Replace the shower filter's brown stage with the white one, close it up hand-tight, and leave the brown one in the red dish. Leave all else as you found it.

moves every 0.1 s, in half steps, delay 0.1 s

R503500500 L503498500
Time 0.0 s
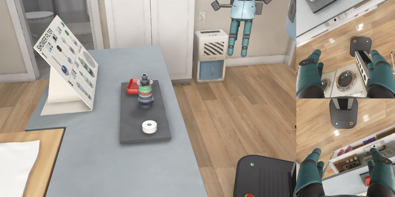C531 R589587518500600500466500406112t519434631i519566631m481566631r481434631e600549592 L567577451500600500534500594112t519566631i519434631m481434631r481566631e608527387

B503502505
B510508516
L500500500 B520517532
R495500497 B528525547
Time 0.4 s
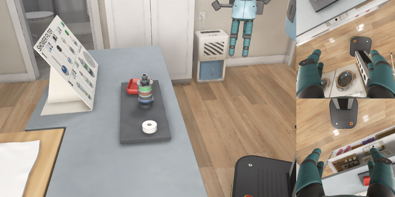C531 R584587514500600500471500404112t519434631i519566631m481566631r481434631e590549587 L566577446500600500529501596112t519566631i519434631m481434631r481566631e608527383

B535531558
L495504494 B539536566
B541538569
B540537568
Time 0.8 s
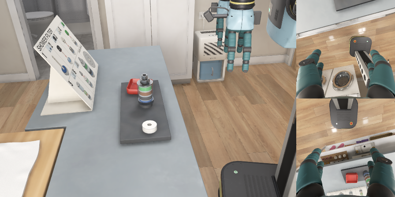C531 R561587489500600500489500401112t519434631i519566631m481566631r481434631e555549563 L556578419500600500510500599112t519566631i519434631m481434631r481566631e611527366

B537533563
R507498505 B532528553
B524522540
B515514526
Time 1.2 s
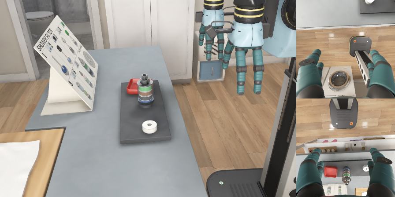C531 R548587467500600500505500400112t519434631i519566631m481566631r481434631e533548543 L553578397500600500495500600112t519566631i519434631m481434631r481566631e616527355

hold
hold
hold
hold
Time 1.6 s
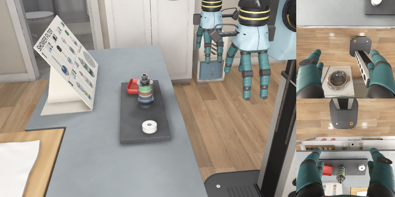C531 R547587464500600500508500400112t519434631i519566631m481566631r481434631e526549535 L555577394500600500492500600112t519566631i519434631m481434631r481566631e617527351

hold
hold
hold
hold
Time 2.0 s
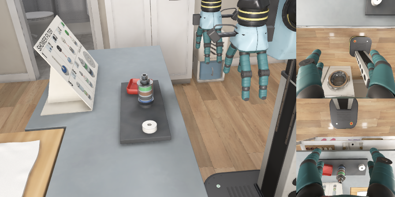C531 R546587463500600500508500400112t519434631i519566631m481566631r481434631e526549535 L554578393500600500492500600112t519566631i519434631m481434631r481566631e617527351

hold
hold
hold
Rt500501500i500499500m500499500r500501500 Lt500499500i500501500m500501500r500499500
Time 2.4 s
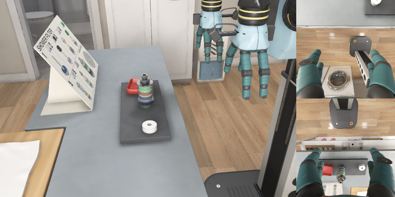C531 R546587463500600500508500400112t519434631i519566631m481566631r481434631e526549535 L554578394500600500492500600112t519566631i519434631m481434631r481566631e617527351

Rt500512500i500488500m500488500r500512500 Lt500488500i500512500m500512500r500488500
Re500488506
Rt500511500i500489500m500489500r500511500 Lt500489500i500511500m500511500r500489500
Rt500511499i500490499m500490499r500510499 Lt500489500i500511500m500511500r500489500
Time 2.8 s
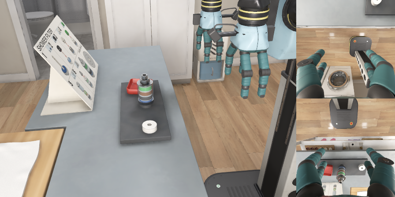C531 R546587463500600500508500400092t519446631i519554632m481554632r481446632e526547535 L554577394500600500492500600093t519554631i519445631m481445631r481555631e617526351

Rt500511500i500489500m500489500r500511500 Lt500489500i500511500m500511500r500489500
Rt500511500i500489500m500489500r500511500 Lt500489500i500511500m500511500r500489500
Rt500512500i500489500m500489500r500511500 Lt500491500i500511500m500511500r500489500
Rt500512500i500489500m500489500r500511500 Lt500498500i500504500m500504500r500496500
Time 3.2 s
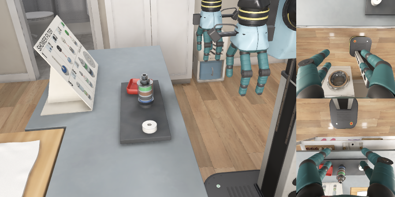C531 R546587463500600500508500400066t519460631i519542631m481542631r481458631e526547536 L554578393500600500492500600067t519541631i519457631m481457631r481543631e617526351

Rt500512500i500489500m500489500r500511500 Lt500491499i500513499m500513499r500487499
Rt500512500i500488500m500488500r500512500 Lt500498500i500503500m500503500r500497500
Rt500511500i500488500m500488500r500512500 Lt500490499i500513499m500513499r500487499
Rt500505500i500488500m500488500r500512500 Lt500502500i500498500m500498500r500502500
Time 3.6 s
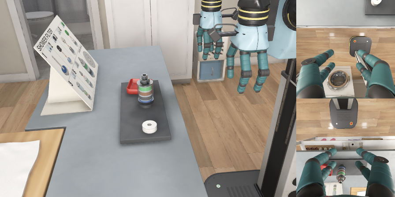C531 R546587463500600500508500400038t519475631i519529632m481529632r481471632e526547536 L554578394500600500492500600053t519535631i519465631m481465631r481534631e617526351

Rt500504500i500494500m500494500r500506500
Ri500498499m500498499r500502499
Rt500507498i500492497m500492497r500508497
Rt500501500i500498500m500498500r500502500
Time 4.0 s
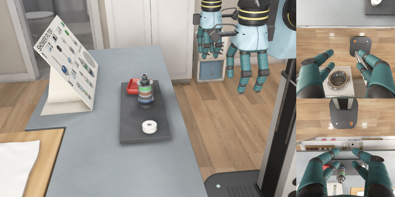C531 R546587463500600500508500400026t519480631i519522631m481522631r481478631e526547536 L554578394500600500492500600058t519537631i519463631m481463631r481537631e617526351

hold
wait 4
R503498503 L504498504
R504498504
hold
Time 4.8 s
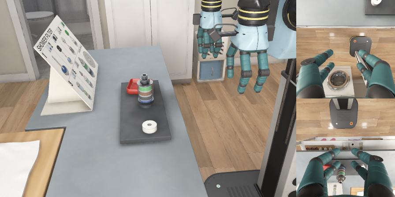C531 R546587463500600500508500400026t519479631i519521631m481521631r481479631e526547536 L554578394500600500492500600058t519538631i519463631m481463631r481537631e617526351

hold
L503498503
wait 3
R496500496496504504500
R483504478488512511500e500486503
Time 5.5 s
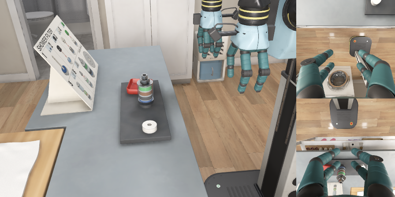C531 R547587464500600500508500400026t519479631i519521631m481521631r481479631e526547536 L554577394500600500492500600058t519538631i519463631m481463631r481537631e617526351

R464506454476522521500e501472499
R440504427461532532500e503460497
R418492405444538542500e506446500
R397474388429536550500e510432502
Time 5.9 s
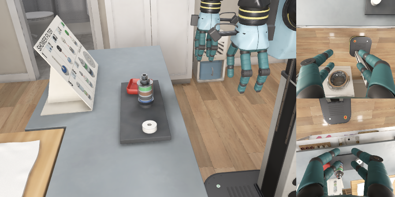C531 R539588454486598486494485401026t519479631i519521631m481521631r481479631e527541535 L554577394500600500492500600058t519538631i519463631m481463631r481537631e617527351

R389450379416526553500e515420505
R395424376408510553500e521414505
R417406383408488550500e528410507
R452402401418464544500e535408509
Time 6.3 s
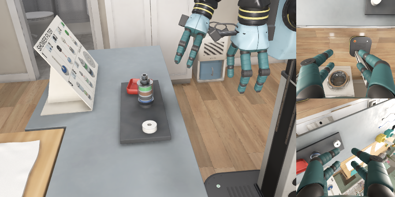C531 R520579432455573449492440421026t519479631i519521631m481521631r481479631e530526535 L554577394500600500492500600058t519538631i519463631m481463631r481537631e617527351

R491416427439442533500e542408511
R523448463465430523500e546412513
R540488502495426512500e550418511
R539526543522430504500e553426512
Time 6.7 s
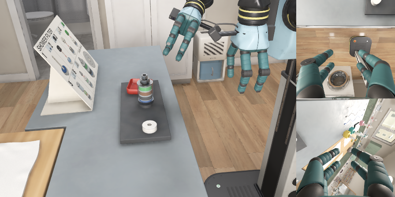C531 R517566419462543418522418447026t519479631i519521631m481521631r481479631e535514535 L554577394500600500492500600058t519538631i519463631m481463631r481537631e617527351

R527550578544442498500e553432509
R510562604557458498500e552440507
R495558614560474498500e547450504
R485548607555486499500e540460502
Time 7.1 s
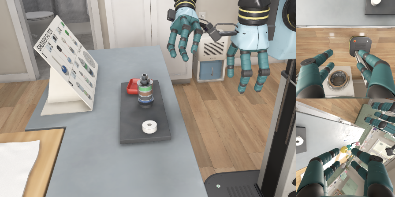C531 R522574431493561421544431443026t519479631i519521631m481521631r481479631e546501538 L554577394500600500492500600058t519538631i519463631m481463631r481537631e617527351

R485532586544494498500e530472497
R488518556530498500500e519482494
hold
R499502511
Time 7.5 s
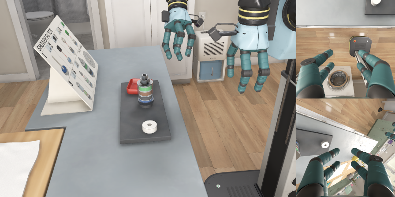C531 R520580444497577436546445431026t519479631i519521631m481521631r481479631e549498539 L554577394500600500492500600058t519538631i519463631m481463631r481537631e617527351

hold
hold
R503500503501500499500
R507504499503496495500
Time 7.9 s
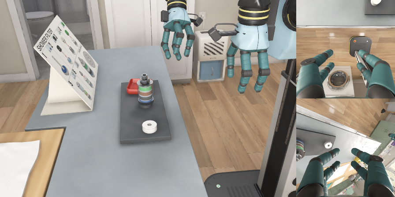C531 R520580445497579439547447429026t519479631i519521631m481521631r481479631e550497538 L554577394500600500492500600058t519538631i519463631m481463631r481537631e617527351

R516510494509490489500e475524496
R517518492518482484500e455544495
R506526497531482481500e438568494
R479532513542490484500e427588490
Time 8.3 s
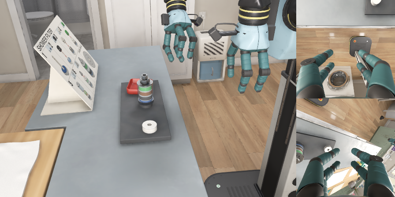C531 R522583444509584447548450428026t519479631i519521631m481521631r481479631e544503537 L554577394500600500492500600058t519538631i519463631m481463631r481537631e617527351

R443538532552506489500e424608490
R408542556557526498500e431616492
R382544578561546505500e442620492
R377544591559558509500e457612490
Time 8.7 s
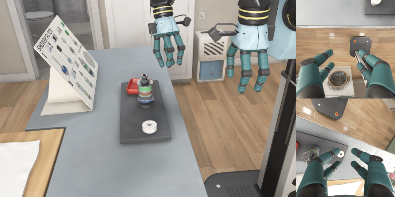C531 R509590452509596475538473412026t519479631i519521631m481521631r481479631e532522536 L554577394500600500492500600058t519538631i519463631m481463631r481537631e617527351

R393540593552562510500e469598493
R422532578538552509500e481570493
R456520553524534506500e490540495
R481508527512516505500e496518496
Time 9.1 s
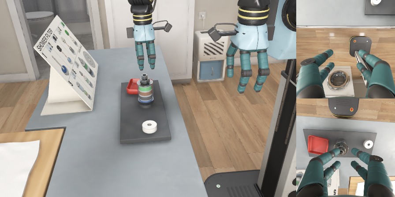C531 R493596466501600498510498400026t519479631i519521631m481521631r481479631e527535535 L554577394500600500492500600058t519538631i519463631m481463631r481537631e618527351

hold
hold
R503500500
hold
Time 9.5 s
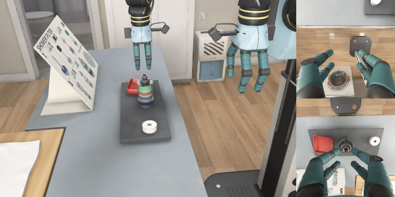C531 R493597467500600500507500400026t519479631i519521631m481521631r481479631e527536535 L554577394500600500492500600058t519538631i519463631m481463631r481537631e617527351

hold
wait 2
L494500503504492502500e496508496
L481502506513480502500e489524488
L463506509522464504500e476548482
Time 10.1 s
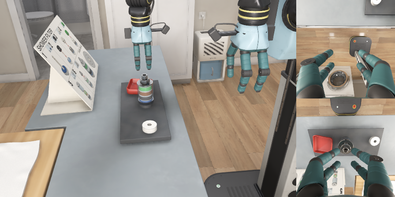C531 R493597467500600500507500400026t519479631i519521631m481521631r481479631e527536535 L553577394500600501490499599058t519538631i519463631m481463631r481537631e617528351

L444512515532448503500e460570476
L426520523540434499500e442586477
L412530536542426490500e419594481
Re502502496 L399540555541422480500e393592491
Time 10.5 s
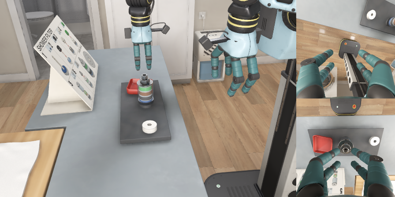C531 R493597467500600500507500400026t519479631i519521631m481521631r481479631e527536535 L543580397496598521460479589058t519538631i519463631m481463631r481537631e608541347

L391548576534420469500e369584504
L387554593521422463500e350556521
L394560603505426461500e345534539
L401562602488428462500e345502555
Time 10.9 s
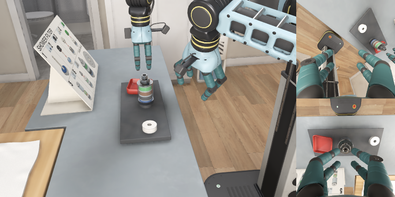C531 R492597467500600500507500400026t519479631i519521631m481521631r481479631e527536535 L524588409500592538420477556058t519538631i519463631m481463631r481537631e584553349

L411560593472430469500e356478567
Re500498494 L421554573460434476500e370456576
L429544550454438487500e392444577
Re499508499 L436532528453444499500e418440573
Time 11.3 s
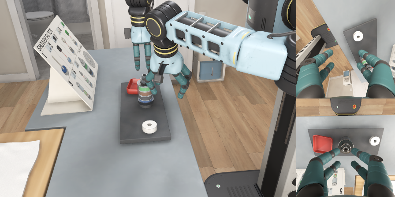C531 R492597467500600500507500400026t519479631i519521631m481521631r481479631e527535535 L509599424507597525402501522058t519538631i519463631m481463631r481537631e561548362

L446520511458454508500e440444562
L460510501468466510500e461458546
L476504497480480507500e475470533
L487500498488490505500e488488516
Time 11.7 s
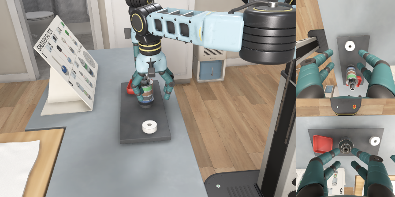C531 R492597467500600500507500400026t519479631i519521631m481521631r481479631e527536535 L499603425502600503400502495058t519538631i519463631m481463631r481537631e552540370

Le494496508
hold
hold
hold
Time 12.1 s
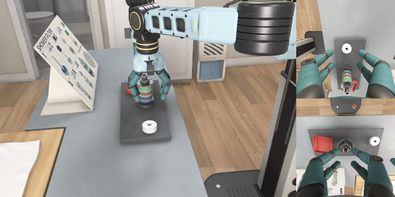C531 R493597467500600500507500400026t519479631i519521631m481521631r481479631e527536535 L498603425500600500400500493058t519538631i519463631m481463631r481537631e552540371

R503508503
R504518502
R504534502
R504546502
R505554503
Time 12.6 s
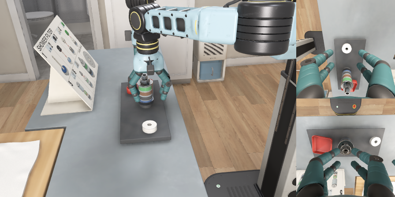C531 R493601467500600500507500400026t519479631i519521631m481521631r481479631e527539535 L498603425500600500400500493058t519538631i519463631m481463631r481537631e552540371

R507552502t500506500i500494500m500494500r500506500
R507542502497500500500
R504530502t500506500i500494500m500494500r500506500
R504518502t500505500i500494500m500494500r500506500
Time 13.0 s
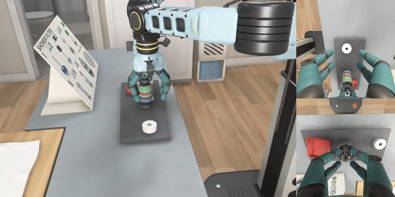C531 R493609467500600500507500400016t519484631i519517631m481517631r481483631e526542535 L498603425500600500400500493058t519538631i519463631m481463631r481537631e552540371

Rt500504499i500493498m500493498r500507498
Rt500509496i500486494m500485494r500514494
Rt500514493i500479489m500478489r500522489
Rm500480490r500520490
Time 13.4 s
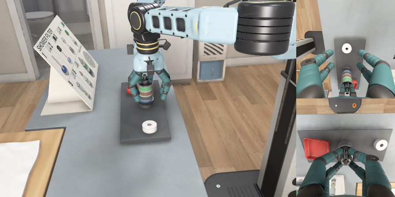C531 R493611467500600499507499400009t519488631i519513631m481513631r481487631e526543535 L498603425500600500400500493058t519538631i519463631m481463631r481537631e552540371

R501500501500494500500i500480490m500479489r500521489
R503498503500468500500t499512494i500480490m500479489
R503498503500440500500t499508497i500487494m500486493r500515493
R503498503500418500500
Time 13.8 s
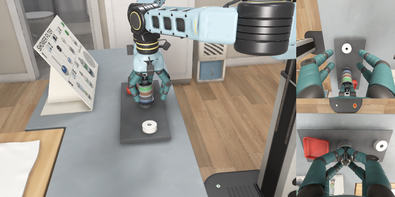C531 R493611467500600499517499402006t519490629i519511630m481512630r481487630e526543536 L498603425500600500400500493058t519538631i519463631m481463631r481537631e552540371

R501498501500414500500i500485493m500484493r500516493
R501500501500438500500t499510495i500483491m500482491r500518491
Rt499512495i500481490m500480490r500521490
Rt499510495i500483491m500482491r500518491
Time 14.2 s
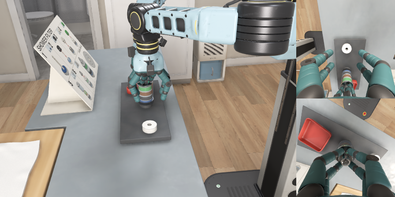C531 R493611467500600500555499417007t519489630i519512630m481512630r481487630e526544536 L498603425500600500400500493058t519538631i519463631m481463631r481537631e552540371

Rt499507497i500487494m500485494r500515493
hold
hold
R504498502500456500500
R504498502500412500500
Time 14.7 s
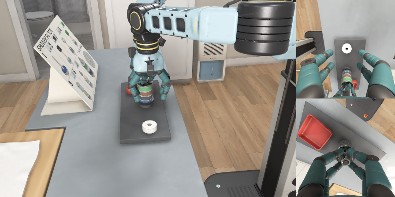C531 R493611467500600500560499420007t519489630i519512630m481513630r481487630e526544536 L498603425500600500400500493058t519538631i519463631m481463631r481537631e552540371

R503498500500380500500
R501498501500372500500t500509496i500484493m500483492r500517492
R501498501500370500500t500511495i500482491m500481490r500520490
R503498503500368500500t499512494i500480490m500479489r500522489
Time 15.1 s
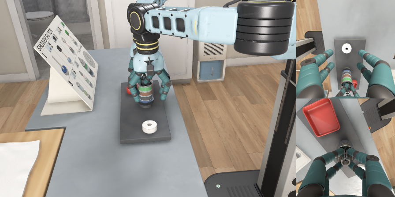C531 R493611467501600500597499475006t519489629i519512630m481512630r481487630e526545535 L498603425500600500400500493058t519538631i519463631m481463631r481537631e552540371

R504498502499368501500
R504498502499368501500
R504498502500368500500
R503498500500368500500
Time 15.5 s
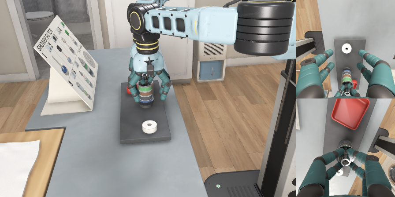C531 R493611467501600500586499551005t519490629i519511630m481512630r481487630e526546536 L498603425500600500400500493058t519538631i519463631m481463631r481537631e552540371

R501498501500368500500e500496494
R501498501499370501500
R501498501499370501500
R503498503499368501500
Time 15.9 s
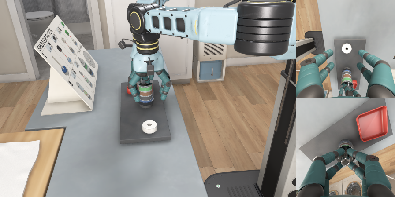C531 R493611467501600500525499597005t519490629i519511630m481512630r481487630e526546535 L498603425500600500400500493058t519538631i519463631m481463631r481537631e552540371

R504498502500368500500
R504498502500368500500
R503498500500368500500
R501498501499368501500
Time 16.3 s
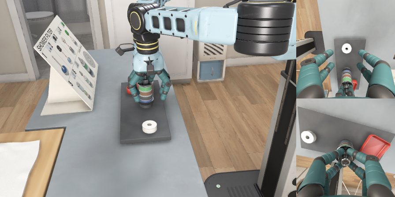C531 R493611467500600501449499586005t519490629i519511630m481512630r481487630e526547535 L498603425500600500400500493058t519538631i519463631m481463631r481537631e552540371

R501498501499368501500
R503498503500370500500
R503498503500370500500
R503498503500368500500
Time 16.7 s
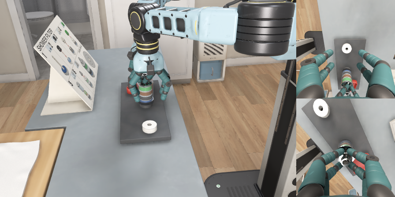C531 R493611467499600500406499535005t519490629i519511630m481512630r481487630e526547536 L498603425500600500400500493058t519538631i519463631m481463631r481537631e552540371

R501498501499368499500
R501498501499368499500
R501498501500370500500
R504498502500376500500t499511495r500521489
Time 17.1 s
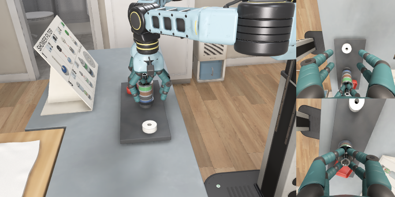C531 R493611467500600500414500450005t519490629i519511630m481512630r481487630e526548536 L498603425500600500400500493058t519538631i519463631m481463631r481537631e552540371

R504498502500412500500t499506498i500487494m500486494r500515493
Rt499496501i500500499m500499499r500502498
R503498503500484500500t499490502i500509501m500508501r500493501
Rt499490502i500510502m500509501r500492501
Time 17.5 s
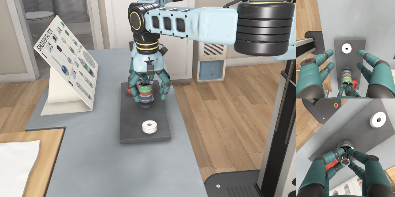C531 R493611467500600500446500416009t519487630i519512630m481513630r481486630e526548536 L498603425500600500400500493058t519538631i519463631m481463631r481537631e552540371

Rt500491501i500510501m500509501r500492501
R501500501t500497501i500505501r500495501
Rm500502500r500499500
Rt500501500i500499500
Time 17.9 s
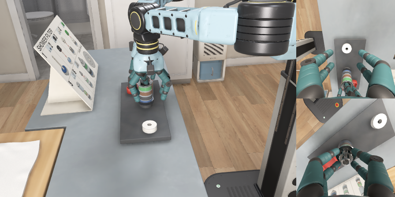C531 R493611467500600500447500415028t519478631i519522631m481522631r481478631e526548536 L498603425500600500400500493058t519538631i519463631m481463631r481537631e552540371

Ri500499500m500499500
R504498502500508500500
R504498502500546500500
R501498501500590500500e501492499
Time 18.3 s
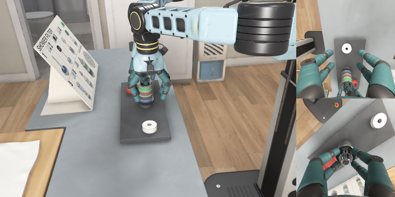C531 R493611467500600500441500420026t519479631i519521631m481521631r481479631e526548536 L498603425500600500400500493058t519538631i519463631m481463631r481537631e552540371

R501498501500622500500
R501498501500634500500
R503500500500638500500
R503500500500638500500
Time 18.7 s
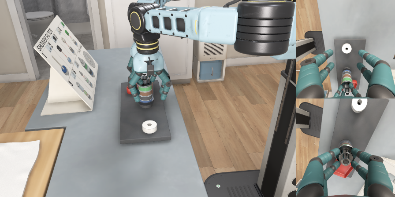C531 R493611467500600500402500482026t519479631i519521631m481521631r481479631e526547536 L498603425500600500400500493058t519538631i519463631m481463631r481537631e552540371

R503500503500638500500
R503498503500638500500
R503498503501638501500
R503498500501638501500
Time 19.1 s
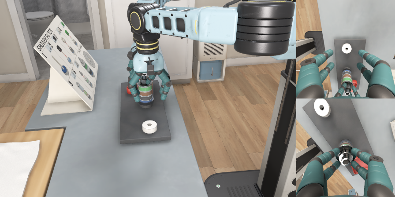C531 R493611467500600500420500560026t519479631i519521631m481521631r481479631e526547536 L498603425500600500400500493058t519538631i519463631m481463631r481537631e552540371

R503500500501638501500
R501500501499640501500
R503498503499640501500
R503498503500638500500
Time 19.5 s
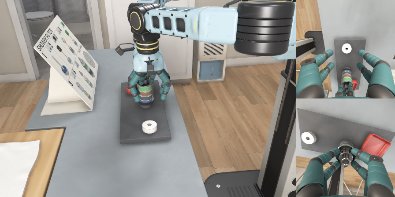C531 R493611467500600500490500600026t519479631i519521631m481521631r481479631e526547536 L498603425500600500400500493058t519538631i519463631m481463631r481537631e552540371

R503498503500638500500e499490493
R501500501500638500500
R501498501500638500500
R503498500500638500500
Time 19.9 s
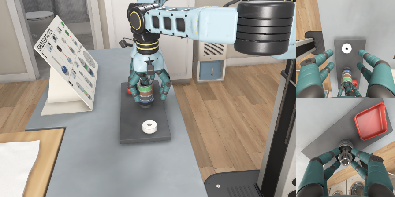C531 R493611467500600500566500575026t519479631i519521631m481521631r481479631e526545536 L498603425500600500400500493058t519538631i519463631m481463631r481537631e552540371

R503498500500640500500
R503500500500640500500
R501500501500638500500
R503498503500638500500
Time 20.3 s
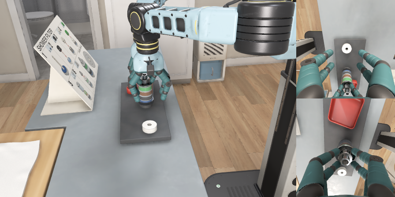C531 R493611467500600500599500512026t519479631i519521631m481521631r481479631e526545536 L498603425500600500400500493058t519538631i519463631m481463631r481537631e552540371

R503498503500638500500
R503498503500638500500
R501498501500638500500
R501498501500640500500t500506500i500495500m500495500r500505500
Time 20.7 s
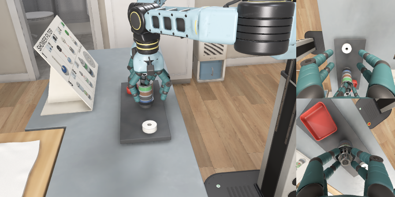C531 R493611467500600500569500428026t519479631i519521631m481521631r481479631e526544536 L498603425500600500400500493058t519538631i519463631m481463631r481537631e552540371

R503500500500640500500
R504500502499632499500t500506500i500495500m500495500r500505500e499492493
R504500502499592499500t500505500i500495500m500495500r500505500
R503498503500548500500i500495500m500495500r500505500
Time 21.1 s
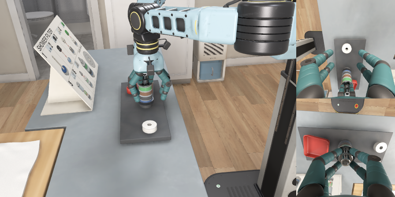C531 R493611467500600500501500400014t519486631i519516631m481516631r481484631e526542535 L498603425500600500400500493058t519538631i519463631m481463631r481537631e552539371

Rt500503499i500496499m500496499r500504499
R501498501500504500500t500509496i500488495m500487495r500512495
Rt500514493i500480490m500480490r500520490
Ri500480490m500480490r500520490
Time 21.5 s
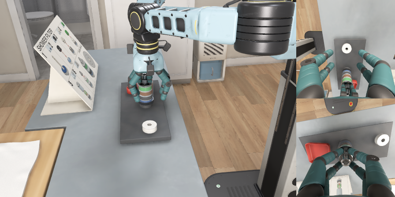C531 R493611467500600500493500400009t519488631i519513631m481514631r481487631e526542535 L498603425500600500400500493058t519538631i519463631m481463631r481537631e552540371

R504496502500474500500t500513494i500479489m500479489r500521489
R504496502500430500500
R503496503500392500500
R501498501500370500500
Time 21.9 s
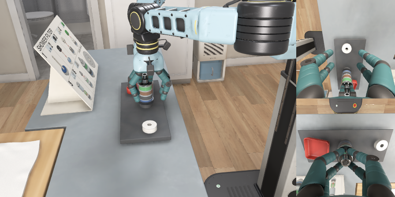C531 R493611467500600500525500403005t520490630i519512630m481511629r481488630e526543535 L498603425500600500400500493058t519538631i519463631m481463631r481537631e552539371

R501498501500364500500
R503498500500362500500
R504498502500362500500m500483491
R503496503500362500500
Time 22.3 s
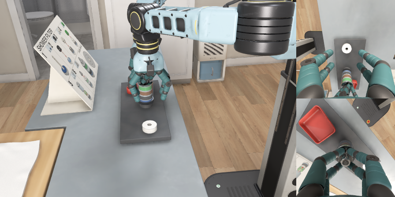C531 R493611467501600500588500452005t520490629i519512630m481510629r481488630e526544535 L498603425500600500400500493058t519538631i519463631m481463631r481537631e552539371

R503496503500360500500
R501496501499360501500
R501498501499360501500
R504498502500362500500
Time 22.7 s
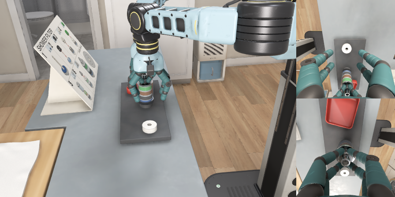C531 R493611467500600500595500533005t520490629i519512630m481510629r481489630e526545536 L498603425500600500400500493058t519538631i519463631m481463631r481537631e552539371

R504498502500362500500
R503498500500362500500
R501498501500360500500
R501496501500360500500
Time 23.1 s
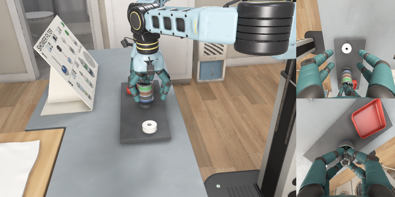C531 R493611467500600501540499592005t520490629i519512630m481510629r481489630e526546535 L498603425500600500400500493058t519538631i519463631m481463631r481537631e552539371

R503496503500360500500
R504498502499362499500
R504498502499362499500
R504498502500362500500
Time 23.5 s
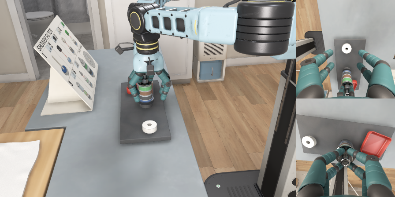C531 R493611467500600501460499592005t520490629i519512630m481510629r481489630e526547536 L498603425500600500400500493058t519538631i519463631m481463631r481537631e552539371

R503498503500362500500t498511495i501480489m501483491r501520490e501498501
R503498503500360500500i501480489m501483491r501520490
R501498501500360500500i501480490m501483491r501520490
R501496501500360500500i501480490m501483491r501520490
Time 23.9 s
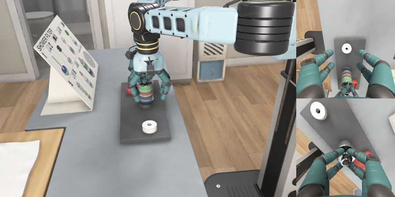C531 R493611467499600501409499542005t520490630i519511630m481511629r481489630e526547536 L498603425500600500400500493058t519538631i519463631m481463631r481537631e552539371

R503496503500362500500i501480490m501483491r501520490
R503498503500362500500i501480490m501483491r501520490
R503498503500362500500i502480490m502483491r502520490
R501498501500362500500i502480490m502483491r502520490
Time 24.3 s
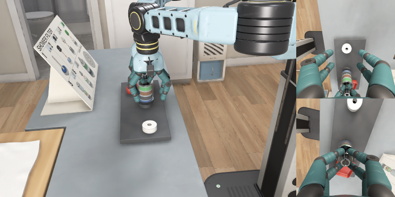C531 R493610467499600500412499452005t520490630i519511630m481511629r481489630e526548536 L498603425500600500400500493058t519538631i519463631m481463631r481537631e552539371

R501498501500386500500t499506498i501489496m501491496r501510496
R501498501500430500500t500501500i500501500m500501500r500499500
Rt500498500i500502500m500502500r500498500
Rt500496500i500503500m500504500r500496500
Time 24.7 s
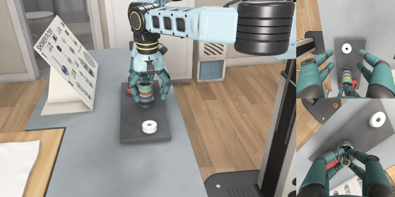C531 R493610467500600499446499416009t520489630i519514630m481512630r481486630e526548536 L498603425500600500400500493058t519538631i519463631m481463631r481537631e552539371

R504498502500498500500t499492500i500505500m500507500r500494500
Rt499490501i500507500m500509501r500492501
Rt499492501i500508500m500509501r500493501
Rt499496501i500503501m500504501r500497501
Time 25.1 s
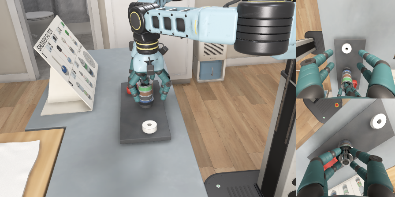C531 R494610467500600499447499415025t519480631i519521630m481520630r481479631e526548537 L498603425500600500400500493058t519538631i519463631m481463631r481537631e552540371

Rt499499500
Rm500499500
R501500501500524500500i500499500m500499500
R501498501500568500500
R501498501500608500500
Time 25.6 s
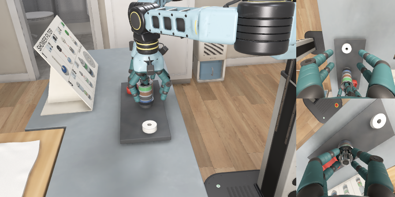C531 R493610467500600499441499419027t518479631i519521631m481522631r481479631e526548536 L498603425500600500400500493058t519538631i519463631m481463631r481537631e552540371

R501498501500630500500
R503500503500636500500e500494497
R503500503500638500500
R504498502500638500500
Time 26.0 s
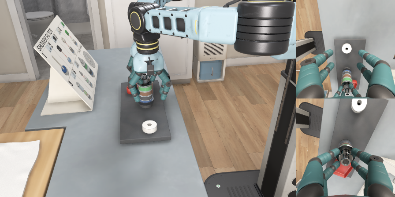C531 R493610467500600500402500482026t518479631i519521631m481521631r481479631e526547536 L498603425500600500400500493058t519538631i519463631m481463631r481537631e552539371

R503498500500640500500
R503498500500640500500
R501500501500638500500
R501500501500638500500
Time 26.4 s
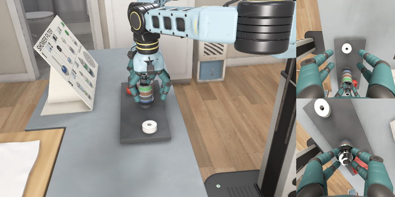C531 R493610467500600500420500560026t518479631i519521631m481521631r481479631e526547536 L498603425500600500400500493058t519538631i519463631m481463631r481537631e552539371

R503498503501638501500
R503498503501638501500
R503498500501638501500e502490496
R503500500500638500500
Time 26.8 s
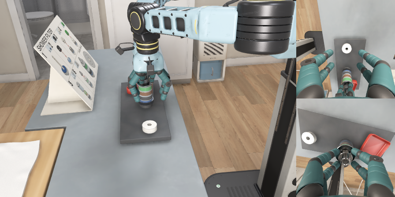C531 R493610467500600501490499599026t518479631i519521631m481521631r481479631e526546536 L498603425500600500400500493058t519538631i519463631m481463631r481537631e552539371

R503500500500640500500
R501498501500640500500
R503498503500640500500
R503498503500638500500
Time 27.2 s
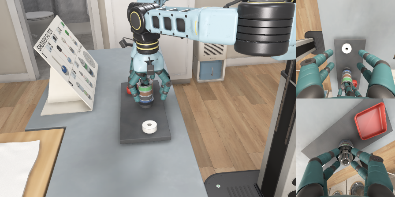C531 R493610467501600500567499575026t518479631i519521631m481521631r481479631e526545535 L498603425500600500400500493058t519538631i519463631m481463631r481537631e552540371

R503498503500638500500
R501498501500638500500
R501498501500638500500
R501498501500638500500
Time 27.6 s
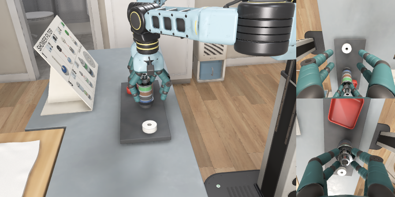C531 R493610467501600500599499512026t518479631i519521631m481521631r481479631e526545536 L498603425500600500400500493058t519538631i519463631m481463631r481537631e552540371

R503500500500638500500
R504500502500638500500
R504500502500638500500
R503498503500640500500t500510500i500495500m500490500r500505500
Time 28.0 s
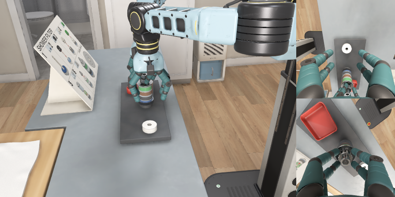C531 R493610467500600500569500428026t518479631i519521631m481521631r481479631e526544536 L498603425500600500400500493058t519538631i519463631m481463631r481537631e552540371

R501498501500640500500
R501498501500614500500t500504500i500495500m500496500r500505500e500490494
R501498501500570500500i500495500r500505500
Ri500495500r500505500
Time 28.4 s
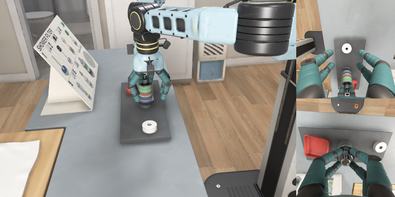C531 R493610467500600500501500400015t518485631i519516631m481516631r481483631e526542535 L498603425500600500400500493058t519538631i519463631m481463631r481537631e552539371

Rt500505499i500495498m500493498r500505498
Rt500511496i500487494m500484494r500513494
Rt500516493i500479489m500476489r500521489
R503498503500492500500t500515493i500479489m500476488r500521489
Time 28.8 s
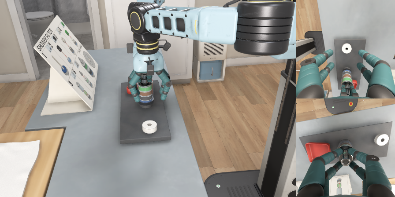C531 R493610467500600500493500400008t518488630i519512630m481513631r481487630e526542535 L498603425500600500400500493058t519538631i519463631m481463631r481537631e552539371

R503498503500454500500i500481490
R504498502500410500500m500479489
R503498500500378500500
R503496500500366500500
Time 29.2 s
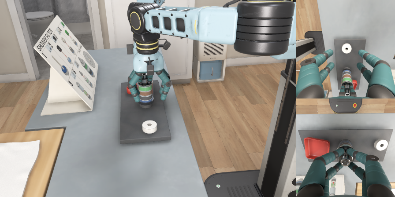C531 R493610467500600500525500403005t519489629i519511629m481511630r481488630e526543535 L498603425500600500400500493058t519538631i519463631m481463631r481537631e552539371

R501496501500362500500
R503496503500362500500
R503498503500362500500
R503498503500362500500
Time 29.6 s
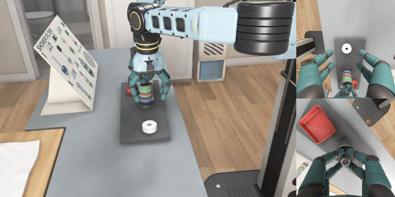C531 R493610467500600500588500452005t519490629i519511629m481511630r481488630e526544536 L498603425500600500400500493058t519538631i519463631m481463631r481537631e552539371

R504496502500360500500
R503496500500360500500
R503498500500360500500
R503498503500362500500
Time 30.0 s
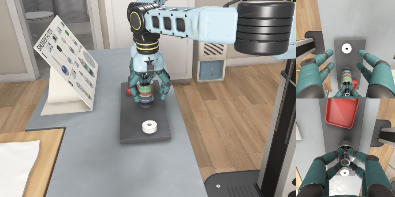C531 R493610467501600500597499522005t519490629i519511629m481511630r481488630e526545535 L498603425500600500400500493058t519538631i519463631m481463631r481537631e552539371

R503498503500362500500
R503496503499362501500
R501496501499360501500
R503498500500360500500
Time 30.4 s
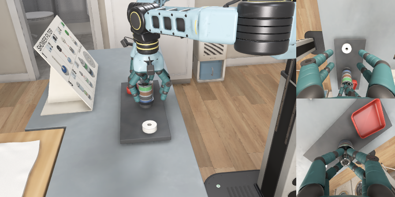C531 R493610467500600501540499591005t519490629i519511629m481511630r481488630e526546536 L498603425500600500400500493058t519538631i519463631m481463631r481537631e552539371

R503498500500360500500
R504498502500362500500
R503498503500362500500
R503496503500362500500
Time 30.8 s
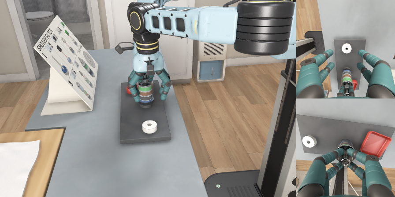C531 R493610467500600501460499592005t519490629i519511629m481511630r481488630e526547536 L498603425500600500400500493058t519538631i519463631m481463631r481537631e552539371

R503496503500360500500
R501498501499360499500
R503498500499362499500e500498500 Le497504503
R504498502500362500500
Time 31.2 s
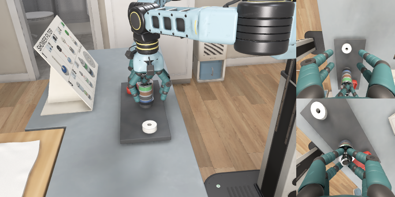C531 R493610467500600500405500532005t519490629i519511629m481511630r481488630e526548536 L498603425500600500400500493058t519538631i519463631m481463631r481537631e552540371

R504496502500362500500
R503496503500360500500
R501498501500360500500
R501498501500368500500
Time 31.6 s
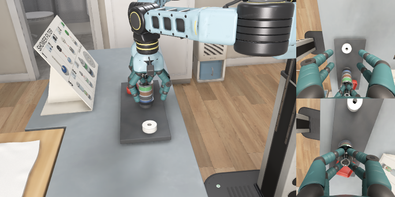C531 R493610467500600500412500452005t519490629i519511629m481511630r481488630e526547536 L498603425500600500400500493058t519538631i519463631m481463631r481537631e552540371

R501498501500408500500
R503498503500452500500
hold
hold
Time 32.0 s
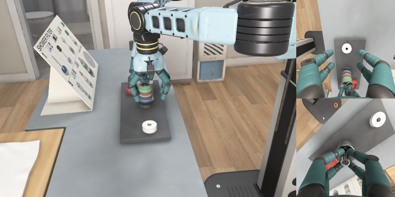C531 R493610467499600500446500416005t519490629i519511629m481511630r481488630e526548536 L498603425500600500400500493058t519538631i519463631m481463631r481537631e552540371

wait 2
Rt499509496i500485492m500483491r500516492
Rt499498500i500498498m500496498r500503498
Rt499485502i500513501m500513501r500488501
Rt500481502i500519502m500518501r500483501
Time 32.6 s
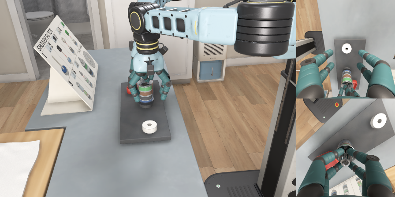C531 R493610467499600500447500415012t519485630i519513629m481514630r481486630e526548536 L498603425500600500400500493058t519538631i519463631m481463631r481537631e552540371

Rt500481501i500520502m500519501r500481501
Rt500491500i500513501m500512500r500489501
R501498501t500498500i500504500m500504500r500496500
hold
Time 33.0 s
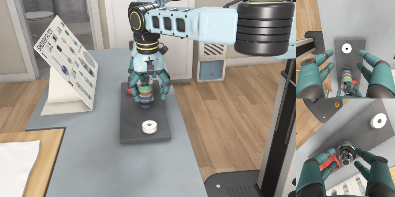C531 R493610467499600500447500415046t519469631i519531631m481531631r481470631e526548536 L498603425500600500400500493058t519538631i519463631m481463631r481537631e552540371

hold
hold
R503498500500524500500
R504498502500568500500
R503498503500610500500
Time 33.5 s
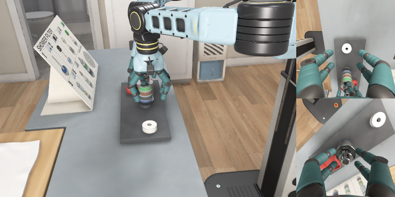C531 R493610467500600500435500424045t519470631i519531631m481530631r481470631e526548536 L498603425500600500400500493058t519538631i519463631m481463631r481537631e552540371

R503500503500632500500
R501500501499638501500
R503500500499640501500
R501498501499640501500e500494497
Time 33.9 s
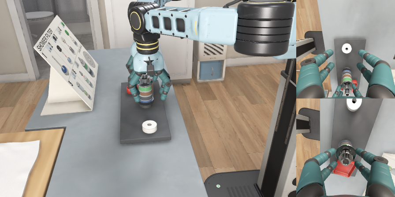C531 R493610467499600500400500493045t519470631i519531631m481530631r481470631e526548536 L498603425500600500400500493058t519538631i519463631m481463631r481537631e552540371

R503498503500640500500
R503498503500640500500
R503498500500640500500
R503498500500640500500
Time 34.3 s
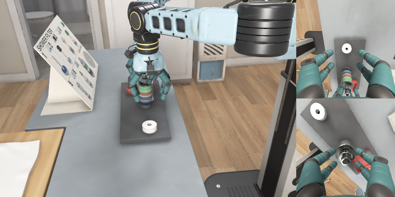C531 R493610467500600500428500570045t519470631i519531631m481530631r481470631e526547536 L498603425500600500400500493058t519538631i519463631m481463631r481537631e552540371

R501500501500640500500
R503500503500640500500
R503500503500640500500
R503498503500640500500
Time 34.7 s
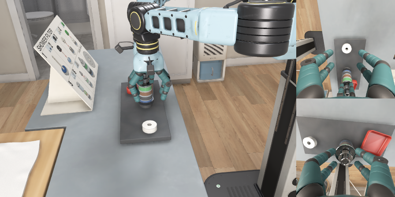C531 R493610467500600500493500600045t519470631i519531631m481530631r481470631e526547536 L498603425500600500400500493058t519538631i519463631m481463631r481537631e552540371

R501498501501640501500
R501498501501640501500e500490494
R503498500500640500500
R503498500500640500500
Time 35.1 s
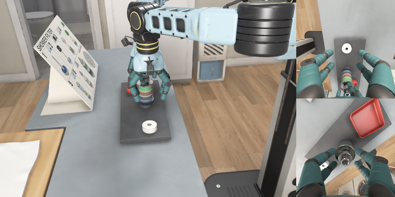C531 R493610467500600500577500564045t519470631i519531631m481530631r481470631e526545536 L498603425500600500400500493058t519538631i519463631m481463631r481537631e552540371

R504500502500640500500
R501500499500640500500
R497498494500640500500
R494498490500640500500
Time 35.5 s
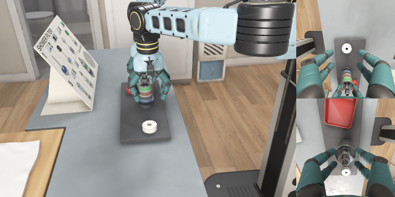C531 R493610467500600500599500486045t519470631i519531631m481530631r481470631e526544535 L498603425500600500400500493058t519538631i519463631m481463631r481537631e552540371

R488498489500640500500
R483498496500640500500
R480498502500642500500
R482500510500642500500t500510500i500490500m500490500r500510500
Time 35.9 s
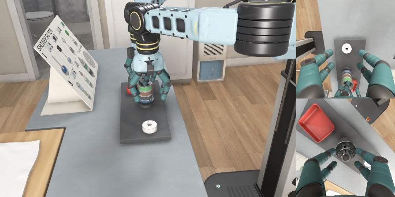C531 R490610465501600500556500417045t519470631i519531631m481530631r481470631e526544532 L498603425500600500400500493058t519538631i519463631m481463631r481537631e552540371

R489500518500640500500t500505499i500493499m500493499r500506499
R496500520499614501500t500504500i500496500m500496500r500503500
R501498513499570501500t500504500i500495500m500495500r500504500
Ri500501500e500494500
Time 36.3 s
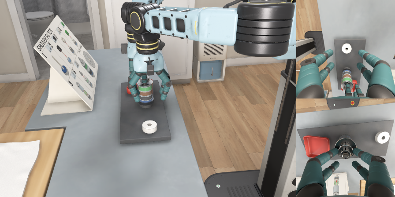C531 R489610467500600499490499400032t519476631i519524631m481524631r481476631e526543534 L498603425500600500400500493058t519538631i519463631m481463631r481537631e552540371

Ri500501500
R501498501500502500500t500505498i500491497m500493498r500506498
Rt500510497i500480494m500485495r500515495
R503498497500476500500t500514494i500473490m500479491r500521491
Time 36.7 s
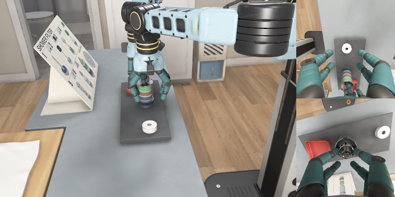C531 R489610468500600499486499401029t519479631i519524631m481518630r481481630e526543534 L498603425500600500400500493058t519538631i519463631m481463631r481537631e552540371

R503498492500434500500r500517493
R505498485500396500500t500516494i500476491m500491496r500509496
R508498482500376500500t500513496i500480493m500498499r500503499
R512498484500370500500t500512497i500481494m500499500r500501500
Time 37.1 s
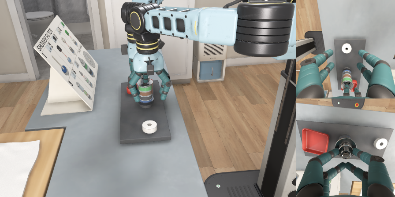C531 R489610465500600499535499406027t519479630i519522631m481506626r481493626e526544532 L498603425500600500400500493058t519538631i519463631m481463631r481537631e552540371

R516498485500368500500t500511498i500483495m500500501r500500501
R519498488500368500500t500510497i500484495m500501501r500499501
R520498490500368500500t500509497i500486496m500503501r500497501
R522498494500368500500t500507498i500489497m500505502r500495502
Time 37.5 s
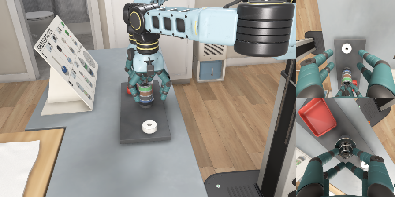C531 R491610463501600500591499459028t519479631i519522631m481508627r481492627e526545531 L498603425500600500400500493058t519538631i519463631m481463631r481537631e552540371

R523498498499368501500t500505499i500491498m500507502r500493502
R524498503499368501500i500492498m500506502r500494502
R524498508500368500500i500491498m500503501r500497501
R522498513500368500500t500508498i500488497m500499500r500501500
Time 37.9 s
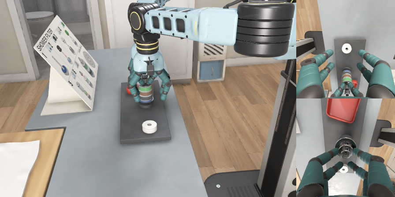C531 R495610463500600500593500536029t519478631i519523631m481514629r481485629e526545532 L498603425500600500400500493058t519538631i519463631m481463631r481537631e552540371

R519500515500368500500t500509498i500486497m500496499r500504499
R516498518500368500500i500486496
R513498521500368500500i500487496
R510494518500392500500t500507498i500490497m500501500r500498500
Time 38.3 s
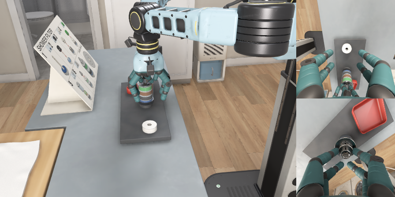C531 R497610465500600500549500587028t519478631i519522631m481511628r481489628e526546535 L498603425500600500400500493058t519538631i519463631m481463631r481537631e552540371

R506486510500434500500t500505498i500492498m500504501r500496501
R503484506t500504499i500494499m500506502r500494502
R503488503500492500500i500494499m500506502r500495502
Rt500506498i500491497m500501500r500499500
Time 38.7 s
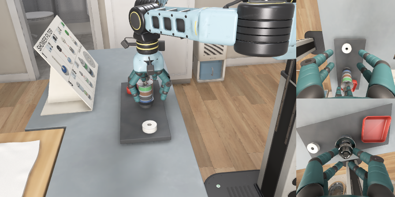C531 R498608466500600500512500599029t519478631i519523632m481515630r481484630e526545537 L498603425500600500400500493058t519538631i519463631m481463631r481537631e552540371

Rt500507498i500488496m500497499r500503499
Rm500495498r500504498
Rt500509498i501485496m500494498r500506498
R501496501
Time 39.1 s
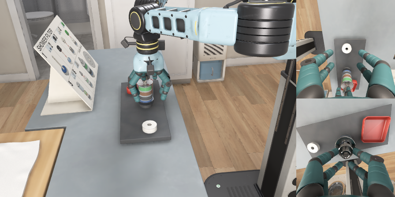C531 R498607466500600500512500599028t519478631i519523631m481512628r481487628e526545537 L498603425500600500400500493058t519538631i519463631m481463631r481537631e552540371

R501490501
R501484504t500508498i501488496m500501500r500499500 L503498503
R498480515t500506498i501490497m500504501r500496501 L502500511
R491482532t500504499i501492498m500506502r500494502e503484521 L500500524
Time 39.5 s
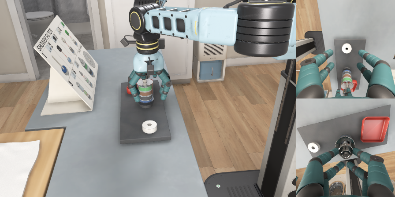C531 R498606467500600500512500599028t519479631i519523631m481510628r481489628e526545537 L498603425500600500400500493058t519538631i519463631m481463631r481537631e552540371

R483494558i501493498m500506502r500494502e505494541 L497502548
R473512583i501492498m500502501r500498501e508500557 L494502572
R466530606t500507498i501489496m500498499r500502499 L492504599
R461542618t500508498i501486496m500495499r500505499 L489504617
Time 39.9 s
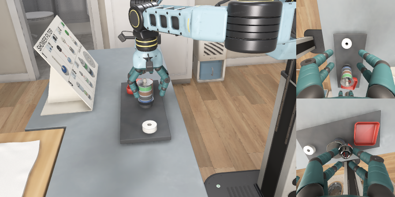C531 R493607479500600500512500599029t519478631i519523631m481515629r481484629e528544547 L497604436500600500400500493058t519538631i519463631m481463631r481537631e546540378

R461550621i501486496 L489504625e451500598
R459554619t499509498i501487496m500497499 L490506627
R461556618t499508498i501488497m500500499r500501500 L492506614
R461558615t500506499i501491498m500503501r500497501 L494504599
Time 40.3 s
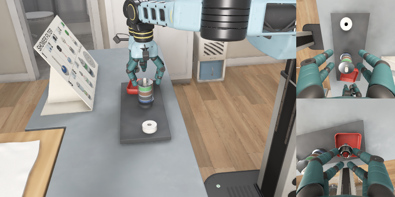C531 R487615497500600500512500599028t518478631i519522631m481511628r481488628e531547557 L495605454501600499400501493058t519538631i519463631m481463631r481537631e540540391

R462562614t500505499i501493498m500505501r500495501 L496502573
R463562611t500504499i501494498m500505502r500494501 L497502548
R466558603t500503499i501495498m500505501r500495501 L500500524
R472552589t500504499i501494498m500503501
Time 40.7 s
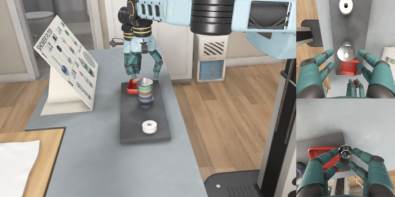C531 R479627519500600500512500599029t518478631i519523631m481516630r481483629e535553567 L493605467501600499400500493058t519538631i519463631m481463631r481537631e536541404

R479542564t500506498i501489497m500498499r500503499
R488530540t500509498i501485496m500492498r500508498
R495516521t500511496i501482494m500489496r500511496
Ri501482494r500508497
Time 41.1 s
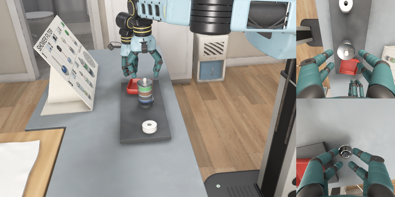C531 R476633528500600500512500599028t518479631i519523631m481513629r481487629e537555569 L494605468500600500400500493058t519538631i519463631m481463631r481537631e536541405

Rt500509497i501486495m500498499r500502499
Rt500507499i501488497m500504502r500496502
Rt500506499i501490498m500506503r500494503
Rt500505499i501491498m500506502r500494502
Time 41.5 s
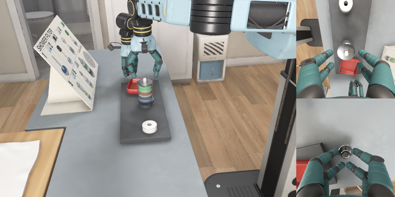C531 R476633529500600500512500599028t518478631i519523631m481510628r481489628e537555569 L494605468500600500400500493058t519538631i519463631m481463631r481537631e536541405

Rt500504499i501492498m500505502r500495502
Ri501493498m500505501r500495501
R503496495t500503499i500494498m500504501r500496501 L502500496
R502496493 L502500493
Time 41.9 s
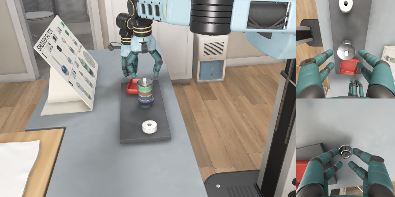C531 R476633529500600500512500599029t518478631i519523631m481515630r481484630e537555569 L494605468500600500400500493058t519538631i519463631m481463631r481537631e536541405

Rt500505499i500491498m500498500r500502500
Rt500509498i500486496m500493498r500507498
Rt500511497i500483495m500490497r500510497
Rt500510497i500485495m500493497r500507497
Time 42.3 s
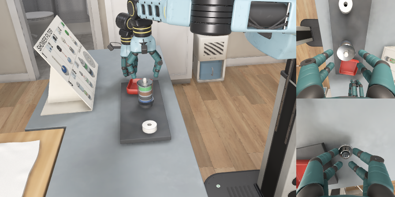C531 R476633528500600500512500599028t518479631i519522631m481511629r481488629e537555569 L493605467500600500400500493058t519538631i519463631m481463631r481537631e536541404

Rt500507498i500488497m500500499r500500499
R503504500t500505499i500492498m500506502r500494502 L503504500
R503518500t500504499i500493499m500508503r500492503 L501516499
R503530500t500503499i500494498m500507502r500493502 L501532499
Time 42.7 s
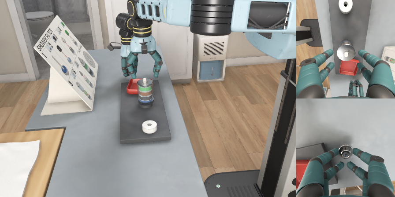C531 R476634528500600500512500599029t518478631i519523631m481513629r481486629e537556569 L493606467500600500400500493058t519538631i519463631m481463631r481537631e536542404

R501532499 L502550496
R501526499t500502499i500497499m500501500r500499500 L502556496t500489500i500511500m500511500r500489500
Rt500501500i500499500m500497499r500503499 L502550496t500496500i500506500m500506500r500494500
Rt500498500i500502500m500499499r500501499 L501532499t500497500i500503500m500503500r500497500
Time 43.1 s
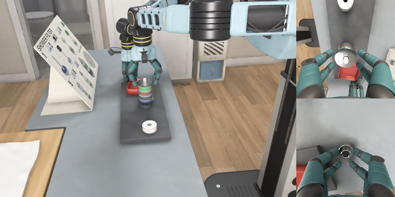C531 R476639528500600500512500599030t518478631i519523631m481517630r481482630e536558568 L493614467500600500400500493049t519533631i519467631m481467631r481533631e536545405

Rt500496500i500504500m500502500r500498500 L503516497t500495500i500505500m500505500r500495500
R503494497t500491500i500509500m500511501r500490501 Lt500495500
R503486497t500493500i500507500m500512502r500488502 Lt500498500i500505500m500505500r500495500
R501470499t500496500i500503500m500511501r500490501 L501500499t500495499i500509498m500509498r500491498
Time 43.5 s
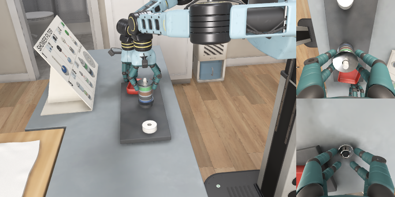C531 R476638528500600500512500599044t518470631i519530631m481523630r481477630e536558568 L493617467500600500400500493044t519530631i519470632m481470632r481530632e536547405

R501448499r500494501 Lt500488497i500518495m500518495r500482495
R504424496t500501500i500499500 Lt500483495i500526491m500526491r500474491
R507402493 Lm500525492
R515388484e504452510 Le501502501
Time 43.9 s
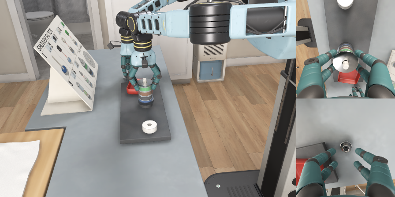C531 R476627528499600500512500599044t518470631i519530631m481529631r481471631e537553570 L493617467500600500400500493040t519528630i519472631m481472631r481528631e536547405

R526386469r500499500e503452506 Lr500476492
R541394450e500456500
R555410432e497462494
R564430421
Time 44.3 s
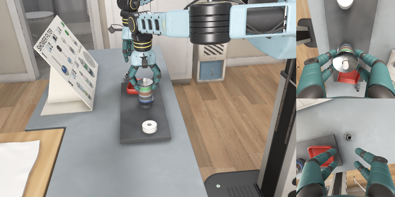C531 R481609521499600500512500599044t518470631i519530631m481529631r481471631e538545572 L493617467500600500400500493040t519528630i519472631m481472631r481528631e536547405

R567450419
R559468428
R546482446
R529492466
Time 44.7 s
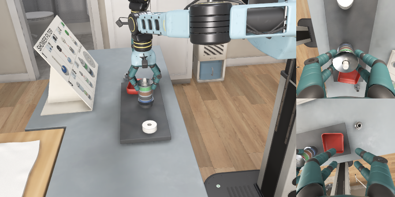C531 R491602509499600501512500599044t518470631i519530631m481529631r481471631e537542570 L493617467500600500400500493040t519528630i519472631m481472631r481528631e536547405

R517496483
hold
hold
hold
L503490497
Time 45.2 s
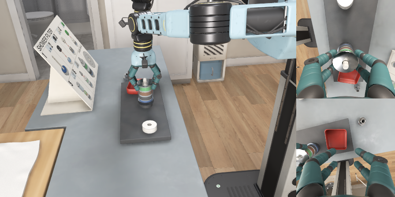C531 R493602507500600500512500599044t518470631i519530631m481529631r481471631e537542569 L493617467500600500400500493040t519528630i519472631m481472631r481528631e536547405

L503480497
L501460499
L501440499
L504424499
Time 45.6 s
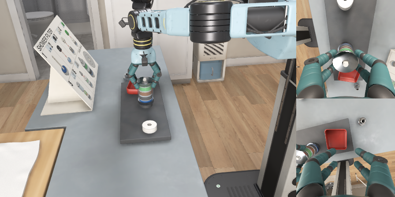C531 R493602507500600500512500599044t518470631i519530631m481529631r481471631e537542569 L493613467500600500400500493040t519528630i519472631m481472631r481528631e536544404

L504414499
L504416499
R503498497 L502424496
R502500490 L499444484
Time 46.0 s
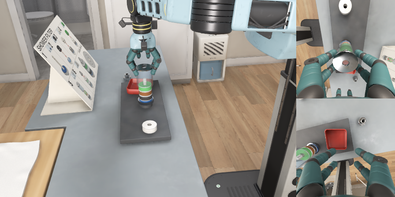C531 R493602507500600500512500599044t518470631i519530631m481529631r481471631e537542569 L493601467500600500400500493040t519528630i519472631m481472631r481528631e537539404

R501500477 L496466469
R503502455 L492492443
R503504431 L488516420
R504506408 L486534400
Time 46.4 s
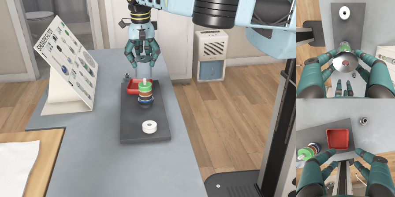C531 R493602504500600500512500599044t518470631i519530631m481529631r481471631e535542567 L492594462500600500400500493040t519528630i519472631m481472631r481528631e538536400

R503506390 L484546389
R505508380 L484552383
R505508380 L484556383
R505508391 L484558386e527524441
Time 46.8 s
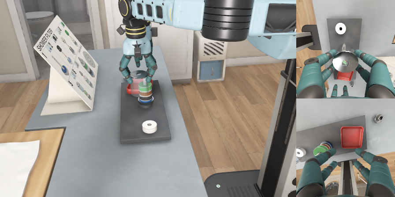C531 R493604484500600501512499599044t518470631i519530631m481529631r481471631e528543549 L489602442500600500400500493040t519528630i519472631m481472631r481528631e542541385

R505506407 L484560389e527520449
R504504432 L484562389
R504502456 L484560391
R503500476 L486554400
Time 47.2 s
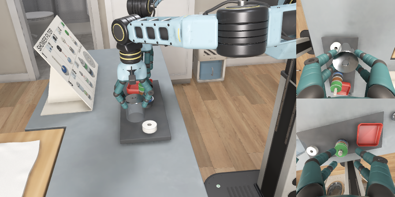C531 R493605468500600501512499599044t518470631i519530631m481529631r481471631e526544536 L486613422500600500400500493040t519528630i519472631m481472631r481528631e547545376

L488548414
L492536437
R503498503 L495522459
L498510477
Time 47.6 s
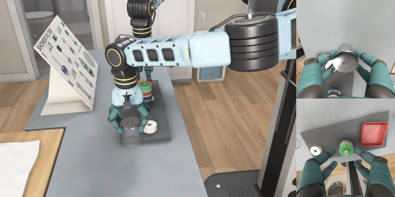C531 R493605466500600501512499599044t518470631i519530631m481529631r481471631e526544535 L483621408501600500400501493040t519528630i519472631m481472631r481528631e550549373

hold
hold
hold
hold
hold
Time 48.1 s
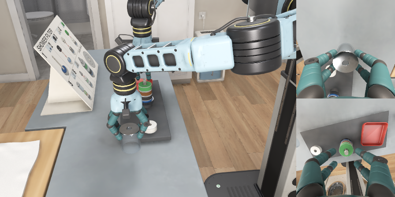C531 R493605466500600500512500599044t518470631i519530631m481529631r481471631e526544535 L483622406500600500400500493040t519528630i519472631m481472631r481528631e550549372

R501500504 L501498504
R503500506 L501498507
hold
hold
hold
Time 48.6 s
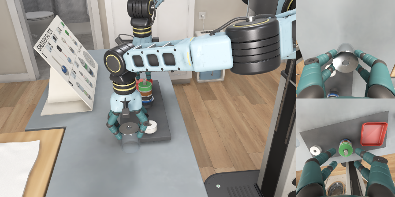C531 R493605467500600500512500599044t518470631i519530631m481529631r481471631e526544536 L483622406500600500400500493040t519528630i519472631m481472631r481528631e550549373

R503510503 L503512503
R500526503 L503524503
R500546503 L504532502
R500558503t500506500i500494500m500495501r500506500 L503530500t499489498i501519495m501519495r501481495
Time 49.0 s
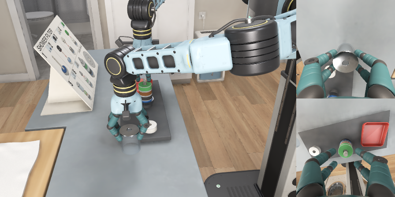C531 R493609467500600500512500599044t518470631i519530631m481529631r481471631e526546536 L483625407500600500400500493040t519528630i519472631m481472631r481528631e549550373

R503554503t500502499i500497499m500498500r500502499 L503520500t500496500i500507499m500506499r500494499
R503542503t500507498i500489497m500490498r500511498 Lt500501500i500499500m500499500r500501500
R503524503t500505500i500495500m500495500r500505500 Lt500503500i500497500m500497500r500503500
Lt500505500i500495500m500495500r500505500
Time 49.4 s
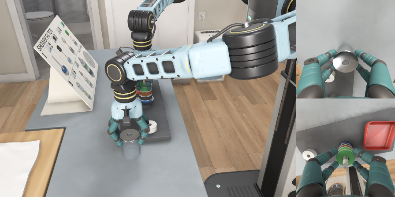C531 R493617467500600500512500599031t518476630i519523630m481523630r481477630e526550535 L483628406500600500400500493044t519530631i519470631m481470631r481530631e549552374

Rt500500501i500499500m500498500r500502500 L503490503t500508500i500491500m500491500r500509500
Rt500506498i500488497m500488497r500512497 L501478501
Rt500512495i500479492m500479492r500521492 L501458501t500504500i500496500m500496500r500504500
Rt500514494i500477491m500477491r500523491 L503444503t500495500i500505500m500505500r500495500
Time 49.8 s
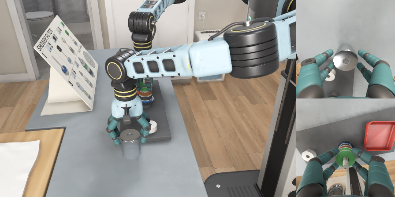C531 R493617467500600500512500599028t518478630i519522630m481522630r481478630e526550535 L483625406500600500400500493059t519538631i519462631m481462631r481538631e549550373

Rt500513495 L505444509t500495500i500505500m500505500r500495500
Rt500510497i500482494m500482494r500518494 L512452519t500495500i500505500m500505500r500495500
Rt500507498i500486495m500486495r500515495 L522472537t500499500i500501500m500501500r500499500
L532488554t500495500i500507499m500507499r500493499
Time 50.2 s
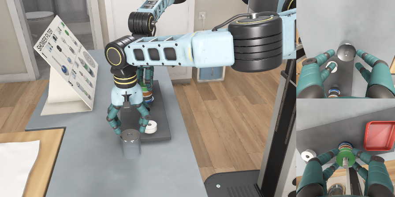C531 R493618467500600500512500599027t519478630i519521630m481522630r481478630e526550535 L484617409500600500400500493049t519532631i519467631m481467631r481533631e550547372

L545510575t500497500i500503500m500503500r500497500
L553526587t500494499i500510498m500510498r500490498
L553538584t499500500i500501500m500500501r500500501
L545538572t500501500i500499500m500499500r500501500e485512519
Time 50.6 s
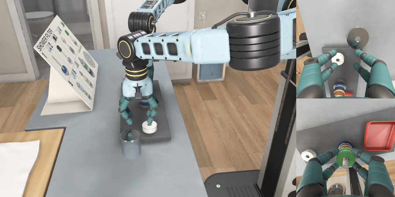C531 R493617467500600500512500599027t519478630i519522630m481522630r481478630e526550535 L492620422500600499400500493038t519528630i519474630m481474630r481526630e549548374

L532534551e488508516
Re499492496 L521526532m500498500r500502500
L512514516
hold
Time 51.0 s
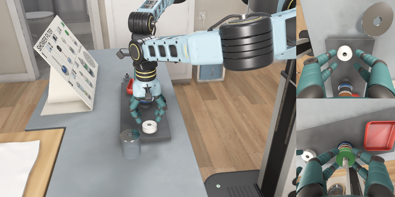C531 R493618467500600500512500599027t519478630i519521630m481522630r481478630e526549535 L496626429500600499400500493042t519530631i519471631m481471631r481529631e547549376

hold
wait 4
L501500499
hold
hold
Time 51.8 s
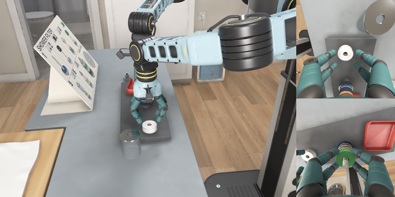C531 R493617467500600500512500599027t519478630i519522630m481522630r481478630e526549535 L496626429500600500400500493042t519530631i519471631m481471631r481529631e547549376

hold
R501492501
R501484501
R501468501
R503454503
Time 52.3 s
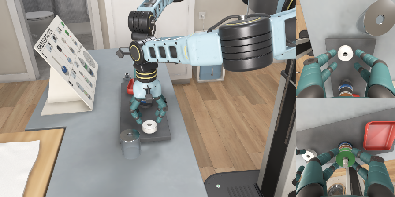C531 R493615467500600500512500599027t519478630i519522630m481522630r481478630e526548535 L496626429500600500400500493042t519530631i519471631m481471631r481529631e547549376

R503442503
R503440503
R502452514
R504470531
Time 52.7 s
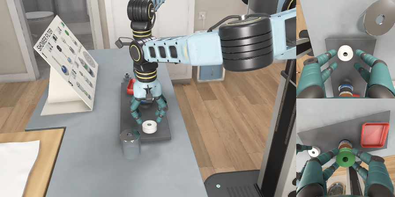C531 R493606468500600500512500599027t519478630i519522630m481522630r481478630e526543537 L496626429500600500400500493042t519530631i519471631m481471631r481529631e547549376

R504494558
R504514582
R503534602t499508498i501484495m501484495r501516495
R504546612i501484495m501484495
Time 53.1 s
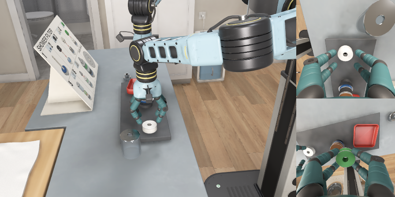C531 R493607480499600500512500599027t519478630i519521630m481522630r481478630e528543548 L496626429500600500400500493042t519530631i519471631m481471631r481529631e547549376

R503554618t500510497i501482493m501482493r501519493
R503556618t500508498i501486495m501486495r501515495
R503558618i501486495m501486495r501515495
R505560616i501486496m501486496r501516495
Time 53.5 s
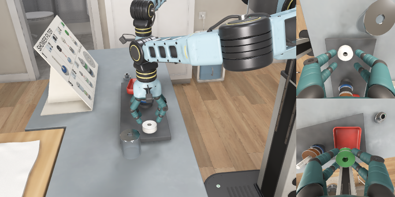C531 R493617500500600500512500599027t519478630i519521630m481521630r481478630e533548564 L496626429500600500400500493042t519530631i519471631m481471631r481529631e547549376

R503560615i501486496m501486496r501516495
R504562612i501486496m501486496r501516495
R504556604i501484494m501484494r501517494
R505550590i501485495m501485495r501515495
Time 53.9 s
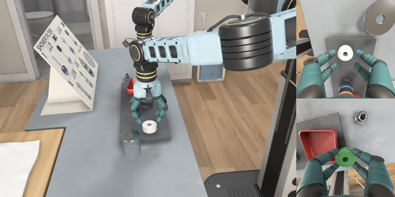C531 R493627519500600500512500599028t519478630i519521630m481522630r481478630e541552576 L496626429500600500400500493042t519530631i519471631m481471631r481529631e547549376

R505536565i501485495m501485495r501515495
R503524543i501486495m501486495r501516495
R502510523i501486495m501486495r501516495
Ri501486495m501486495r501516495
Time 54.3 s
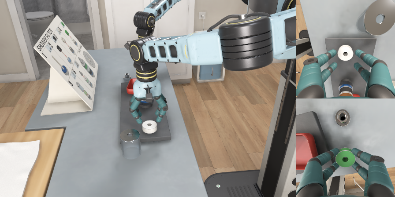C531 R494633528500600500512500599028t519478630i519521630m481522630r481478630e545553580 L496626429500600500400500493042t519530631i519471631m481471631r481529631e547549376

Ri501486495m501486495r501516495
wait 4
R502498496
hold
hold
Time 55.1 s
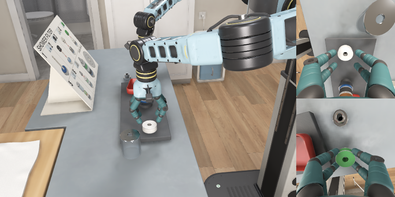C531 R494633529500600500512500599027t519478630i519521630m481522630r481478630e545553580 L496626429500600500400500493042t519530631i519471631m481471631r481529631e547549376

Ri501486495m501486495r501516495
Ri501486495m501486495r501516495
Ri501486495m501486495r501516494
Ri501486495m501486495r501516494
R501506499i501486495m501486495r501516494
R501520499i501486495m501486495r501516495
R503530500i501486495m501486495r501516495e491506490
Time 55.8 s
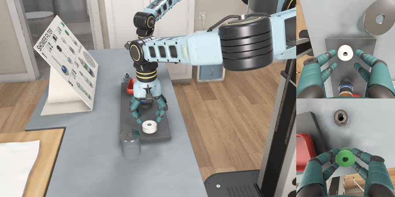C531 R494633528500600500512500599028t519478630i519521630m481522630r481478630e545554580 L496626429500600500400500493042t519530631i519471631m481471631r481529631e547549376

R503534500i501486495m501486495r501516495
R503524500t500504499i501493498m501493498r501508498
R503514500t500501500i500501500m500501500r500501500
Rt500498500i500502500m500502500r500498500
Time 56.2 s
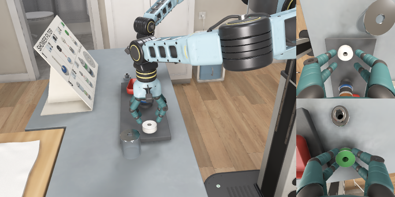C531 R494639528500600500512500599028t519478630i519522630m481522630r481478631e544555579 L496626429500600500400500493042t519530631i519471631m481471631r481529631e547549376

Rt500496500i500504500m500504500r500496500
Rt500495500m500504500r500496500
Ri500503500m500503500
Ri500503500m500503500r500497500
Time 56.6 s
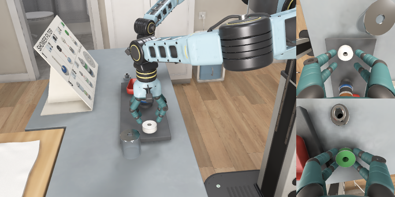C531 R494639528500600500512500599037t519473630i519526630m481526630r481474631e544555579 L496626429500600500400500493042t519530631i519471631m481471631r481529631e547549376

Rt500498500
Ri500502500r500498500
Rt500499501i500502501m500502501
R501494499t500499501
R501488499
R501476499r500499500
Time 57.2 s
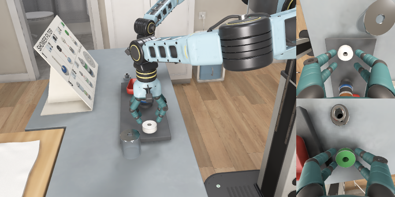C531 R494639528500600500512500599043t519471631i519529631m481530631r481471631e544555579 L496626429500600500400500493042t519530631i519471631m481471631r481529631e547549376

R503460500
R502440493
R502420482
R502406458
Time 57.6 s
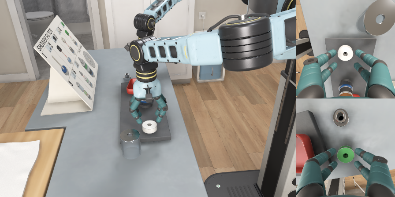C531 R494631528500600500512500599043t519470631i519530631m481530631r481471631e545552580 L496626429500600500400500493042t519530631i519471631m481471631r481529631e547549376

R501404429
R501412405
R501422387
R500434377e447470419
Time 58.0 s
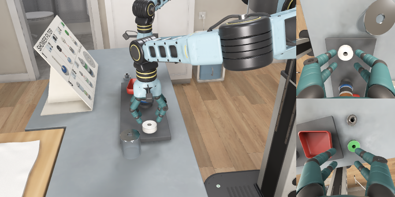C531 R493616516500600500512500599043t519470631i519530631m481530631r481471631e539547573 L496626429500600500400500493042t519530631i519471631m481471631r481529631e547549376

R502444370
R502454367
R503464366
R501472365
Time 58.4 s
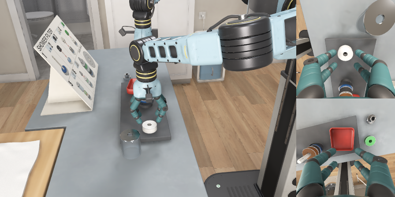C531 R493606493500600501512499599043t519470631i519530631m481530631r481471631e531543557 L496626429500600500400500493042t519530631i519471631m481471631r481529631e547549376

R502482370
R502494385
R502508412
R502530445
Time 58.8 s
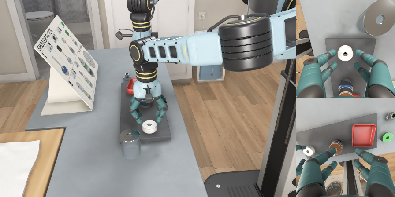C531 R493604472501600501512499599043t519470631i519530631m481530631r481471631e527543538 L496626429500600500400500493042t519530631i519471631m481471631r481529631e547549376

R501552475
R502570493
R501576501
R503570503t500511500i500489500m500489500r500510501
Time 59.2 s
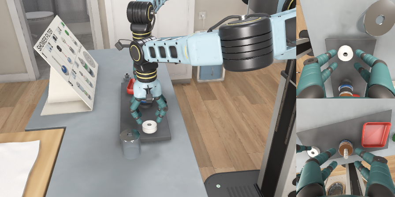C531 R493611466500600501512499599043t519470631i519530631m481530631r481471631e526546535 L496626429500600500400500493042t519530631i519471631m481471631r481529631e547549376

R503556503t500504499i500493499m500493499r500505500
R504534502t500504500i500496500m500496500
R503518500t500502500i500499500m500498500r500503500
Rt500508498i500489497m500489497r500511497
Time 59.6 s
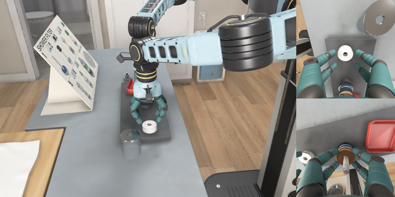C531 R493622467500600501512499599032t519476631i519524631m481524631r481476631e526551534 L496626429500600500400500493042t519530631i519471631m481471631r481529631e547549376

R501502501t500513496i500480493m500480493r500519494
Rt500512496i500480493m500480493r500518494
Ri500480493r500518494
Rt499512496m500481493
Rr500519493
Ri500480493m500480493
Rt500513496i500479492r500520493
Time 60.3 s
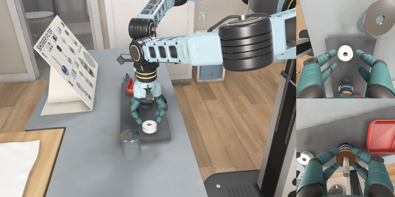C531 R493622467500600500512500599027t519479630i519522631m481521631r481479630e526552534 L496626429500600500400500493042t519530631i519471631m481471631r481529631e547549376

Rm500479492
Ri500478492
R503500503t500514495r500521492
R501500504i500477491m500478491
Rm500477491r500522492
Rt499514495r500522491
Ri500476490r500523491
hold
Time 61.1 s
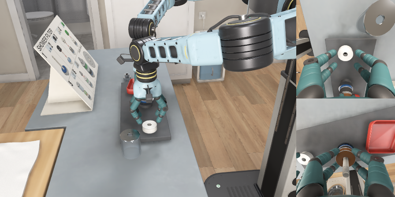C531 R493622467500600500512500599027t519479630i519522631m481521631r481479630e526552534 L496626429500600500400500493042t519530631i519471631m481471631r481529631e547549376

hold
R503490503 L501500504
R503478503
R501456501
R503436500 L503498503
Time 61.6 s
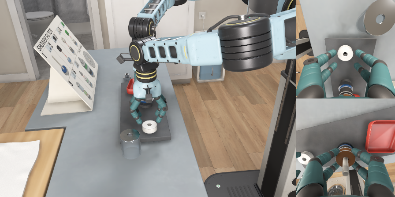C531 R493620467500600500512500599027t519479630i519521631m481521631r481479630e526550535 L496626429500600500400500493042t519530631i519471631m481471631r481529631e547549376

R503420500
R503416503
R501430510
R498450518
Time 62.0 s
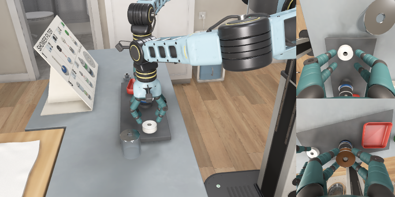C531 R493607467500600500513500599027t519479630i519521631m481521631r481479630e526544536 L496626430500600500400500493042t519530631i519471631m481471631r481529631e547549376

R494480535
R490506552
R486534571e504508547
R484554584
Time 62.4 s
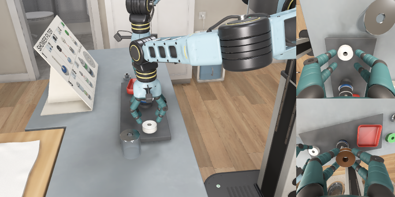C531 R492605473500600500512500599027t519479630i519521631m481521631r481479630e527544543 L496626429500600500400500493042t519530631i519471631m481471631r481529631e547549376

R482568591
R482574591
R483570583
R485562570
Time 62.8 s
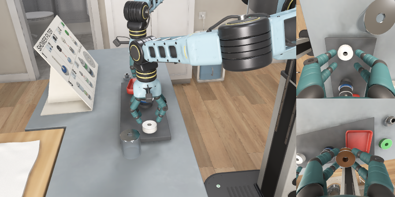C531 R488616488500600500512500599027t519479630i519521631m481521631r481479630e529548553 L496626430500600500400500493042t519530631i519471631m481471631r481529631e547549376

R491546551
R495530534
hold
R501506507
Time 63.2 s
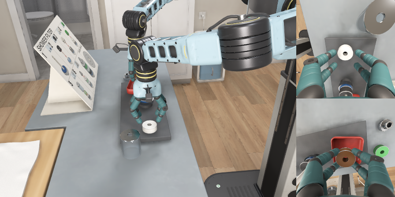C531 R486624497500600500512500599027t519479630i519521631m481521631r481479630e530551557 L496626430500600500400500493042t519530631i519471631m481471631r481529631e547549376

R501500501
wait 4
R501498499
hold
hold
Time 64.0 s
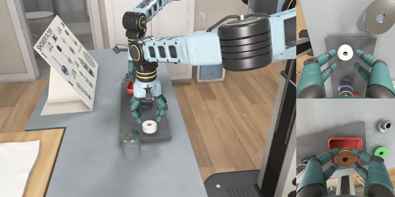C531 R486624497500600500512500599027t519479630i519521631m481521631r481479630e530551557 L496626430500600500400500493042t519530631i519471631m481471631r481529631e547549376

R503498500
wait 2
R503508500 L503508500
R503520500 L503518500
R504536499 L503532497
R506544500 L503540497t500495500i500505500m500506500r500494500
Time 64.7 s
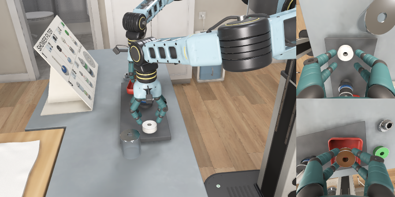C531 R486626497500600500512500599027t519479630i519521631m481521631r481479630e530552556 L496628430500600500400500493043t519530631i519471631m481471631r481529631e547550377

R506540500 L504540499t500499500i500502500m500502500r500498500
R504530502t500511497i500481494m500482494r500518494 L504530499t500494499i500510498m500510498r500490498
Rt500504499i500494498m500494498r500506498 L503516500t500496500i500504500m500505500r500495500
Rt500499500i500501500m500501500r500499500 Li500504501
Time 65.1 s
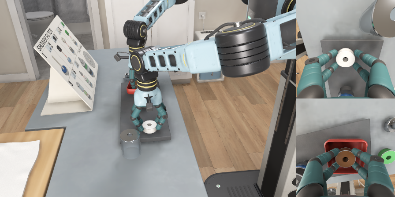C531 R486633497500600500512500599027t519479630i519522631m481522631r481478630e530555556 L497634429500600500400500493033t519525630i519476630m481476630r481524630e546553377

R503500500t500497500i500503500m500503500r500497500 Lt500497501i500498501m500498501r500502501
Rt500497500i500503500m500503500r500497500 Lt500497500i500506499m500506499r500494499
Lt500491497i500516495m500516495r500484495
Lt500488495i500522492m500521492r500478492
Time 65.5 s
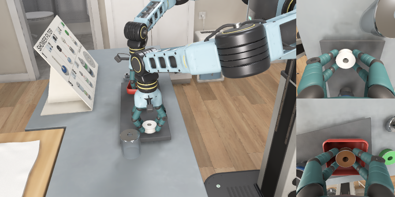C531 R486634497500600500512500599034t519475631i519526631m481525631r481475631e530555556 L497635429500600500400500493028t519522630i519478631m481479631r481522631e546553377

Rt500499500i500501500m500501500r500499500 Lt500488496i500521492m500521492r500479492
Rm500501500r500499500 Li500521492r500479492
Rt500498500i500501500m500501500r500499500 Lt499488496
R501496501m500501500r500499500 Li500522492m500521492r500478492
R501486501 Li500522491r500478491
R503472500 Li500523491m500522491
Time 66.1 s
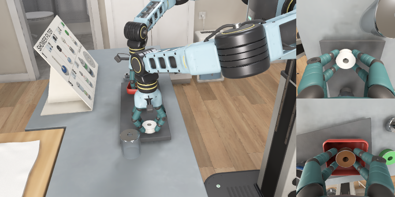C531 R486633497500600500512500599037t519473631i519527631m481526631r481474631e530555556 L496635429500600500400500493027t519522630i519478630m481479630r481521630e546553377

R503450500 L503490500
R504436502t499497500i500503500m500503500r500497500 L503476500
R504438510 L501452504
R507454523 L501430513
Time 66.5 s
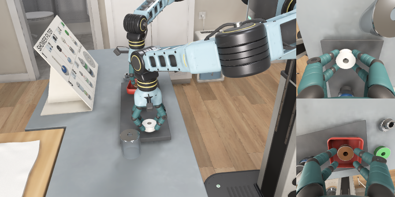C531 R486624497500600500512500599041t518471631i519528631m481528631r481472631e531551558 L496631429500600500400500493027t519522630i519478630m481479630r481521630e547552377

R514478549 L500408530
R520498573 L497398551
R524520599 L496398573500500500500
R528534612 L495406590
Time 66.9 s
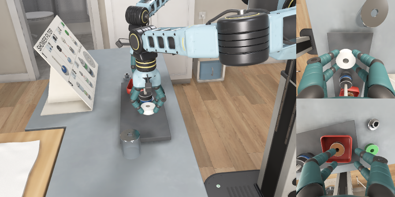C531 R489622508499600500512500599043t518470631i519529631m481529631r481471631e535550567 L496615437500600500400500493027t519522630i519478630m481479630r481521630e545545380

R528540609e550508571 L493420603
R524538596e542504556 L494434610
R519530572 L494450610e468478593
R513520547e520504522 L494470602
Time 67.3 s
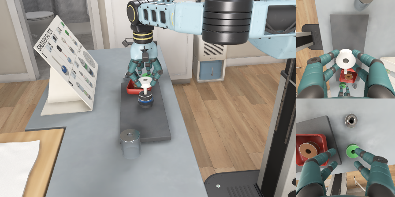C531 R492628524500600500512500599043t518470631i519529631m481529631r481471631e542551577 L494604453500600499400500493027t519522630i519478630m481479630r481521630e540541389

R509508525e509504510 L495490579
Re501506501 L498510555
L500522530
L502524511
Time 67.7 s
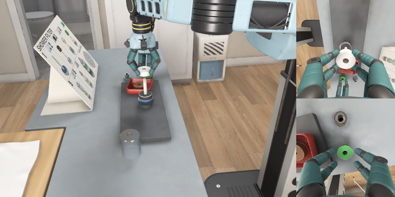C531 R494630529500600500512500599043t518470631i519529631m481529631r481471631e545551580 L493603467500600499400500493027t519522630i519478630m481479630r481521630e536541404

L503518503
hold
L501502499
hold
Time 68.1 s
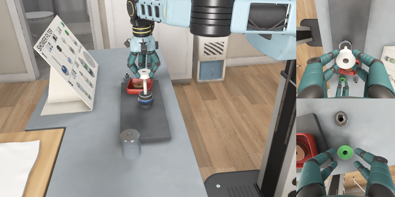C531 R494630529500600500512500599043t518470631i519529631m481529631r481471631e545551580 L493606467500600500400500493027t519522630i519478630m481479630r481521630e536542404

hold
L503498497
hold
R502498496
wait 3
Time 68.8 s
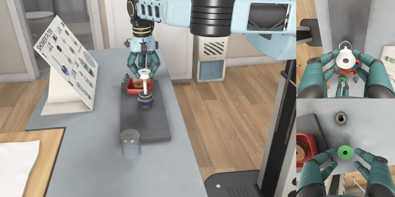C531 R494630528500600500512500599043t518470631i519529631m481529631r481471631e545551580 L493605467500600500400500493027t519522630i519478630m481479630r481521630e536542404

L503504497
L503510497
L503516497
L503518497
L503524497
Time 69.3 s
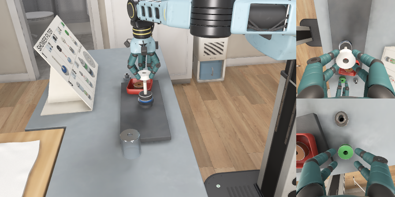C531 R494630528500600500512500599043t518470631i519529631m481529631r481471631e545551580 L493607467500600500400500493027t519522630i519478630m481479630r481521630e536543404

L503528497
L503522497
L501512499
hold
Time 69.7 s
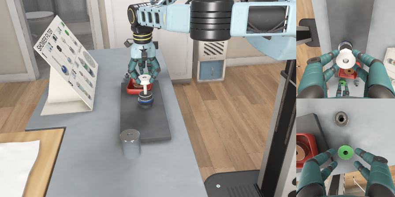C531 R493630528500600500512500599043t518470631i519529631m481529631r481471631e545551580 L493612467500600500400500493027t519522630i519478630m481479630r481521630e536545404

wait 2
L503498497
R501500499 L503500497
R501508499 L503510497
R503518497 L503522497
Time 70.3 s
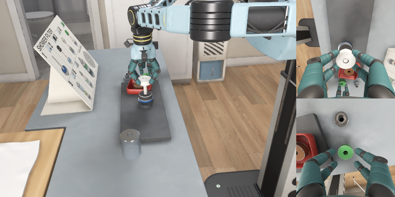C531 R493631528500600500512500599043t518470631i519529631m481529631r481471631e545551580 L493612467500600500400500493027t519522630i519478630m481479630r481521630e536545404

R504532499 L503540497
R504540499t500505500i500494500m500494500r500505500 L503550500
R501538499t500501500i500498500m500498500r500502500 L503546500
R501530499t500506499i500490498m500490498r500510498 L501534499t500491497i500518493m500516494r500483494
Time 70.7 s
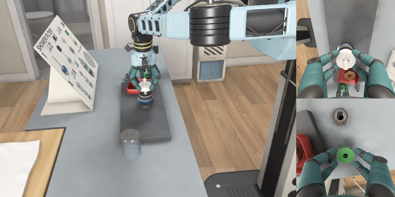C531 R494637528500600500512500599038t518473631i519526631m481526631r481473631e544554579 L493620467500600500400500493027t519522630i519478630m481479630r481521630e536549405

Rt500504500i500495500m500495500r500504500 L503520497t500497499i500506498m500506498r500494498
R504506499r500504501 Lt500501500i500499500m500499500r500501500
R504502499t500503501i500502501m500502501r500498501 Lt500503500i500497500m500497500r500503500
Rt500504499i500493498m500493498r500507498 Lt500505500i500495500m500495500r500504500
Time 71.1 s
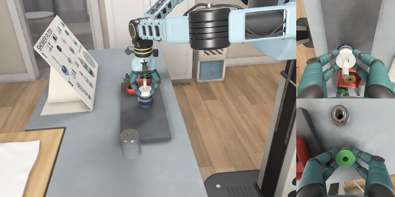C531 R494639528500600500512500599031t518476631i519523631m481523631r481476631e544554579 L493622467500600500400500493031t519524630i519476631m481478630r481524631e536550405

Rt500509497i500483494m500483494r500517494 L501500499t499506500i500494500m500493500r500506500
Rt500512496i500477492m500477492r500522492
Rt500508498i500484495m500484495r500515495 Lt500502501
Rt500508498r500515495 Lm500498501
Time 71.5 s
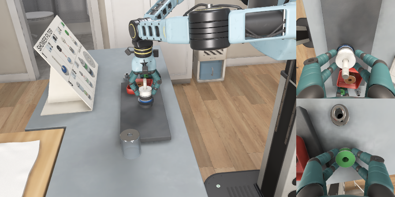C531 R494639528500600500512500599028t518477630i519521630m481521630r481478630e544555579 L493623467500600500400500493043t519529631i519471631m481471631r481529631e536550405

Lt500500501
L503496497
L503488497
R501496499 L503476497
R501488499 L501454499
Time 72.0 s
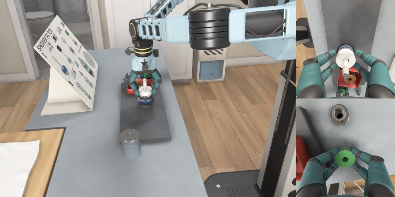C531 R494639528500600500512500599028t518477630i519521630m481521630r481478630e544555579 L493621467500600500400500493043t519529631i519471631m481470631r481530631e536550405

R503476497 L501434499
R503454492 L501422499
R501430483 L503422495t500506500i500494501m500494500r500506501
R501410462 L501438483t500508500i500492501m500492500r500508501
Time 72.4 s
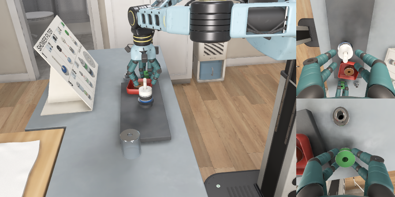C531 R494633527500600500512500599028t518477630i519521630m481521630r481478630e544552579 L493609467500600500400500493045t519531631i519470631m481469631r481530631e536544404

R501402441t500510497i500482494m500483494r500518494 L496458463
R500406419t500512497i500480493m500480493r500520493 L491480433i500496500r500504500
R501414405t500513495i500478491m500478491r500523491 L484498404e516494437
R502424394 L483514381e523502423
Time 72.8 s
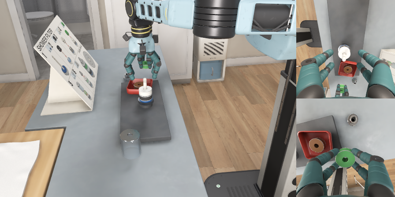C531 R493617516500600500512500599027t519478630i519521630m481521630r481478630e540547575 L491604458500600500400500493058t519537631i519463631m481463631r481537631e538542397

R501432387t500510496i500481493m500482493r500519493 L480524370e527506422
R502442383t500507498i500485495m500486495r500515495 L481532364
R501448378 L479534366
R503456377 L479536366
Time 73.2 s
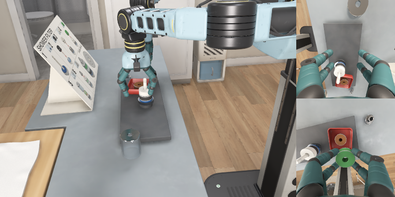C531 R493606496500600501512499599027t519478630i519521630m481521630r481478630e532543561 L488609435500600501400500493058t519537631i519463631m481463631r481537631e543543383

R501464375 L479538368
R503476380t500510498i500483494m500483494r500518494 L482538377
R502486388t500511497i500480493m500481493r500521493 L484532391
R502500412t499513496i500478491m500478491r500523491 L489524419
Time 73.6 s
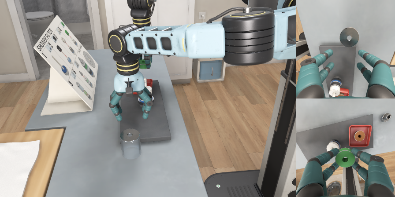C531 R493601477500600501512499599027t519478630i519521630m481521630r481478630e528541547 L484615416500600501400500493058t519537631i519463631m481463631r481537631e547546376

R504512438 L495516446
R503520468 L497508473
R503524489
Rt500510497i501482493m501482493r501519493
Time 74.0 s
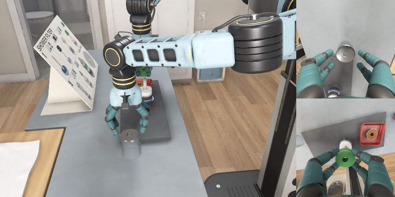C531 R493604466500600501513499599027t518478630i519521630m481521630r481478630e526543535 L483618406500600500400500493058t519537631i519463631m481463631r481537631e550548372

R501510501t500508498i501485495m501486495r501516495
R501502501i501485495m501486495r501516495
Ri501485495r501516495
Ri501485495m501486495r501516495
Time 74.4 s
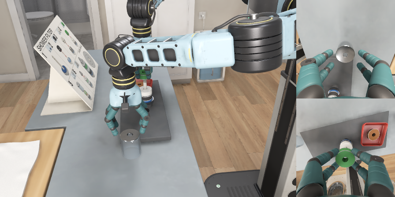C531 R493605466500600500512500599027t519477630i519521630m481521630r481478630e526543535 L483618406500600500400500493058t519537631i519463631m481463631r481537631e550548372

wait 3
R503500506 L503498503
R501500507
hold
hold
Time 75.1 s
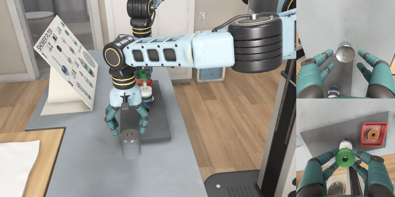C531 R493605467500600500512500599027t519477630i519521630m481521630r481478630e526543536 L483618406500600500400500493058t519537631i519463631m481463631r481537631e550548372

R503498503
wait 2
R504504502
R504508502
R504514502
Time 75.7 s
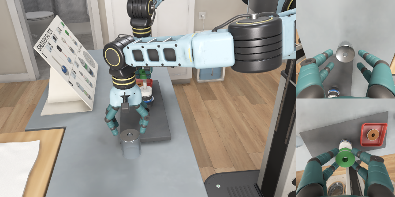C531 R493606467500600500512500599027t519477630i519521630m481521630r481478630e526544536 L483618406500600500400500493058t519537631i519463631m481463631r481537631e550548372

R503518503
R503526503
R503530503
R504522502
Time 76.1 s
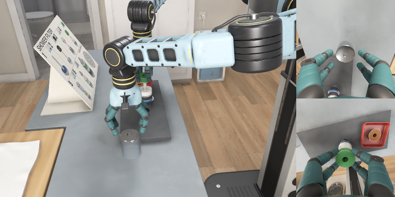C531 R493610467500600500512500599027t519477630i519521630m481521630r481478630e526546536 L483618406500600500400500493058t519537631i519463631m481463631r481537631e550548372

hold
R501502501
hold
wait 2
R503512503 L503508503
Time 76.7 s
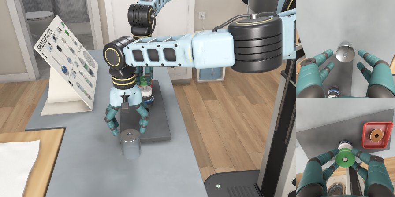C531 R493612467500600500512500599027t519477630i519521630m481521630r481478630e526546536 L483618406500600500400500493058t519537631i519463631m481463631r481537631e550548372

R504524502i501485495m501486496r501516495 L503520503
R504532502i501485495m501486496r501516495 L503538503
R503530500t500506498i501489496m501489496r501512496 L503548503t500494500i500506500m500506500r500494500
R501518501t500502500i500496499m500496499r500504499 L503544503t500498500i500502500m500502500r500498500
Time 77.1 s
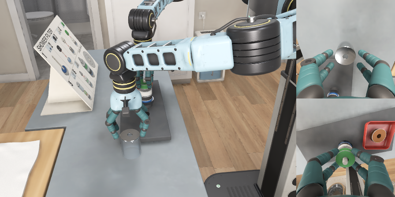C531 R494617467500600500512499599028t519477630i519521630m481521630r481478630e526549535 L483624407500600500400500493057t519536631i519463631m481463631r481537631e549550373

Rt500499500i500501500m500501500r500499500 L504534502t500493499i500511499m500511499r500489499
Rt500497500i500503500m500503500r500497500 L504520502t500495500i500505500m500505500r500495500
R503498503t500495500i500504500m500505500r500495500 Lt500495500i500505500m500505500r500495500
R503486503 Lt500499500i500502500m500502500r500498500
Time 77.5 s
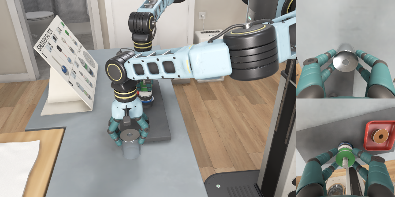C531 R493617467500600500512500599034t519474630i519524631m481524631r481474631e526549535 L483628407500600500400500493045t519531631i519470631m481470631r481530631e549552373

R501468501t500498500i500504500m500504500 Lt500493499i500512498m500512498r500488498
R501442501t500499500m500503500 Lt500487496i500521494m500521494r500479494
R501426504t500504501i500496501m500496501r500504501 L501498501t500483496i500526492m500525492r500475492
R498436515i500496501 L501490501
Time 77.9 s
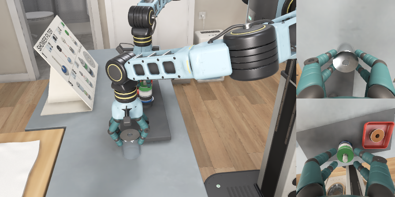C531 R493611467500600500512500599039t519472630i519527631m481528631r481472631e526547536 L483628407500600500400500493041t519529630i519472631m481472631r481528631e549552373

R491458532i500496500e503478521 L503476503t500485496
R481486560t500502500i500499500m500499500r500502500e504488537 L504452507
R473508583t500505499i500492498m500492498r500508498 L505430517
R467524604t500501500i500499500m500498500r500502500 L508410536
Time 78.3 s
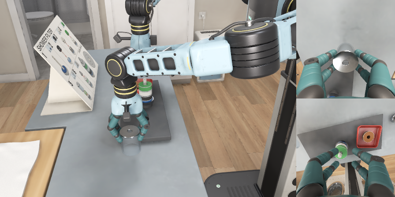C531 R490605475500600500512500599029t519477631i519522631m481522631r481477631e527543543 L483622407500600500400500492040t519528630i519472631m481473631r481528631e550549373

R464536616t500507498i500490497m500489497r500510497 L512402559
R462544620t500501500i500501500m500501500r500500501 L515404580e481458527
R462548620i500502501 L519412593e480460534
R461548618t500498501 L520422603e473464545
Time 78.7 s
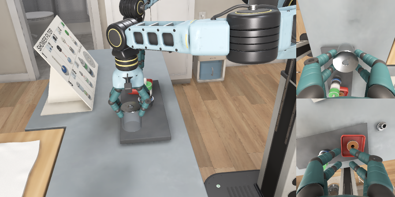C531 R483612495500600500512500599022t519480630i519519630m481518630r481481631e530546555 L485606419499600500400499493040t519528630i519472631m481473631r481528631e548542375

R461550618 L522432609e473470551
R461550615r500499500 L522440615e470470562
R462552614 L523450619
R466548606 L523456622
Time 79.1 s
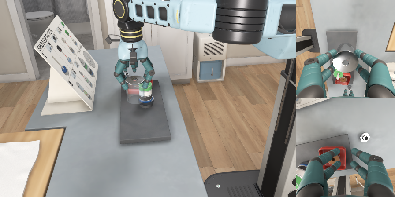C531 R476621515500600500512500599025t519479631i519521631m481520631r481480631e533550564 L488595438500600500400500492040t519528630i519472631m481473631r481528631e543537385

R472542592 L524464620
R479530567 L524474618
R486520545 L524484608
R493510522 L518500586
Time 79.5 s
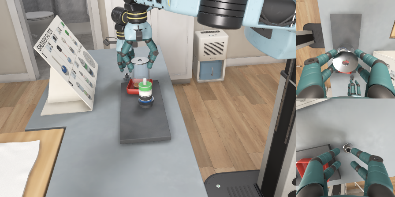C531 R471628528500600500512500599025t519479631i519521631m481520631r481479631e535553567 L492590459500600499400500493040t519528630i519472631m481473631r481528631e539534398

L514512560
L510522532
L506524513
L504516502
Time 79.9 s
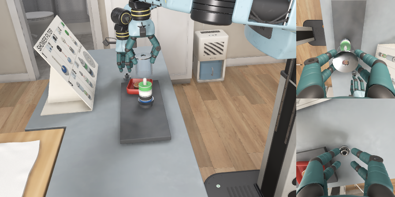C531 R471628530500600500512500599025t519479631i519521631m481520631r481479631e535553567 L493593467500600499400500492040t519528630i519472631m481473631r481528631e537536404

hold
hold
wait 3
R503498497 L502500496
R503496495 L503500495
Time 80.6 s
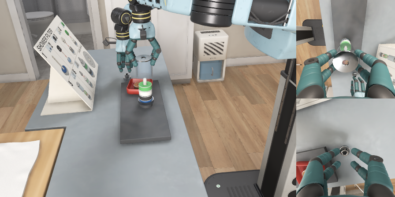C531 R471628529500600500512500599025t519479631i519521631m481520631r481479631e535553567 L493594467500600500400500493040t519528630i519472631m481473631r481528631e537536404

L503500495
hold
R503498497
Li501525491m501524492r501476492
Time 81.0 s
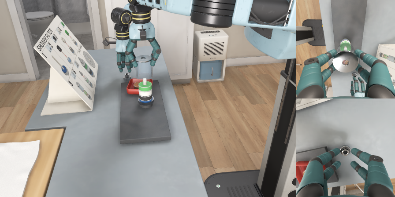C531 R471628529500600500512500599025t519479631i519521631m481520631r481479631e535553567 L493595467500600500400500493040t519528630i519472631m481473631r481528631e537536404

Li501525491m501524492r501476492
Li501525491m501524492r501476492
L503502497t499486496i501524492m501523492r501476492
L503508497i501524492m501523492r501476492
L501516499i501524492m501523492r501476492
L503524500i501525492m501523492r501476492
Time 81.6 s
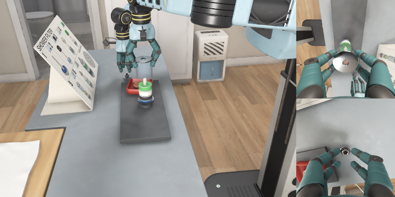C531 R471628529500600500512500599025t519479631i519521631m481520631r481479631e535553567 L493596467500600500400500493040t519528630i519472631m481473631r481528631e537537404

L503536500i501525492m501523492r501476492
L504544499i501525492m501523492r501476492
L503556497i501525492m501523492r501476492
L503562497i501525492m501523492r501476492
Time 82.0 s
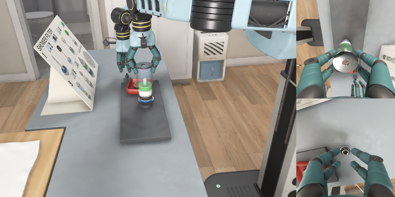C531 R471628529500600500512500599025t519479631i519521631m481520631r481479631e535553567 L493603467500600500400500493040t519528630i519472631m481473631r481528631e536540404

L503556497i501525492m501523492r501476492
L503542497i501525492m501523492r501476492
L503530497i501525492m501523492r501476492
L504524499i501525492m501523492r501476492
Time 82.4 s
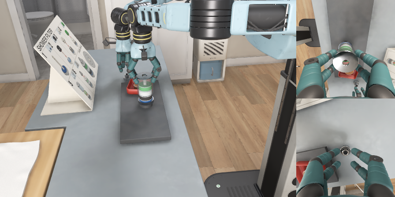C531 R471628529500600500512500599025t519479631i519521631m481520631r481479631e535553567 L493612467500600500400500493040t519528630i519472631m481473631r481528631e536544404

L503526500i501525492m501523492r501476492
L501530499i502525492m502523492r502476492
L503524497t499486497i502525492m502523492r502476492
Li502525492m502523492r502476492
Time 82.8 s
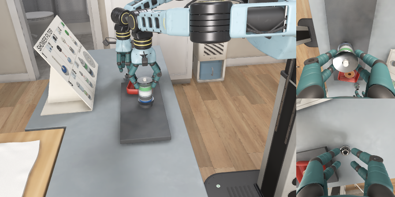C531 R471628529500600500512500599025t519479631i519521631m481520631r481479631e535553567 L493617467500600500400500493040t519528630i519472631m481473631r481528631e536547405

Li502525492m502523492r502476492
L501500499i502524492m502523492r502476492
Li502524492m502523492r502476492
Li502524492m502523492r502476492
R501504499 Lt500491498i501515496m501514496r501485496
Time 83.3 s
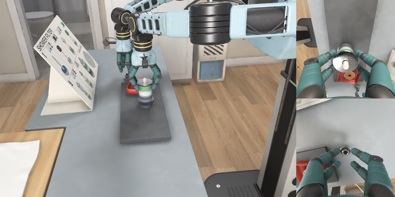C531 R471628529500600500512500599025t519479631i519521631m481520631r481479631e535553567 L493617467500600500400500493041t519529630i519472631m481473631r481528631e536547405

R501514499 Lt500498500i500503500m500502500r500497500
R503528497 Lt500502500i500498500m500498500r500502500
R504544499 Lt500504500i500497500m500497500r500504500
R503552500t500505500i500495500m500492501r500505500 L503494497t500508500i500493500m500492500r500508500
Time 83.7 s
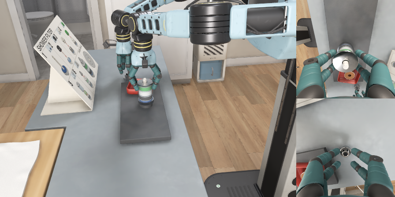C531 R471631529500600500512500599025t519479631i519521631m481520631r481479631e535554566 L493617467500600500400500493045t519530631i519470631m481470631r481530631e536547405

R503546500m500491501 L503484497t500508500i500492500m500491500r500509500
R501532499t500505500i500495500m500496500r500505500 L501464499t500505500m500493500r500506500
R503516497t500505500i500495500m500496500r500505500 L503438500t500501500i500497500m500497500
Rt500501500i500498499m500497499r500502499 L504422496
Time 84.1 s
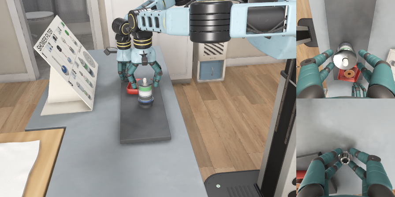C531 R471639529500600500512500599015t519485631i519516631m481514631r481485631e534558564 L493612467500600500400500493060t519538631i519462631m481462631r481537631e536545404

Rt500506498i500489496m500487496r500511496 L508424488
Rt500512494i500481491m500479490r500519491 L512436471
Rt500514494i500479490m500478489r500521490 L517448447
R501494499t499509496i500486494m500485493r500514494 L526458424
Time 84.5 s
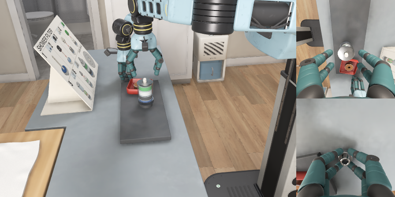C531 R471639529500600500512500599008t519488630i519511630m481509630r481488630e534558564 L494600463499600500400499493059t519538631i519462631m481462631r481538631e538539399

R503484497 L535468401
R503468495 L540478389e544486399
R506444489i500487494 L542488382e551490401
R511422477 L542496382
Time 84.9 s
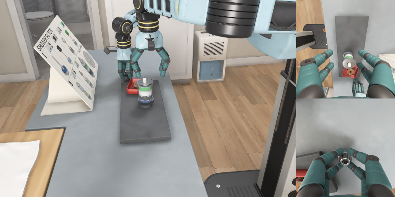C531 R471635528500600500512500599008t519488630i519512630m481510630r481488630e535556565 L500596445499600500400499493059t519538631i519462631m481462631r481538631e545536382

R518406457i500486493m500484492r500515493 L542502382
R525402435t500510496i500484492m500482491r500517492e491452490 L542504388
R533406414t500512495i500482491m500480489r500519490 L537506400
R538416399i500481490m500479488r500520489 L530506417
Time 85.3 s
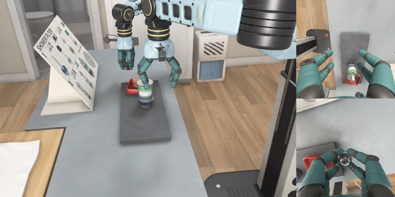C531 R475619519499600500512500599007t519488630i519511629m481509630r481488630e534549565 L507596426499600501400499493059t519538631i519462631m481462631r481538631e556537367

R540428392r500520490 L522506440
R543438386m500480489 L515504463
R545446385 L508502482
R545452382t499511495i500483492m500482491r500518491
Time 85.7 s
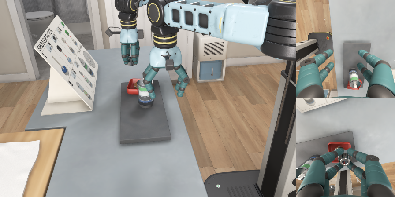C531 R480609502499600501513500599007t520488630i519511629m481509630r481489630e532545560 L510597418500600500400500493059t519538631i519462631m481462631r481538631e561538362

R547460378t499509496i500485493m500484492r500516493
R547468378t499507497i500488495m500487494r500513494
R545478382
R541488396t499508497i500486494m500485493r500515494
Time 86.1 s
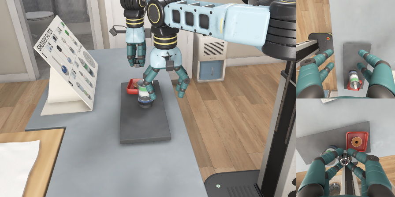C531 R489602478500600501512499599008t520488630i519511630m481509630r481488630e527541544 L510597418500600500400500493059t519538631i519462631m481462631r481538631e562538362

R533502420i500487494m500486493r500514494
R524514446
R513524472
R508524491
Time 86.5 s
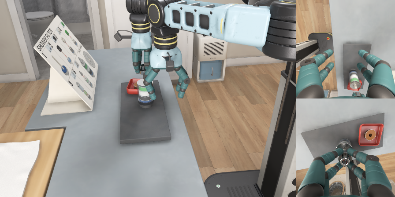C531 R493603467500600501513499599008t519488630i519511630m481509630r481488630e526542536 L510597418500600500400500493059t519538631i519462631m481462631r481538631e562538362

hold
hold
hold
hold
hold
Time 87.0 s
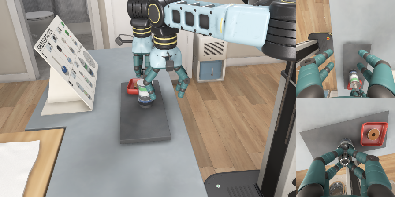C531 R493605466500600500512500599008t519488630i519511630m481509630r481488630e526543535 L510597418500600500400500493059t519538631i519462631m481462631r481538631e562538362

hold
R500500506 L501498504
hold
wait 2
R503498503 L503498503
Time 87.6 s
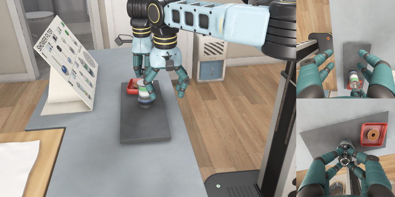C531 R493606467500600500512500599008t519488630i519511630m481509630r481488630e526543536 L510597418500600500400500493059t519538631i519462631m481462631r481538631e561538362

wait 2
R503504503
R504510504
R504516504
R503516503
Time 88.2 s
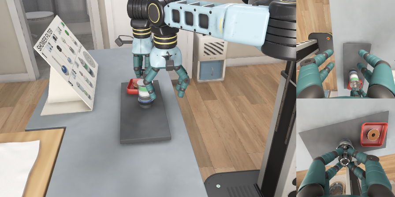C531 R493607467500600500512500599008t519488630i519511630m481509630r481488630e526544536 L510597418500600500400500493059t519538631i519462631m481462631r481538631e561538362

R504512502
hold
hold
R501500501
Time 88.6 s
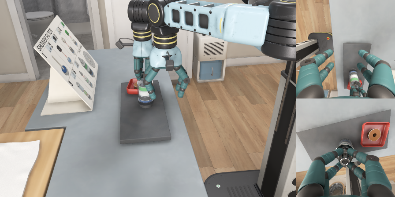C531 R494609467500600500512500599008t519488630i519511630m481509630r481488630e526545536 L510597418500600500400500493059t519538631i519462631m481462631r481538631e561538362

hold
hold
R503504503
R503508503500506500500
R503508503500544500500
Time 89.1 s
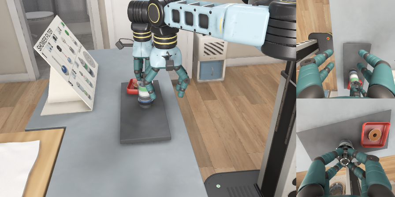C531 R493609467500600500513500599008t519488630i519511630m481509630r481488630e526545536 L510597418500600500400500493059t519538631i519462631m481462631r481538631e561538362

R501506501500586500500e500494494
R503502503500616500500
R503502503500628500500t499509496i500485493m500484492r500516492
R501502501500632500500t499511495i500483492m500482490r500518491
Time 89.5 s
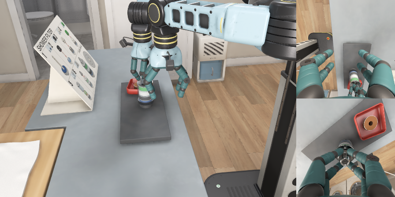C531 R494610467500600500565500576007t519488630i519511629m481509630r481488630e526544536 L510597418500600500400500493059t519538631i519462631m481462631r481538631e561538362

R501502501500632500500t499512495i500481491m500479489r500520490
R503502503500632500500
R503502503500632500500t499512495m500480489
R501502504500632500500
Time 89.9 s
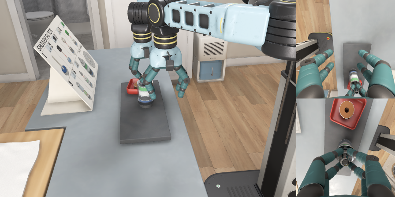C531 R494610467500600500600500508006t519488629i519511629m481509630r481489630e526543536 L510597418500600500400500493059t519538631i519462631m481462631r481538631e561538362

R501502504500634500500
R501502504500634500500
R503502503500634500500
R503502503499632499500
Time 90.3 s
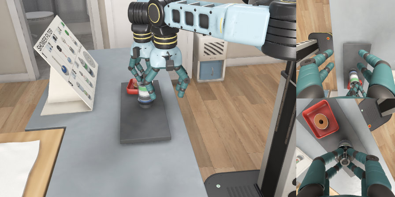C531 R493610467500600500582500442006t519488629i519511629m481509630r481489630e526543536 L510597418500600500400500493059t519538631i519462631m481462631r481538631e561538362

R503502503499632499500e500490494
R501502504500632500500
R503502503501626499500
R503502503501590499500t499507497i500488494m500487493r500513494
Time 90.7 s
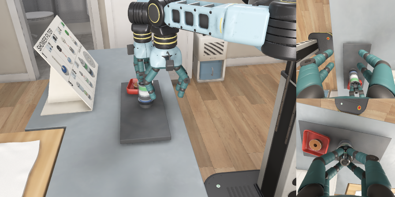C531 R493610467499600500508500400006t519488629i519511629m481509630r481489630e527540535 L510597418500600500400500493059t519538631i519462631m481462631r481538631e561538362

Rt499498500i500500499m500501499r500500499
Rt499492501i500509501m500511501r500492501
Rt499491502i500510502m500512502r500490502
Rt500492502i500511502m500512502r500490502
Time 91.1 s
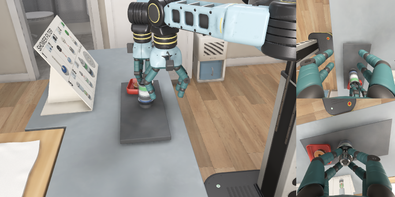C531 R493610467500600500488500401019t518482630i519516630m481516630r481483630e527540535 L510597418500600500400500493059t519538631i519462631m481462631r481538631e561538362

Rt500497501i500509502m500509501r500494501
Ri500502500m500503500r500498500
Ri500499500m500499500
R501496501r500501500
R499494501499494501500
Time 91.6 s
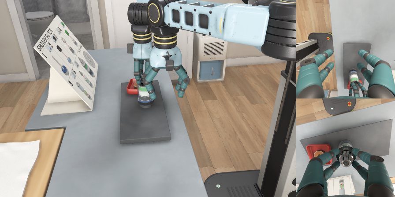C531 R494611467500600500488500401028t518478632i519522631m481523631r481478631e527540535 L510597418500600500400500493059t519538631i519462631m481462631r481538631e561538362

R500494500499454501500
R501496501500410500500
R501498501500376500500
R501498501500364500500
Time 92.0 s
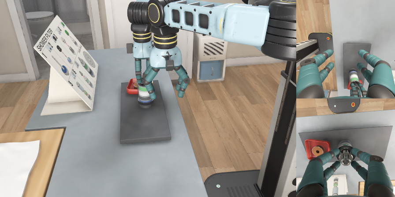C531 R493610467500600500511500401027t518478632i519521631m481521631r481479631e527540535 L510597418500600500400500493059t519538631i519462631m481462631r481538631e561538362

R501500501500360500500
R503500503500360500500
R503500503500360500500
R503498503500360500500
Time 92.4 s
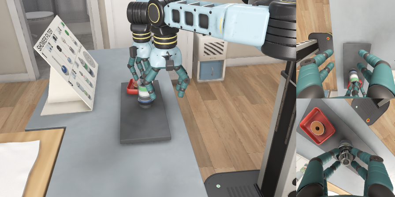C531 R493610467501600500586499448027t518478632i519521631m481521631r481479631e526543535 L510597418500600500400500493059t519538631i519462631m481462631r481538631e561538362

R501498501500360500500
R503498500500360500500
R503500500500360500500
R504500502499360501500
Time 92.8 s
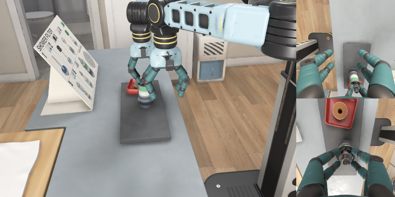C531 R493610467501600501596499529027t518478632i519521631m481521631r481479631e526544535 L510597418500600500400500493059t519538631i519462631m481462631r481538631e561538362

R503500503499360501500
R503498503499360501500
R501498501500360500500
R501500501500360500500e500500497
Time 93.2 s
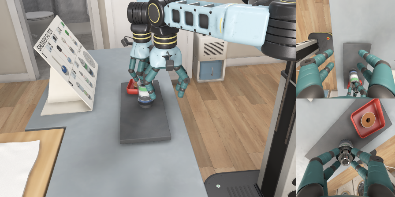C531 R493610467500600500552500585027t518478632i519521631m481521631r481479631e526545536 L510597418500600500400500493059t519538631i519462631m481462631r481538631e561538362

R501500501500360500500
R503500503500360500500
R503498503500360500500
R503498503500360500500
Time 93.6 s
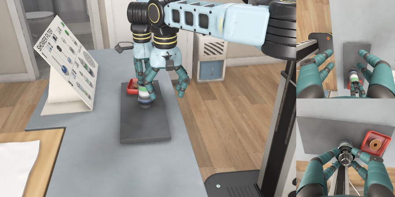C531 R493610467500600501462499592027t518478632i519521631m481521631r481479631e526545535 L510597418500600500400500493059t519538631i519462631m481462631r481538631e561538362

R501498501500360500500
R501498501500358500500
R501498501499358499500
R503500503499360499500
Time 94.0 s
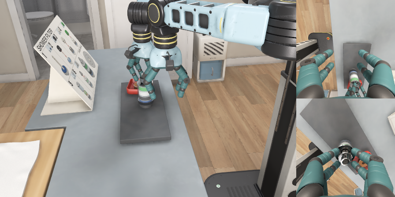C531 R493610467499600501406499533027t518478632i519521631m481521631r481479631e526546536 L510597418500600500400500493059t519538631i519462631m481462631r481538631e561538362

R503500503500360500500
R503500503500360500500t500506500i500495500m500494500r500505500
R501498501500360500500
R501498501500368500500t500506500i500495500m500494500r500505500
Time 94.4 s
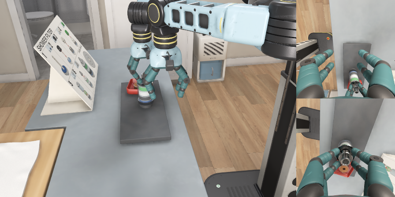C531 R493610467500600500412500452022t518481632i519519631m481519631r481481631e526547536 L510597418500600500400500493059t519538631i519462631m481462631r481538631e561538362

R501498501500406500500t500506500i500495500m500494500r500505500
R503500503500450500500i500495500r500505500
Rt500505498i500492497m500492497r500508497
Rt500511494i500483492m500483492r500517492
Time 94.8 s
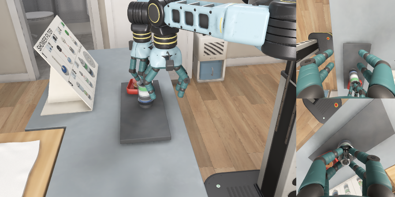C531 R493610467500600500446500416012t519487632i519515631m481514632r481485631e526548536 L510597418500600500400500493059t519538631i519462631m481462631r481538631e561538362

Rt500513494i500481491m500480491r500519491
Rt500511495i500483492m500482492r500517492
R503498500500526500500t499513494i500480490m500479489r500520490
R504498502500570500500t499513494i500479490m500479489r500521490
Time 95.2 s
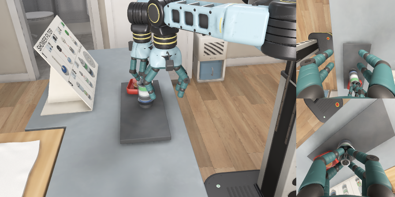C531 R493610467500600500447500415006t519489630i519512630m481511630r481488630e526548536 L510597418500600500400500493059t519538631i519462631m481462631r481538631e561538362

R504498502500610500500
R503498503500630500500t499513494m500479489e501490499
R501498501499638501500
R501498501499640501500
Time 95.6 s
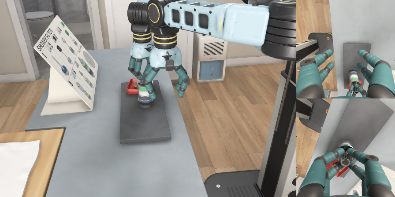C531 R493610467500600500412500452005t519490630i519511630m481511630r481489630e526547536 L510597418500600500400500493059t519538631i519462631m481462631r481538631e561538362

R501498501499640501500
R501498501500640500500i500481490m500480489r500519490
R503498503500640500500
R503498503500642500500
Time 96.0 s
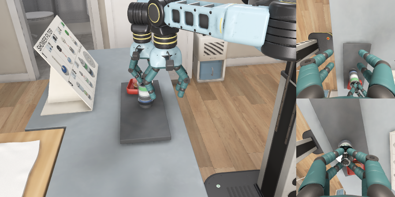C531 R493610467500600500410500543005t519490630i519511630m481511630r481489630e526546536 L510597418500600500400500493059t519538631i519462631m481462631r481538631e561539362

R503498503500642500500
R501498501500642500500
R501498501501640501500
R501498501501640501500
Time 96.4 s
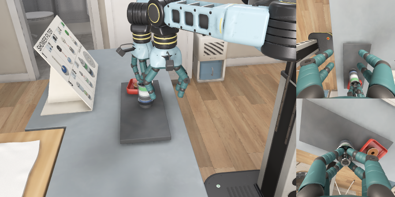C531 R493610467501600500472500596005t519490630i519511630m481511630r481489630e526546535 L510597418500600500400500493059t519538631i519462631m481462631r481538631e561539362

R503498503501640501500
R503498503499640501500
R503498503500640500500
R503498503500640500500e500492497
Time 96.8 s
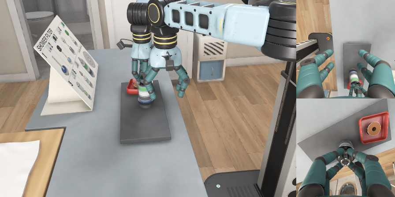C531 R493610467500600500552500585005t519490630i519511630m481511630r481489630e526545536 L510597418500600500400500493059t519538631i519462631m481462631r481538631e561539362

R501498501500642500500
R501498501501642501500
R501498501501640501500
R503498503500640500500
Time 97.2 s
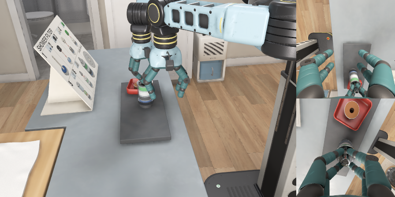C531 R493610467501600500596500528005t519490630i519511630m481511630r481489630e526544535 L510597418500600500400500493059t519538631i519462631m481462631r481538631e561538362

R503498503500640500500
R503498503500640500500
R503500503500640500500e502486496
R503500503500640500500
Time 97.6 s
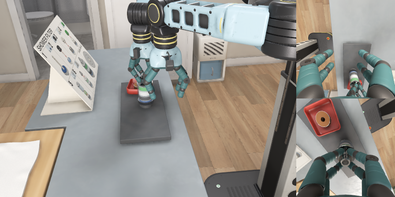C531 R493611467500600500580500440005t519490630i519511630m481511630r481489630e526543535 L510597418500600500400500493059t519538631i519462631m481462631r481538631e561538362

R503498503500642500500
R503500503500642500500
R501498501500616500500t499511495i500483491m500482491r500517491
R501498501499570499500t499502498i500494496m500493496r500507496
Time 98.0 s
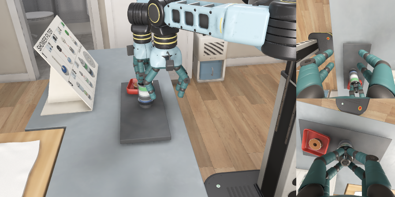C531 R493611467500600500509500400005t519490630i519511630m481511630r481489630e527540535 L510597418500600500400500493059t519538631i519462631m481462631r481538631e561538362

Rt499493500i500506500m500506500r500495500
Rt499490501i500510501m500510501r500491501
R503498503500502500500t500490501i500510501m500510501r500490501
Rt500492501i500509501m500509501r500490501
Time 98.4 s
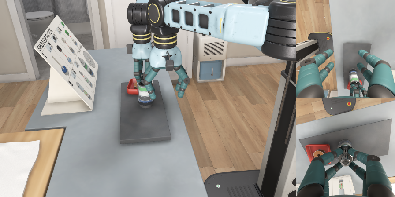C531 R493611467500600499488499401019t518482630i519517630m481517630r481484630e527540535 L510597418500600500400500493059t519538631i519462631m481462631r481538631e561538362

Rt500498501i500504501m500503501r500496501
Ri500501500r500500501
Rt500502500i500499500m500499500r500501500
Rr500501500
R503498503500476500500
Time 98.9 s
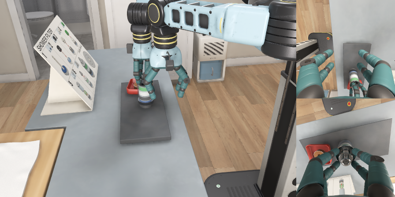C531 R493611467500600500488500401028t519478631i519522631m481522631r481478631e527540535 L510597418500600500400500493059t519538631i519462631m481462631r481538631e561538362

R503498503500430500500
R501498501499390501500
R501498501499368501500
R501498501500362500500
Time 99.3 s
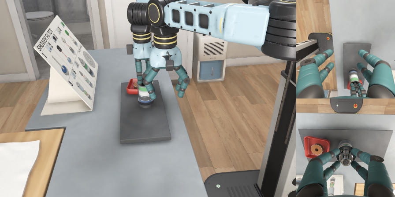C531 R493610467500600499530499405027t519479631i519521631m481521631r481478631e526541535 L510597418500600500400500493059t519538631i519462631m481462631r481538631e561538362

R503500503500360500500
R504500502500360500500
R501498501500360500500
R501498501500360500500
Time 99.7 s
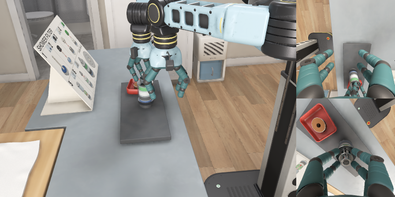C531 R493610467501600500591499458027t519479631i519521631m481521631r481478631e526543535 L510597418500600500400500493059t519538631i519462631m481462631r481538631e561538362

R501498501500360500500
R503500503499360501500
R503500503499360501500
R503498503499360501500
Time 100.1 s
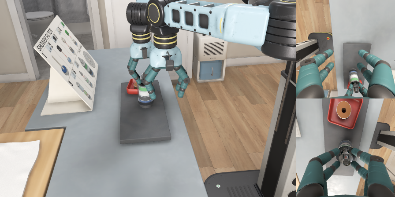C531 R493610467501600500596499529027t519479631i519521631m481521631r481478631e526544535 L510597418500600500400500493059t519538631i519462631m481462631r481538631e561538362

R503498500500360500500
R503498500500360500500
R503500500500360500500
R503500503499360501500
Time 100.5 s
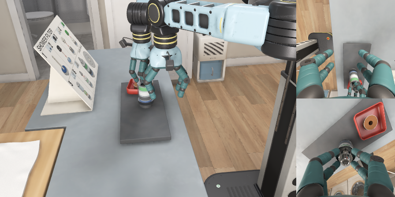C531 R493610467501600501543499590027t519479631i519521631m481521631r481478631e526545535 L510597418500600500400500493059t519538631i519462631m481462631r481538631e561538362

R503500503499360501500
R503498503499360501500
R501498501500360500500e500500497
R501498501500360500500
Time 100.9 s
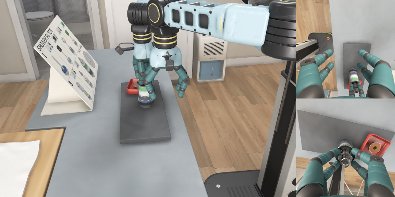C531 R493610467500600500452500588027t519479631i519521631m481521631r481478631e526546536 L510597418500600500400500493059t519538631i519462631m481462631r481538631e561538362

R501498501500360500500
R503498503500360500500
R503500503500358500500
R503500503500358500500
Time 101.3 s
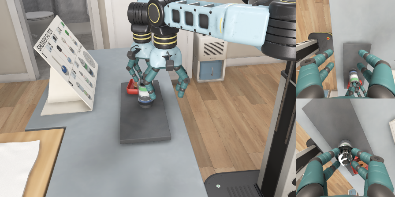C531 R493610467499600500403499523027t519479631i519521631m481521631r481478631e526547536 L510597418500600500400500493059t519538631i519462631m481462631r481538631e561538362

R501500501500360500500
R501500501500360500500t500505500i500490500m500495500r500505500
R501498501500360500500
R503498503500384500500t500505500i500496500m500495500r500505500
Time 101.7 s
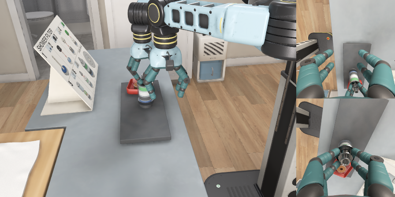C531 R493610467499600500412499452024t519480631i519520631m481521631r481479631e526547536 L510597418500600500400500493059t519538631i519462631m481462631r481538631e561538362

R503498503500430500500t500505500i500499500m500495500r500505500
R503500503500470500500t500499500i500501500m500495500r500505500
Rt500502499i500496499m500496499r500504499
Rt500507497i500488495m500489495r500511495
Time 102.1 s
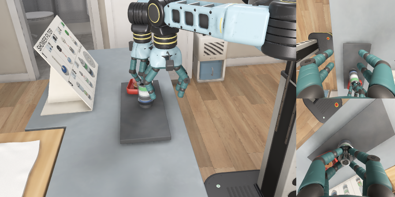C531 R493610467499600500448499415014t519485631i519515631m481515631r481485632e526548536 L510597418500600500400500493059t519538631i519462631m481462631r481538631e561538362

Rt500512495i500482492m500484492r500516492
R501498501500508500500t500510496i500484493m500485493
R501496501500546500500t500509496i500485493m500485493r500515493
R503496503500590500500
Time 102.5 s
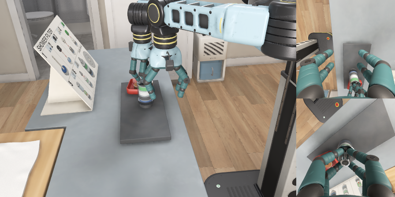C531 R493611467500600500445500416007t519488630i519511630m481512630r481488630e526548536 L510597418500600500400500493059t519538631i519462631m481462631r481538631e561538362

R503498503500624500500t499509496i500485493r500516493e500494497
R504498502500636500500t499510496i500483492m500483492r500518492
R504496502500640500500t499512495i500480490m500481491r500520490
R504498502500640500500m500480490r500520490
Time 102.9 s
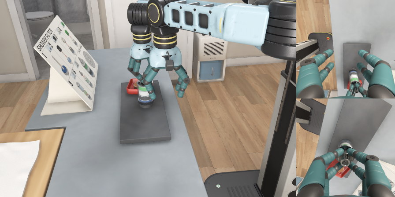C531 R493611467500600500404500472006t519489629i519510629m481511629r481488630e526547536 L510597418500600500400500493059t519538631i519462631m481462631r481538631e561538362

R501498501499640501500i500480490
R501498501499640501500
R501498501501640501500
R503498503500642500500e499494493
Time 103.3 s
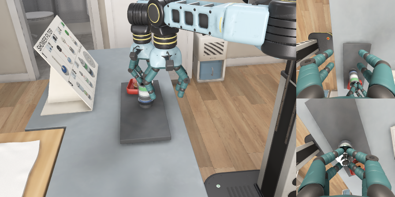C531 R493611467500600500415500552005t519489629i519510629m481511629r481488630e526547536 L510597418500600500400500493059t519538631i519462631m481462631r481538631e561538362

R503498503500642500500
R503498503500640500500
R501498501500640500500
R501498501501640501500
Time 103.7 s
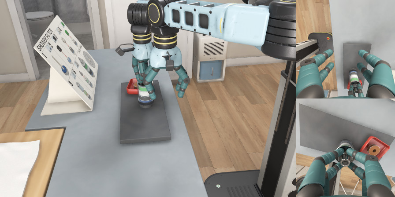C531 R493611467500600500482500598005t519489629i519510629m481511629r481488630e526546536 L510597418500600500400500493059t519538631i519462631m481462631r481538631e561538362

R501498501501640501500
R501498501500640500500
R501498501500640500500
R503498503500642500500e500492497
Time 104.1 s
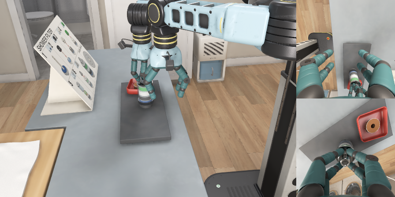C531 R493611467501600500560499580005t519489629i519510629m481511629r481488630e526546535 L510597418500600500400500493059t519538631i519462631m481462631r481538631e561538362

R503498503500642500500
R503498503500642500500
R501498501500640500500
R503498503500640500500
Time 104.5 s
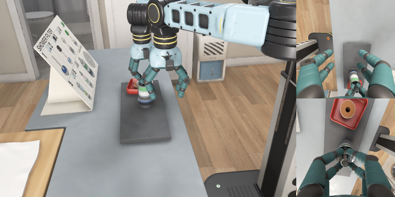C531 R493611467501600500598499518005t519489629i519510629m481511629r481488630e526544536 L510597418500600500400500493059t519538631i519462631m481462631r481538631e561538362

R503498503500640500500
R503498503500640500500
R501498501500640500500e500486492
R501498501500640500500
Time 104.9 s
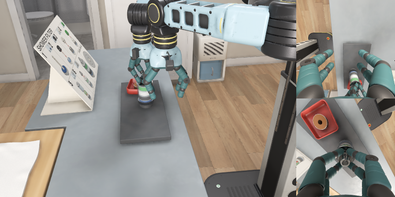C531 R493611467500600499573500432005t519489629i519510629m481511629r481488630e526543535 L510597418500600500400500493059t519538631i519462631m481462631r481538631e561538362

R503498503500640500500
R503498503500634500500m500481491
R503498503500594500500t500507497i500487494m500488494r500514494
R503498503500550500500t500497500i500501499m500500499r500501499
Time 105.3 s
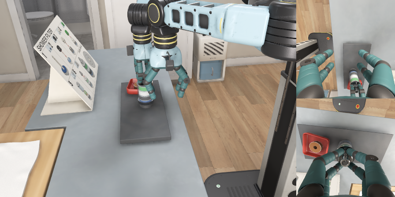C531 R493611467500600500509500400005t519489629i519510629m481511629r481488630e527541535 L510597418500600500400500493059t519538631i519462631m481462631r481538631e561538362

Rt499491502i500510501m500509501r500492501
Rt499490502i500511502m500510502r500491501
Rt499491502i500511502m500510502r500490501
Rt500496500i500509501m500508501r500495500
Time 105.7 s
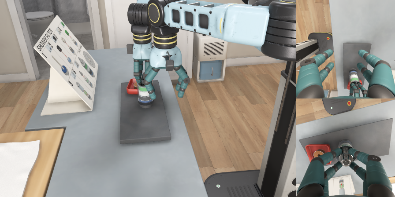C531 R493611467500600500488500401022t519480631i519518631m481518631r481482631e527541535 L510597418500600500400500493059t519538631i519462631m481462631r481538631e561538362

Rt500499500i500503500m500502500r500498500
Rt500501500i500499500r500501500
Rm500498500
R501498501500492500500
R501498501500454500500
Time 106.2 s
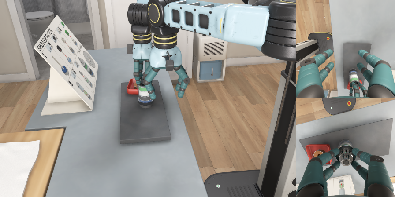C531 R493611467500600500488500401027t518478631i519522631m481522631r481479631e527541535 L510597418500600500400500493059t519538631i519462631m481462631r481538631e561538362

R501498501500410500500
R501498501500378500500
R503498503500364500500
R503498503500360500500
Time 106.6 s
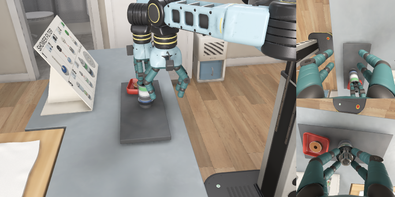C531 R493611467500600500539500408027t518479631i519521631m481521631r481479631e526542535 L510597418500600500400500493059t519538631i519462631m481462631r481538631e561538362

R504498502500360500500
R503498500500360500500
R501500501500360500500
R501500501500360500500
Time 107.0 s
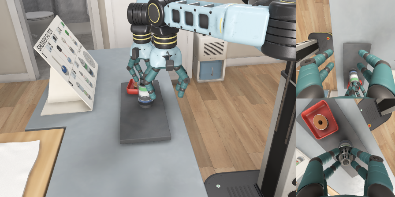C531 R493611467500600500594500467027t518479631i519521631m481521631r481479631e526544535 L510597418500600500400500493059t519538631i519462631m481462631r481538631e561538362

R503500503500360500500
R503500503500360500500
R503498503500360500500
R501498501499360501500
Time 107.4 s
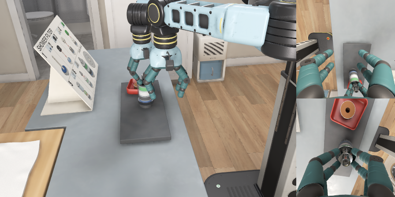C531 R493611467501600501588499548027t518479631i519521631m481521631r481479631e526545535 L510597418500600500400500493059t519538631i519462631m481462631r481538631e561538362

R503498500499358501500
R503500500500358500500
R503500503500360500500
R503500503500360500500
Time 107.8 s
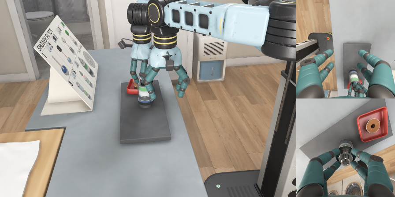C531 R493611467500600501522499597027t518479631i519521631m481521631r481479631e526546535 L510597418500600500400500493059t519538631i519462631m481462631r481538631e561538362

R503498503500360500500
R501498501500360500500e500498497
R501498501500360500500
R501498501499360499500
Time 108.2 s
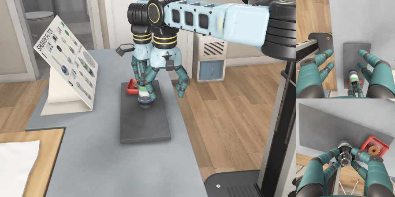C531 R493611467500600501452499588027t518479631i519521631m481521631r481479631e526547535 L510597418500600500400500493059t519538631i519462631m481462631r481538631e561538362

R503498503499360499500
R503498503499360499500
R503500503499360501500
R501500501499360501500
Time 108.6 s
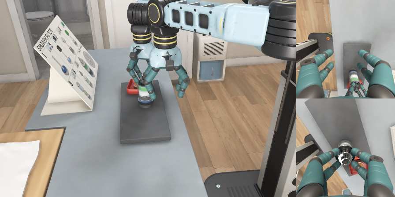C531 R493611467500600500401500513027t518479631i519521631m481521631r481479631e526547536 L510597418500600500400500493059t519538631i519462631m481462631r481538631e561538362

R501500501500360500500t500506500i500495500m500495500r500504500
R501500501500360500500
R503498503500366500500t500506500i500495500m500495500r500504500
R503498503500406500500t500506500i500495500m500495500r500504500
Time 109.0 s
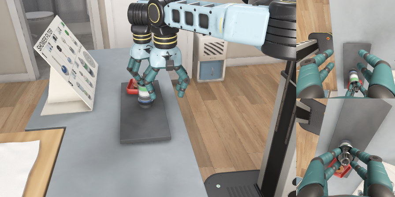C531 R493611467500600500424500435018t518484631i519517631m481517631r481482631e526548536 L510597418500600500400500493059t519538631i519462631m481462631r481538631e561538362

R503498503500450500500t500501500i500495500m500495500r500504500
Rm500499500r500504500
Rt500504498i500496498m500495498r500503499
Rt500511496i500487494m500486494r500512495
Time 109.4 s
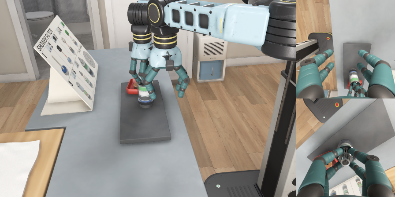C531 R493611467500600500448500415012t519486632i519514632m481515632r481485631e526548536 L510597418500600500400500493059t519538631i519462631m481462631r481538631e561538362

Rt500516494i500480490m500479490r500520491
R501498501500524500500t500512495i500484493m500483493r500515493
R503498500500564500500m500485493
R503498500500602500500t499509496i500487494r500513494
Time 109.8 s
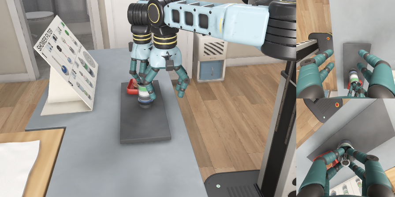C531 R493611467500600500445500416005t519490630i519511630m481512630r481488630e526548536 L510597418500600500400500493059t519538631i519462631m481462631r481538631e561538362

R503498503500622500500t499510496i500485493m500484493r500514494
R503498503500630500500t499511495i500483492m500482492r500516493e500492497
R503498503500632500500t499512494i500481490m500480490r500518491
R501498501500632500500i500482491
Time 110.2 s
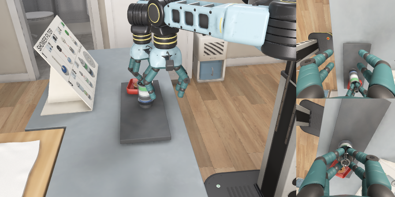C531 R493611467500600500406500467005t519490630i519511630m481512630r481488630e526548536 L510597418500600500400500493059t519538631i519462631m481462631r481538631e561538362

R501498501501632501500m500481491r500517492
R503498503501632501500i500482491
R503498503500632503500t499512494i500481490m500480490r500518491
R503498503499632501500
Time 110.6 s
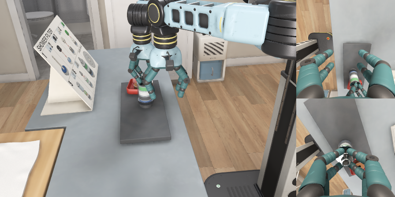C531 R493611467500600501415500552004t519490630i519511630m481512630r481488630e526547535 L510597418500600500400500493059t519538631i519462631m481462631r481538631e561538362

R501498501499630501500
R501498501500630500500t499513494i500480490m500479489r500519490
R503498500500632500500
R503498500500632500500e500492494
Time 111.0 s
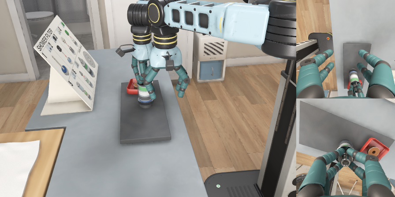C531 R493611467500600501476500597004t519491630i519511630m481512630r481488630e526547535 L510597418500600500400500493059t519538631i519462631m481462631r481538631e561538362

R503498503500632500500
R503498503500632500500
R503498503501632501500
R501498501501632501500
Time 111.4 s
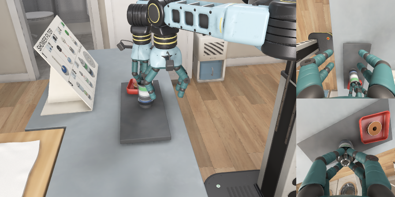C531 R493611467501600500552499586004t519491630i519511630m481511630r481489629e526545535 L510597418500600500400500493059t519538631i519462631m481462631r481538631e561538362

R501498501500632500500
R501498501500632500500
R503498503500630500500
R503498503500630500500
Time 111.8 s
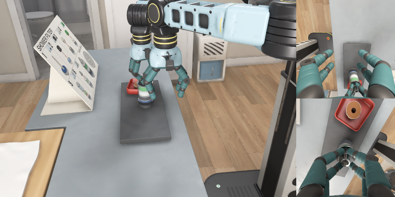C531 R493611467501600500597499524004t519491630i519511630m481511630r481489629e526545535 L510597418500600500400500493059t519538631i519462631m481462631r481538631e561538362

R503498503500632500500
R503498503500624500500e499490493
R503498503500610500500
R501498501500598500500
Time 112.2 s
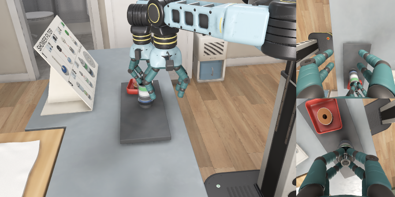C531 R493611467501600499591499458004t519491630i519511630m481511630r481489629e526544536 L510597418500600500400500493059t519538631i519462631m481462631r481538631e561538362

R501498501500590500500t499511496i500484492m500482492r500516493
R503498503500588500500t499509496i500486493m500485493r500513494
R503498503500588500500t499511495i500484492m500482491r500515493
R501498501500574500500t500513494i500483492m500480490
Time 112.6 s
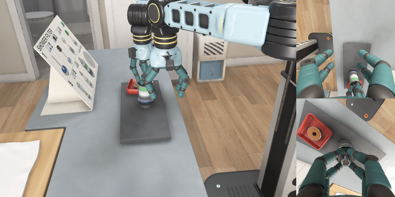C531 R493611467500600499550499413004t519489630i519510630m481512630r481490629e526543535 L510597418500600500400500493059t519538631i519462631m481462631r481538631e561538362

R501498501500548500500i500485493m500481491r500513494
Rt500513494m500480490
hold
hold
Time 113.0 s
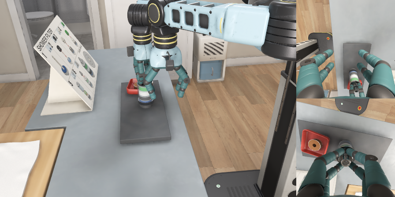C531 R493612467500600500527499404003t519490630i519509629m481512630r481490629e526542535 L510597418500600500400500493059t519538631i519462631m481462631r481538631e561538362

hold
R501498501500496500500t500506497i500493497m500490496r500507497
R501498501500488500500t500499500i500499500m500501500r500501500
R501498501500488500500t500498500i500502500m500502500r500498500
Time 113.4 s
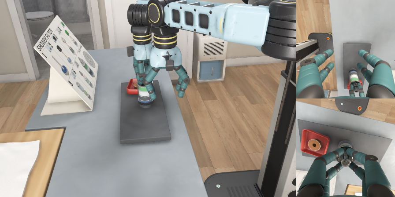C531 R493611467500600499531499405005t519489630i519510630m481513631r481489629e526543535 L510597418500600500400500493059t519538631i519462631m481462631r481538631e561538362

Rt500496500i500504500m500504500r500496500
Rt500489500i500511500m500510500r500489500
Rt499474500i500528500m500525500r500472501
R503490503t499473500i500534500m500530499r500465501
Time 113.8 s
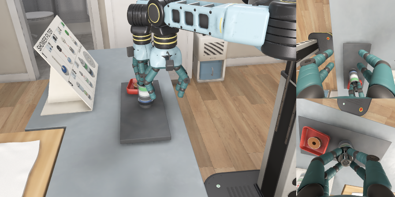C531 R493611467500600500534499406017t519481630i519514630m481519631r481484629e526543535 L510597418500600500400500493059t519538631i519462631m481462631r481538631e561538362

R503480503t499483500i500525500m500517500r500478501
R503458503t500496500i500508500m500505500r500494500
R503440503t500496500i500505500m500504500r500496500
R505428509t500492500i500506500m500508500r500493500
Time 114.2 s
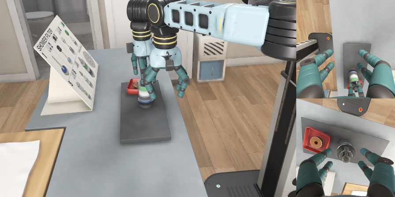C531 R493606467500600499533499406066t519460631i519542630m481540631r481459631e527540536 L510597418500600500400500493059t519538631i519462631m481462631r481538631e561538362

R509426522
R516432542
R522442566
R529454589
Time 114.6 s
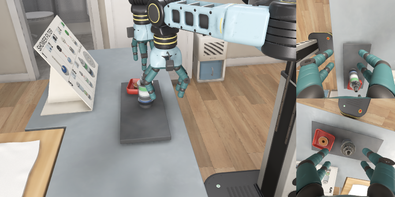C531 R495594473500600499533499406079t518452631i519547630m481548631r481452631e528534543 L510597418500600500400500493059t519538631i519462631m481462631r481538631e561538362

R535468605
R539480616
R540490617
R538498608
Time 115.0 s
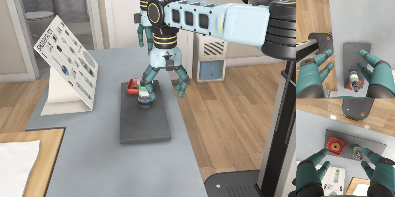C531 R500590489499600499533499406079t518452631i519548630m481548631r481452631e532532556 L510597418500600500400500493059t519538631i519462631m481462631r481538631e561538362

R532502592
R524502569
R517502546
hold
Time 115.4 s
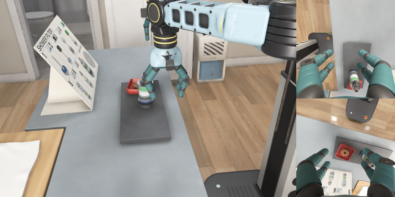C531 R505590504500600499533499406079t518452631i519548630m481548631r481452631e540534571 L510597418500600500400500493059t519538631i519462631m481462631r481538631e561538362

R506502510
R503500503
Re500492497
hold
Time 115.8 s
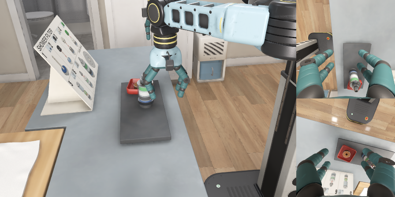C531 R506590506500600499533499406079t518452631i519548630m481548631r481452631e542534574 L510597418500600500400500493059t519538631i519462631m481462631r481538631e561538362

hold
hold
hold
hold
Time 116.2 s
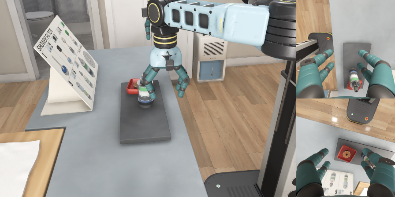C531 R506590506500600499533499406079t518452631i519548630m481548631r481452631e542533573 L510597418500600500400500493059t519538631i519462631m481462631r481538631e561538362

hold
hold
hold
hold
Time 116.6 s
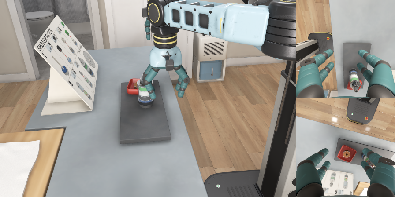C531 R506590506500600499533499406079t518452631i519548630m481548631r481452631e542533573 L510597418500600500400500493059t519538631i519462631m481462631r481538631e561538362

hold
hold
hold
hold
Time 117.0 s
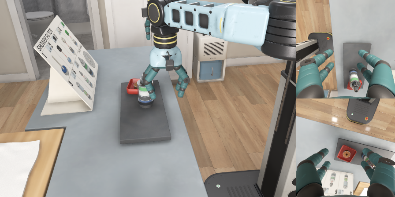C531 R506590506500600499533499406079t518452631i519548630m481548631r481452631e542533573 L510597418500600500400500493059t519538631i519462631m481462631r481538631e561538362

done
